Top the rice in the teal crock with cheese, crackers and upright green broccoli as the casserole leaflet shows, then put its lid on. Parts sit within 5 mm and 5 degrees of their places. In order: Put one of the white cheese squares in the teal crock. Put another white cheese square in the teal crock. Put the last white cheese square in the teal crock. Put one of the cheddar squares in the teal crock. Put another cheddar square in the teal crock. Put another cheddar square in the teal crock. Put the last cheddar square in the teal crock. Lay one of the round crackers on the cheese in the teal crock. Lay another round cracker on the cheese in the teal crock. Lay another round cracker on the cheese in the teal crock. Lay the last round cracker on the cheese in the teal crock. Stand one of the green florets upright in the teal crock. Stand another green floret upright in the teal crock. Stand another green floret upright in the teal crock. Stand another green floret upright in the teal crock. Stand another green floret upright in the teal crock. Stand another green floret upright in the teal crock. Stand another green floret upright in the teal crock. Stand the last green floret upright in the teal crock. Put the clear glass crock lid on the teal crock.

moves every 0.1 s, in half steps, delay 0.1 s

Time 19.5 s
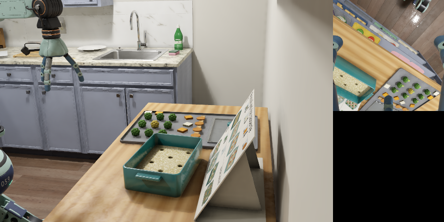C519 R403575561500600500513500599142t500418647i571541647m429541647e325524597

hold
R500496500
R500486500e500488500
R500474500e497472499
R500462500e497460499
R500454500e499458498
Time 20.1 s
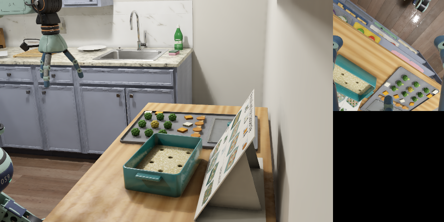C519 R403570561500600500513500599142t500418647i571541647m429541647e325521597

R500444500e502460499
R502450499e502462499
R502456499e502460499
R501460502500500500500e500458500
R501458502e498456501
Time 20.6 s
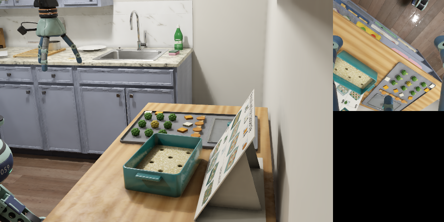C519 R403557561500600500513500599142t500418647i571541647m429541647e326510597

R500458500e498454501
R502456499e498454501
R502456499e498454501
R500456500e497452499
R500458500e496450501
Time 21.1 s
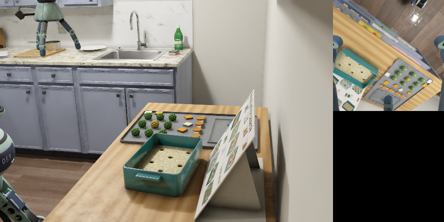C519 R403545561500600499513500599142t500418647i571541647m429541647e326498597

R500460500e496448501
R502466499e496450501
R502478499e497454499
R500490500e497472499
R498498501
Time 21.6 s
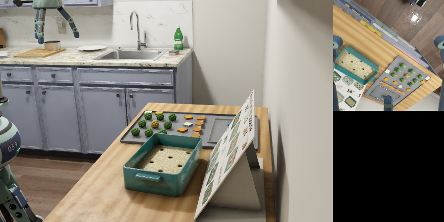C519 R403536561500600500513500599142t500418647i571541647m429541647e325484597

hold
hold
hold
hold
R504500499 B503501499
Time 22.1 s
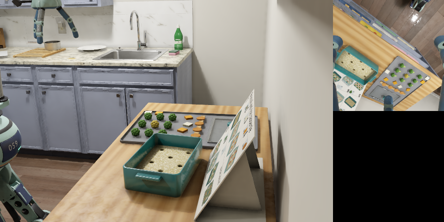C519 R403536561500600500513500599142t500418647i571541647m429541647e325483597

B511504497
B522508495
B534512492
B546515489
B553517487
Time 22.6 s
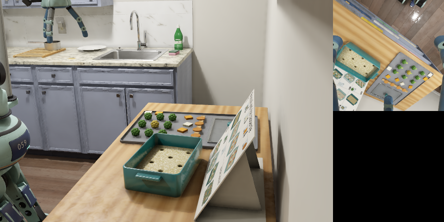C519 R413536562501600500515500599142t500418647i571541647m429541647e334483599

B557519486
B558520486
B556519487
B553517487
B546515488
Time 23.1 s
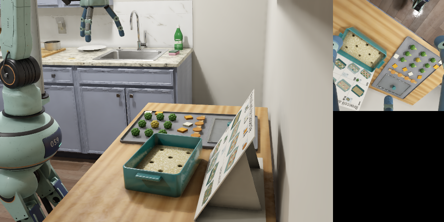C519 R444536563500600499520500598142t500418647i571541647m429541647e365483603

B536512491
B524509494
B512505497
hold
hold
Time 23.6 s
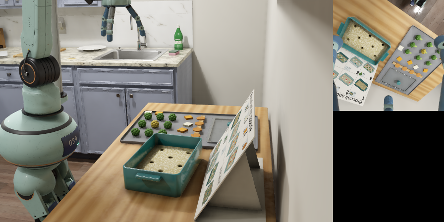C519 R459536562500600499523501597142t500418647i571541647m429541647e384483605

hold
hold
hold
hold
hold
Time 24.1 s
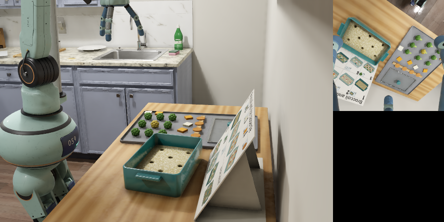C519 R458536562500600499523500597142t500418647i571541647m429541647e383483605

R501502502t500501500i499500500m501500500
R508510509t500512500i490494500m510494500
R516522521500498500500
R530542538500494500500t500510499i491495499m509495499
R541562552500490500500t500507499i491495499m509495499
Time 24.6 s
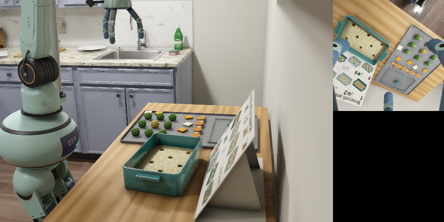C519 R460538564500600499522500598128t500428647i562536647m438536647e384483605

R551576562500488500500t500506500i490495500m510495500
R555584569502486499500t500505500i490494500m510494500
R555586569502486499500t500506500i489494500m511494500
R555588569502484499500t500507500i490494500m510494500
R555588569502484499500t500508500i490494500m510494500
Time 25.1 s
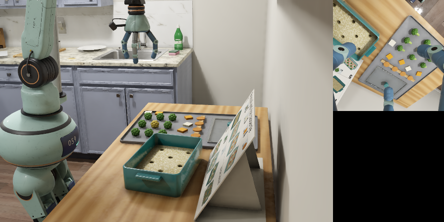C519 R475562583499600499509501600097t500439646i547527647m453527647e392485605

R555588569502484499500t500509500i490494500m510494500
R554590567501482497500t500509500i490494500m510494500
R554592567501480497500t500509500i490494500m510494500
R554590567502482499500t500511500i496497500m504497500
R557590568502482499500t500512500i496497500m504497500
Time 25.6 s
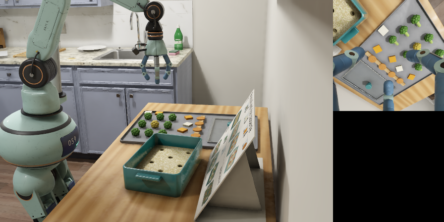C519 R489584600499600499493501600069t500451647i534520647m466520647e409490606

R556590566501482497500t500512500i497498500m503498500
R554594567501482497500t500502500i494497499m506497499
R554592567502482499500t500509497i485492495m515492495
R556592566502484499500t500504499i496498499m504498499
R556594566501484497500t500511498i491495497m509495497
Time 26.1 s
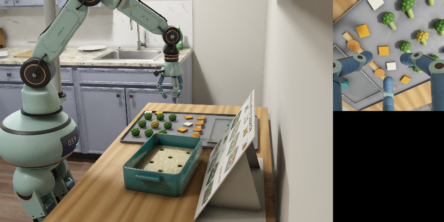C519 R505612621499600499475500597040t500467645i522513644m478513644e430503613

R552590564501486497500t500498502i508505503m492505503
R550584561502488499500
R545576554503490498500
R534556537502494496500
R520534523501496497500
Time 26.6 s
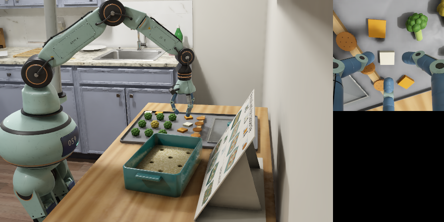C519 R518634637499600500464500593050t500467647i528517647m472517647e447522622

R509516511
R504504502
hold
hold
R502516499500502500500
R502532499
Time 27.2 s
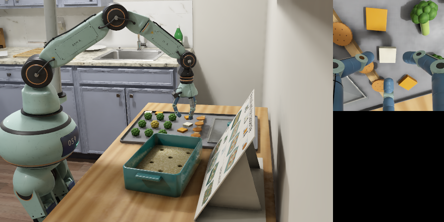C519 R520637639500600500463500593051t500466647i529517647m471517647e450527624

R502544499500502500500
R504546499
R502534499
R500518500
R500508500
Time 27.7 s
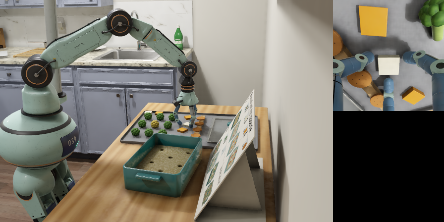C519 R521647639500600500464500593051t500466647i529517647m471517647e453533624

hold
hold
R497504499
R497502499t500506500i495497500m505497500
Rt500512500i490494500m510494500
Rt500513500i490494500m511494500
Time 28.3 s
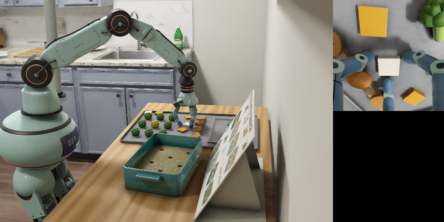C519 R521648639500600500464500593051t500466647i528517647m471517647e453533624

Rt500506500
Rt500503498i495496497m503498498
Rt500507496i490493494m508495495
Rt500510494i486491492m512493493
R500502500i488492494m511494494
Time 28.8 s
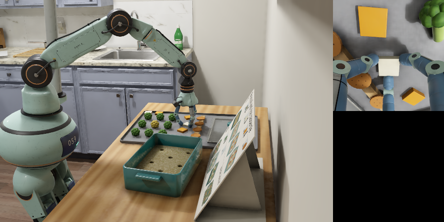C519 R521648639500600500464500593036t500474647i523514647m478512647e453533624

Rt500508497i491493496m508496497
Rt500506498i493494497m506498498
hold
hold
R500494500
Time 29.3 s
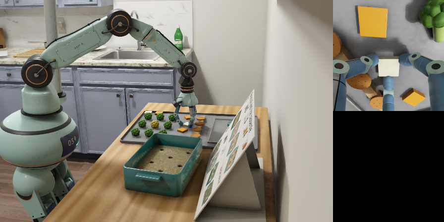C519 R521648639500600500464500593035t500474646i523513646m479512646e453533624

R499486498500502500500
R497476492500506500500
R496468483502514499500
R490466459502534499500
R484472436501550502500
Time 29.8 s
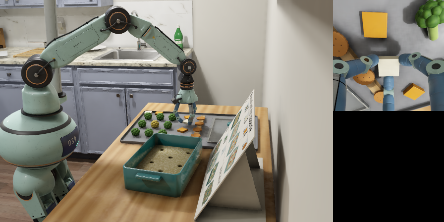C519 R520643637500600500469500595035t500474646i523513646m479512646e451529623

R485476431501556502500
R486480435501560502500t500508497i490492496m507495497
R487482441501560502500t500509497i489492495m509495496
R488482443501558502500t500510496i488491494m510494495
R490482442501558502500m510495496
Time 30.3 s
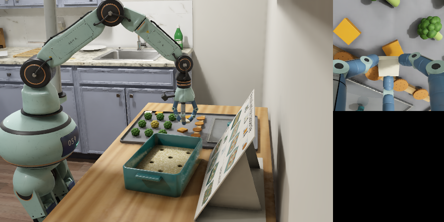C519 R516636620501600502522498598035t500474646i523513646m479512646e447521613

R490482445501560502500m509495496
R492484448501558502500
R492484448501558502500
R490484449501558502500
R491484451501558502500
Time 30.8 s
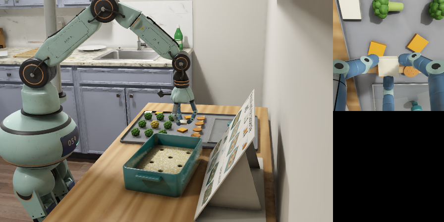C519 R514632604501600503571497570034t500475646i522513646m479512645e444517605

R490486449502560503500
R491486451502558503500
R492484448502558503500
R492486448501558502500
R491486446501558502500
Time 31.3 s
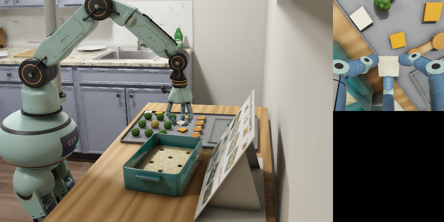C519 R511627591501600505598498522034t500475646i522513646m479512645e441515598

R488486446504558502500
R490486445504558502500
R489488440502558503500
R488486438503560505500
R487486437503558505500i489490495
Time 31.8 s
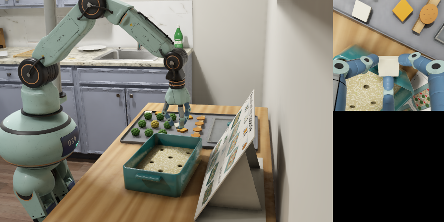C519 R508624575502600507594500466034t500475646i522513646m479512645e438513591

R487488434501554504500
R488490438501546504500
R491492451501534502500t500508497i490492496m506496498
R494496466501520502500t500507498i492493497m503497499
R496498483501510502500i492493496
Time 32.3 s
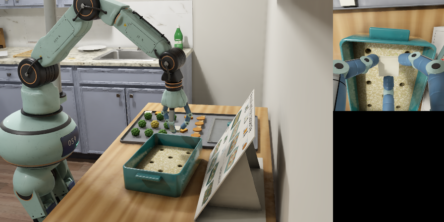C519 R505620559502600508569505427034t500475646i523512646m479512645e436514583

hold
hold
hold
R498510501
R499522503
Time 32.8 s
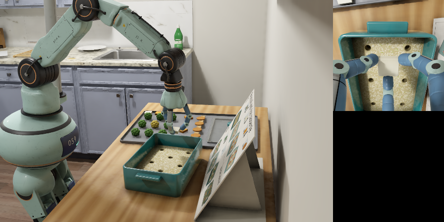C519 R505620557502600509565505424035t500474646i523512646m479512646e436514582

R498538504500502500500
R498552504
R498558504
R498554501
R500546500
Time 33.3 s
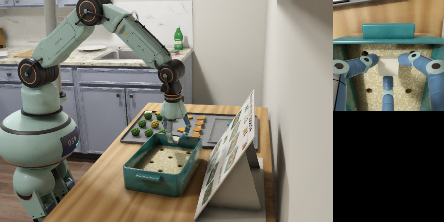C519 R504631557502600509565506424035t500474646i523512646m479512646e439519581

R500534500
R500520500
R498508501t500506498i494495498m503499499
Rt500502499i498498499m501500499
R500500500t500499500i501500500m499500500
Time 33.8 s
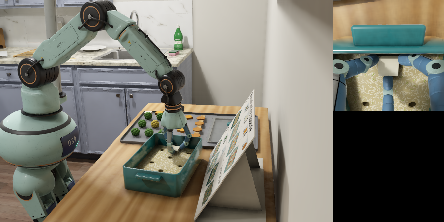C519 R504639558502600509565505424035t500474646i523512646m479512646e442522579

Rt500497500i503501500m497501500
Rt500495500i504502500m496502500
hold
Rm497502500
Ri501501500m498502501
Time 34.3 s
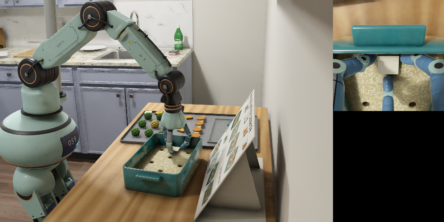C519 R504639558502600509565505424044t500469646i527515646m475514646e442522580

Rm498502501
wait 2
R500494500i500501500
R500484500
R496456501499502498500
R490432507t500506500i495497500m505497500
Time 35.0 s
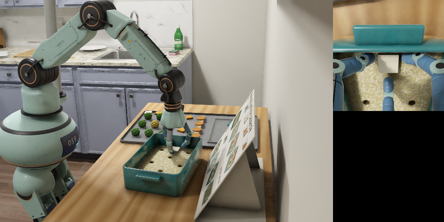C519 R504638558502600509565505424048t500468646i528516646m472516647e441522580

R477434527499504498500t500512500i490494500m510494500
R468448550498506497500t500512500i490494500m511494500
R462468580498508497500t500512500i490494500m511494500
R461490608498508497500t500511500i490494500m510494500
R465504621498510494500t500502499i497498499m504498498
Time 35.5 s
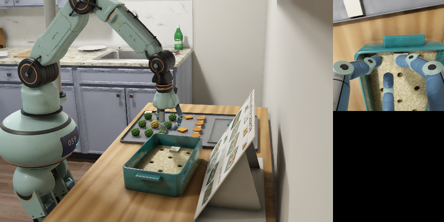C519 R497623568506600507561502421023t500481647i518510647m483510647e431507588

R469508624498512494500t500506497i492495496m509495495
R471512623498512494500t500501499i499499499m502499499
R472514624498512494500t500505499i494497498m506497498
R472514624498512494500t500507497i492495496m508495496
R473514621499512491500t500509496i489494494m511494494
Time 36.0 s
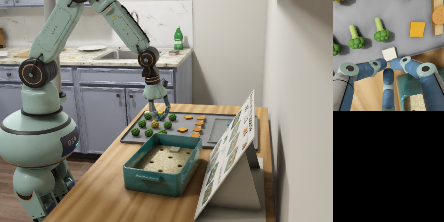C519 R489626603512599502552496415006t500489645i510506645m491505645e424499605

R471516620499512491500t500498502i502501503m497502503
R470514618500512493500t500498501i501501501m498501501
R470512611500510493500t500498502i502502503m497502503
R470512606500510493500t500501500i498499499m502499499
R469512605500512493500t500498501i502501501m498501501
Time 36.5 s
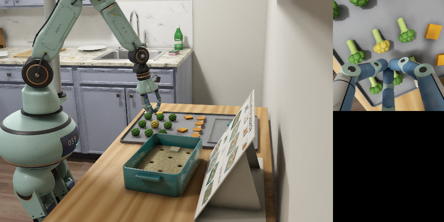C519 R481630635520598499542490410003t500490645i508505645m492504645e421497621

R466514609498512494500t500499501i501501501m499501501
R465516614498510494500
R465518617501510494500
R468520610501508494500
R471518598501506494500
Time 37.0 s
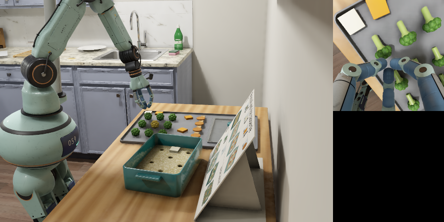C519 R472634666526596495532486406006t500489647i510506647m491506647e419501639

R480514571501504497500
R487510542502504499500
R495504518
hold
R500500500
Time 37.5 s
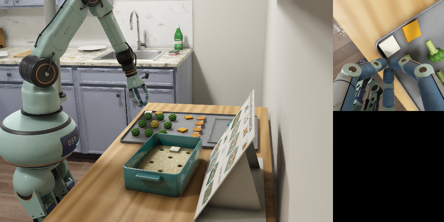C519 R467637682529596494528485405006t500489647i510506647m491506647e418505650

hold
hold
R508504502
R518510502
R528520503
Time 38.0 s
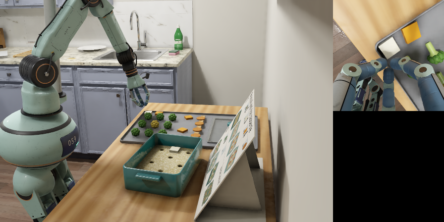C519 R468637683529596494528486405006t500489647i510506647m491506647e418505650

R534524504
R527524501
R516522502
R506516501499498498500
R503510501
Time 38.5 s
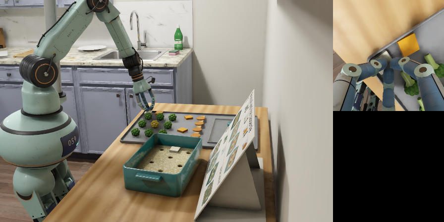C519 R475644683528596494528486405006t500489647i510506647m491506647e424511652

R500504500500500500500
hold
hold
hold
R500502500
hold
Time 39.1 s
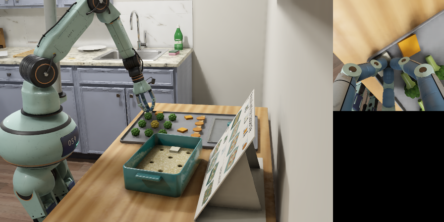C519 R475644683529596494529485405006t500489647i510506647m491506647e425512653

R499502498
R498502494
R498502489
R496502486
R494502484
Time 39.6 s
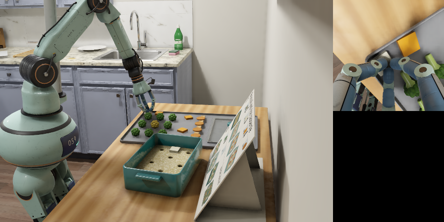C519 R474645682529596494529485405006t500489646i510506647m491506647e425512652

R496502483
R497502485
R497502488
R497502492
hold
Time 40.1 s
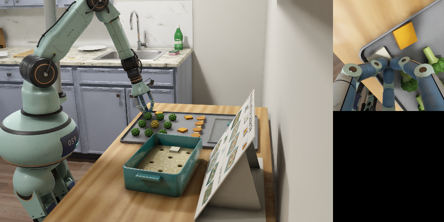C519 R473645678529596494529485405006t500490646i510506647m491506647e425510650

Rt500498501
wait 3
R498502497
R497502492
R498502489
R498502489t500498501
R497502492
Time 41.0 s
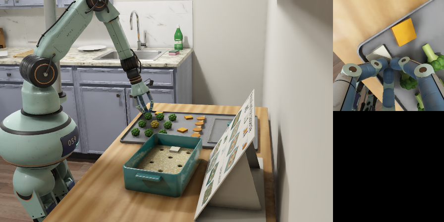C519 R473645677529596494529485405006t500489646i510506647m491506647e425510650

R498502494t500498501
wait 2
Rt500498501
hold
R500498500t500497501m499500500
R500496500
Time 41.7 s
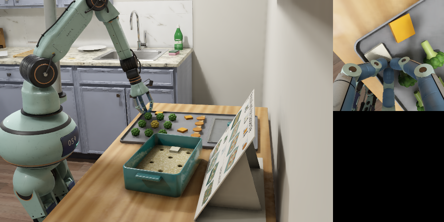C519 R472645675529596494529485405006t500489647i510506647m491506647e425509649

R501494502t500495501i502501500m497501500
R502494503t500499500m498501500
R503496505t500498499i504502500m496502500
hold
R504500502t500496499i505502500m496503500
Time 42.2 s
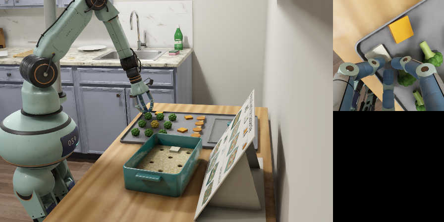C519 R473643676529596494529485405013t500485647i512507647m488507646e424509649

R504500502t500497500
R504498502t500495500i504503500m496503500
R502498503500498500500t500497500i503502500
Rt500495500i504503500m495502500
R503500501t500497500
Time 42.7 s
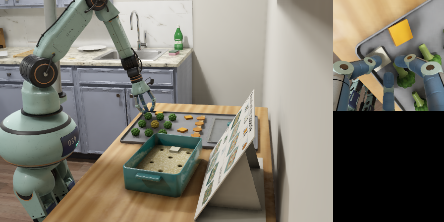C519 R473643676529596494529485406025t500479647i518510647m483510646e424509649

R504500502t500495500i505503500m495502500
R504500502t500497500m497502500
R502500503t500495500i504502500m496503500
R504498502t500497500
R504498502t500495500i504502500m496503500
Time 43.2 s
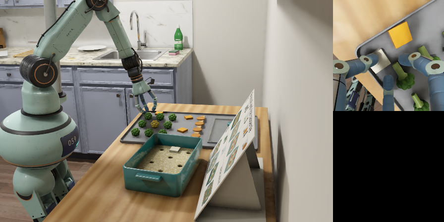C519 R474643677529596494530485406038t500473647i523514647m477513646e424509649

R504500502t500497500
R502500503t500497500i504502500m497502500
Rt500498500
R501500502
Rm499500500
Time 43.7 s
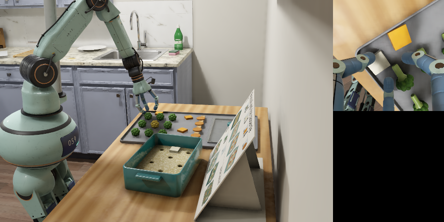C519 R475643678529596494530485406048t500468647i528516647m473516647e425510649

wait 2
R502506499
R503510498
R501510494
R500506493
R498504494
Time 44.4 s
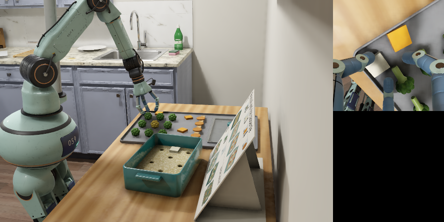C519 R475645677529596494530485406049t500468647i528516647m472516647e426511650

hold
hold
hold
R501500502
R501500504
hold
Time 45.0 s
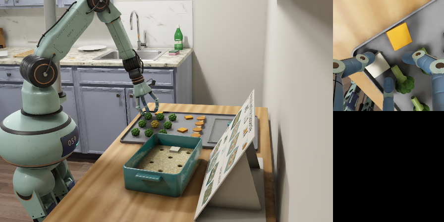C519 R475645677529596494529485406049t500468646i528516647m472516647e426511649

R501500502
hold
hold
R499504503
R500508507502502499500
R501510504
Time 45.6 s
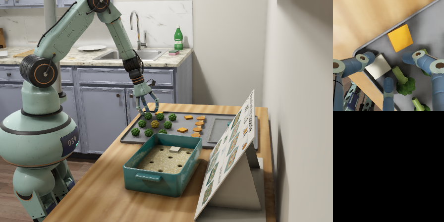C519 R475646677529596494529485406049t500468646i528516647m472516647e426511650

R499510503
R500506500
hold
Rt500504501i495497500m503497501
hold
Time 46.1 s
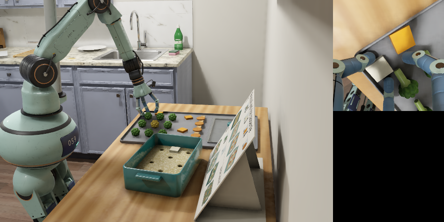C519 R475647678529596495529486405048t500468646i528516647m473516646e427512651

Rt500505500m504497500
Rt500506500i495497500m504497500
Rt500503499i497498499m503498499
Rt500505498i494497497m506495497
Rt500507497i492495496m510493496
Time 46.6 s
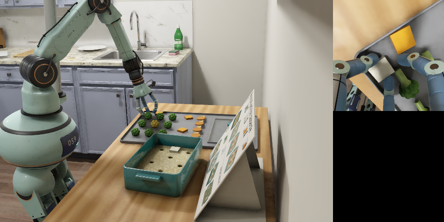C519 R475647678529596495529486405036t500474647i521512646m477515647e427512651

Ri493496497m509493496
Rt500507498
Rm506492497
hold
Rm505491497
R500496500
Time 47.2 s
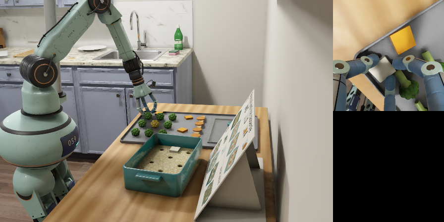C519 R475647678529596495529486405028t500475646i514508643m480515646e427512651

R499488498
R498466494498496501500t500505498i502502501m502493498
R498446482498492501500t500503499i505503502m500494499
R493440450499488503500
R491444417501484504500
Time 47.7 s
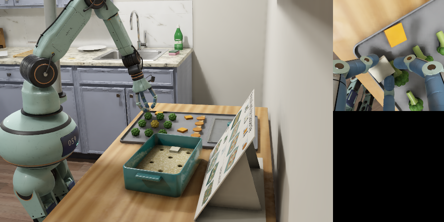C519 R475638675529596495533485407031t500474646i516510644m478514646e423507647

R495456395499480506500i501500501m503495499
R500468387498476504500t500504499i499499500m505495499
R504478394498476504500t500505498i498499499m506494498
R507486406498478504500t500506498i497498499m507494497
R509488412498478504500t500507497i496498498m508493496
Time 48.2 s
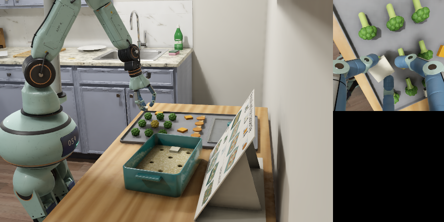C519 R474629647526597500551487415032t500474646i517510644m477514647e417496627

R509490420498478504500t500507497m508492496
R508492425498480504500
R509492427498480504500t500507498
R510494424498478504500t500504499i502501501m504493498
R508494422497478502500i503502501m503494498
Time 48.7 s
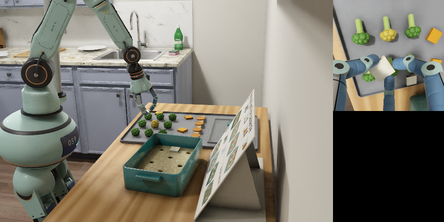C519 R477626625522598504567488427029t500475646i514508643m478514646e415493615

R509494415498476501500i502501501m504493498
R510494407499474503500t500506498i500500501m505492497
R514494395498470504500t500507498i498499500m506492497
R514494387497466502500i497498499m507492497
R512496381498464501500
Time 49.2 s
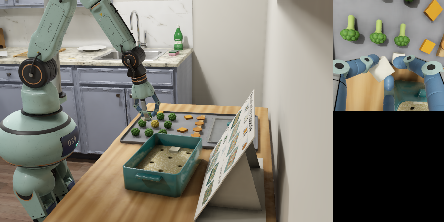C519 R479624600518598508584489446030t500475646i515509644m478514646e416494604

R513496379498464501500
R514496376498464501500m507491496
R514498376498466501500
R512500374498466501500
R511500375498466501500
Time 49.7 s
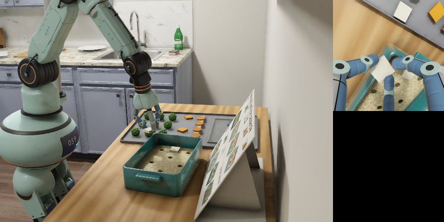C519 R483623566513598514597490476028t500474647i513507643m478514646e420499588

R510500378498470501500
R510502378498472501500
R511502375499472498500
R511504380499474498500
R510504388499478498500
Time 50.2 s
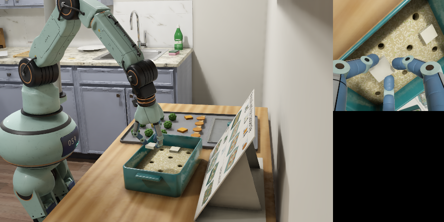C519 R486623532509598517599490505028t500474647i513507643m479514646e426512569

R510504402500482500500
R507504428498488501500
R505504456497494499500
R501500480i501501500m505492497
Rt500504498i504503501m501494499
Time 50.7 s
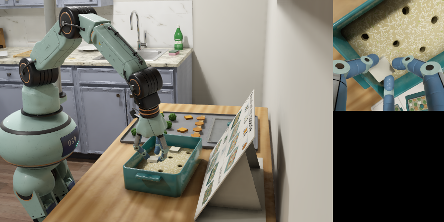C519 R488624512506598518598491517028t500474647i513507643m479514646e429525556

Ri505503502m501495499
Rt500504499
R502502499m503496499
R500512500500498500500t500503499
R500524500
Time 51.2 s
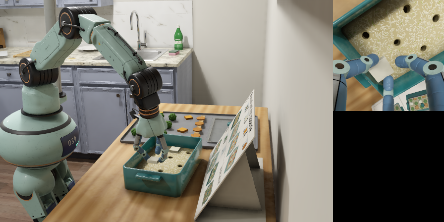C519 R488624511506598518598490517033t500474647i518510645m476513647e429526556

R500542500500498500500
R500554500
R500552500
R500540500
R500524500
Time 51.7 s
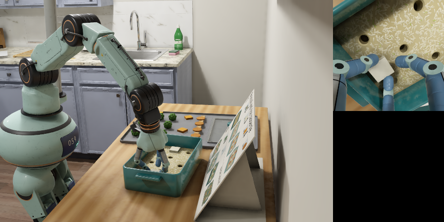C519 R488637511506598518598491519033t500474646i518510645m476514647e431531554

R500512500t500502499m503497499
Rt500501500m501499500
R500502500t500499500i501501500m499501500
Rt500497500i503502500m497501500
Rt500495500i505503500m495502500
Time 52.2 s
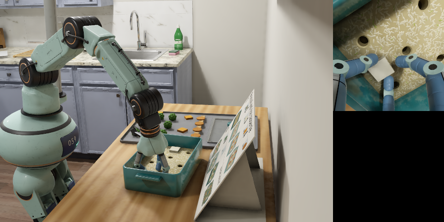C519 R488639511506598518598491519034t500473647i518510645m476514647e432533553

Rt500494500i508505501m495503500
Rt500496500i507504501m497502500
Ri506503501m499501500
hold
hold
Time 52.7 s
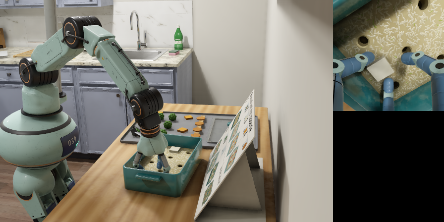C519 R488639511506598518598491519049t500467647i527516646m471517647e432533553

R500494500
R500488500
R501478504500498500500
R500470514500496500500t500499500i501501500
R503468548494486502500
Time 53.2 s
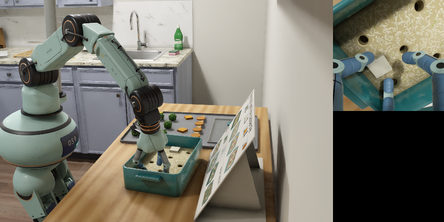C519 R488636512506598518598490519050t500467647i528516646m471517647e431531554

R504468586488476503500
R506470607482466505500
R504470615480460506500
R504472615478456507500
R505474616478452510500
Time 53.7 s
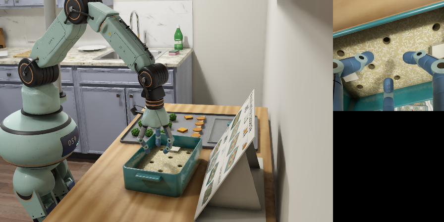C519 R489627537500600504588499548051t500466647i529517646m471517647e431515571

R507480615479452512500
R507486615477452513500
R507496615477454513500
R507508615478454514500
R506524614481456515500
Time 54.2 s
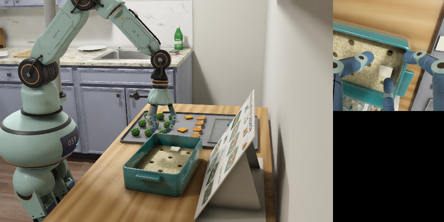C519 R490624569493598479557521579051t500466647i529517646m471517647e431506594

R504536610484458515500
R498544602484464515500
R494544585486474512500
R493538562493482507500
R494524535498490504500
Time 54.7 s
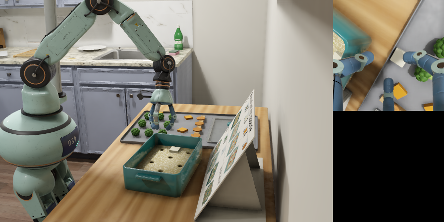C519 R490634595490592461525540588051t500466647i529517646m471517647e439511612

R496512515498496501500
hold
R500500500
hold
R501502497
R501508490500498500500
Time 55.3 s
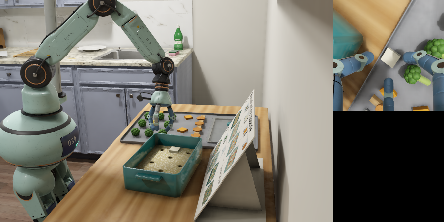C519 R489636598491591460522541589051t500466647i529517646m471517647e440513616

R501514480
R500526471501498502500
R499536469501496502500
R501536480
R500530493
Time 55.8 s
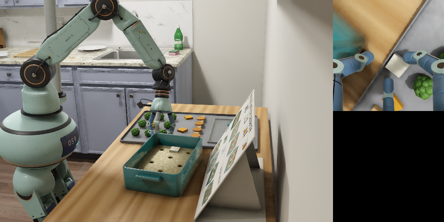C519 R489643592491591460519541589051t500466647i529517646m471517647e443516613

R500520500
R500510500
Rm499501500
hold
Rt500506500i496498500m504498500
Rt500511500i492495500
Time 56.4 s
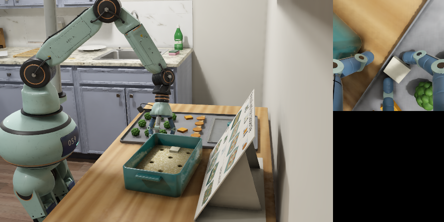C519 R490646592491591460519541589051t500466647i529517646m472516646e445518612

Rt500501500i499499500m502500500
Rt500504499i494497499m507497499
Rt500507498i490495497m512494497
Rt500509498i490494497
hold
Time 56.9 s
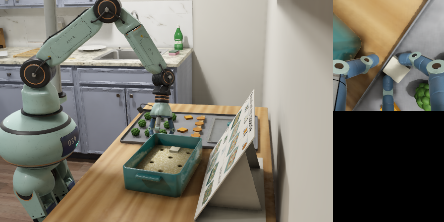C519 R490647591491591460519541589033t500477645i523512646m477511646e445519612

R500500500t500502499
hold
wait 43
R500494500
R502486499
R503462493
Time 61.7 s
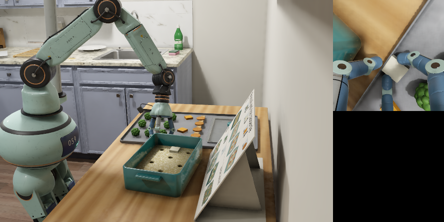C519 R490646592491591460519541589030t500481644i523510646m478510646e445518612

R507438486500502500500
R515420464500504500500
R519416442498506501500
R515432418498506501500
R509458401498506501500
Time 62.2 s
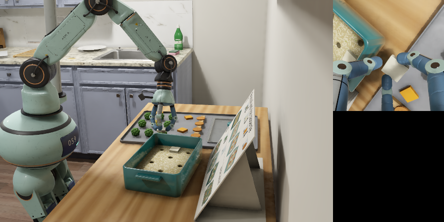C519 R492629584490591460521541589030t500481644i523510646m478509646e438510608

R504480390498508501500
R503494385498508501500
R502502384499506498500
R502504384499506498500
R503504392499504498500
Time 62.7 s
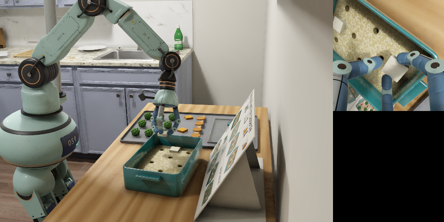C519 R494623557487591461526541587030t500481644i523510646m478509646e437511594

R505504406499502498500
R503502433499502498500
R501502458
R499500481
R501500494
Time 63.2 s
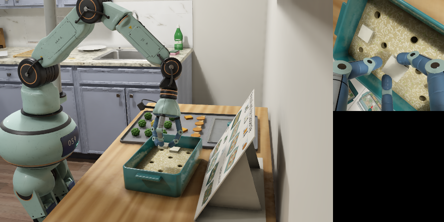C519 R494624532486591462530541586030t500481644i523510646m478509646e438516583

hold
hold
R500512500
R501524497
R501542497500502500500
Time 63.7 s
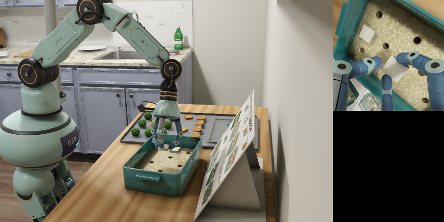C519 R494626531487591461530541586030t500481644i523510646m478509646e439517583

R501554497
R502552499
R500542500
R500524500
R498514501t500499500
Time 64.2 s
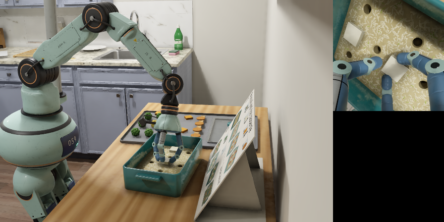C519 R495638530486591461531541586030t500481644i523510646m478509646e443524580

Rt500496500i495501498m505501498
Rt500491502i501504500m498504500
Rt500488503i505506501m494507501
Ri505506501m494506501
Rt500495501i505505501m494505501
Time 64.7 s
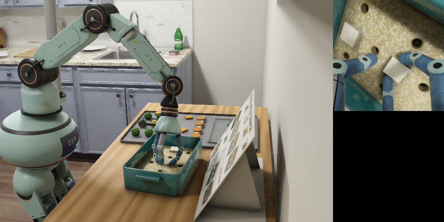C519 R495639531487591461531541586042t500470646i525513646m475513646e444525580

Ri504504501m495505501
Ri504504501
Rm496504501
hold
Ri503504501m497504501
Rm497504501
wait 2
R500498500m497504501
R500490500i503503502
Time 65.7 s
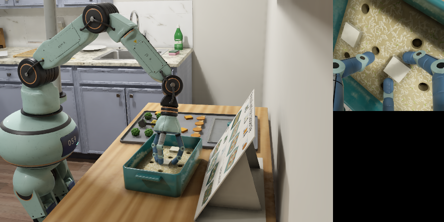C519 R495638531487591461531541586050t500467647i529517646m471517646e443524580

R499476506
R499464517502502499500t500499500i500499500m501499500
R498456554505508497500i498498499m502498500
R495452590509512492500i498498499
R494458610511516491500m501498499
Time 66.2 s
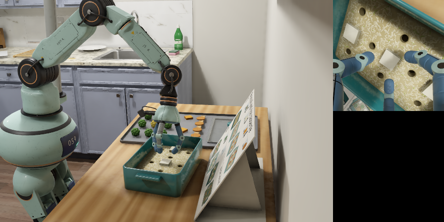C519 R494631536487592463533539586054t500467647i531518647m469519647e440519584

R493466620512520489500
R493480620512522489500
R493486620515524490500
R493492623517524489500
R493498623518526488500
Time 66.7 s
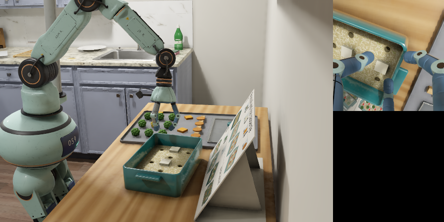C519 R493623568491596475552526581052t500466647i530518647m471517646e433507597

R493502623519526490500
R494504621519528492500
R493508623519528492500
R493510623521528491500
R493510623522528493500
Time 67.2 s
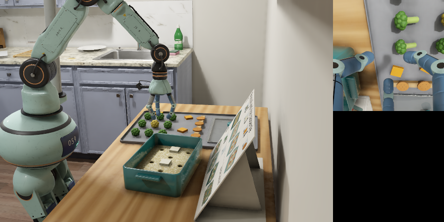C519 R491624602497600492573508568052t500466647i530518647m471517646e429502608

R494512621523528495500
R494514621521528496500
R494514621519528497500
R493518623519526497500
R493520623519524497500
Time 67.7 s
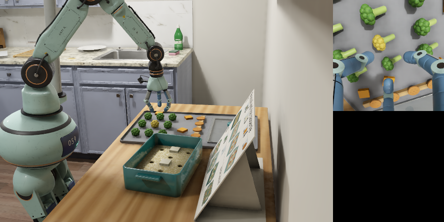C519 R489627640503599511589492544052t500466647i530517647m471517646e429502618

R493524623521522498500
R493526620519520499500
R494528610516518499500
R493528598513516498500
R497522572509510499500
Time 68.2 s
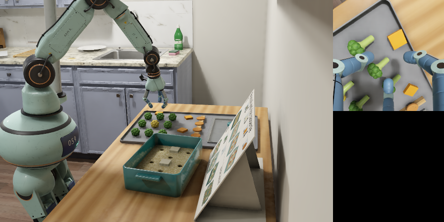C519 R486634672508597525596486525052t500466647i530517647m471517646e431507631

R500514543507506500500
R500508522
hold
hold
hold
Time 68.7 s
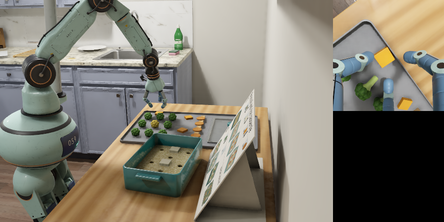C519 R486637680509596528597485520052t500466647i530517647m471517646e433510636

R504512507
R507526514
R507540517
R507544514
R506534508500500500500
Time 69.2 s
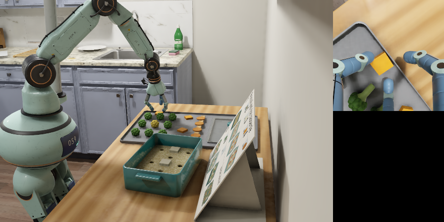C519 R488643683509596528597485520052t500466647i530517647m471517646e436514638

R499520503
hold
Rt500499500
hold
Rt500504500i491494499m509495500
Rt500508501i491494500
Rt500502500i497498499m502499500
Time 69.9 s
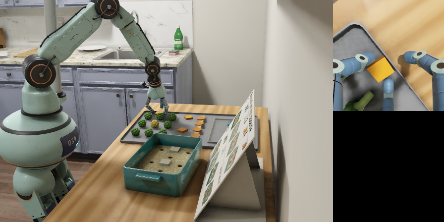C519 R488646684509596528597485520049t500468646i528516647m472516646e438517640

Rt500506499i494496498m505497498
Rt500508497i492496496m508495496
hold
Ri495498499m506495498
Rt500503499i501501501m501495499
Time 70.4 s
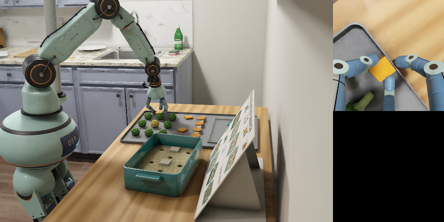C519 R488647684508596528597485520031t500474646i517510643m479515645e438518640

Rt500502500i504502502m500495500
hold
Ri502501501
Rt500501499i499500500m502498499
Rt500500499m501500500
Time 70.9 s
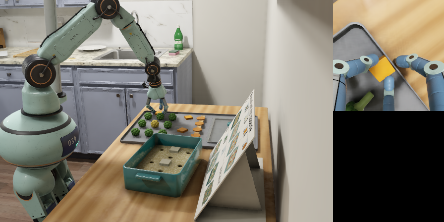C519 R488647684509596528597485520034t500474646i519511645m477514646e438517640

Rt500498500i500500499m499501500
Rt500496500i503502500m497502500
Rt500493501i508505501m494503500
Rt500492501i509505502m493503500
Rt500492501i508504501m494502500
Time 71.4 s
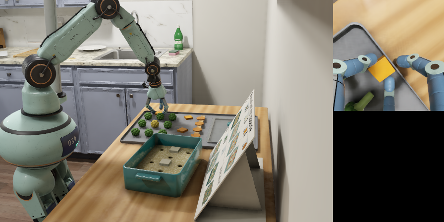C519 R488647684509596528597485520039t500471646i521513645m475516646e438517640

Rt500493501i505502501m495501501
Rt500494501m496500501
Rt500495501
R500504500i501501500m496500501
Rt500500501i498499500m501498500
Rt500505499i494496498m506496498
R500502500t500508498i490494497m510494497
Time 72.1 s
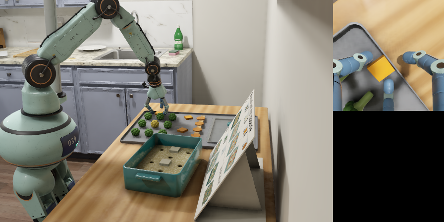C519 R488646684509596528597485520053t500465646i529517646m470518646e438517640

R502498499i493496498
R502486499t500497501i506504502m496503502
R499472498m492504503
R497476499t500495502
Rm497501501
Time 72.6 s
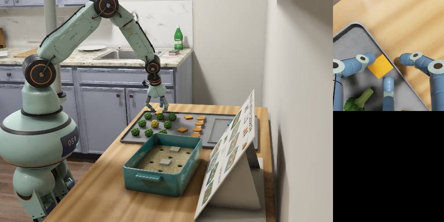C519 R488643683509596528597485520047t500467646i526515646m473516646e436515639

hold
R500500500
R498486494t500501500
R497468485
R498466482
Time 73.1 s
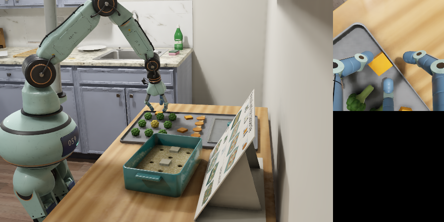C519 R488641683509596528597485520052t500465647i529517647m470517647e435514639

R496480486
R497492492
hold
hold
R502508506500498500500
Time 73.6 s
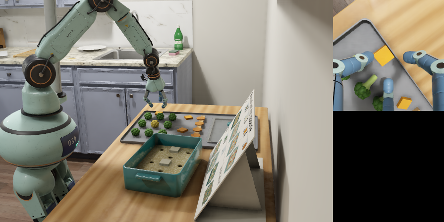C519 R487636680509596528597485520052t500466647i529517647m470517647e433510636

R502520513500494500500
R503532519500492500500
R505538518500492500500
R503538512500494500500
R501530504
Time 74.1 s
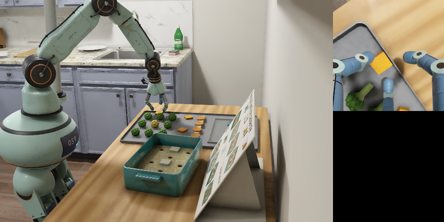C519 R488642683507596528596486525052t500466647i529517647m470517647e436515639

R498518501500498500500
R500510500
hold
Rt500499500
Rt500505500i495497500m504497500
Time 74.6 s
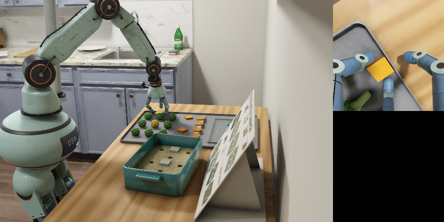C519 R488646684507596528595486527051t500467647i529517647m471517647e438518640

hold
R498506501t500505500i495497500m504497500
Rt500505500i495497500m504497500
Rt500505500i495497500m504497500
Rt500501500i499499500m500499500
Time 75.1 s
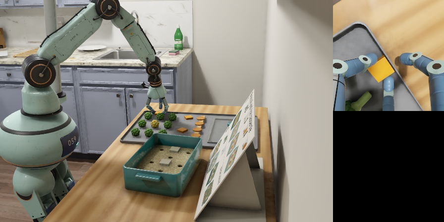C519 R488647684506596528595486527040t500472647i524514647m476514646e438518640

Rt500502499i496498498m504497498
Rt500506497i493496496m508494496
Rt500507497i492495496m509494496
Rt500507498i494496497m508493497
Ri497498499
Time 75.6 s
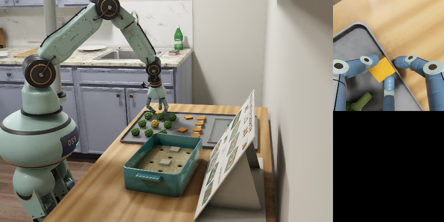C519 R487647684506596528595486527031t500475646i516509644m478514646e438518640

hold
hold
R501496502
R502488499
R500472493500502500500t500505499i501501501m506494498
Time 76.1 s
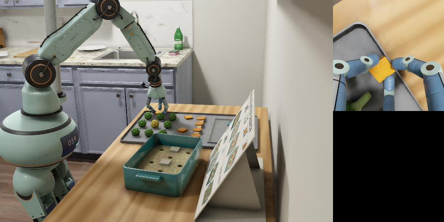C519 R488646684506596528595486527028t500475646i513507643m478514646e438518640

R497460481498506501500t500503499i504503502m502495499
R495448448498514504500t500502499i505503502m500495499
R492444416498522504500
R492448395496528505500t500503499i502501501m502495499
R491460386494530506500t500504499i499499500m505496498
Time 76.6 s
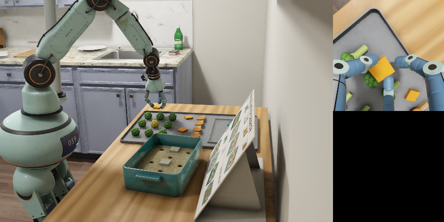C519 R486634670508596526598488515033t500474646i517510645m477513646e432508632

R492470383494532506500t500505499i498499499m506495498
R492476380494536506500t500506498i497498498m507495497
R495480381493538507500t500506498i497498499m507493497
R497484380493538507500t500507498i497498499m507492497
R496488378494540506500
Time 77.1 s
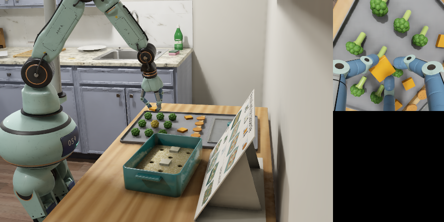C519 R485626638510598519598493483029t500475646i515508644m478514646e425499617

R496490378493542504500
R496492378493544504500
R497494377495544503500
R497496377494542502500
R496496378494542502500
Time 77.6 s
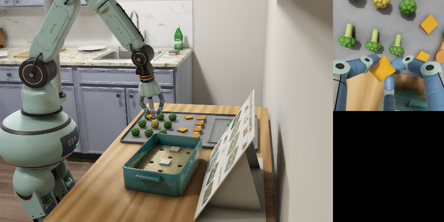C519 R484624604513599511584495446028t500475646i513507643m479514646e421496605

R494496379496542501500
R495498376496544501500
R496498378496542501500
R499498379496540498500
R497500377496538498500t500507497m506491497
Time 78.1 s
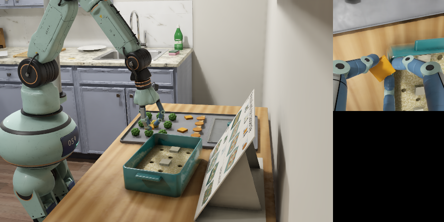C519 R483623575515599504560494420028t500475646i513507643m479514646e419497593

R495502376496536498500
R495502376496534498500
R496502378498532497500
R498504389498528497500
R498506403496522498500
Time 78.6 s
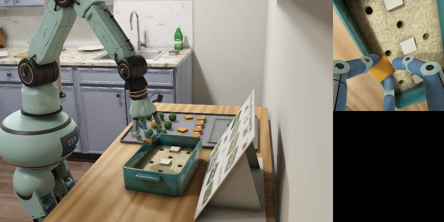C519 R482623538517598497528492404028t500475646i513507643m478514646e420502579

R497504427497516499500
R499502455499510498500
R500502478t500505498i501501500m504491497
Rt500503499i504502502m501494499
Rt500502499i505503502m501495499
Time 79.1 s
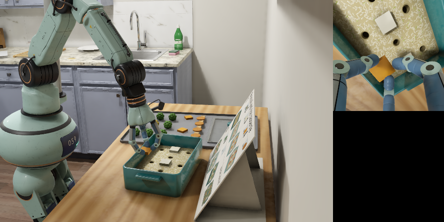C519 R482624524518598494518491402029t500475646i513508643m478514646e421507571

hold
hold
R500510500
R498524501
R499544503498498501500
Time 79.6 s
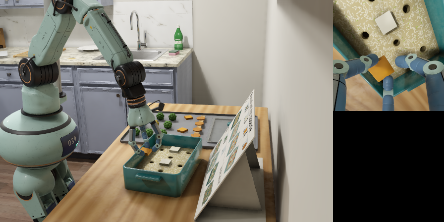C519 R482625524518598494518491402033t500474646i518510645m476513647e421507571

R501556502
R500554500
R498542501
R498526501
R500512500t500502499m502497499
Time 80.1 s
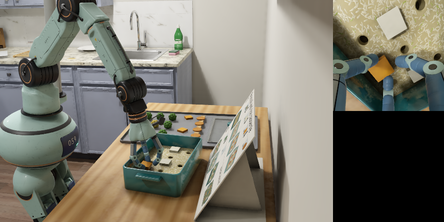C519 R482637524517598493519490402033t500474646i518510645m476513647e426513567

R500504500t500501500m501499500
R500502500t500499500i501501500m499501500
Rt500497500i503502500m497502500
Rt500495500i505503500m495502500
Rt500494500i508505501m495502500
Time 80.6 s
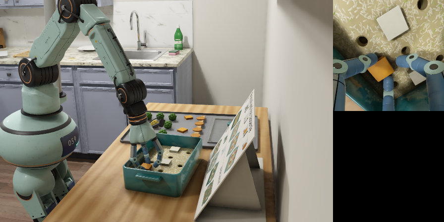C519 R482639524518598493519490402036t500472646i519511645m475514647e427514567

Rt500497500i507504501m497502500
Ri506503501m499501500
hold
hold
R500494500
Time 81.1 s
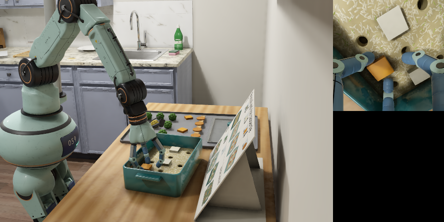C519 R482639524518598493519490402050t500467646i528516646m471516647e427514567

R500486500
R503476505
R508472516t500499500
R528470549502510503500
R548472586504520507500
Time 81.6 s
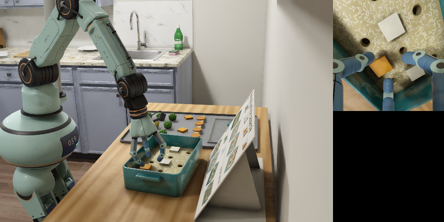C519 R483634527517598493518490402050t500467646i528516646m471516647e425511569

R555468608506526508500i501501500
R549466614507530510500
R544468617507534510500
R544472617508536509500
R544486617507538507500
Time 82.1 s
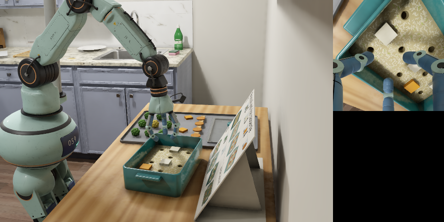C519 R496625557508600495491495401051t500466646i529517646m471517647e430507585

R544502617507538507500
R545522614506534506500
R544536610505532504500
R539546599505528504500
R533548586504524502500
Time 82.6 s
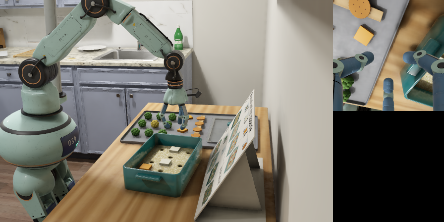C519 R508629588500600498459498409051t500466646i529517646m471517647e439512598

R522540562503516501500
R513526537502508499500
R506512516
hold
R500498500502500499500
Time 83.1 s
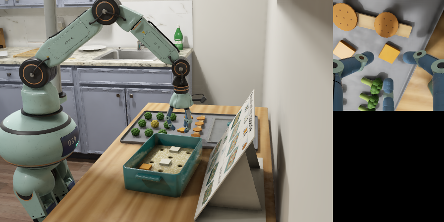C519 R512637601500600499450499414051t500466646i529517646m471517647e446520604

hold
hold
R501516497
R501532497
R501544497
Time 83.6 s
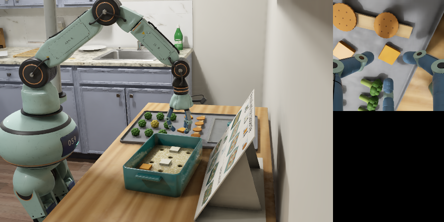C519 R512639600500600500450500414051t500466646i529517646m471517647e446520604

R501548497500498500500
R501536497
R500518500
hold
hold
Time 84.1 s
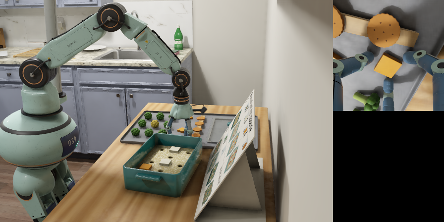C519 R513648600500600500451500413051t500466646i529517646m471517647e450526604

R500502500t500506500i496497500m505497500
Rt500512500i490494500m510494500
Rt500512500m511494500
Rt500510500i490495500m510494500
Rt500501499i497499499m503498498
Rt500505497i492496496m509495495
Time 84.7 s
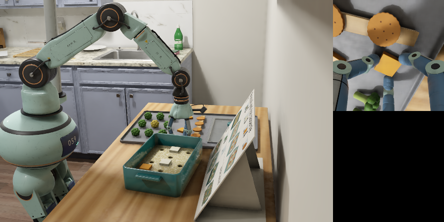C519 R512647600500600500451500413036t500476647i523513647m477513648e450526604

Rt500509495i487493493m514492492
Rt500511495i486492493m515492493
Rt500510496
hold
hold
R500496500
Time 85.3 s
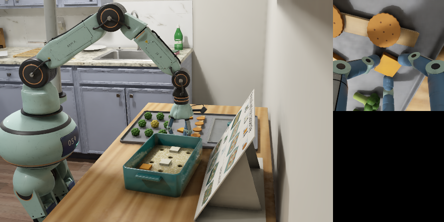C519 R513648600500600500451500413033t500477646i522512646m478512646e450526604

R500486500
R500468493500494500500
R498448479500486500500
R498432453500470500500
R497424430498454501500
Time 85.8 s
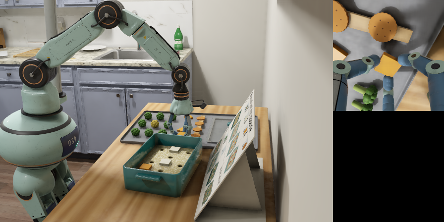C519 R513641598500600500455500411033t500477646i522512646m478512646e447522603

R494434418497446499500
R492448416499444498500
R492464416498444501500
R492474416497444499500
R491484415497444499500
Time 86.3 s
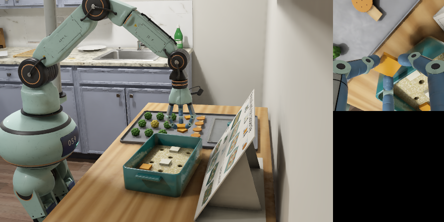C519 R511625577501600499502499400033t500477646i522512646m478512646e440515594

R490490416497444499500
R489496418499444498500
R489498418499444498500
R490500416496446498500m514494494
R489504411496446498500
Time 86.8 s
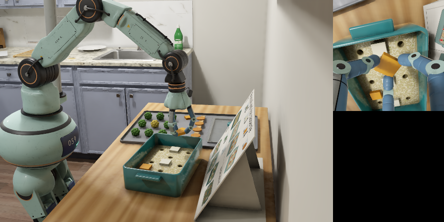C519 R508622553503600499553497415033t500477646i522512646m478512646e438516583

R489504407496444498500
R486504403497444495500
R485506402497448495500
R487506408496456498500
R491506432496470498500
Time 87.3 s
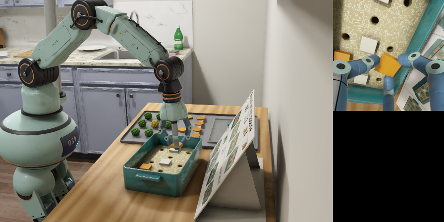C519 R505623527507600498588493453033t500477646i522512646m478513646e436521570

R494504458497484499500
R498502482497494499500
R499500496499498498500
hold
hold
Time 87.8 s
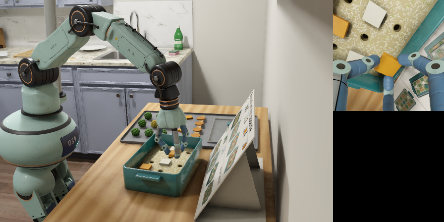C519 R504624517509600498594491467033t500477646i522512646m478513646e435525565

R500512500
R499526498500502500500
R498544497
R499556496500502500500
R501554497i486494494
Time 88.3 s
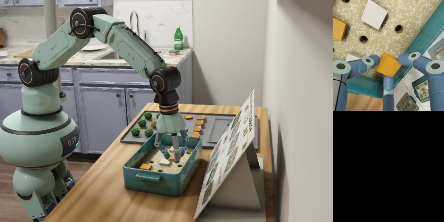C519 R503630516509600498594491466033t500477646i522512646m478513646e437527564

R500542500
R498526501
R500512500500500500500t500507497i489495496m511495496
R500504500t500502499i496498499m504498499
Rt500499500i501500500m499501500
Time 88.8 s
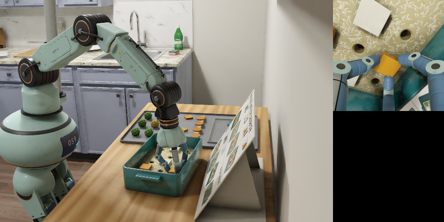C519 R503640516508600498594491466034t500477646i522513646m478513646e439533562

Rt500497500i503501500m497502500
Rt500495500i504502500m496502500
Rt500492500i505503500m495503500
Rt500492501i503502500m497502500
Rt500493501
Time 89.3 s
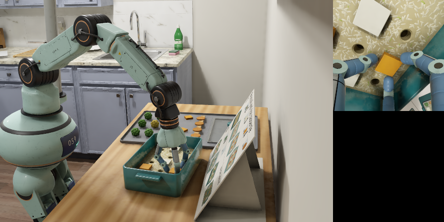C519 R503640516508600498594492466044t500471646i527515646m474515647e439533562

Rt500495501
hold
hold
R500496500
R501488502
R501478504t500501500
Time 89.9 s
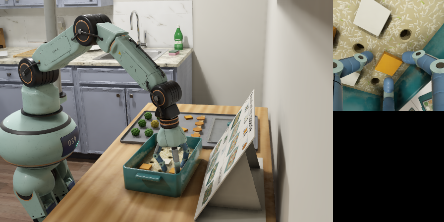C519 R503639516508600498594492466051t500465647i528516646m472516647e439532562

R499468517500502500500i501501500m499500500
R501460552501508502500t500502500
R504458589501512502500
R509462612502516503500
R510470616504520502500
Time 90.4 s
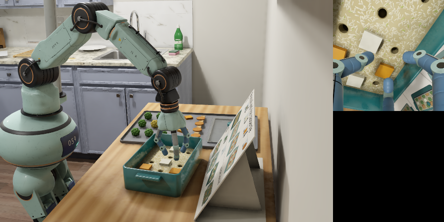C519 R504629530508600498591492460051t500466647i529516646m471516647e437523569

R514476618504522502500
R516480619505522504500
R519488619503522505500
R519492619502524503500
R520498621504526502500
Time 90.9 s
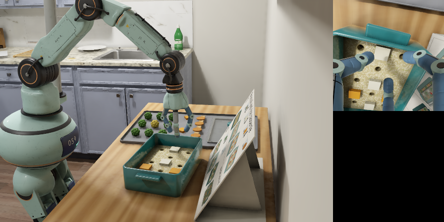C519 R508624563504600499581496441051t500466647i529517646m471516647e437514586

R522500620504526502500
R522504617502526503500
R522508620502526503500
R520514621504526502500
R519518619503526501500
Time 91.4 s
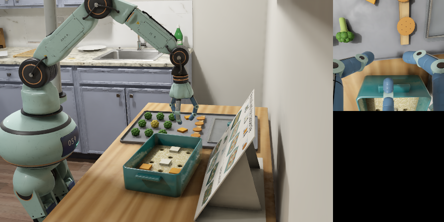C519 R513625597502600500563499423051t500466647i529517646m471516647e441514601

R519520619501526502500
R518520618501524502500
R517522620501524502500
R517524620501524502500
R517524616502522499500
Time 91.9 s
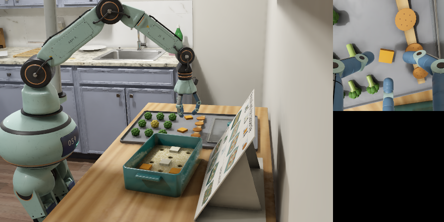C519 R518631630500600500543500410051t500466647i529517646m471516647e446520617

R517522616502520499500
R515520610500516500500
R514518594500514500500
R512512569502510499500
R509508542502504499500
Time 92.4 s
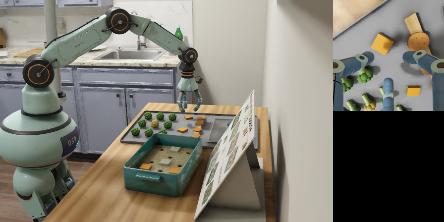C519 R522636657500600499528499404051t500466647i529517646m471516647e451532633

R502504518
hold
R500500500
hold
R500502500500502500500
R500514500
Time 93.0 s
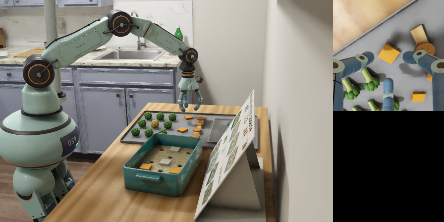C519 R523637662500600500527500404051t500466647i529517646m471516647e451535636

R500530500
R500544500500502500500
R502546499
R502532499
R500518500
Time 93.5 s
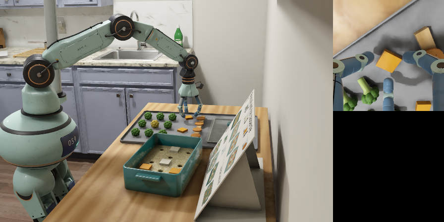C519 R523645662500600500525500403051t500466647i529517646m471516647e453539637

hold
hold
hold
Rt500512500i490495500m510494500
hold
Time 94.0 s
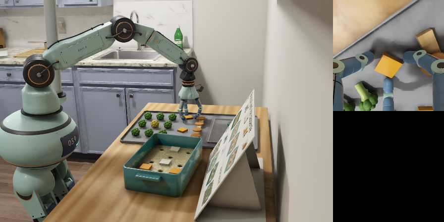C519 R523648662500600500525500403050t500467647i529517646m472516647e454541637

Rt500513500i490494500m511494500
Rt500503500i500501500m500500499
R500504500t500504498i494497497m507497497
Rt500508495i488494494m512494494
Rt500511495i484491493m516491493
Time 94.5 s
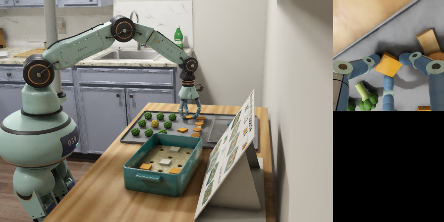C519 R523647663500600500525500403035t500477647i523514647m477513647e454541637

hold
Ri486492494
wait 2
R500496500
R500488500
R499474496
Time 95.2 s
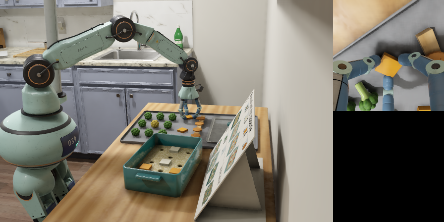C519 R523647662500600500525500403033t500478646i523513646m478512646e454540637

R498464482500496500500
R491460446500490500500
R484462410500484500500
R484464388501478497500
R485468383499474498500
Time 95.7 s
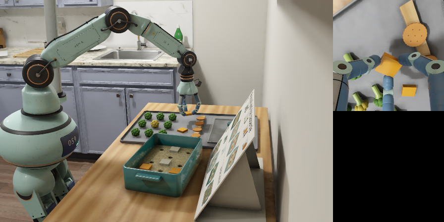C519 R521638651501600500532500405033t500478646i523513646m478512646e451530630

R487472383497472499500
R492474383497470499500i485493494m515493494
R491476381499470498500
R491478379499468498500
R492478380496468498500
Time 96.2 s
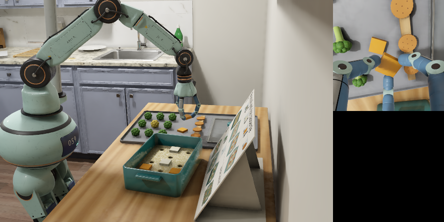C519 R518630615503600500559498419033t500478646i522513646m478512646e446519613

R491480381496468498500
R491482381496468498500
R489484378496466498500
R490486380496468498500
R490488380496470498500
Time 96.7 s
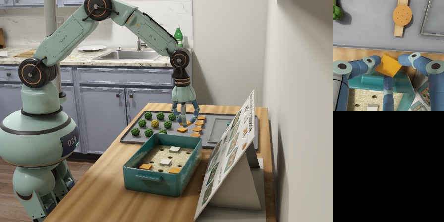C519 R515625582506600499581495441033t500478646i522513646m478512646e441515598

R490492380496472498500
R488496381496474498500
R490500387497478499500
R491504403497482499500
R493504428497488499500
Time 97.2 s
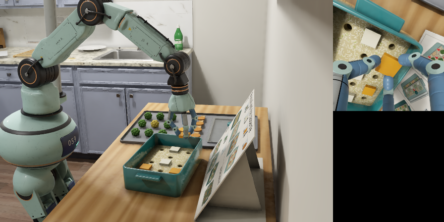C519 R513624550508600499592492463033t500478646i522513646m478512646e439518582

R495504456497494499500
R498500479499496498500
Ri485494494m516494493
R500500500
hold
R500502500
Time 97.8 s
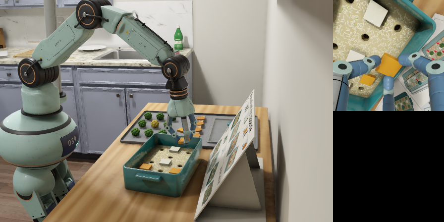C519 R512624541509600498594491468033t500478646i522513646m478513646e439520577

R499512498498502501500
R499524498
R499542498500502500500
R499556498500504500500
R499554498
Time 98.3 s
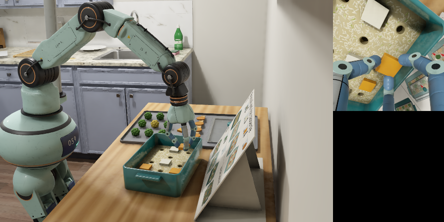C519 R512631541508600498594492466033t500478646i522513646m478513646e441523576

R500542500
R500526500
R500512500t500507498i488495496m512495496
Rt500502499i496498499m504498499
R500502500t500499500i501500500m499501500
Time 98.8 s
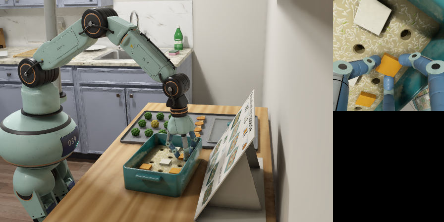C519 R512640541508600497593492465033t500478646i523514646m478513647e443528575

Rt500497500i503501500m498501500
Rt500495500i504502500m496502500
Rt500490500i506504500m494503500
Rt500489500i504503500m496502500
Rt500491500i501501500
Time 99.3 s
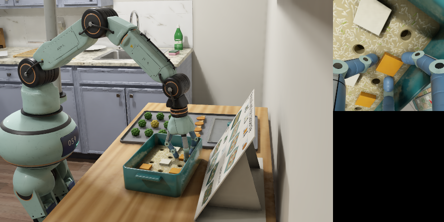C519 R512640541508600497593492465046t500471646i528516647m473516647e443528575

Rt500494500i499499500
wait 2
Rt500499501
Rt500500501
R500500500t500501501
R500496500
R500486500t500501501
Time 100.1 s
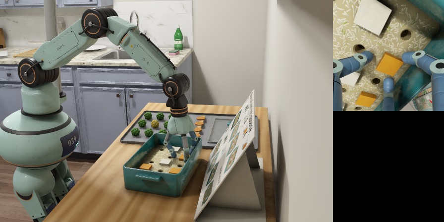C519 R512639541508600497593492465051t500465647i528516647m472516647e443528575

R500468507500498500500t500502500
R500452522500496500500t500501500i501501500m499501500
R502442557500488500500
R504442589499480503500
R505454612499476506500
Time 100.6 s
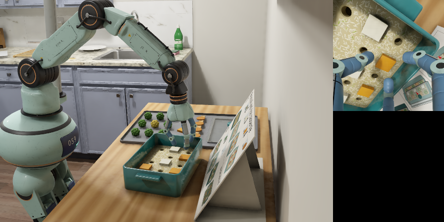C519 R512628549508600498595491471051t500466647i529517647m471517647e440521579

R505476624499472506500
R506496628501468504500
R506508625501468504500
R505516624502468506500
R505520624502468506500
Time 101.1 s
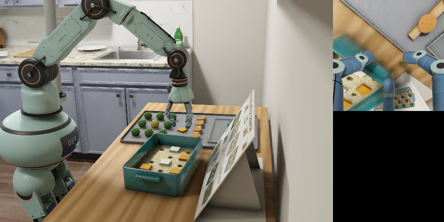C519 R513625583504600498600496499052t500466647i529517647m471517647e440514595

R505526624502470503500
R506530618502472503500
R505536609502474503500
R503538594502480503500
R503528565501488502500
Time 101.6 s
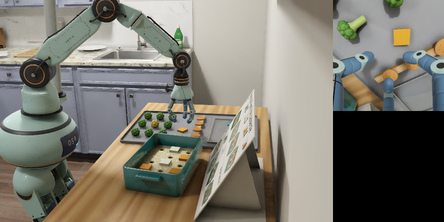C519 R514633615500600499597500526052t500466647i529517647m471517647e445518611

R502522542501492502500
R501512519
R501504504502500499500
hold
R499498498
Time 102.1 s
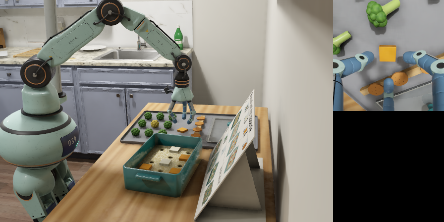C519 R514637623500600500595500530052t500466647i529517647m471517647e447521616

R499502498
R497514499
R497530499
R497542499
R497546499500502500500
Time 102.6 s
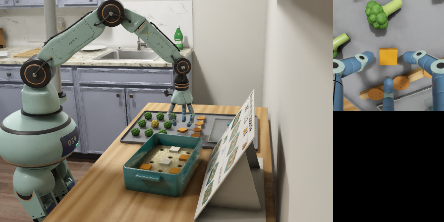C519 R514641623500600500595500530052t500466647i529517647m471517647e448522616

R497534499
R499518498
hold
hold
hold
Rt500513500i490494500m510493500
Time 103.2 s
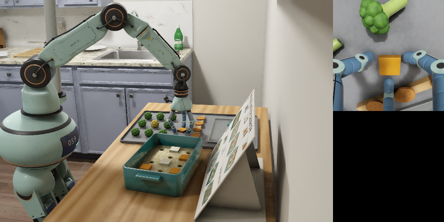C519 R514648623500600500596500529051t500466647i529517647m471517647e451526616

hold
Rt500513500i489494500m511493500
Rt500503499i497497499m502499499
R501504502t500506496i492494495m506497496
Rt500511494i487490492m511494493
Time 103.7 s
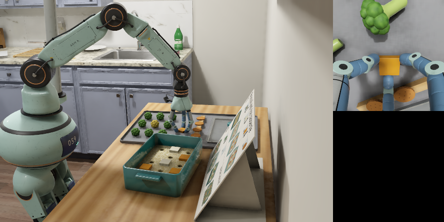C519 R513647623500600500596500530036t500475648i523515648m478512648e450526616

Ri486490493m512494494
hold
Rt500510496i489492495m508496497
Rt500508497i491493496m506497498
hold
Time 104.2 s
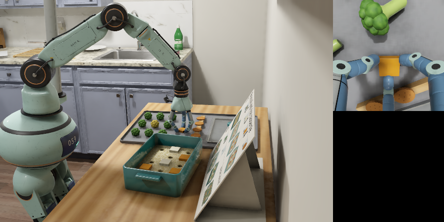C519 R514648623500600500596500530034t500476646i522514646m480512645e451527616

R500498500
R500492500i491492496
R499480496
R495468489500498500500
R488454467500494500500
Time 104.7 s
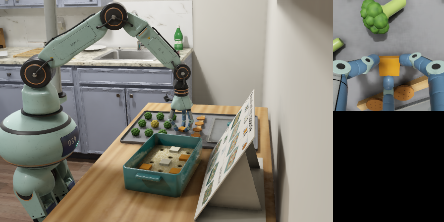C519 R514646623500600500596500530034t500476647i523514646m479512646e450525616

R480440437501490502500
R470438412501488504500
R467444400501484504500
R465456396501482504500t500510497i489490495m508496497
R463466393501480504500t500511496i488490494m510495496
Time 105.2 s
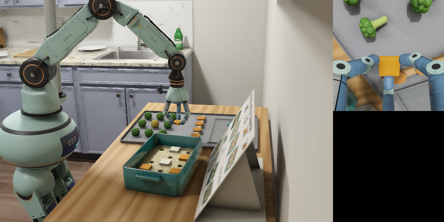C519 R507631605498600501592501539034t500476647i523514646m479512646e441514606

R461474391501480504500i487489494
R462478388502480506500
R462484388502480506500
R462490388501482504500t500511495
R464496395499484503500
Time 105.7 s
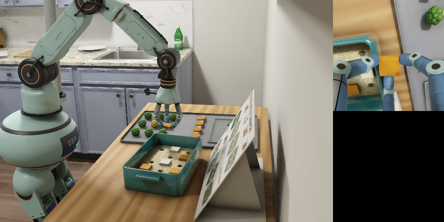C519 R497624574494600502583504556034t500476647i523513646m480512646e434509592

R466500402499486503500
R474504421499490503500
R482506447499494503500
R490504473t500509497i489490495m507496497
R496502491t500508497i491492496m505497498
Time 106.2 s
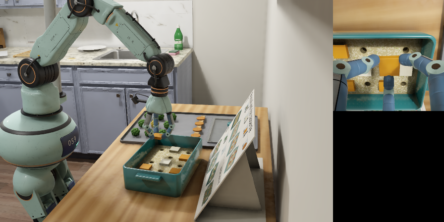C519 R488624551491600502576505565033t500476646i523513646m480512646e432511581

hold
hold
hold
R500512500
R499526498500502500500
R499542498500504500500
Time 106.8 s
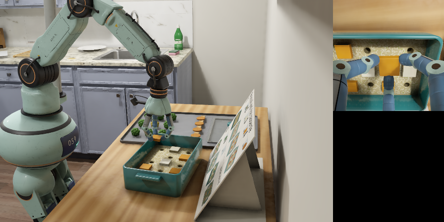C519 R488625550491600502576505565034t500476646i523513646m480512646e432511580

R501556497499504498500
R500554500
R500542500
R500524500
R500512500t500506498i492494497m503498499
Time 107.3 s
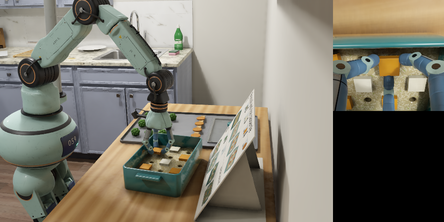C519 R488638549492600502577505563034t500476646i523513646m480512646e437517578

Rt500502499i497498499m501499499
R498502501t500499500i501500500m499501500
Rt500497500i503501500m498502500
R500500500t500495500i504502500m496503500
Rt500493500i505502500m495503501
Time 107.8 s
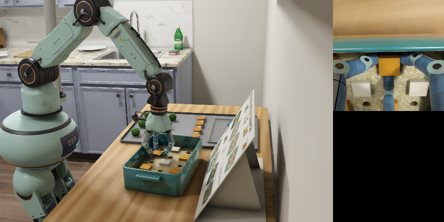C519 R488640549492600502577505563037t500474647i524515647m478513646e437518577

Rt500495500i503501500m495502501
Rt500498500i501500500
hold
hold
R500494500m498501500
R501486502
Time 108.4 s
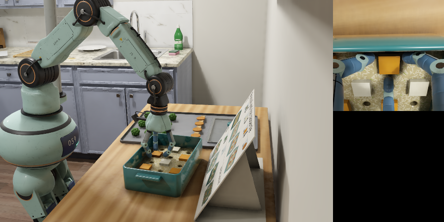C519 R488639549492600502577505563049t500467647i528516647m473516647e437518577

R503470505500502500500
R512454514500504500500t500497500i502502500m497501500
R529442541497516499500m498501500
R550440568495532496500
R562458586494542494500
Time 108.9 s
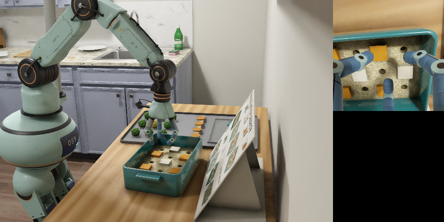C519 R493628556493600501583506556054t500465647i530518647m470517647e435513582

R569482596494548494500i501500500
R570506595497552495500
R569520593498554494500
R570530591498552494500
R569538589499550496500
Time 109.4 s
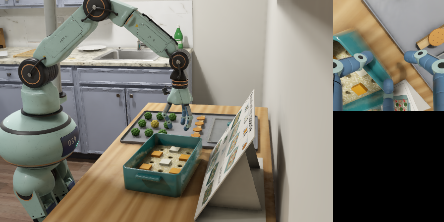C519 R511627581498600498599503511055t500464647i531518647m469517647e441515595

R565540584502544496500
R556536571504534495500
R540526550502522496500
R525516531502514499500
R512508514
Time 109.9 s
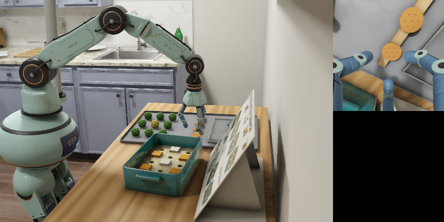C519 R526635600499600499598500479055t500464647i531518647m469517647e452528604

hold
hold
hold
R500514500
R499528498502500499500
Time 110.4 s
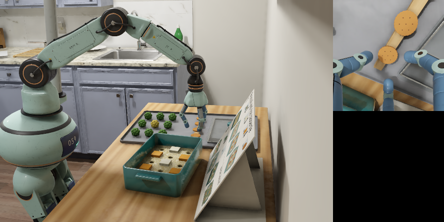C519 R527636601500600500597500477055t500464647i531518647m469517647e453530605

R499540498
R499542498
R500532500
R500516500
R500506500
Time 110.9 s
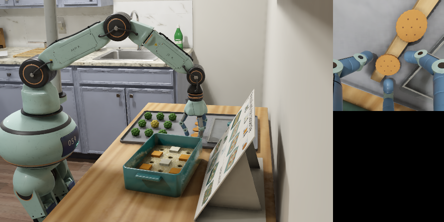C519 R527646601500600501597500477055t500464647i531518647m469517647e455535604

hold
hold
Rt500505500i495497500m505497500
hold
Rt500505500
Rt500505500i495497500m505497500
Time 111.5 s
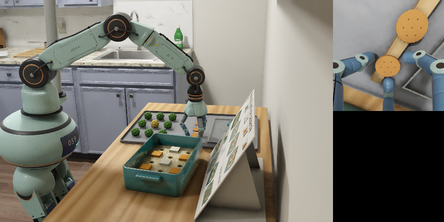C519 R527646601500600501597500477048t500468647i528516647m473516647e455535604

Rt500502499i498499499m502499499
Rt500505499i493496498m507496498
Rt500502499i498499499m502499499
Rt500505499i494497498m506497498
Rt500507498i491495497m509495497
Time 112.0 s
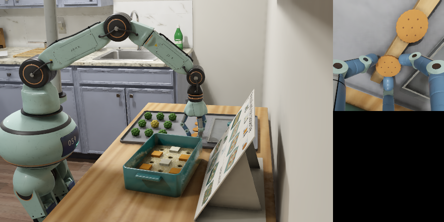C519 R527646601500600501597500477036t500474646i522513646m478513646e455535604

Rt500508497i490494496m511494496
Rm510494496
hold
hold
R500494500
R499486498
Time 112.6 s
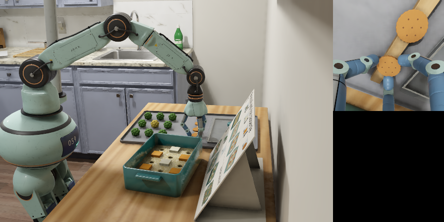C519 R527646601500600501597500477034t500475645i521512645m479512646e455535604

R498474494499500498500
R496460483
R489444454499502498500
R482436426501504497500
R475440408499504496500
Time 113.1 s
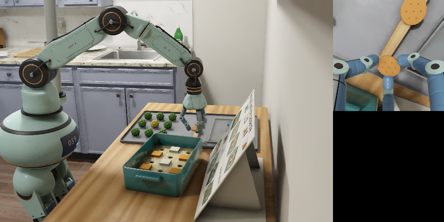C519 R525635594502600500597498476032t500475645i521512645m480512645e452529602

R475450401498506497500
R475462397498506497500
R472472393498506497500
R473482391498506497500
R473490391499506496500
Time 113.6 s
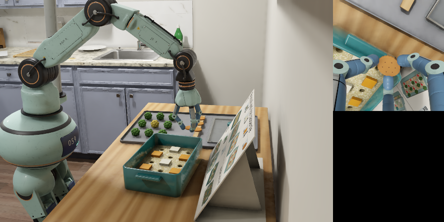C519 R518624566506600499595494471032t500475645i521512645m480511645e443519590

R475498401499506496500
R477504412
R483506435
R491506461t500503500i496497499m504497499
R495504482499502498500
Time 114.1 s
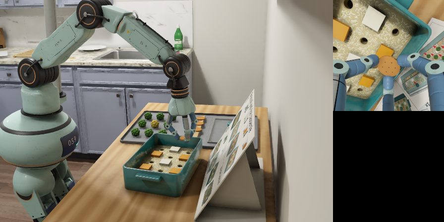C519 R512624542508600499594492468032t500475645i520512645m480511645e439520578

Rt500504499
Ri497498498m504498498
R501500502498500501500t500502499i498499499m503499499
Ri499499499m502499499
Ri499499500
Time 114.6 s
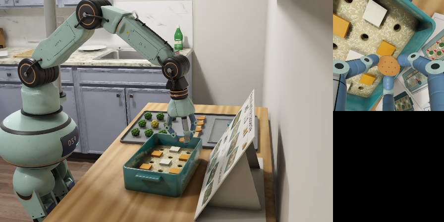C519 R512624541509600498594491467033t500475646i521512645m479512646e439520577

R499502498i497498499
R499512498t500503499m503498499
R500524500t500504499i495497499m504497499
R500540500
R501552497
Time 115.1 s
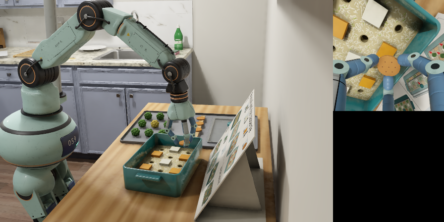C519 R512628541508600498594491467034t500475646i522512646m479512646e440522577

R499550498i496498499
R500540500502500499500t500502499i498499499m503498499
R498526501
R500512500500500500500m502499499
Rt500501500i499499500m501500500
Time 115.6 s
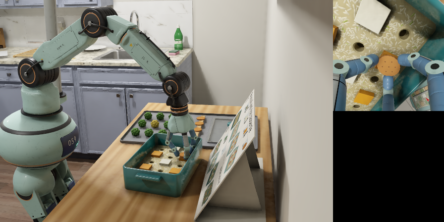C519 R512638541509600498594491467034t500474646i522512646m479512646e443527575

Rt500499500i500501500m498501500
Rt500497500i502502500m497502501
Rt500496500i504502500m495503501
hold
Ri502501500m495503501
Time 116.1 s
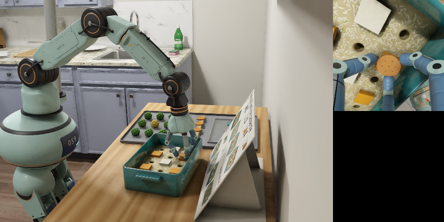C519 R512638541509600498594491467040t500470646i525514646m478512645e443527575

Rm495503501
Ri501501500m496502501
R500500500m498501501
Rt500499500
hold
Rm501500500
hold
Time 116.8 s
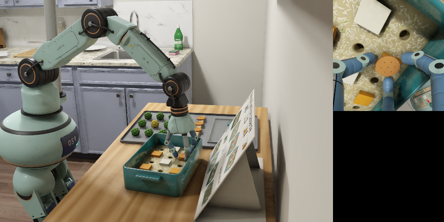C519 R512639541508600498594491467047t500469646i527515647m472516647e443528575

R500494500
R500486500
R500470507
R502456518t500496500i504502500m497502500
R507446550501498502500
R513446585502496503500i503502500
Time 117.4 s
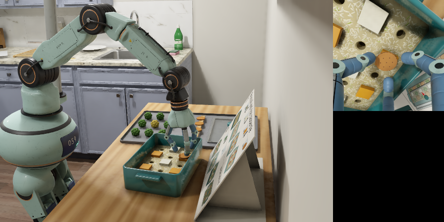C519 R512634542509600498594491467047t500469646i527515647m473516647e441524576

R522460605501496504500
R527480614502496506500
R533500615503496505500
R534514617503494505500
R533522615501494504500
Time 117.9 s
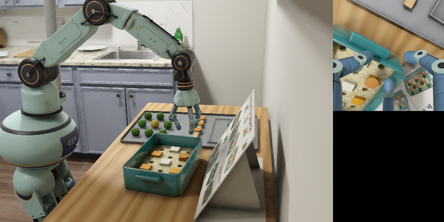C519 R518624570505600500595495471054t500465646i530517647m470517647e443519590

R533524615501494504500
R531528612
R530530610501496502500
R526530605501496502500
R524526590501496502500
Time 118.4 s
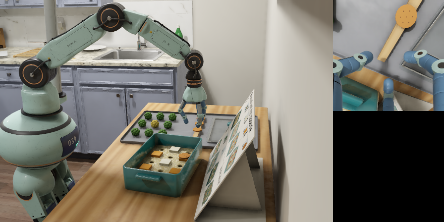C519 R526630599501600500597499475054t500465646i530518647m470517647e451527605

R518520567
R510512541
R505506518500500500500
hold
hold
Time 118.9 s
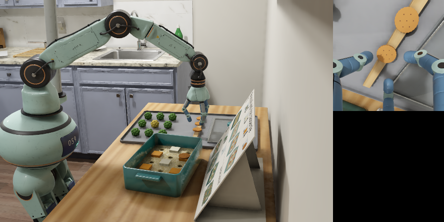C519 R531636618500600500597500477054t500465646i530518647m470517647e455533613

hold
R499514498
R499528498
R499540498502500499500
R500542500
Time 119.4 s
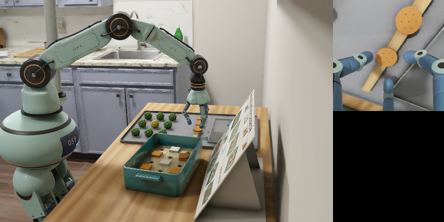C519 R531640618500600500597500477054t500465646i530518647m470517647e455535613

R498532501
R500516500
hold
hold
Rt500505500i496498500m505497500
Rt500510500
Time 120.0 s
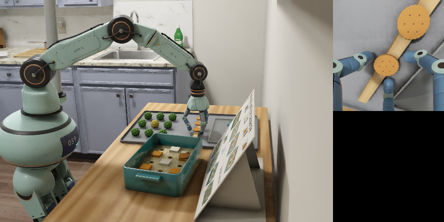C519 R531646618500600501597500477054t500465646i530518647m470517647e457538613

Rt500504500i496497500m505497500
Rt500504500i496497500m505497500
Rt500502500i496497500
Ri497499499m503498499
Rt500506498i493496497m508495496
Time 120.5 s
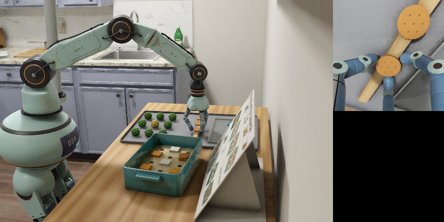C519 R531646618500600501597500477039t500473646i525514647m476514647e457538613

Rt500509497i489494496m512493495
hold
hold
Rm509495497
Rt500506498i492496497m508495497
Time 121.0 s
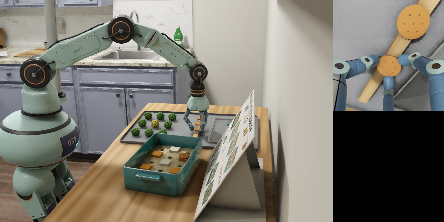C519 R531646618500600501597500477034t500475646i522513646m479512646e457538613

Rt500505498i494496497m507496497
Rt500504499i495497498m505497498
R500496500t500503499i496497498
R499488498
R498476494i497498499m504497499
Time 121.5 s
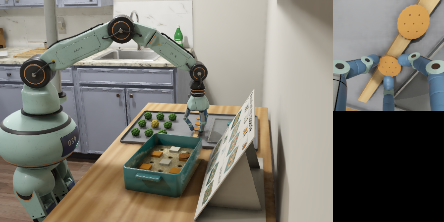C519 R531646618500600500597500477034t500475646i522512646m479512646e457538613

R495464482
R486452449
R478444416499502498500
R473446398t500502499i498499499m502499499
R471456395499504498500
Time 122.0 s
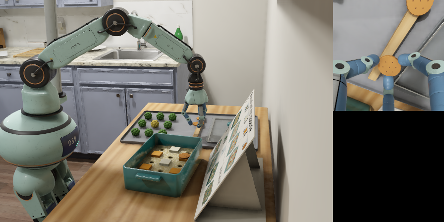C519 R528635607501600500597499476034t500475646i522512646m479512646e452529607

R470464390499504498500
R470472390499504498500m503498499
R470478386499504498500i497498499
R469482388499504498500t500503499m504497498
R470486386498504497500
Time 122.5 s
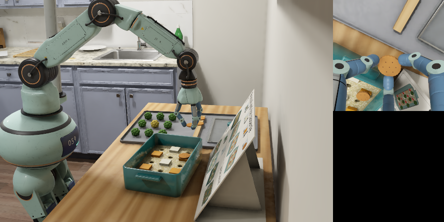C519 R520625577504600500596496473034t500475646i522513646m479512646e444520593

R470488386498504497500
R468492387499504498500i496497499
R467494385499504498500t500504499
R468498387498504497500
R470502386
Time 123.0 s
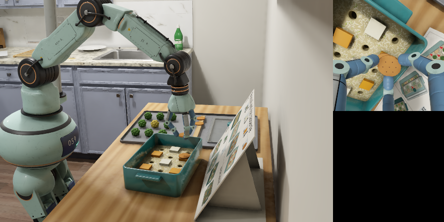C519 R511622545506600499595494470034t500475646i522512646m479512646e439519579

R471506395499504498500
R476508410t500503499i497498499m503498499
R482506433
R488506460497500499500t500502499i498499499m502499499
R495504482
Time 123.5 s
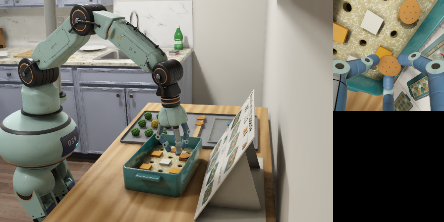C519 R504624519508600499594492467034t500475646i522512646m479512646e436525566

hold
Ri497498499m503498499
Rt500504499i496497499m504497499
R500502500m505497499
R498510501i495497498
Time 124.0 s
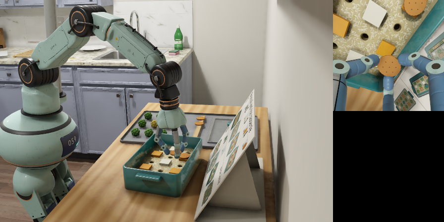C519 R504624517508600498594492467034t500475646i523512646m479512646e436525565

R496522501
R496540501502502499500t500503499i497498499m503498499
R497554499t500502499i498499499m503499499
R500550500m502499499
R500540500
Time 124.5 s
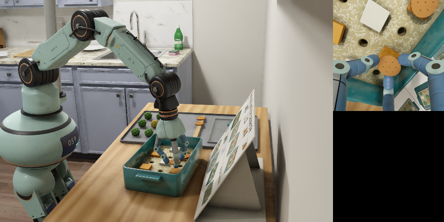C519 R503634517508600499594492467034t500475646i523512646m479512646e437528563

R500522500
R498512501i498499500
Rt500501500i499500500m501500500
Rt500499500i501500500m499501500
Rt500496500i503501500m497502500
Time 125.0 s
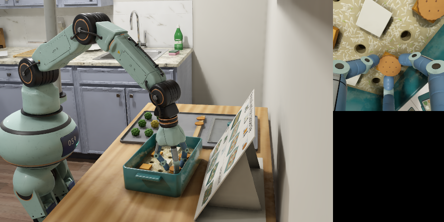C519 R503639517509600498594491467035t500475646i523513646m478513646e438531562

Rt500496500i504502500m496502500
hold
Rt500497500i501501500m497501500
Ri500501500m498501500
Ri500501500
Rt500499501
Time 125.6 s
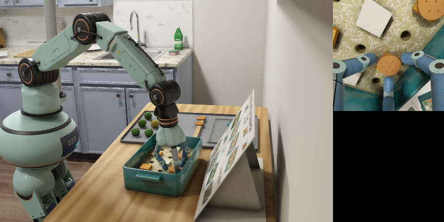C519 R503639517509600498594491467045t500469646i526515646m473516647e438531562

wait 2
R500494500i501500500
R500488500
R502476506
R503464519500496500500t500496500i504502500m496502500
R506458556498490501500
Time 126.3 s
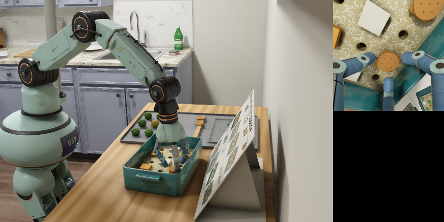C519 R503635518509600498594491467047t500469647i527516646m473516647e438530563

R511458593498484501500
R519462615498476504500
R525472620499472506500
R529482620501472504500
R533488622499470503500
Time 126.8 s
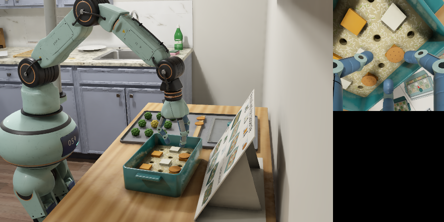C519 R507625545507600498599493486055t500465647i531518646m469518647e437518577

R535494621499468503500
R536498623501466504500
R537502622501466504500
R536506620499466503500
R535510621499464503500
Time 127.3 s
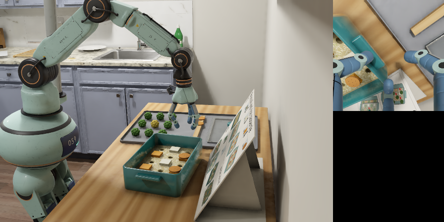C519 R517624579504600498598496517055t500465647i531518646m469518647e442516593

R536510623501464502500
R534514619502466503500
R534516619502466503500
R535520621501468502500
R532522620501470502500
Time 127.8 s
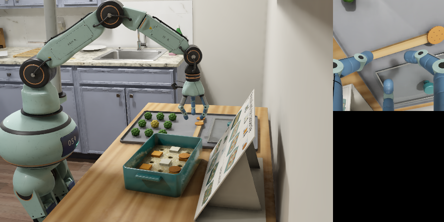C519 R525627609501600499589499546055t500465647i531518646m469518647e449523609

R532522620501470502500
R531524619502472499500
R528524611502476499500
R525522596503482501500
R519516569503488501500
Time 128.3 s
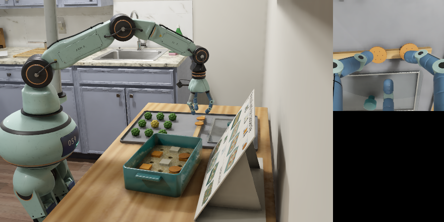C519 R535634644500600499572500569055t500465647i531518646m469518647e455538625

R512512543500492500500
R505506518
hold
R500500500502500499500
hold
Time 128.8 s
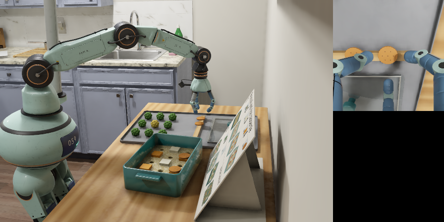C519 R537636652500600500568500573055t500465647i531518646m469518647e458546631

hold
R499514498
R499528496
R499540496
R499542498
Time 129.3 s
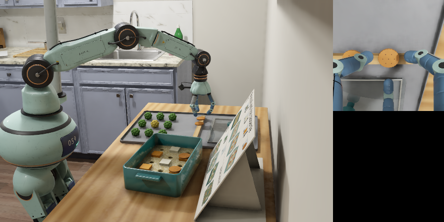C519 R537639652500600500568500573055t500465647i531518646m469518647e458547631

R500530500
R500516500
R500506500
hold
hold
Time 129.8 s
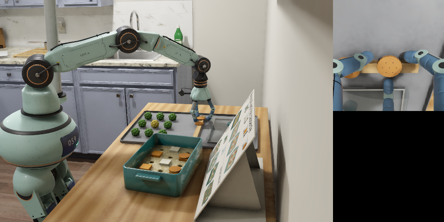C519 R537646652500600500568500573055t500465647i531518646m469518647e459551631

Rt500506500i495498500m504498500
Ri491495500
Rt500506500i495497500m504498500
Rt500505500i496498500m504498500
Ri498498500m504497500
Rm504497500
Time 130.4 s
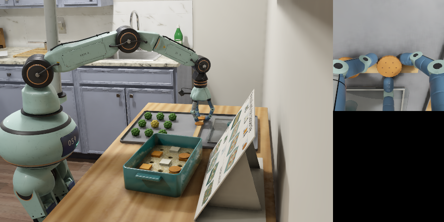C519 R537646652500600500568500573042t500472647i525514646m473515647e459551631

Rt500504499i496498499m504498499
Rt500507497i492496497m508496497
Rt500508497i491495496m509495496
Rt500505498i493496497m507496497
Rm506496498
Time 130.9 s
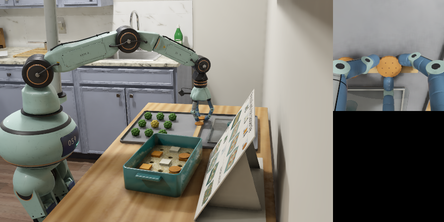C519 R537646652500600500568500573035t500476646i522513646m477513646e459551631

hold
Ri493496498m506496498
hold
R500494500
R499486498i495497498m506497498
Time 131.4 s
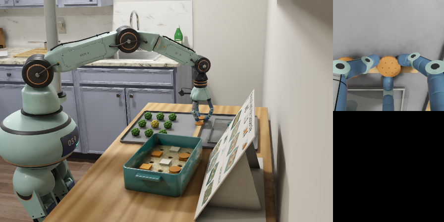C519 R537646652500600500568500573034t500476646i521512646m477513646e459551631

R496476493m505498498
R491468479t500504499i496498499
R476460446501502502500t500503499m504498499
R459454412
R449456394499504503500i497498498m503498499
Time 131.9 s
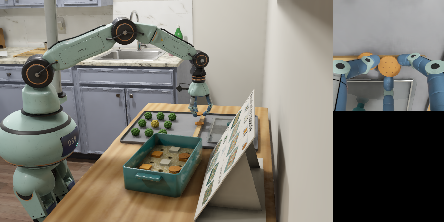C519 R533637643500600501569500572034t500476646i522512646m477513646e457541627

R447462391t500502500i497498499m502498499
R448468388501504504500t500501500i498499499m502499499
R448474388499504506500
R445478385499504506500m501499499
R448482388501504504500i499500500m501499500
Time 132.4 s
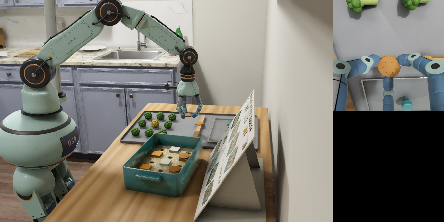C519 R519629616498600501571501570035t500476646i522512646m477513646e447521612

R448484388501504504500
R445486385499504506500i499499500
R445488385499504506500
R448492388t500500499m501500499
R448494388499502503500
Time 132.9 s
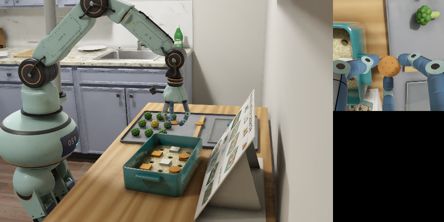C519 R503624581494600502574503567036t500476646i522513646m476513646e439512597

R448496388499504506500i499500500m501500500
R450500396t500503499i496498498m504498499
R455502407499502503500t500506499i493496497m507496498
R467502433t500507498i491495496m509495496
R482502459t500504499i495497498m506497498
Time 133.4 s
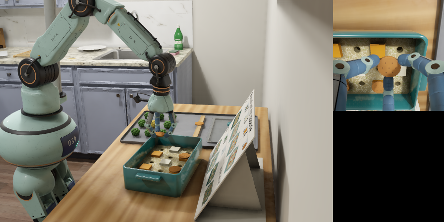C519 R489624553492600503575504565034t500476646i522512646m477513646e432510583

R492502481m504497498
Rt500502499i496498498m503498499
Ri497498499m502498499
Rm502499499
Rm503499499
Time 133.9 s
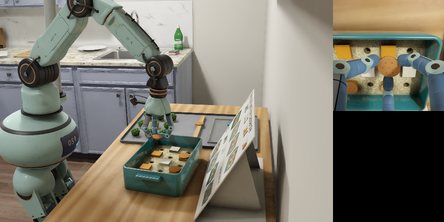C519 R488624550492600502575505566034t500476646i521512645m477513646e431511580

R500510500t500503499i496498499m504498499
R497522499
R496540501498502501500
R497554499
R498550501
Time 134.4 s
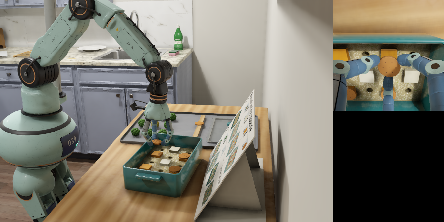C519 R487631550491600502576506565034t500476646i521512646m477513646e433513580

R498540501
R500524500m503498499
R500512500t500502500i497498499m502499499
Rt500501500i499499500m501500500
Rt500499500i501501500m499501500
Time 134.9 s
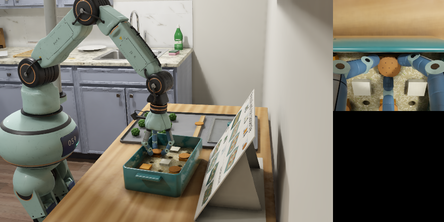C519 R487638550491600501576506565034t500476646i521512646m477513646e437517578

Rt500497500i503502500m497502500
Rt500496500i504502500m496502500
hold
Rt500497500i502501500m499501500
Rt500497500i502501500
hold
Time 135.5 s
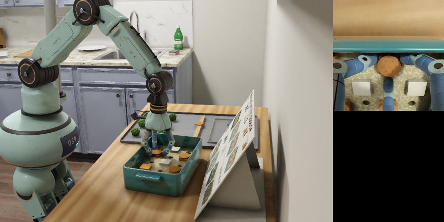C519 R487638550491600501576506565044t500471646i526515646m473515646e437517578

Rm500500501
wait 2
R500494500
R501486502
R504470507
R511456517502498499500t500496500i504503500m496502499
R530448545
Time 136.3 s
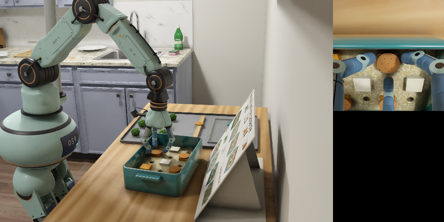C519 R488636550491600501576506565046t500469646i527515646m473516647e435515579

R549448578502498499500
R561462599501496497500i501501500m498501500
R560482604501496497500t500499500
R557498608501496497500
R555508612502496496500
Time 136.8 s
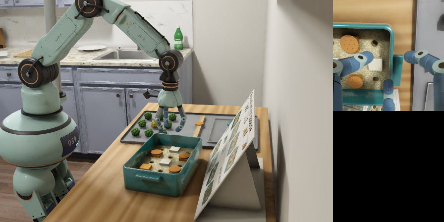C519 R499624568493600501574504567055t500465646i531518646m469517646e437512591

R556514614502496496500
R555520612502496496500
R555522612499496496500
R556522609499496496500
R557524611499496496500
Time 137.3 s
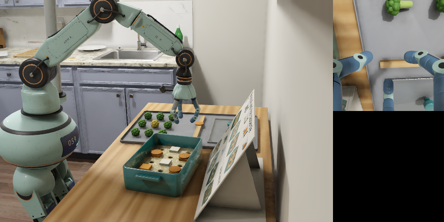C519 R514627599495600502572502570055t500464646i531518646m469518646e445519605

R555524608499496496500
R551524598499496496500
R546526587499496496500
R532520563
R521512539
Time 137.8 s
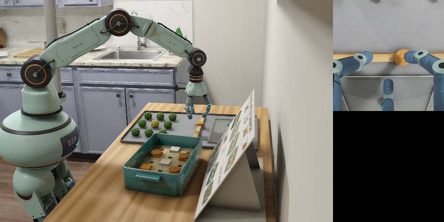C519 R530634630499600500569501573055t500464646i531518646m469518646e454534620

R509506518
R502502503501500497500
hold
hold
R499514498
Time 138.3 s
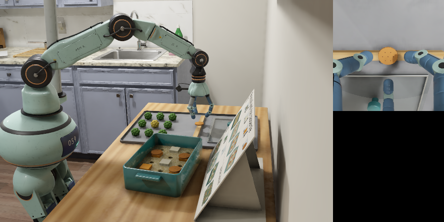C519 R533636636500600500569500573055t500464646i531518646m469518646e456537622

R499530498
R499540498
R497542499
R497530499
R500516500
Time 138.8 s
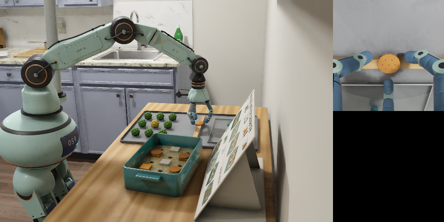C519 R533644635500600500569500573055t500464646i531518646m469518646e457541622

R500506500
hold
hold
Rt500505500i495497500m505498500
Rt500501500i498499500m502499500
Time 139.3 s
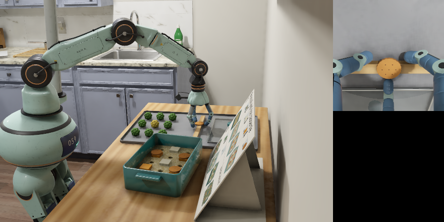C519 R532646635500600500569500573055t500464646i531518646m469518646e458542622

Rt500505499i494496499m506497499
Rt500504500i496498500m504498500
Ri497498500
Rt500503501i497498501m503498501
Rt500499500i500500501m499500500
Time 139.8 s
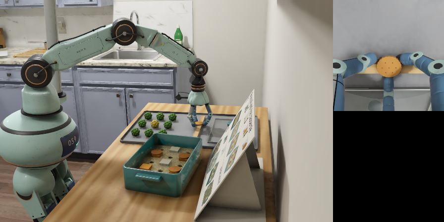C519 R532646635500600500569500573042t500471646i525514646m475515646e458542622

Rt500504499i495497499m504497499
Rt500503500i498499500m502499500
Rt500503499i496497498m504498499
Rt500505498i492495497m507496497
Rt500508497i489494495m511494495
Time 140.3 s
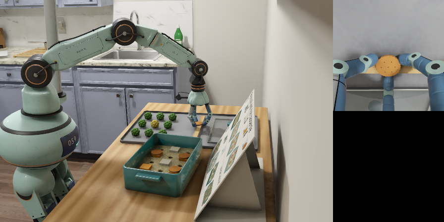C519 R532646635500600500569500573037t500473646i522513646m477513646e458542622

Rm510494496
hold
Ri491495497
hold
hold
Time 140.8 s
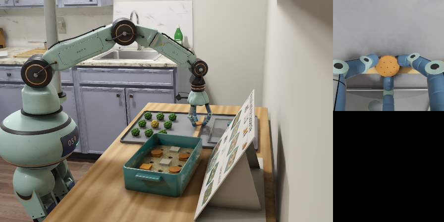C519 R532646635500600500569500573034t500474646i521512646m479512645e458542622

R500494500
R499486498
R497476492
R491466479501500502500
R476454449t500506498i493496497m507496497
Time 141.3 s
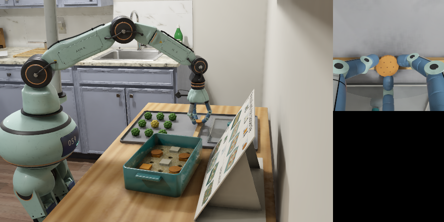C519 R532642634500600500569500573032t500475646i520512646m479512645e457540622

R460448418501502502500
R451448401t500505498i494496497
R450456396499502503500m506497498
R449466394499504506500i494497498
R450474392
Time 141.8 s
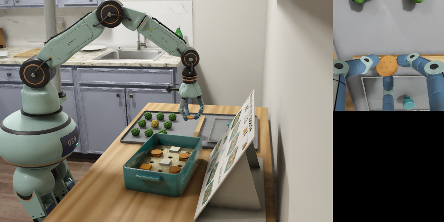C519 R520629610499600501570500572032t500475645i520511645m479512645e448523610

R449478390501504504500m507496497
R447480391501504504500
R446484389
R448488388498504504500
R449490390499504506500
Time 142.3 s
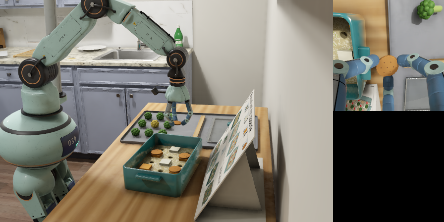C519 R506624580497600502572501569032t500475645i520512646m479512645e439513596

R449492390501504504500
R446496389
R447498391498502504500
R447498391498504504500
R449502390
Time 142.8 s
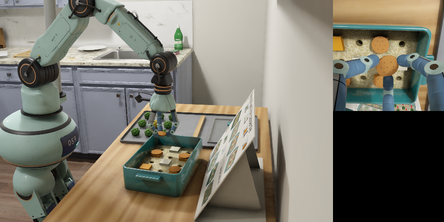C519 R491622550493600502574504567032t500475645i520512646m479512645e433511582

R451506398499502503500
R456510412
R470508436
R482504462498502501500
R491502482
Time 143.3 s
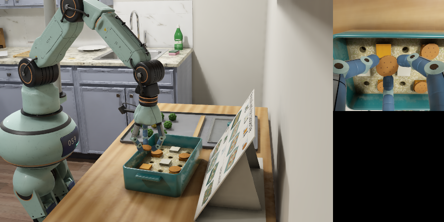C519 R480624527492600502575504566032t500475645i520512646m479512645e428514570

R499502496498500501500
Ri494496497m507497498
hold
R498500501
R497510499
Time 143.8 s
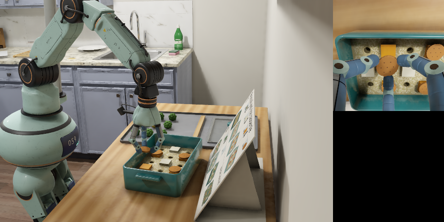C519 R480624525491600502575505565032t500475645i520512646m479512645e428514569

R497524499
R497542499
R497552499
R498550501
R500538500
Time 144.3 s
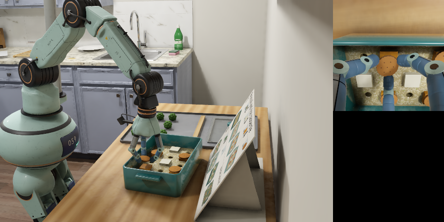C519 R479634525491600502575506565032t500475645i520511646m479512646e431518567

R500524500
R500512500t500503499i496498498m505497498
Rt500501500i498499500m502499500
Rt500499500i501501500m499501500
R500502500t500497500i503502501m497502500
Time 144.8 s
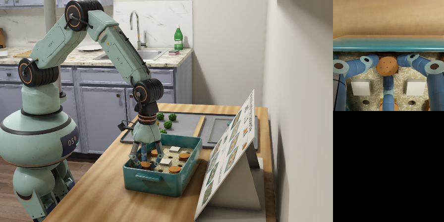C519 R479638525491600502575505565033t500475646i520511645m479512646e432521565

Rt500496500i504502501
Ri503502501m498501500
Rt500499500i503502501
Rt500501500i503502501
hold
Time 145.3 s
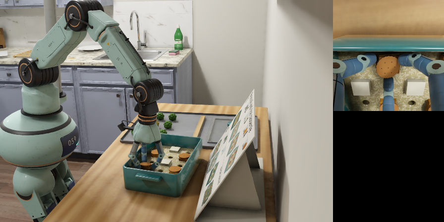C519 R479638525491600502575505565040t500470646i522513645m476514646e432521565

Ri503501501
Rt500499500i503501500m498501500
Rt500498500
Ri502501500
Rt500498501m498501501
R500496500
R500486500
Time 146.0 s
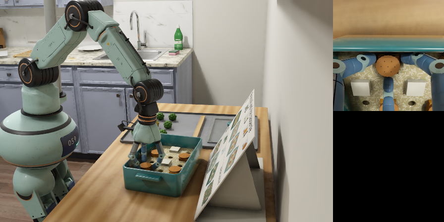C519 R479639525491600502575505565046t500469646i527515646m473515646e432521565

R502466503
R505448511502500499500
R506446534506504498500m501500500
R505450562512508497500
R493464584518512495500
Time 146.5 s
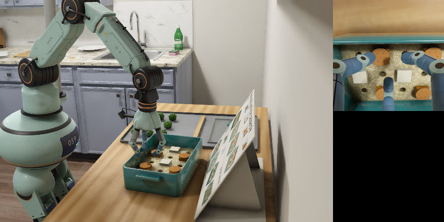C519 R480627531493600505577503564047t500469647i527515646m473516647e429515569

R480478600522516493500
R468490608524518493500
R463496606528518496500
R464502608533518495500
R465510607533520495500
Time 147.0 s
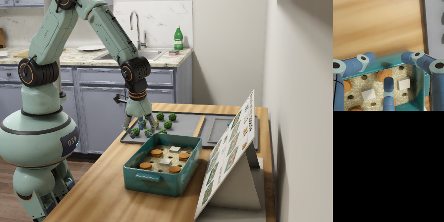C519 R474623556500597524585488552046t500469647i527515646m473516647e422504578

R466518609533520495500
R468522608534518497500
R471524605532516498500
R473528604531516499500
R474528599528514498500
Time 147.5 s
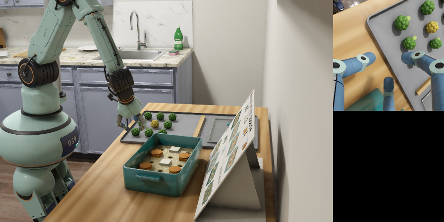C519 R464628590510585552592471528046t500469647i527515646m474516647e420501581

R478524586523510499500
R483518564516506499500
R488512539509504499500
R493506519
hold
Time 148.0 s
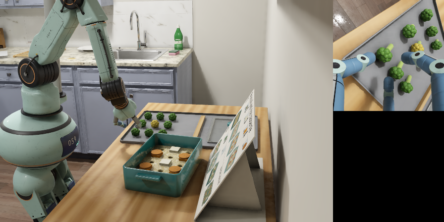C519 R460633608515576563593467517046t500469647i527515646m474516647e425504583

hold
hold
R505508511
R510518522
R512530528
R510540527
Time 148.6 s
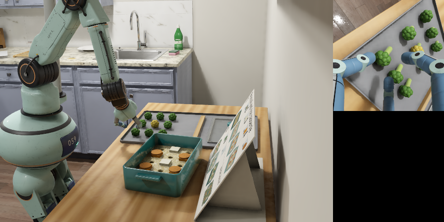C519 R461635610515576564593467517046t500469647i527515646m474516647e427505584

R507542517
R502538506
R500526500500500500500
R500514500
hold
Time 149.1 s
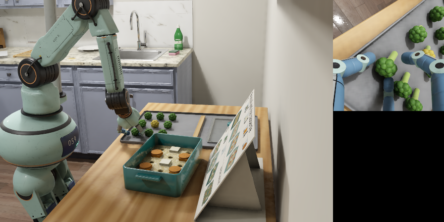C519 R462645614515575564593467517046t500469647i527515646m474516647e435513583

R500502500
Rt500506500i495498501m506496500
Rt500512500i490495501m511493500
Rt500512500i490494500
Rt500504499i495497498m505497498
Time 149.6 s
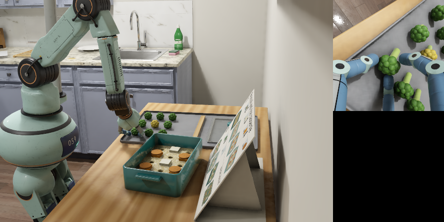C519 R462645614515576564593467517033t500476647i522513648m479512647e436514583

Rt500505497i491495495m509495495
Rt500510495i486492492m514492492
Rt500511495
hold
hold
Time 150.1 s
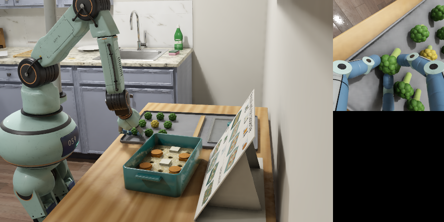C519 R462645614515576564593467517029t500477646i521511646m481511646e436514583

R500494500
R502486499
R503472493499498498500
R508458483496498498500
R520442458484494494500
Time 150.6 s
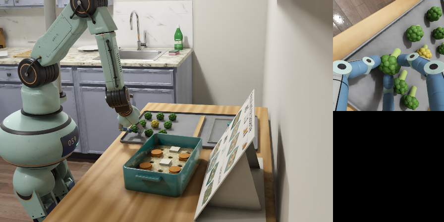C519 R463641613515576563593467518029t500477646i521511646m481511646e433511584

R534432432472490487500
R541434417464486485500
R545442412460484486500
R550450409454482485500
R552458408450480485500
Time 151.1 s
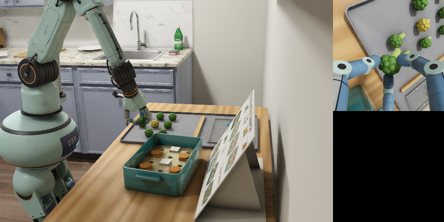C519 R472626595519588544586464536029t500478646i521511646m481511646e418498589

R553464407448478487500
R554470404447478489500
R552480405447478492500
R552486405446478495500
R550490409449480495500
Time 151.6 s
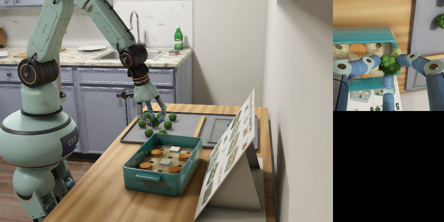C519 R486617568524597504572479566029t500478646i521511646m481511646e415495592

R547494416455484497500
R544500418457484500500i487494494
R543504416461486502500
R543506416463488503500
R539510421468490502500
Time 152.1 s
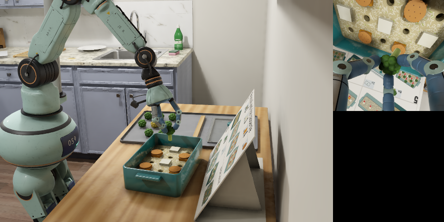C519 R500615541528590466559512580029t500478646i521512646m481511646e422500589

R530510440477492501500
R519508463486496500500
R509504482
hold
hold
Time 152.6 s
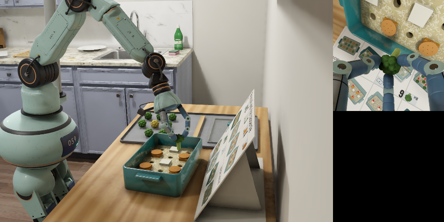C519 R506616529530584455555524580029t500478646i521512646m481511646e429506585

hold
R501510502498500501500
R502520503
R502536503
R502548503
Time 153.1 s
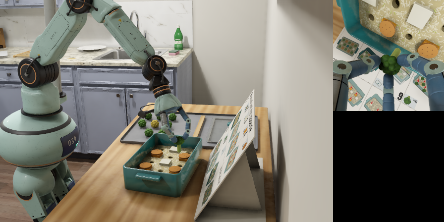C519 R507619529529584454555525580029t500478646i521512646m481511646e430508585

R504552502
R502550503
R501542502
R500530500
R499518498
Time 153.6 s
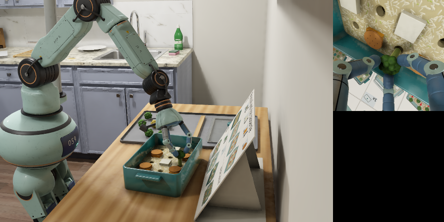C519 R507632530529584454555525580029t500478646i521512646m481511646e436514582

R499508498
R500504500
hold
hold
hold
R500504500
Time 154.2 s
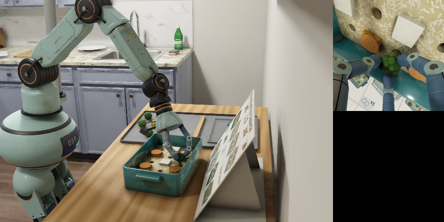C519 R507634530529584454555525580029t500478646i521512646m481511646e437516582

R500508500
R500512500i487495495m512492494
R500514500
R500512500
R500508500t500508497i490496496m510495496
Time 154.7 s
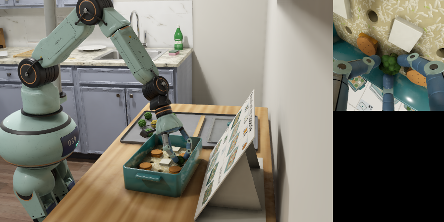C519 R507637530529584454555525580029t500478646i520512646m481510646e438517581

R498508501t500503499i497498499m504498499
Rt500499500i501500500m500501500
Rt500497500i504502500m498502500
Rt500496500i505503500m497503500
Ri504502500
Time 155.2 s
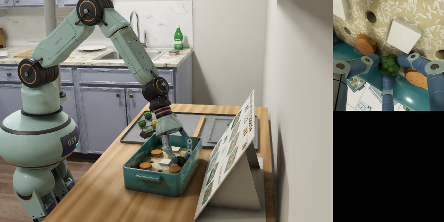C519 R507637530529584454555525580035t500475646i522513646m478512647e439518581

Rt500498500
hold
R500500500
R498496501i504502502
R496488508
R487468520503500498500i504502502
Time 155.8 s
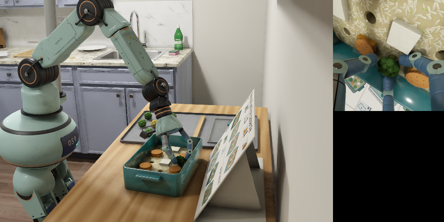C519 R507637530529584454555525580039t500472646i523514646m476513647e439518581

R482450534508502497500t500498500i502501500m497502500
R476450547516508499500t500497500
R473460554525512498500
R474470555528512496500
R476480554529512497500
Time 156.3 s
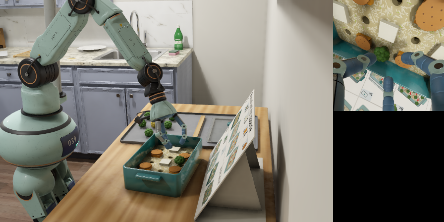C519 R502627539529587460558517580045t500470646i527516647m474515647e430507586

R474484555532514498500
R475486557534516497500
R473490561539518498500
R471494565543518500500
R468498574549522501500
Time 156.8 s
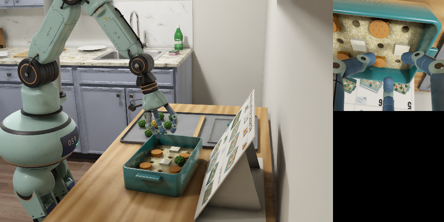C519 R494622556528595486570490570046t500469646i527516647m473515647e422500589

R464502584555526504500
R463508589559528506500
R463516589560526508500
R462524588560524511500
R459530594559526513500
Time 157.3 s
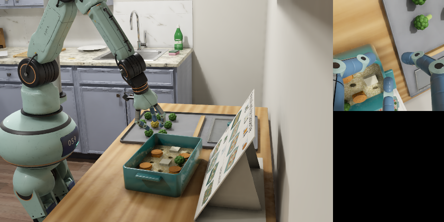C519 R484624580525593526585466540046t500469646i527516647m473515647e419499588

R462534590550522515500
R464536584543516515500
R473530564533512510500
R483520540521508506500
R492510517
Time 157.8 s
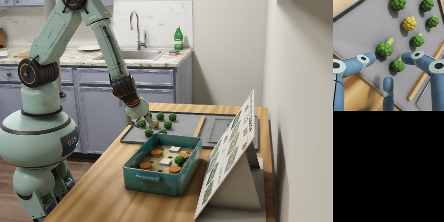C519 R474632603523578559594466508046t500469646i527516647m473515647e427505584

hold
hold
hold
R507508510501498502500
R514518522
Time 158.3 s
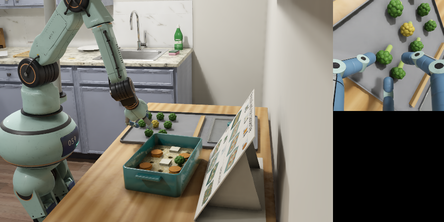C519 R473633606522576561594467506046t500469646i527516647m473515647e428506583

R518530527500498500500
R515540523
R510542515500498500500
R503536505
R500526500
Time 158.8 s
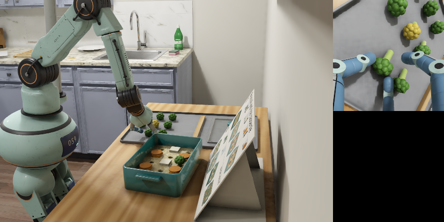C519 R477642611520575562594468508046t500469646i527516647m473515647e436513584

R500514500
R500506500
hold
hold
Rt500505500i495497500m506497500
Rt500511500i489494500m511494500
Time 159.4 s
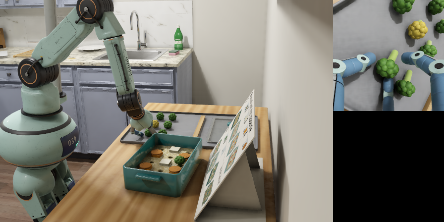C519 R477645611521575562594468508046t500469646i527516647m473515647e438516583

Rt500511500i490494500
Rt500503499i495497498m505497498
Rt500505497i491495495m509495495
Rt500509495i486492492m514492492
hold
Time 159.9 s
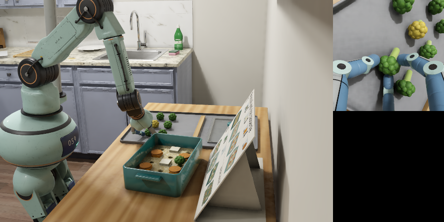C519 R477645611521576562594468508031t500476646i521512647m480511647e438516583

Rt500510496m513493494
hold
hold
R500494500
R499486498
R500474493498502501500
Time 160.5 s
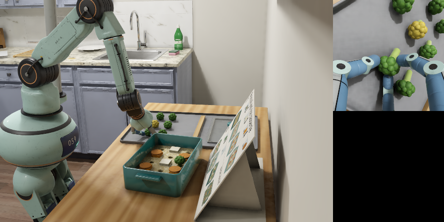C519 R477645611521576562594468508030t500477646i520511646m480511646e438516583

R501462483496502505500
R500450457490506514500
R498442429484510523500
R499444415478512529500
R500450413475514531500
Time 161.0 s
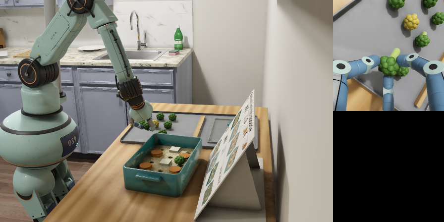C519 R477634602516582556597477505030t500477646i520511646m480511646e429507585

R501458411472518533500
R500460406467520534500
R501464401463522534500
R502468398459524537500i488494495m513494494
R502474395458524535500
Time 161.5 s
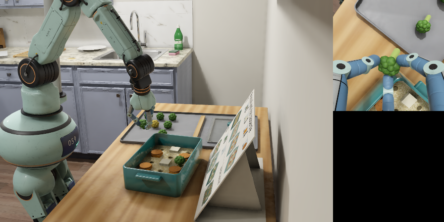C519 R476622576497595530599506490030t500477646i520511646m480511646e423502585

R502478398456524532500
R502482395455524530500
R503488392454524528500
R503494385453522527500
R503498385455520523500
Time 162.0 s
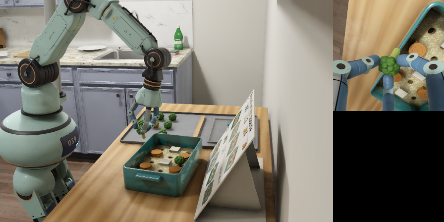C519 R476616546471596495589524461030t500477646i520511646m480511646e430508582

R502504395459516518500
R502508405466514513500
R501508432477508508500
R500508457486504507500
R499504481
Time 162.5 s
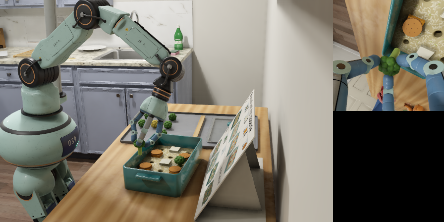C519 R476616519456585471578520441030t500477646i520511646m480511646e438521574

R500502493
hold
hold
R499508498
R499518496499500498500
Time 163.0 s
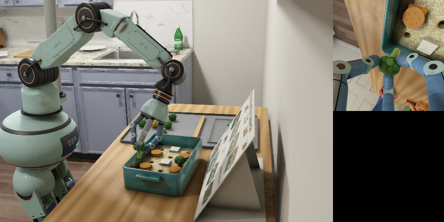C519 R476617516454583468577520440030t500477646i520511646m480511646e439523573

R499534491
R498548489
R497552492
R499550496
R499540498
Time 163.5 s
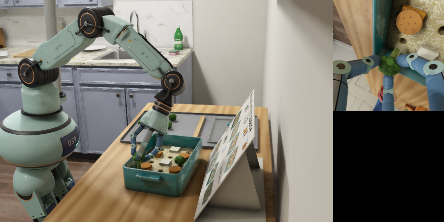C519 R476626514454583468577519440030t500477646i520511646m480511646e441528571

R499530498
R500520500
R500510500
R500504500
hold
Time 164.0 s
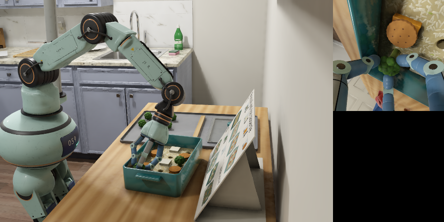C519 R476634514454583468577519440030t500477646i520511646m480511646e443532569

hold
hold
R500502500
R500508500i487495495m512493495
R500512500
R500514500
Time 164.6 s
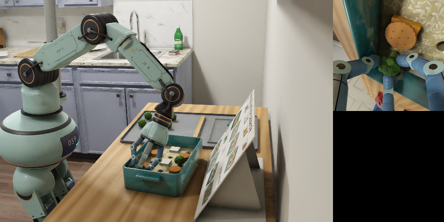C519 R475635514455583468577519440030t500477646i520511646m480511646e443532569

R500514500
R500510500t500507497i491495496m510495496
R500506500t500502499i497498499m504498499
Rt500499500i501501500m499501500
Rt500497500i503502500m498502500
Rt500496500i504503500m497503500
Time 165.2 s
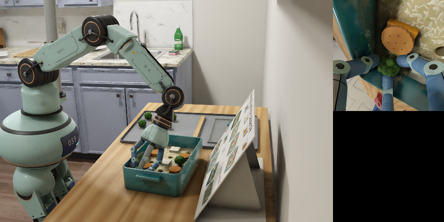C519 R476637514455583468578519440032t500475646i520512646m478511647e444534569

Ri503502500
Ri503502500
Ri504502501m497504501
R500502500
R501498502m496505501
R505490504t500498500i505502501m496505501
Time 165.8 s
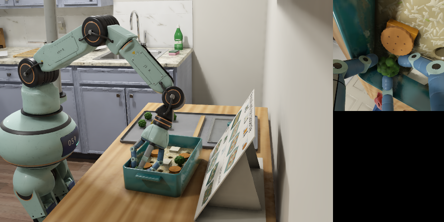C519 R476637514455583468578519440036t500473646i522513645m478511646e444534569

R516472513503498498500m496504501
R526454528508496497500t500498500m496503500
R525452560519492492500m498500500
R518458589532486486500t500499501
R512464605542480480500t500499501m500499500
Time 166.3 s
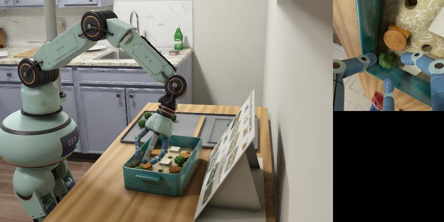C519 R480629521458587472580521444045t500470646i526515646m473516647e443528573

R510470613548478475500
R508474610549476472500m501500500
R506480604548474471500
R508484603548474468500
R507490601547474466500
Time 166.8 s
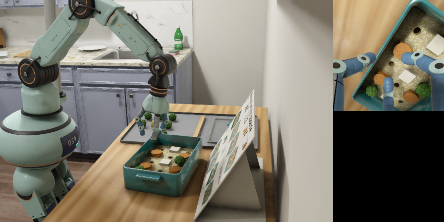C519 R483622549480598500593520469046t500469647i526515646m473516647e432511581

R505498602544474466500
R506508604543476464500
R506522604542476462500
R506536604538478460500
R505544595532482465500
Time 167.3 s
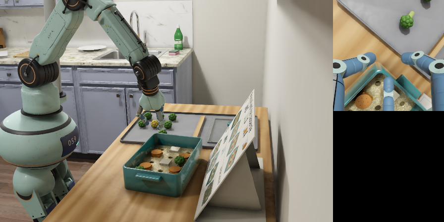C519 R486623581508590542600492499046t500469647i526515646m473516647e427505583

R505546583526486471500
R505538562520490480500
R502528539513494487500
R499514517
hold
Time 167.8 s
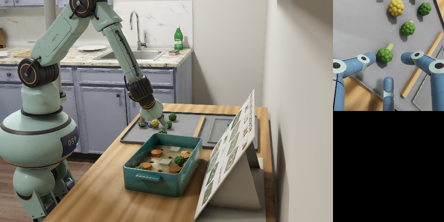C519 R488632601521576561595468507046t500469647i526515646m473516647e433511583

hold
hold
R507508510
R513518520
R518530527
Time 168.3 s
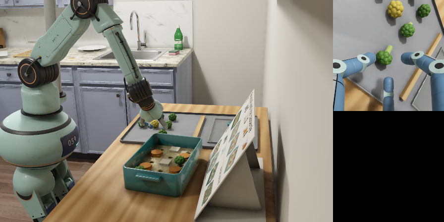C519 R488634603521576562594468507046t500469647i526515646m473516647e434512583

R517538525501500497500
R510540515
R502538503500500500500
R500526500
R500514500
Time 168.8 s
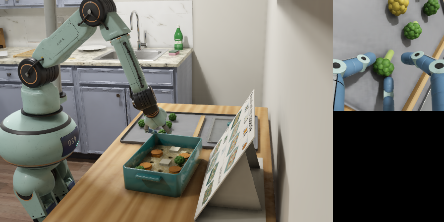C519 R492642608522575562594467507046t500469647i526515646m473516647e441519583

hold
hold
hold
Rt500512500i490494500m510494500
hold
Rt500508500i493496500m507496500
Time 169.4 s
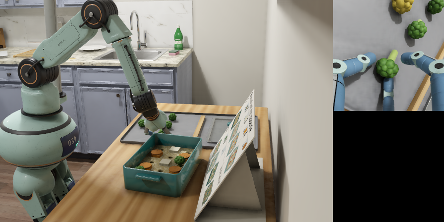C519 R492645608522575562594467507041t500472647i525514646m475515647e442521583

Rt500503498i496498498m505497497
Rt500506496i491495495m510494494
Rt500509495i488493493m513493493
Ri488494494
hold
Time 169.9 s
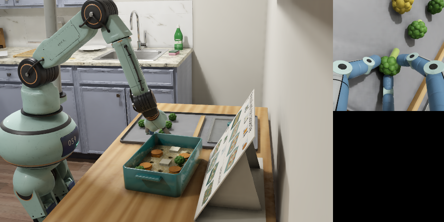C519 R492645608522575562594467507030t500478646i520511646m480511646e442521583

hold
R500494500i488494494m513493494
R500486500t500509496i487494494
R502472496501508504500
R503460491503516512500
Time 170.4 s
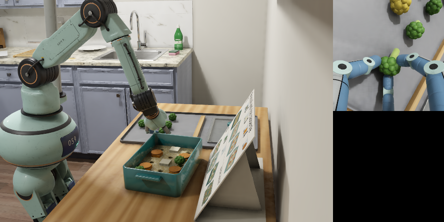C519 R492643608522575562594468506029t500478646i520511646m480511646e441520583

R506458484504528521500
R509462477507540529500
R511468476508544531500
R512470475508544531500
R512474475508546531500
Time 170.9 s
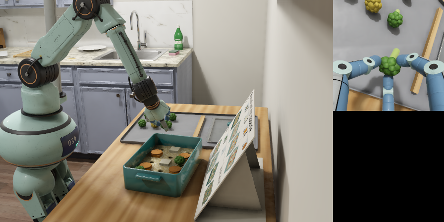C519 R494633602524577559596490474029t500479646i520511646m480511646e435513584

R511476476510546529500
R509478475510546529500
R509480475510546529500
R511484476510546529500
R511484476510546527500
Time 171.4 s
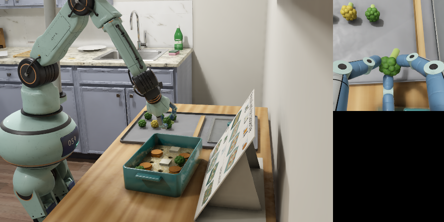C519 R497627595527579555574520436029t500479646i520511646m480511646e432509584

R511486476510546527500
R511488476510546527500
R511488476510548527500m514494494
R509488475512548526500
R509488475512548526500
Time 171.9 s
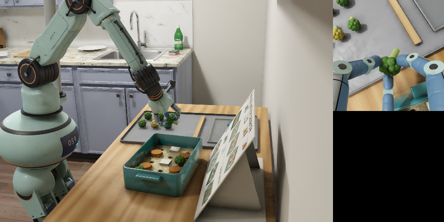C519 R500623588530581550531542415029t500479646i520511646m480511646e430508583

R511490476511546524500
R511492476511546524500
R509492475514548524500
R511492476513548523500
R511492476513548523500
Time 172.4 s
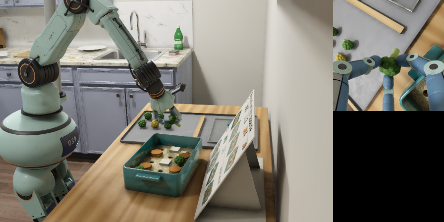C519 R503620581532583546481554418029t500479646i520511646m480512646e429508581

R511492476513550523500
R509492475514550522500
R509492475514548522500
R511492473514548522500
R511492473515550519500
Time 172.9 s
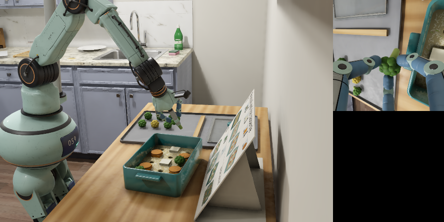C519 R506618574535584541436554445029t500479646i520511646m480512646e428508580

R511494473515548519500
R511494473515548519500
R513494472515550519500
R512494471517550518500
R512496471517548518500
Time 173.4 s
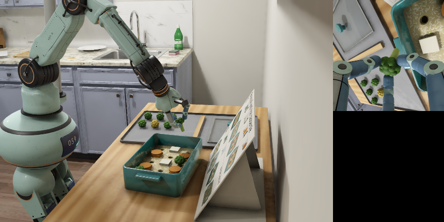C519 R509616567538585537411544489029t500479646i520511646m480512646e428508578

R512496468517550518500
R514496467515550516500
R514498467517550515500
R516500466517550515500
R515502464516546513500
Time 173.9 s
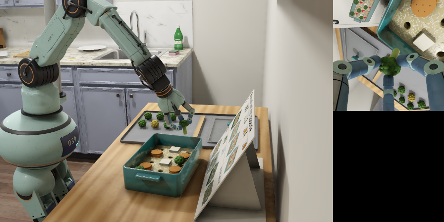C519 R513616558541585532412527538029t500479646i520511646m480512646e429511576

R514504467515540512500
R511506473511530509500
R508504483506518506500
R503502493501508502500
R501500497500504500500
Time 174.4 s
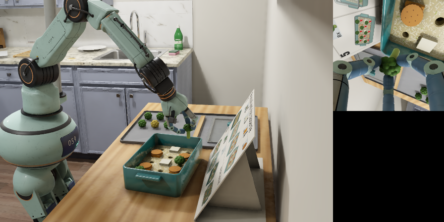C519 R516617550542586529425515564029t500479646i520511646m480512646e430514572

R500500500
hold
hold
R499508503
R499518506
R500534507
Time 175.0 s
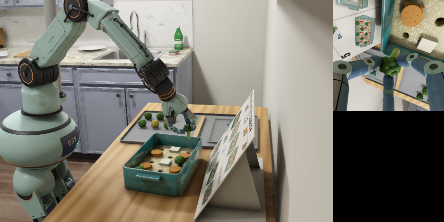C519 R516617550542586529425515565029t500479646i520511646m480512646e431514572

R501546509503498501500
R500552507
R499550503500500500500
R498540501
R500528500
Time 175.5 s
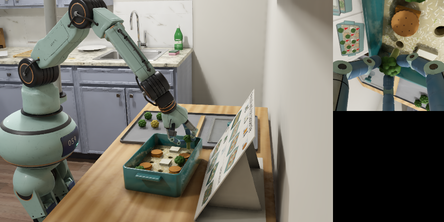C519 R516629552542586530425514564029t500479646i520511646m480512646e435520570

R500518500
R500510500
hold
hold
hold
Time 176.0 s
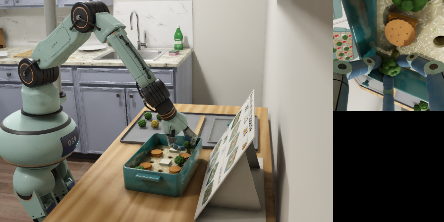C519 R516634552542586530425514564029t500479646i520511646m480512646e436522569

R500504500
R500508500
R500512500
R500516500
R500514500
R500510500t500506498i490496496m511496496
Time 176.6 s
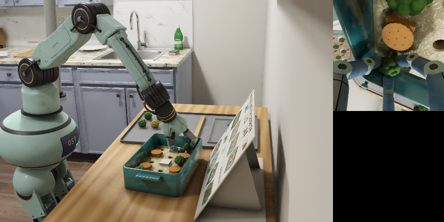C519 R516637552542586530425514564029t500479646i520511646m480512646e437524569

Rt500502500i497499499m504498499
Rt500499500i501500500m499500500
Rt500497500i503501500m498502500
Rt500496500i504502500m497503500
Rt500497500
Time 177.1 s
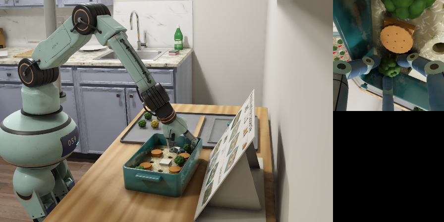C519 R516637552542586530425515564033t500477646i521512646m477512646e437524568

hold
Rt500498500
hold
R498496501t500498500m497503501
R496488498
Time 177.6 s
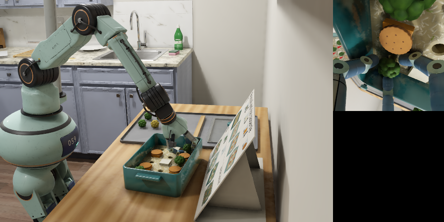C519 R515638552542586530425514565036t500474646i523513645m477512646e437524568

R488470493500498500500m497504500
R479454494497494499500t500498500i502501500m498502500
R476446518493478497500t500497501i502502501
R480444547491462494500i502502501m499500500
R484456563490452492500
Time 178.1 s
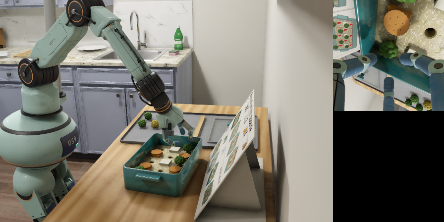C519 R511627554540586532418518555043t500471646i525514646m474516646e433517571

R489470570489448491500t500499500i501501500
R490484569491448489500t500499500
R491492566492448488500
R490498564494448487500
R492502563494448487500
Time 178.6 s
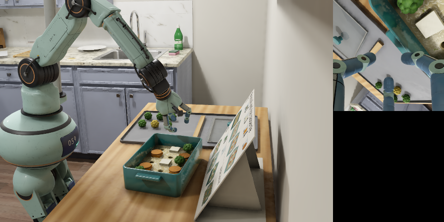C519 R508621571532586540405529513046t500469647i526516646m473516646e431511579

R492504560496448486500
R490506562496448483500
R489508560498448482500
R491508559498448482500
R491510559499450481500
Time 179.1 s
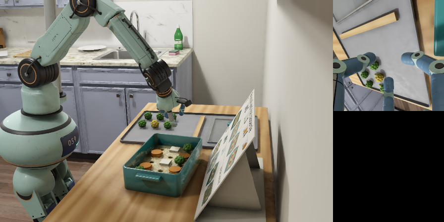C519 R504622591521584550419544461046t500469647i526516646m473516646e433511584

R489512560501450480500
R489512563503450479500
R488514565502450477500
R488518568503452476500
R488522568506454477500
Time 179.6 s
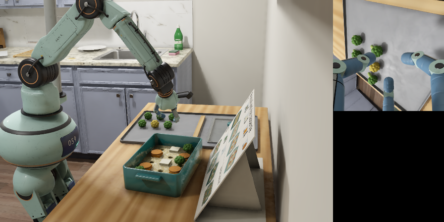C519 R501626608512580558456557430046t500469647i526516646m473516646e437513589

R488526568506456477500
R487530564506460479500
R490524550504472485500
R493518533503484491500
R497510514501492494500
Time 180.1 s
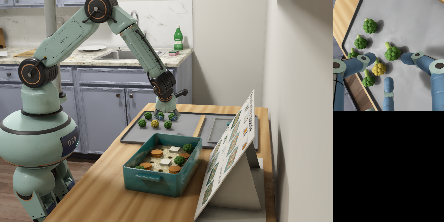C519 R498632624504576565491565424046t500469647i526516646m473516646e442517594

hold
R500500500
hold
R499500503
R501506512502502499500
R502516521502504499500
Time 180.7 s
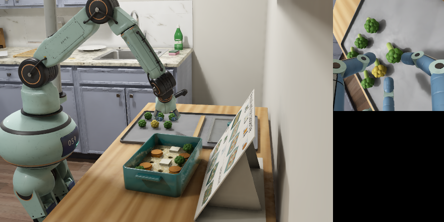C519 R498633626504576565496565424046t500469647i526516646m473516646e443518595

R503530527501506502500
R502538525501506502500
R501540516
R499536506
R500524500
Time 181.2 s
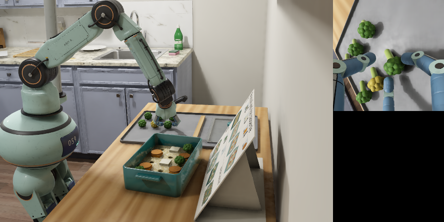C519 R498642632506575566492566425046t500469647i526516646m473516646e447522597

R500514500
hold
hold
Rt500506500i496497500m505497500
Rt500512500i490494500m510494500
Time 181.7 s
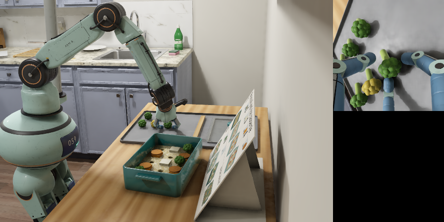C519 R498645632506575566492566425046t500469647i526516646m473516646e449525597

Rt500512500m510494500
Rt500500499i499500499m501499499
Rt500501497i496498496m504498496
R500502500t500505496i490495494m510495494
Rt500507497i489494495m511494495
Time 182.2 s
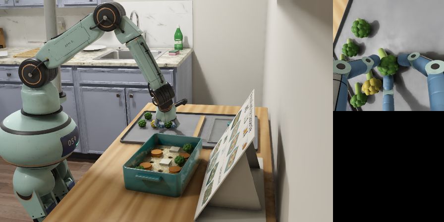C519 R498645632506575566492566425033t500477646i522512646m478512646e449525597

Rt500508497i488494495m512494495
Ri489494496
hold
hold
R500494500
R501486497
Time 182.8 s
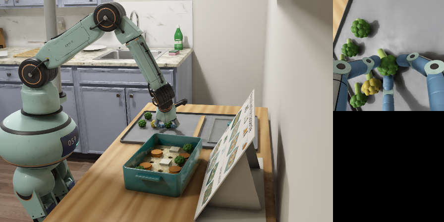C519 R498645632506575566492566425030t500478645i521511645m480511645e449525597

R501472490497500499500
R499458477493498497500
R500444445486494493500
R502434412478490488500
R502438395471488488500
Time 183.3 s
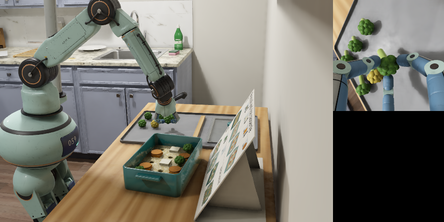C519 R498636625507579561496562421030t500478645i521511645m480511645e443517596

R501448389466486489500
R501458386463484488500
R502462381461482488500
R501470382457480490500i488495495m510494496
R500476380455480489500
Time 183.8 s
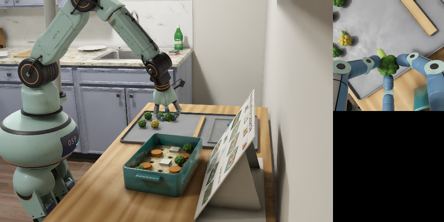C519 R499622594511593536514534407030t500478645i521511645m480511645e431506591

R502480381456480491500
R503482378454478492500
R501486379453478495500
R500486377453478498500
R501490379456480498500
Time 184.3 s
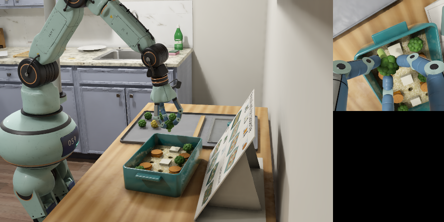C519 R499617560516599499534493406030t500478645i520512645m479511645e426503588

R502494376456482498500
R502498376458482502500
R501500379462484501500
R500506385467486500500
R500510399472490502500
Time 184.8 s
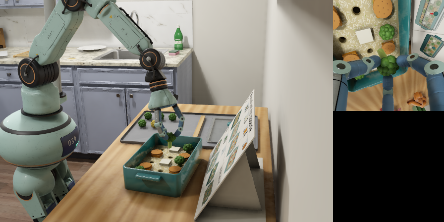C519 R499615525519592465549460423030t500478645i520512645m479511645e427506581

R502510427481494503500
R502506456487496502500
R500504478i490494495m512495495
hold
hold
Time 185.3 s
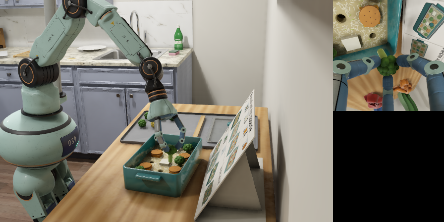C519 R500617508521586453554450433030t500478645i520512645m479511645e429511575

hold
R501510497
R498520494
R498534489
R498546489
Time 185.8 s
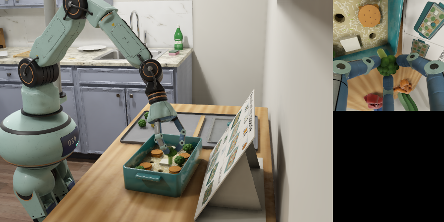C519 R500619507521586453554450433030t500478645i520511645m479511645e430512574

R498552494
R498550497
R499542498
R500528500
R500516500
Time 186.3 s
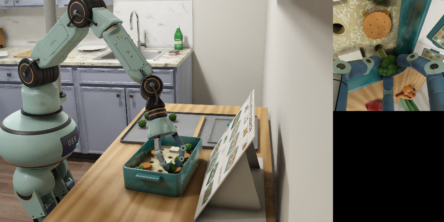C519 R499631505521586453554450433030t500478645i520511645m479511645e434519570

R500508500
R500504500
R500502500
hold
hold
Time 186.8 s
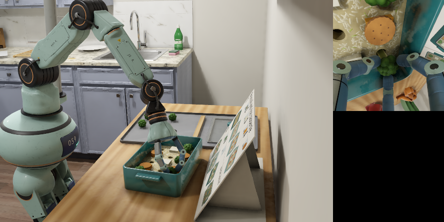C519 R499634505521586453554450433030t500478645i520511645m479511645e435520570

R500504500
R500508500
R500512500
R500516500
R502516499
R501512497t500506498i491496496m508495497
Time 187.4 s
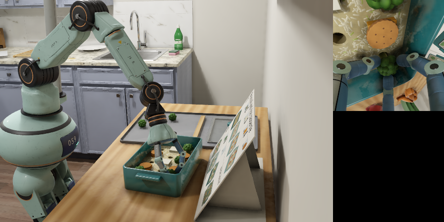C519 R499636505521585452554449433030t500478645i520511645m480512645e436521569

R499508496t500502499i497499499m502498499
Rt500499500i501501500m498500500
R501508497t500497500i502502500m496501500
Rt500497500i502502500m496501500
hold
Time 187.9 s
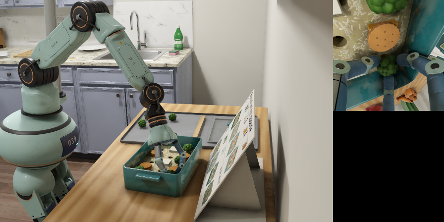C519 R499637506521585452554449433031t500476645i521511645m480512645e436522569

R499506496
R499502498i503502500m496501501
R497494502503500501500i503503500m495501501
R493474514i503503501
R490456533504498502500t500499500i504503501m494502501
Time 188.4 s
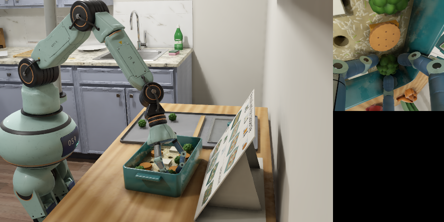C519 R499636506521586453555450433037t500474645i523512645m477513645e436521570

R488452565509490506500t500497501i502502501m498501501
R487454593513484508500t500496501i502501501m499501501
R490464608517480511500
R491474614519476511500t500498500i501501500m500501500
R493484615524472511500t500498500
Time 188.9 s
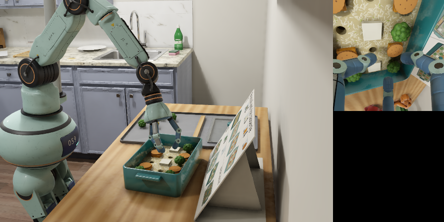C519 R496624529521591464566460437044t500471646i526515646m474515646e429508580

R494488617525470509500
R493494615524468508500
R491498616526466507500
R492502618528464506500
R494504617528464503500
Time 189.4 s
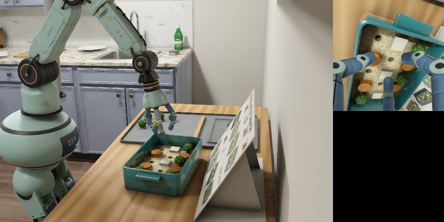C519 R493622562520597491585478453046t500469646i527516646m474515646e424501590

R492506618528462503500
R493508615529462500500
R492510618531462496500
R492510618530464495500
R492512618528464491500
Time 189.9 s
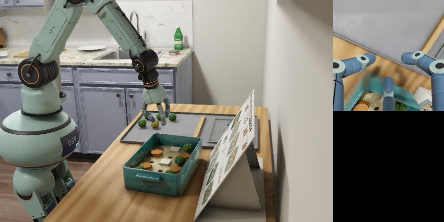C519 R491624591518596519596486477046t500469646i527516646m474515646e424500595

R493514615527466490500
R491516616527468490500
R491516616527470490500
R489520618526472488500
R491522614524476486500
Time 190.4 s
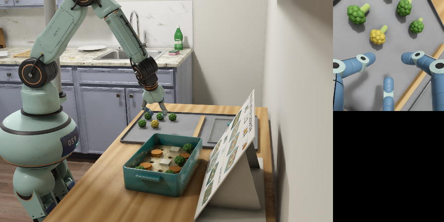C519 R488628627516586549598479506046t500469646i527516646m474515646e429502601

R491522606520480487500
R492522597517484489500
R495518568512490492500
R497512543507494496500
R498506518503496498500
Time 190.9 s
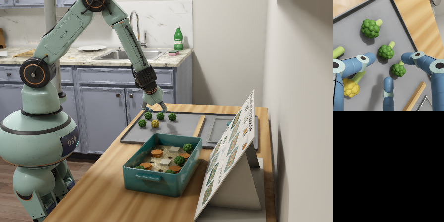C519 R486633652515577563593468517046t500469646i527516646m474515646e436508610

R499502506
hold
hold
R505506511
R508514523
R512528528503500501500
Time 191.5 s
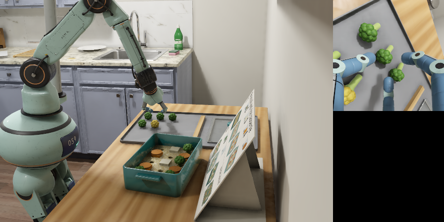C519 R487634654515576564593467517046t500469646i527516646m474515646e437510611

R512538528
R508542519500498500500
R502538506
R500526500
R500514500
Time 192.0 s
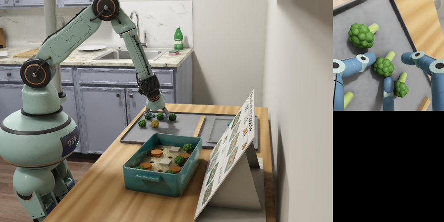C519 R489643660514575564593468518046t500469646i527516646m474515646e444517615

R500506500
hold
hold
Rt500505500i496497500m504497500
Rt500511500i491494500m509494500
Rt500511500i491494500m510494500
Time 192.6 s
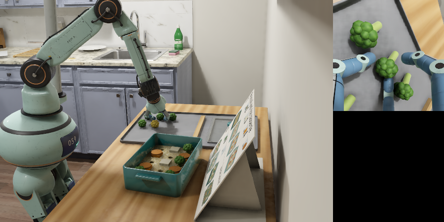C519 R489645660514575564593467518044t500470646i526515646m474515646e445519615

Rt500500499i499500499m501499499
Rt500500498i497499497m504498497
Rt500504497i493496496m508495495
Rt500506497i492495496m509495495
Rt500508498i490495497m510495496
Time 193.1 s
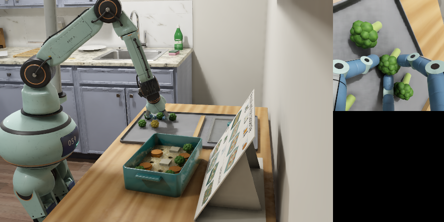C519 R489645660514575564593467518031t500476645i520511645m480511645e445519615

hold
Rt500505499i493498498m506496498
hold
Ri494497497
R500494500m507496497
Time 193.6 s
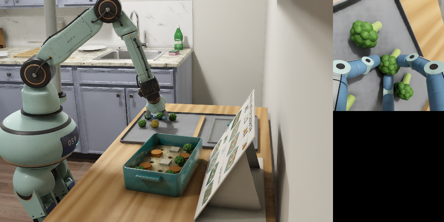C519 R489645660514575564593467518030t500477646i519511645m480511645e445519615

R499486498
R499474491499500498500
R502462477496500498500
R501448444488496496500
R500440409478492493500
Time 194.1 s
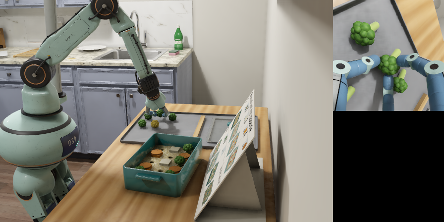C519 R489641658515576564593467518030t500477646i519511645m480511645e442514613

R500444392475492491500
R501452386470490491500t500507497i492496497m509495496
R502458384465488490500t500508497i491495496m511495496
R501464382462486489500i490494496
R499472383463486491500t500508497m511494496
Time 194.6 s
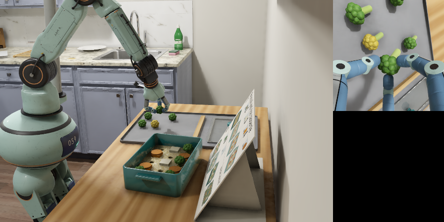C519 R489626628518588544587465535030t500477645i519511645m480511645e427501604

R501476379461486492500m511494495
R501478379458484494500
R501480379458484494500i489495495
R500484377455484494500
R501486379456484495500
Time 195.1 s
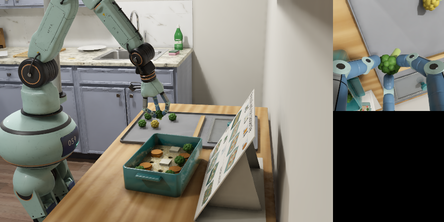C519 R489619595521597513578475558029t500477645i520511645m481512645e418496599

R502488376457484497500
R500490377458486499500
R500492377458486502500
R501494375460486500500
R501498375462488501500
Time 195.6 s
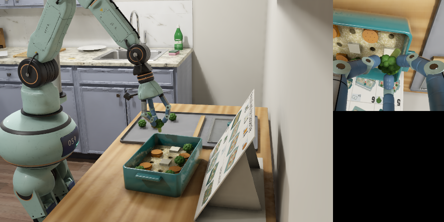C519 R490616561524595480567499574029t500477645i520511645m481511646e417496594

R500500377465488502500
R501504386471490503500
R500506399475494502500i489496495m510493495
R501506425482496502500
R501506454488496501500
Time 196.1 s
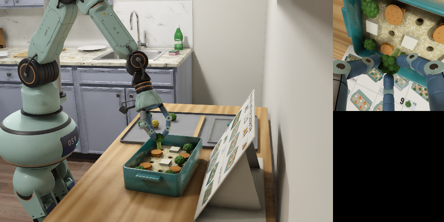C519 R490616529526586457559521578029t500477645i519511645m481511646e420500585

R502502477t500506497i492496497m508495496
Rt500505498i494497498m507496497
hold
hold
R500510500498500501500t500505498m507496497
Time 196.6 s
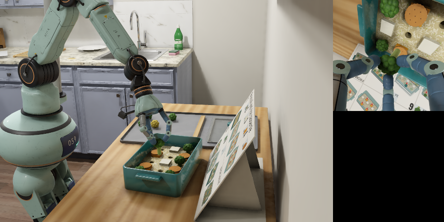C519 R490616522526584453558525578030t500477645i519511645m480511646e422502583

R500520500
R502534499
R504546499500502500500
R503552501
R502550499
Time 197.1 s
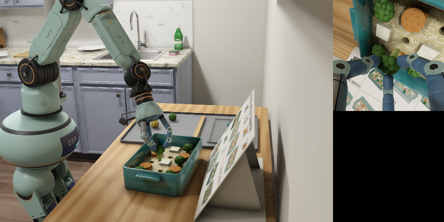C519 R490624522526584452558526577030t500477645i519511645m480511646e426506581

R500540500
R500528500
R500516500
R500508500
hold
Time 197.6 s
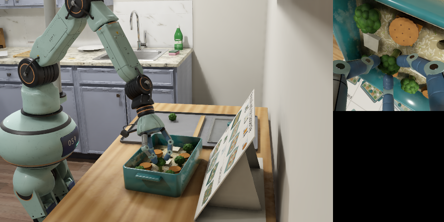C519 R491633522525584452558526577030t500477645i519511645m480511646e431511578

R500502500
hold
hold
R500504500
R500508500
R500512500
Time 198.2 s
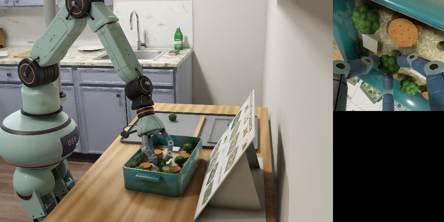C519 R491634522526584452559526577030t500477645i519511645m480511646e431512578

R500514500
R500512500m507497497
R500510500t500504499i496497498m506498498
Rt500501500i499499500m502499500
Rt500499500i501501500m500501500
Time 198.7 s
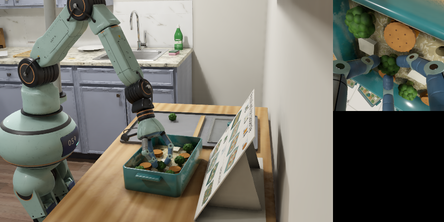C519 R491637522526584452559526577030t500477645i519511645m479511646e432513577

Rt500497500i503502501m498502500
Rt500497500i504502501m498502500
Ri503502500
hold
Ri502501500
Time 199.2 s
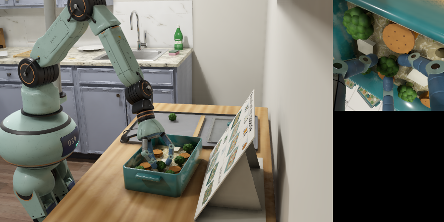C519 R491638522526584452558526577037t500473646i522513646m476513646e433514577

hold
R498496504m500500499
R496488508
R491468518503500501500
R487452530504502499500t500498501i502501501m498502501
R485450543511504498500t500497500i503502501
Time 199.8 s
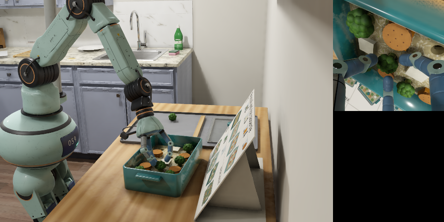C519 R490634524525584453558525577038t500473646i523514645m476513645e430511579

R485456550516506499500t500497500m498502501
R489462555519506499500t500498500
R489468560521506498500m499501500
R488474565525508498500i501500500
R487478571528510498500
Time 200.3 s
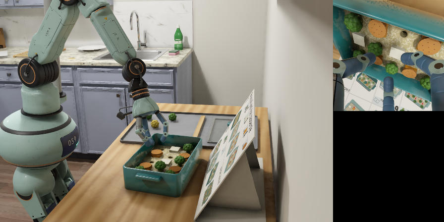C519 R486622538525590463563514577045t500469646i526515646m474515646e421500587

R485484579531510499500
R483492586533512500500
R481498594539516501500
R479502605544518502500
R478508608547518502500
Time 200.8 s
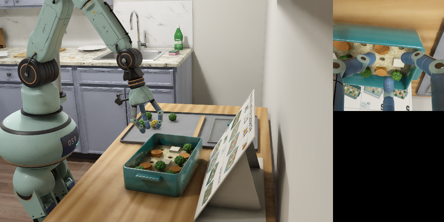C519 R481619561523597488572492569046t500469646i527515646m474516646e414494593

R476512612550518503500
R478514611549518506500
R479516613549518508500
R478518611547518510500
R476520612545516511500
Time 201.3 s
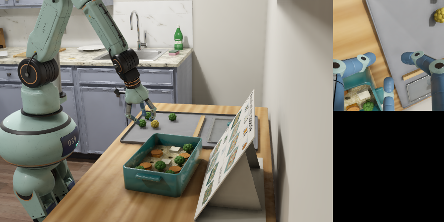C519 R474622593520595526583470546046t500469646i527515646m474516646e414494595

R476526609544514512500
R476530609541512511500
R479532598534512511500
R481532587527510508500
R484528563521506506500
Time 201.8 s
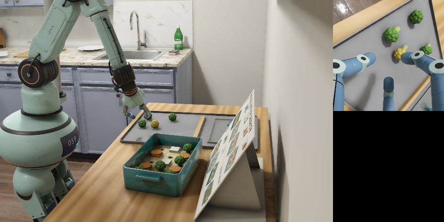C519 R468629623516581556592467522046t500469646i527515646m474516646e423499597

R489520538512502504500
R495510518
hold
hold
hold
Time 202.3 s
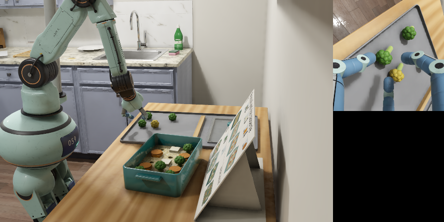C519 R465633633515576563593467517046t500469646i527515646m474516646e429503598

R505508511
R512518521502498499500
R515530526
R512538526500498500500
R508542516500498500500
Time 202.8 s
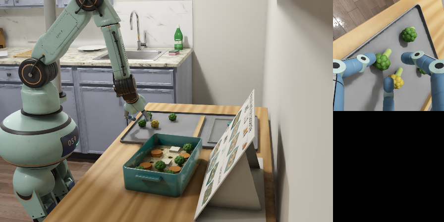C519 R467637637515575564593467517046t500469646i527515646m474516646e433507600

R503536505
R500524500
R499514498
R500506500
hold
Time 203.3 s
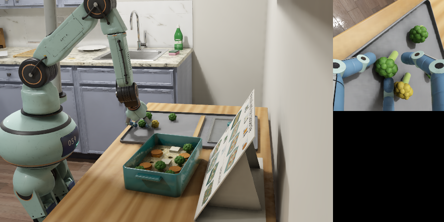C519 R468645639514575564593467518046t500469646i527515646m474516646e440513600

hold
Rt500505500i495498500m504497500
Rt500511500i490495500m510494500
Rt500511500i490494500
Rt500500499i499499499m502499499
Rt500501497i496498496m504497496
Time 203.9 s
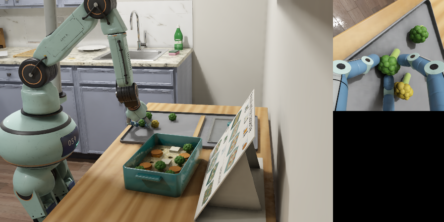C519 R468645639514575564593467518032t500477647i520512647m479513647e440514600

Rt500503497i494497496m506495496
Rt500507498i492496497m508495497
Ri494497498
hold
Ri494497498m508495497
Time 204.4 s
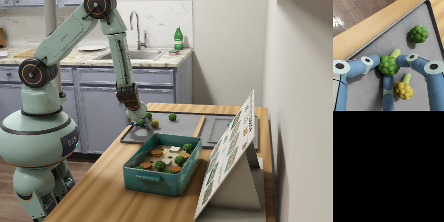C519 R468645639514575564593467518031t500476646i519511645m479512646e440514600

hold
hold
R500494500
R499486498
R502474492499502503500
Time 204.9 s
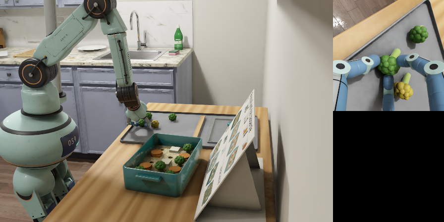C519 R468645639514575564593467518030t500476646i519511645m480512646e440513600

R504464481496502508500
R508460451488506515500
R512458425483510521500
R516460415481512525500t500508497i492496496m510493495
R517464414477514527500t500509497i490495496m511493495
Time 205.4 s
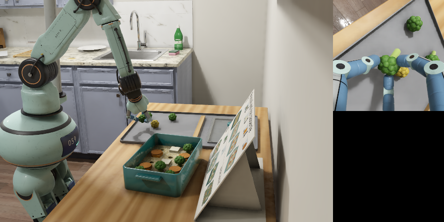C519 R470635629509581558596478516030t500477646i519511645m480512646e431505598

R516464412474516529500
R517464410471518532500m512492494
R519464401464520533500t500509496
R521464395458522535500
R520466393456526534500
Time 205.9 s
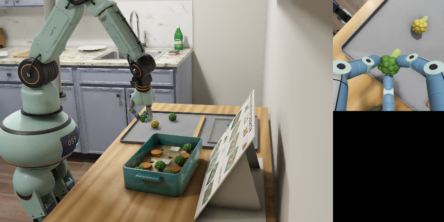C519 R474626606495592538600504504030t500477646i519511645m480512646e425501596

R521468387453528534500
R522472385452526532500
R523478379448526530500
R523486379450524526500
R523490379452522522500
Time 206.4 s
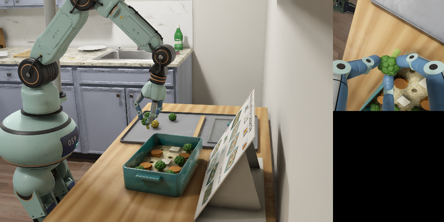C519 R479617571469595498590529468029t500477646i519511645m480512646e432507592

R520498386456518517500
R517506400464514512500
R513508426477508508500
R508506454484504506500
R503504479492502503500
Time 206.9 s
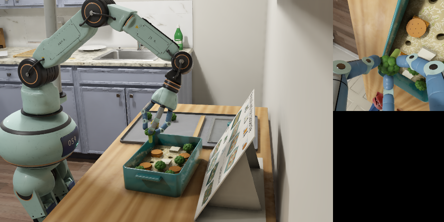C519 R484616542454585474579527445029t500477646i519511645m480512646e442521584

Rt500507497i493496497m510493495
Rt500505498i495497498m508495496
hold
R501502502
R502510499m507494497
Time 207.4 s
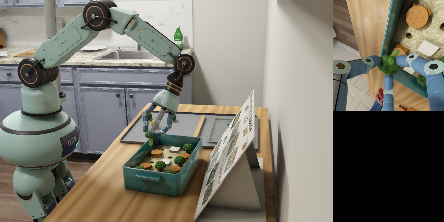C519 R485616539452583472578526443030t500477646i519511645m480512646e443522584

R501520497
R499534496
R498548494
R499552496
R501552497
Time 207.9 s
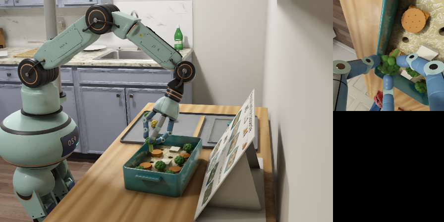C519 R485623539452583472578526444030t500477646i519511645m480512646e446526582

R501540497
R499528498499500498500
R500518500
R500510500
R500504500
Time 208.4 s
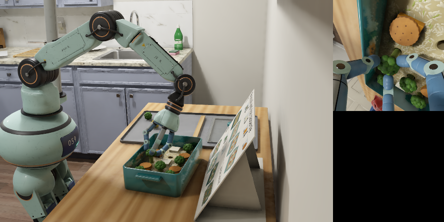C519 R485633538452583472578525443030t500477646i519511645m480512646e448531581

R500502500
hold
hold
R500502500
R500508500
R500512500
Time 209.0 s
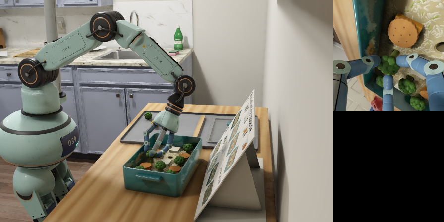C519 R485634538453583472578525443030t500477646i519511645m480512646e449532581

R500514500
R500514500
R500510500t500505498i496498499m506496497
Rt500502499i499500500m502499499
R500506500t500499500i502501500m500501500
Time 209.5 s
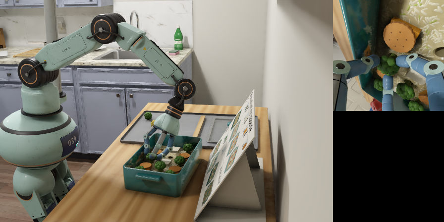C519 R485637538453583471578525443030t500476646i519511645m479511646e449534581

Rt500497500i504502500m498502500
hold
Rm499501500
hold
R502496503
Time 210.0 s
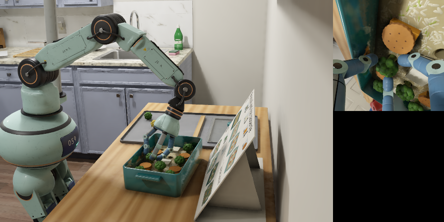C519 R485638538453583471578525443037t500473646i522512645m476513646e450534581

R506488506
R515472512
R520458523503498501500t500497500i503502501m498502500
R511450553512494497500i504502501
R498450583523490492500t500497501
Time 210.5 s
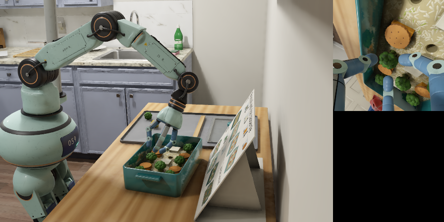C519 R488631542453584473579526445040t500472646i524514646m475514646e449532583

R489456603531486489500m499501501
R483466612536484488500
R479478617539482486500
R476488616541482482500
R478496618543480478500
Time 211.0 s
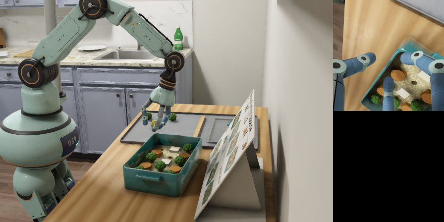C519 R484622573467594494590530467045t500469647i526515646m474516647e439513592

R479502617544478476500
R479506617543476474500
R479508620542476472500
R479510620542476470500
R479512617539478469500
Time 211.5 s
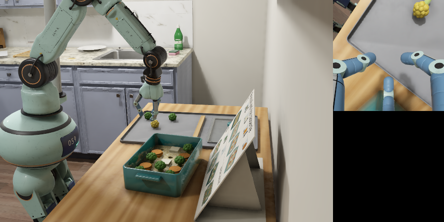C519 R479623606487596526599514498045t500469647i526515646m474516647e428502599

R480516614537480468500
R483520615535480470500
R483522612531482470500
R483524608527486472500
R483526598524488475500
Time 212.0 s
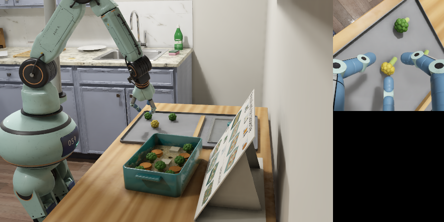C519 R474628639505585553597484516045t500469647i526515646m474516647e426500606

R486528588519490478500
R490522564512494485500
R492516542508496490500
R494508521
R499504506
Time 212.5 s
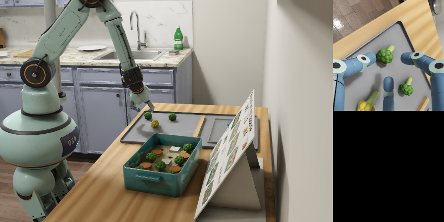C519 R471633657513576563592468520045t500469647i526515646m474516647e432504613

hold
hold
R505506511502502499500
R510516522
R513530527500502500500
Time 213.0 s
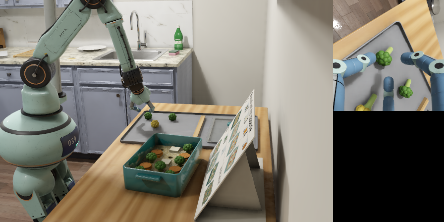C519 R472634659514575564592467519045t500469647i526515646m474516647e433505613

R513538527
R508540516502502499500
R503538505
R502526499
R500514500
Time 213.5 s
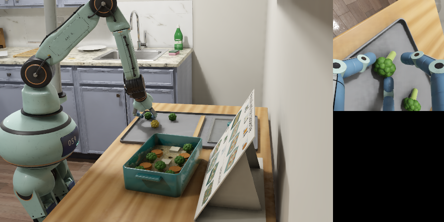C519 R474643663514575565593467518045t500469647i526515646m474516647e441513617

hold
hold
hold
Rt500512500i490495501m511493500
hold
Rt500506500i493496500m504497499
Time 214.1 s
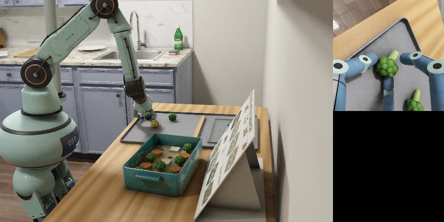C519 R474645663515575565593467518036t500475647i522513647m478513648e442515617

Rt500500498i498499497m503498497
Rt500503497i494496495m507496495
Rt500507496i491495494m511494494
hold
Rt500507497
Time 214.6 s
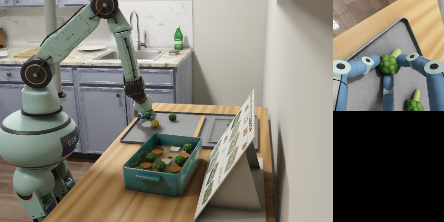C519 R474645663515575565593467518030t500476646i520511645m480511646e442515617

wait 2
R500494500t500507497m510494495
R501486497i491496496
R502474492497500499500
R503462479494498499500
R511448447485496496500
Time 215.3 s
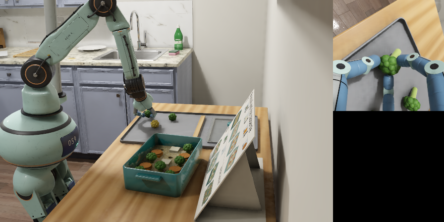C519 R474643663515575564593467518030t500477646i520511645m480511645e439512617

R518440416476492492500
R522442396467490490500
R524450391463488491500
R524458391460486490500
R524464388457486490500
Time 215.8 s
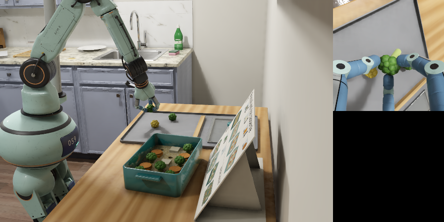C519 R478629643517586549589465530030t500477646i520511645m480511645e424499609

R524470391456486491500
R525474392455486494500
R524480395455484497500
R523482394455484497500
R524484391455484497500
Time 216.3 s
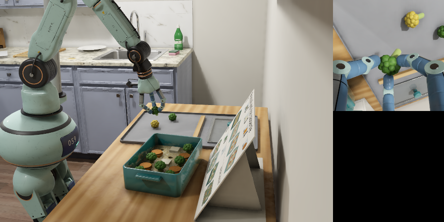C519 R485620612520597516580475554030t500477645i520511645m480511645e416494605

R522486389453484498500
R524490388452484500500
R526492384453486502500
R527494381456486503500
R524498381459486503500
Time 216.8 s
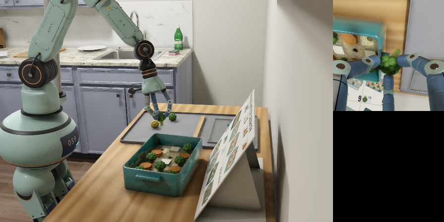C519 R491616581522595478570500571030t500477645i520511645m480511645e418495602

R522500389463490503500
R521504405472492502500
R515506428479494502500
R509504456487498502500
R506502479
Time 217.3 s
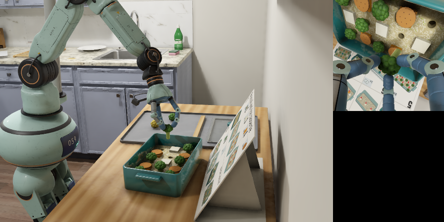C519 R498616551523585453562524575030t500477645i520511645m480511645e425501595

R501502494
hold
hold
R500508500
R502520499
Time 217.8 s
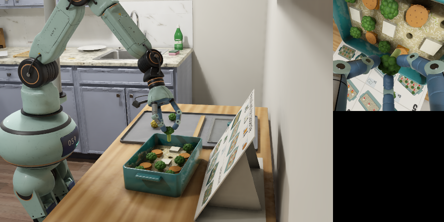C519 R498616547523583450562528574030t500477645i520511645m480511645e426502595

R503536501499498498500
R503546501
R503552501t500508497i491497497
R502550499
R500540500
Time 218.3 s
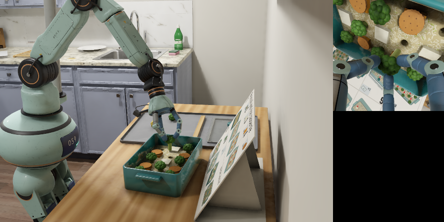C519 R499626547524583449561528574030t500477645i520511645m480511645e432507593

R500526500
R498518501
R500510500
R500504500
hold
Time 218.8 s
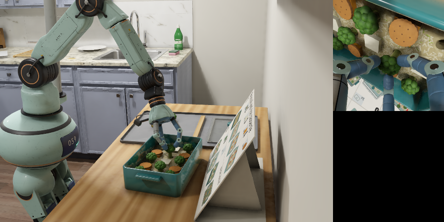C519 R499633547524583449561528574030t500477645i520512645m480512645e436511592

hold
hold
R500502500
R500508500
R500512500
R500514500
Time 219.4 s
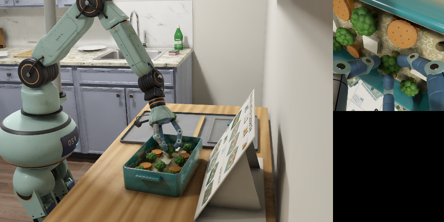C519 R499635547524583449561528574030t500477645i520512645m480512645e437511592

R500514500
R500510500t500506498i493497498m508495497
Rt500502499i498499499m503498499
R500504500t500499500i501501500m499501500
Rt500497500i503502500m498502500
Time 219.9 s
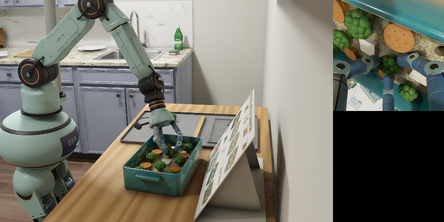C519 R499637547524583449561528574031t500477646i520511645m479511646e438513591

Rt500497500i504502500m498502500
hold
hold
hold
hold
R499496503
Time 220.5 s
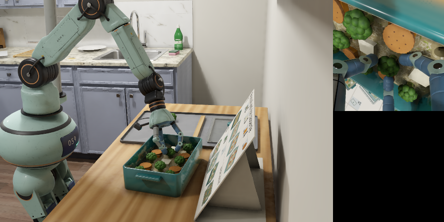C519 R499637547524583449561528574038t500473646i524513645m477513646e438513591

R496486508
R491464518502502499500t500499500i501501501m499501500
R487446528506506498500t500497500i502501501m497502500
R489440538517518493500t500497501i502502501
R496444548528530488500t500497501i502501501
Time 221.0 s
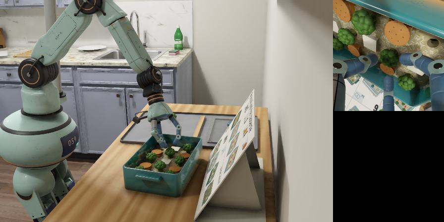C519 R497630550524584451563526573040t500472646i525514646m476514646e433508594

R504462560536536486500m499501501
R509480571539542486500
R509494571538544489500
R509500568539544491500
R509504564541546492500
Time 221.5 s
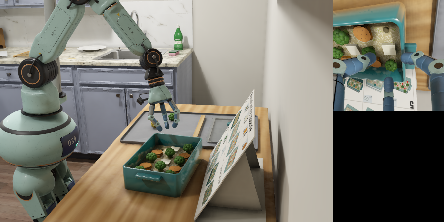C519 R498621568520593471586497550045t500469647i526515647m473516647e426501598

R509506561540546495500
R509508561538546499500
R508508559537548502500
R508508559538548503500
R509508557538548506500
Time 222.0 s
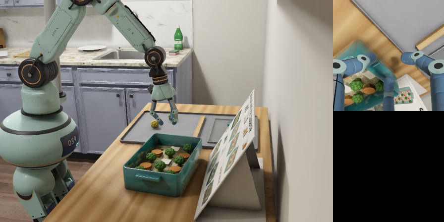C519 R500623585516599496599484504045t500469647i526515647m473516647e427502599

R508510555535548510500
R508510555535548513500
R508510555535546513500
R508510555534546516500
R508510555534546518500
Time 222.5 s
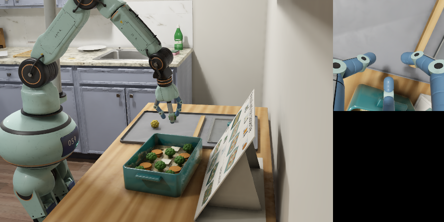C519 R501625602511597522590499457045t500469647i526515647m473516647e432506599

R507512558533548521500
R507512560531546525500
R507510560529544526500
R506512563530542528500
R507512565530540531500
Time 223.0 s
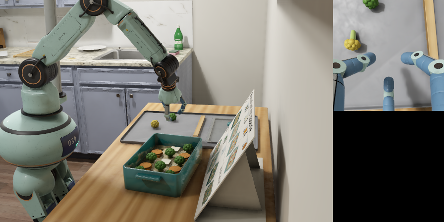C519 R503628618506589546561533428045t500469647i526515647m473516647e438511599

R508514569529540533500
R506516575528540534500
R506516575527536533500
R507516568523530531500
R505512554517522525500
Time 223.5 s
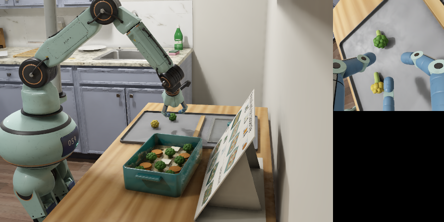C519 R505631638501576565517564425045t500469647i526515647m473516647e446520602

R503510537510512515500
R501504519506506506500
hold
hold
hold
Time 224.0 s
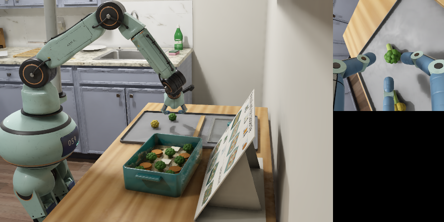C519 R505633648500569572500572431045t500469647i526515647m473516647e449524605

R497506514
R495514529500502500500
R492526539500504500500
R490538540499506498500
R495542525
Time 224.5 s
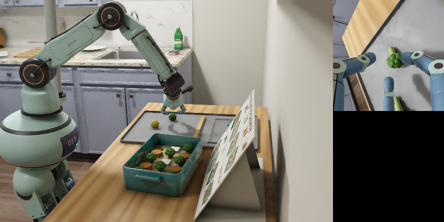C519 R504636653501569572499572431045t500469647i526515647m473516647e450525608

R497540509
R500528500
R499518498
hold
R500502500
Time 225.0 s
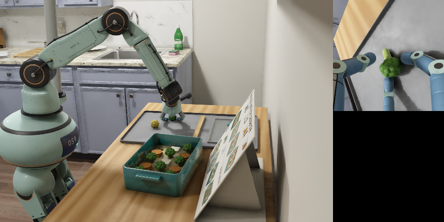C519 R504645656503570572498572430045t500469647i526515647m473516647e453530609

hold
Rt500512500i489494500m511493500
hold
Rt500502499i497498499m503498499
Rt500501497i496498496m505497496
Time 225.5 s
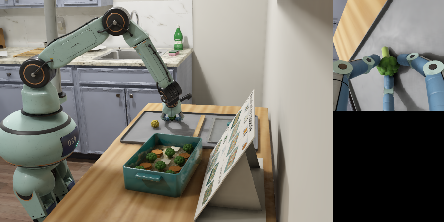C519 R504645656503570572498572430033t500477647i521512648m478513648e453530609

Rt500506496i490495494m510494494
Rt500509496i488494494m512493494
hold
Ri490495496
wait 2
R500494500
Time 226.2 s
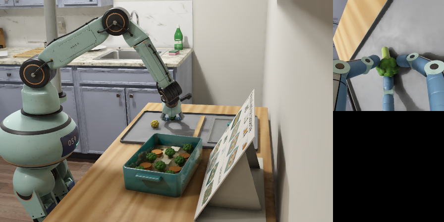C519 R504645656503570572498572430031t500477645i520511645m479512646e453530609

R500486500
R499472491499502503500
R498458475497506509500
R495444441494516523500
R492436412490526535500
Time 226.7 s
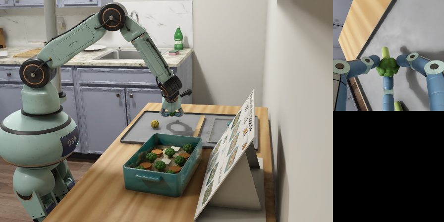C519 R503638652502571570491570429031t500477645i520511645m479512646e450526608

R491442396485534543500
R491452396483538547500
R491460396482540548500
R491468400480540547500
R491474400479540545500
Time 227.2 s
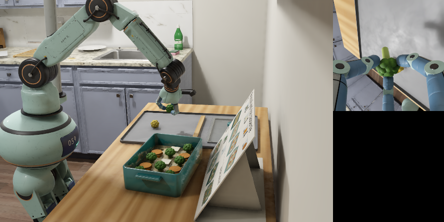C519 R501624624494580560442546433031t500477645i520511645m479512646e442516598

R491478403479540540500
R492480402476544540500
R492482402476544540500
R491486400475544538500
R492488397474544537500
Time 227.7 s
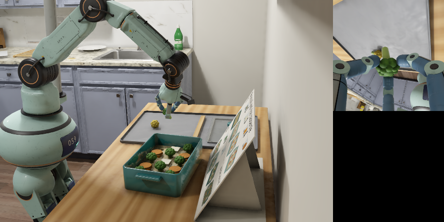C519 R498618596484586548409506459031t500477645i520511645m479512646e440516589

R490490391473546535500
R489494385473546535500
R490498391476538528500
R490502398477532523500
R492504426484524515500
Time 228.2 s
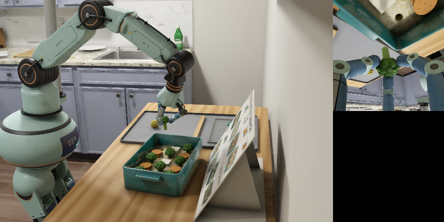C519 R495616567475590535404473500031t500477645i520511645m479512646e440521579

R496504455491514508500
R499504477
R500502493497500502500
hold
R499500503
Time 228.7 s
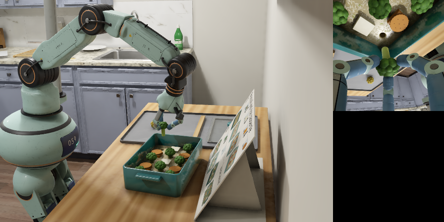C519 R494617557473591532406468511031t500477645i520511645m479512646e441525574

hold
hold
R501504502
R498510504
R493524512
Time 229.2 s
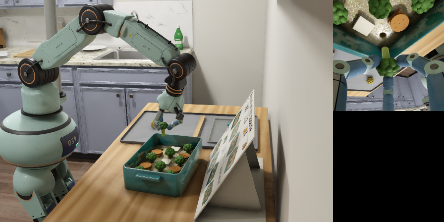C519 R494618558472591531406468511031t500477645i520511645m479512646e441525575

R492538517i491495496m512493494
R494536516
R495526511
R496514505
hold
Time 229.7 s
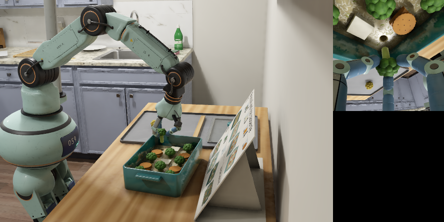C519 R492626561472591531406468511031t500477645i520511645m479511646e442526575

hold
hold
R500508500
R498516501502502499500
R498524501
R499528498
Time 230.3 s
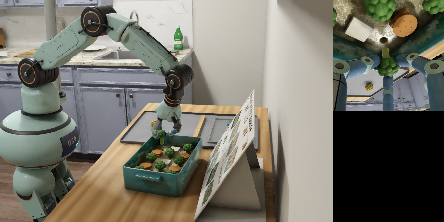C519 R492628562473591532406468511031t500477645i520511645m479511646e443527575

R500526500
R500520500
R500514500
R500508500
R500504500
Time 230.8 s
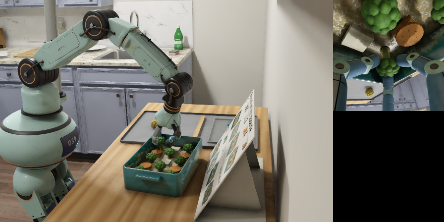C519 R492634562473591532406468511031t500477645i520511645m479511646e444530574

hold
hold
R500504500
R500508500
R500512500
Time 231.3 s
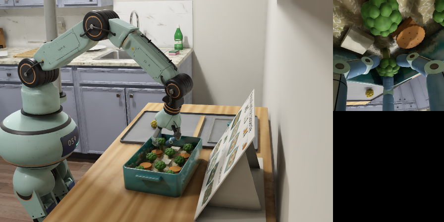C519 R492635562473591532406468511031t500477645i520511645m479511646e444530574

R500514500
R500514500
R500510500t500506498i493496498m509495496
Rt500502499i498499499m503498499
Rt500499500i501500500m499500500
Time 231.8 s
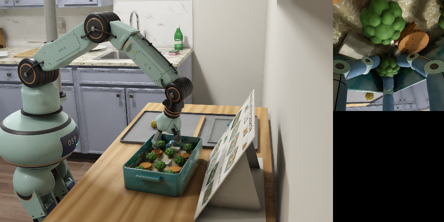C519 R492638562473591532406468511031t500477645i520511645m479512646e445532574

Rt500497500i503501500m497501500
Rt500497500i502501500m498501500
hold
Ri501501500
R502494499
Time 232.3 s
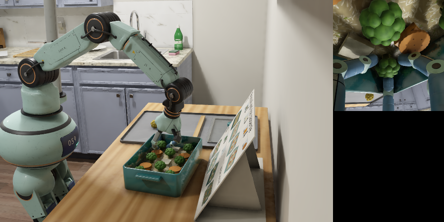C519 R492638562473591532406468511037t500473645i523512645m477513646e445532574

R506484494500498500500
R513460484499494498500i501501500m498501500
R521436477499486496500t500498501i502502501
R527420472499470488500m498501501
R531418470499454484500t500498501m499501501
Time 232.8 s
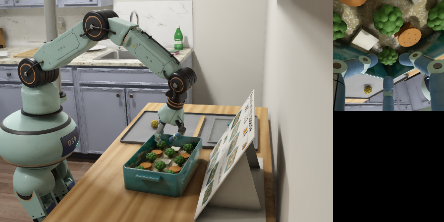C519 R495627558473592530404471503040t500472646i524514646m475514646e444530574

R532420472499448484500
R533426473497448485500t500499500i501501500
R533428473498446487500
R530430473498448489500t500499500
R530430473496452491500
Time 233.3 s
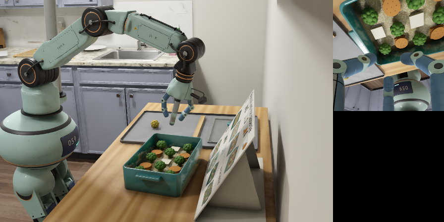C519 R504606549476596516411484457043t500471646i526515646m474515647e443527576

R530432473497456492500
R523450477499470496500
R516468485499482498500
R506484491
R501496497500498500500
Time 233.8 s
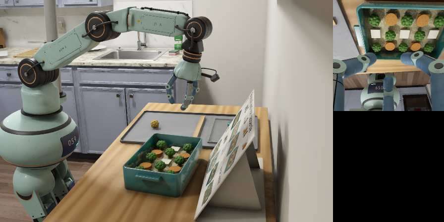C519 R511592543477597507427488433044t500470646i526515646m474515647e446531576

hold
hold
R511508512499500498500t500495500i504503500m495503500
R520514527499500496500
R536524551497498492500i504502500
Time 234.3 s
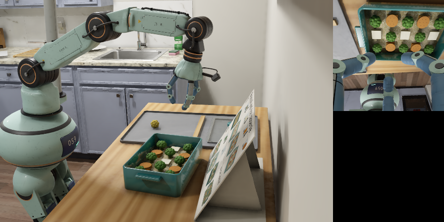C519 R511592544478597506427488432046t500469646i527516646m474515647e446531576

R549534571497498488500
R559542586497498485500
R566546593497498481500
R569550596495496477500
R566550596493496476500
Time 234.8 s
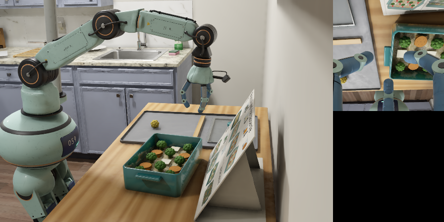C519 R527603566491600503428496431054t500465646i530518646m470518647e450531586

R567550597493496476500
R566550596495498474500
R567552594495498474500
R569554596493496476500
R569554596493496476500
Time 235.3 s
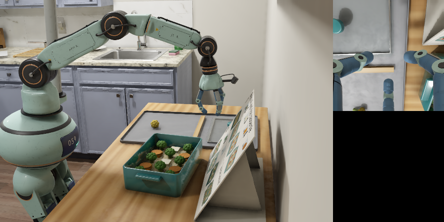C519 R546617592513599497430507429054t500465646i531518646m469518647e454533600

R566552593495496477500
R560548587495498482500
R555544576496498483500
R541532554497498488500
R524520532
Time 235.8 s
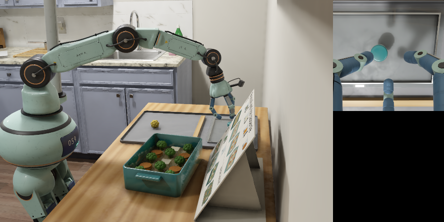C519 R562629614528596493434514427054t500465646i531518646m469518647e460547614

R512508514499500496500
R505502504
hold
hold
R503512498
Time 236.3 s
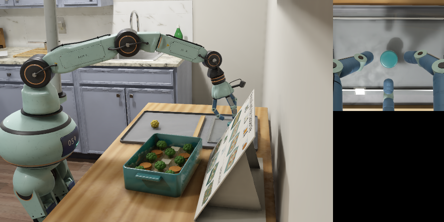C519 R565632618532595492434516426054t500465646i531518646m469518647e462552616

R507526496
R507538496
R505540497502500499500
R502530499
R499518498
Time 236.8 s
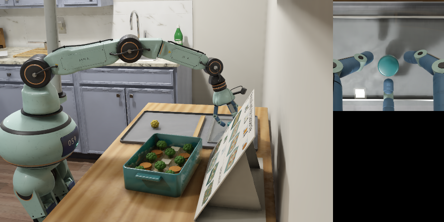C519 R567639618532595493434516426054t500465646i531518646m469518647e463558616

R499508498
hold
hold
Rt500505500i495497500m505497500
Rt500511500i490494500m511494500
Rt500511500i490494500m511494500
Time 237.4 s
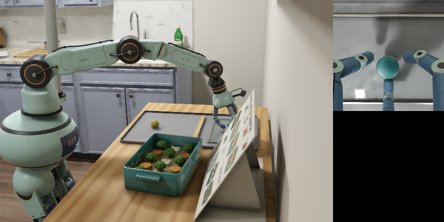C519 R566642618532594493434517426049t500468646i528516646m472516647e463559616

Rt500511500i490494500m511494500
Rt500502499i497498498m504497498
Rt500508496i490495495m512492493
Rt500514493i483490490m519488488
Rt500515493i482490490m520488488
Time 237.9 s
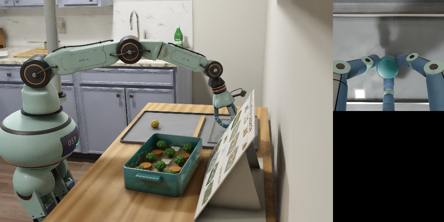C519 R566642618532595493434517426031t500476646i519511645m479512646e463559616

Ri484491491m519488489
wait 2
Ri484491492
hold
R500496500
R500494500
hold
Rt500515493i483490490m520487488
Rt500517492i480488489m523485486
Rt500521489i476486485m527483482
R498490501
R497482499
R490470499t500520490i477486486
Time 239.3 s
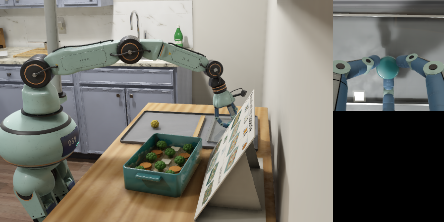C519 R567641618532594493434517426029t500477645i518511645m480512646e463559616

R477462498
R447446497498500501500
R415440494496502501500
R392440490496504501500
R387446481496504501500
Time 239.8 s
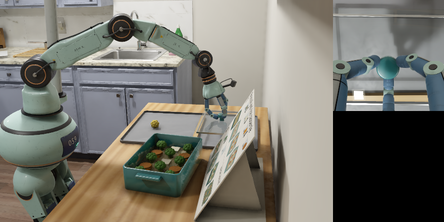C519 R553629616533594491434516427029t500477645i518511645m480512646e456537615

R392450464497504502500
R400456447497504502500
R413466423497504502500
R427474404498504501500
R439484394498504501500
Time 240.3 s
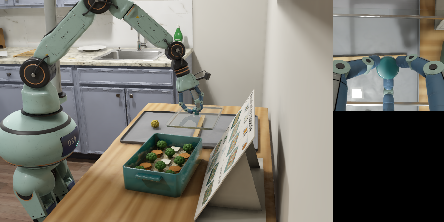C519 R526619602533594487432514428029t500477645i518511645m480512646e438510610

R446488389499504503500
R449490387499504503500
R452490388500504500500
R453492385501504502500
R454492387503504501500
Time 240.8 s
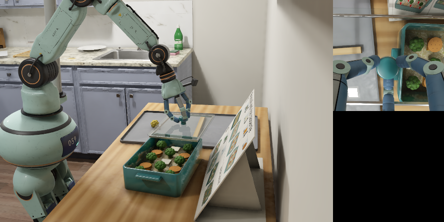C519 R513617574532594486429514431029t500477645i518511645m480512646e428503597

R453492385503504501500
R451492386503502501500
R452492395503502501500
R458490408503502501500
R471492435i478485486m527482482
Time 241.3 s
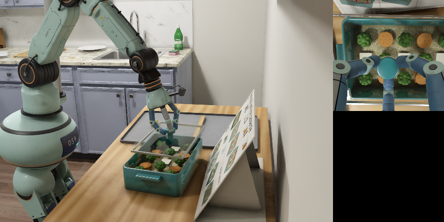C519 R499616541531594489427516433029t500477645i518511645m480512646e422502583

R481494460
R491494482
hold
hold
hold
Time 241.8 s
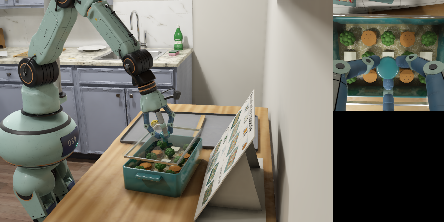C519 R496615533531595489427516433029t500477645i518511645m480512646e421503579

hold
hold
R498498501
hold
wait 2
R497502502504500502500
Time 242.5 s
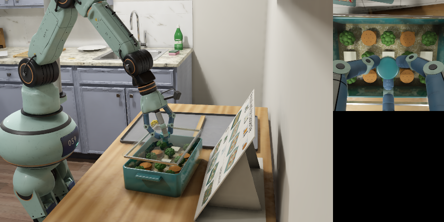C519 R496616533531595489427516433029t500477645i518511645m480512646e421503579

R497508502507500503500
R497514502507498503500
R497518502507498503500
R499514498504498502500
R501508494
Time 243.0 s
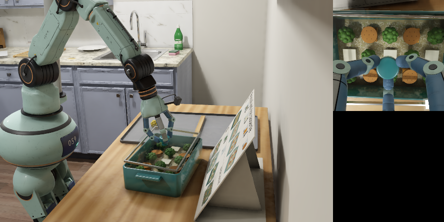C519 R495620533528596494427517433029t500477645i518511645m480512646e423505576

R502502492
R503498491
R503498493
R501500497499500498500t499521490i479485487
R499502498495500496500
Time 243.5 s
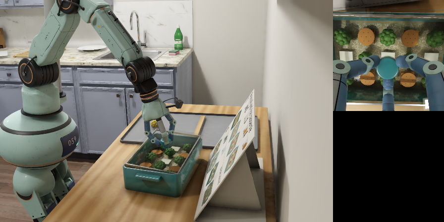C519 R496622532528596495428518433029t500477645i518510645m479511646e424507575

R499504498495500496500
R497504499495502496500
R497504499495502496500
R498502501496500498500
R497502502496500498500
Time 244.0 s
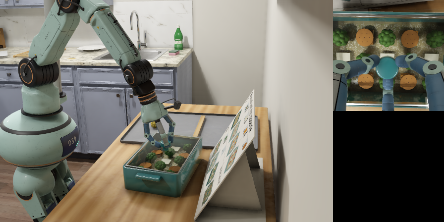C519 R496624532531595491428517433029t500476646i518510645m480511646e424507575

R497500502
R497498502
hold
hold
R500500500t499517492i484489491m521487488
Rt500506498i494496498m507495497
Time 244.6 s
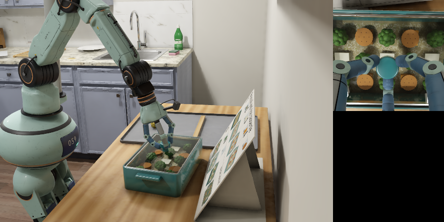C519 R495624532532594489428517433029t500477646i518510645m480511646e424506576

Rt500499500i501500500m499500500
Rt500497500i503501500m497501500
Rt500495500i504502500m496502500
Rt500491500i509506500m492505500
Rt500493500
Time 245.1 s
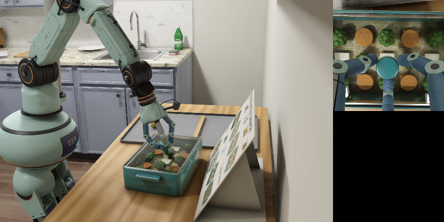C519 R495624532532594489428517433038t500472646i522512646m476513646e424506576

Ri506504500m496503500
Rt500499501i503502501
hold
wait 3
R500494500
R500484500
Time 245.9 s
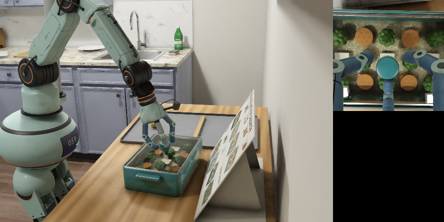C519 R495624532532594489428517433052t500466647i530517647m471517646e424506576

R498462501
R494444502
R473436506
R453436512
R438434515
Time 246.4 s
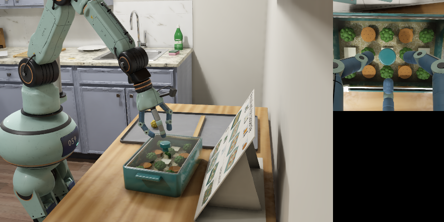C519 R493613533532594489428517433052t500466647i530517647m471517646e418501580

R437440513
R452458510
R469474508
R485490503
hold
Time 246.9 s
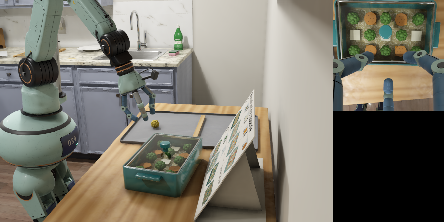C519 R478600536532594489428517433052t500466647i530517647m471517646e404491588

R500500500
hold
hold
hold
hold
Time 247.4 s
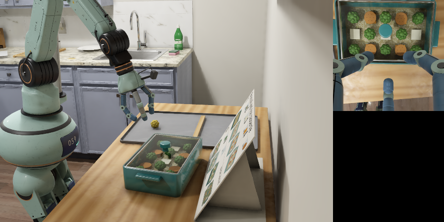C519 R478599536532594489428517433052t500466647i530517647m471517646e403491588

hold
hold
hold
hold
hold
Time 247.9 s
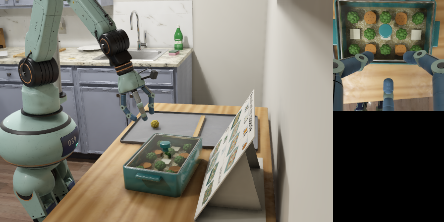C519 R478599536532594489428517433052t500466647i530517647m471517646e403491588

done
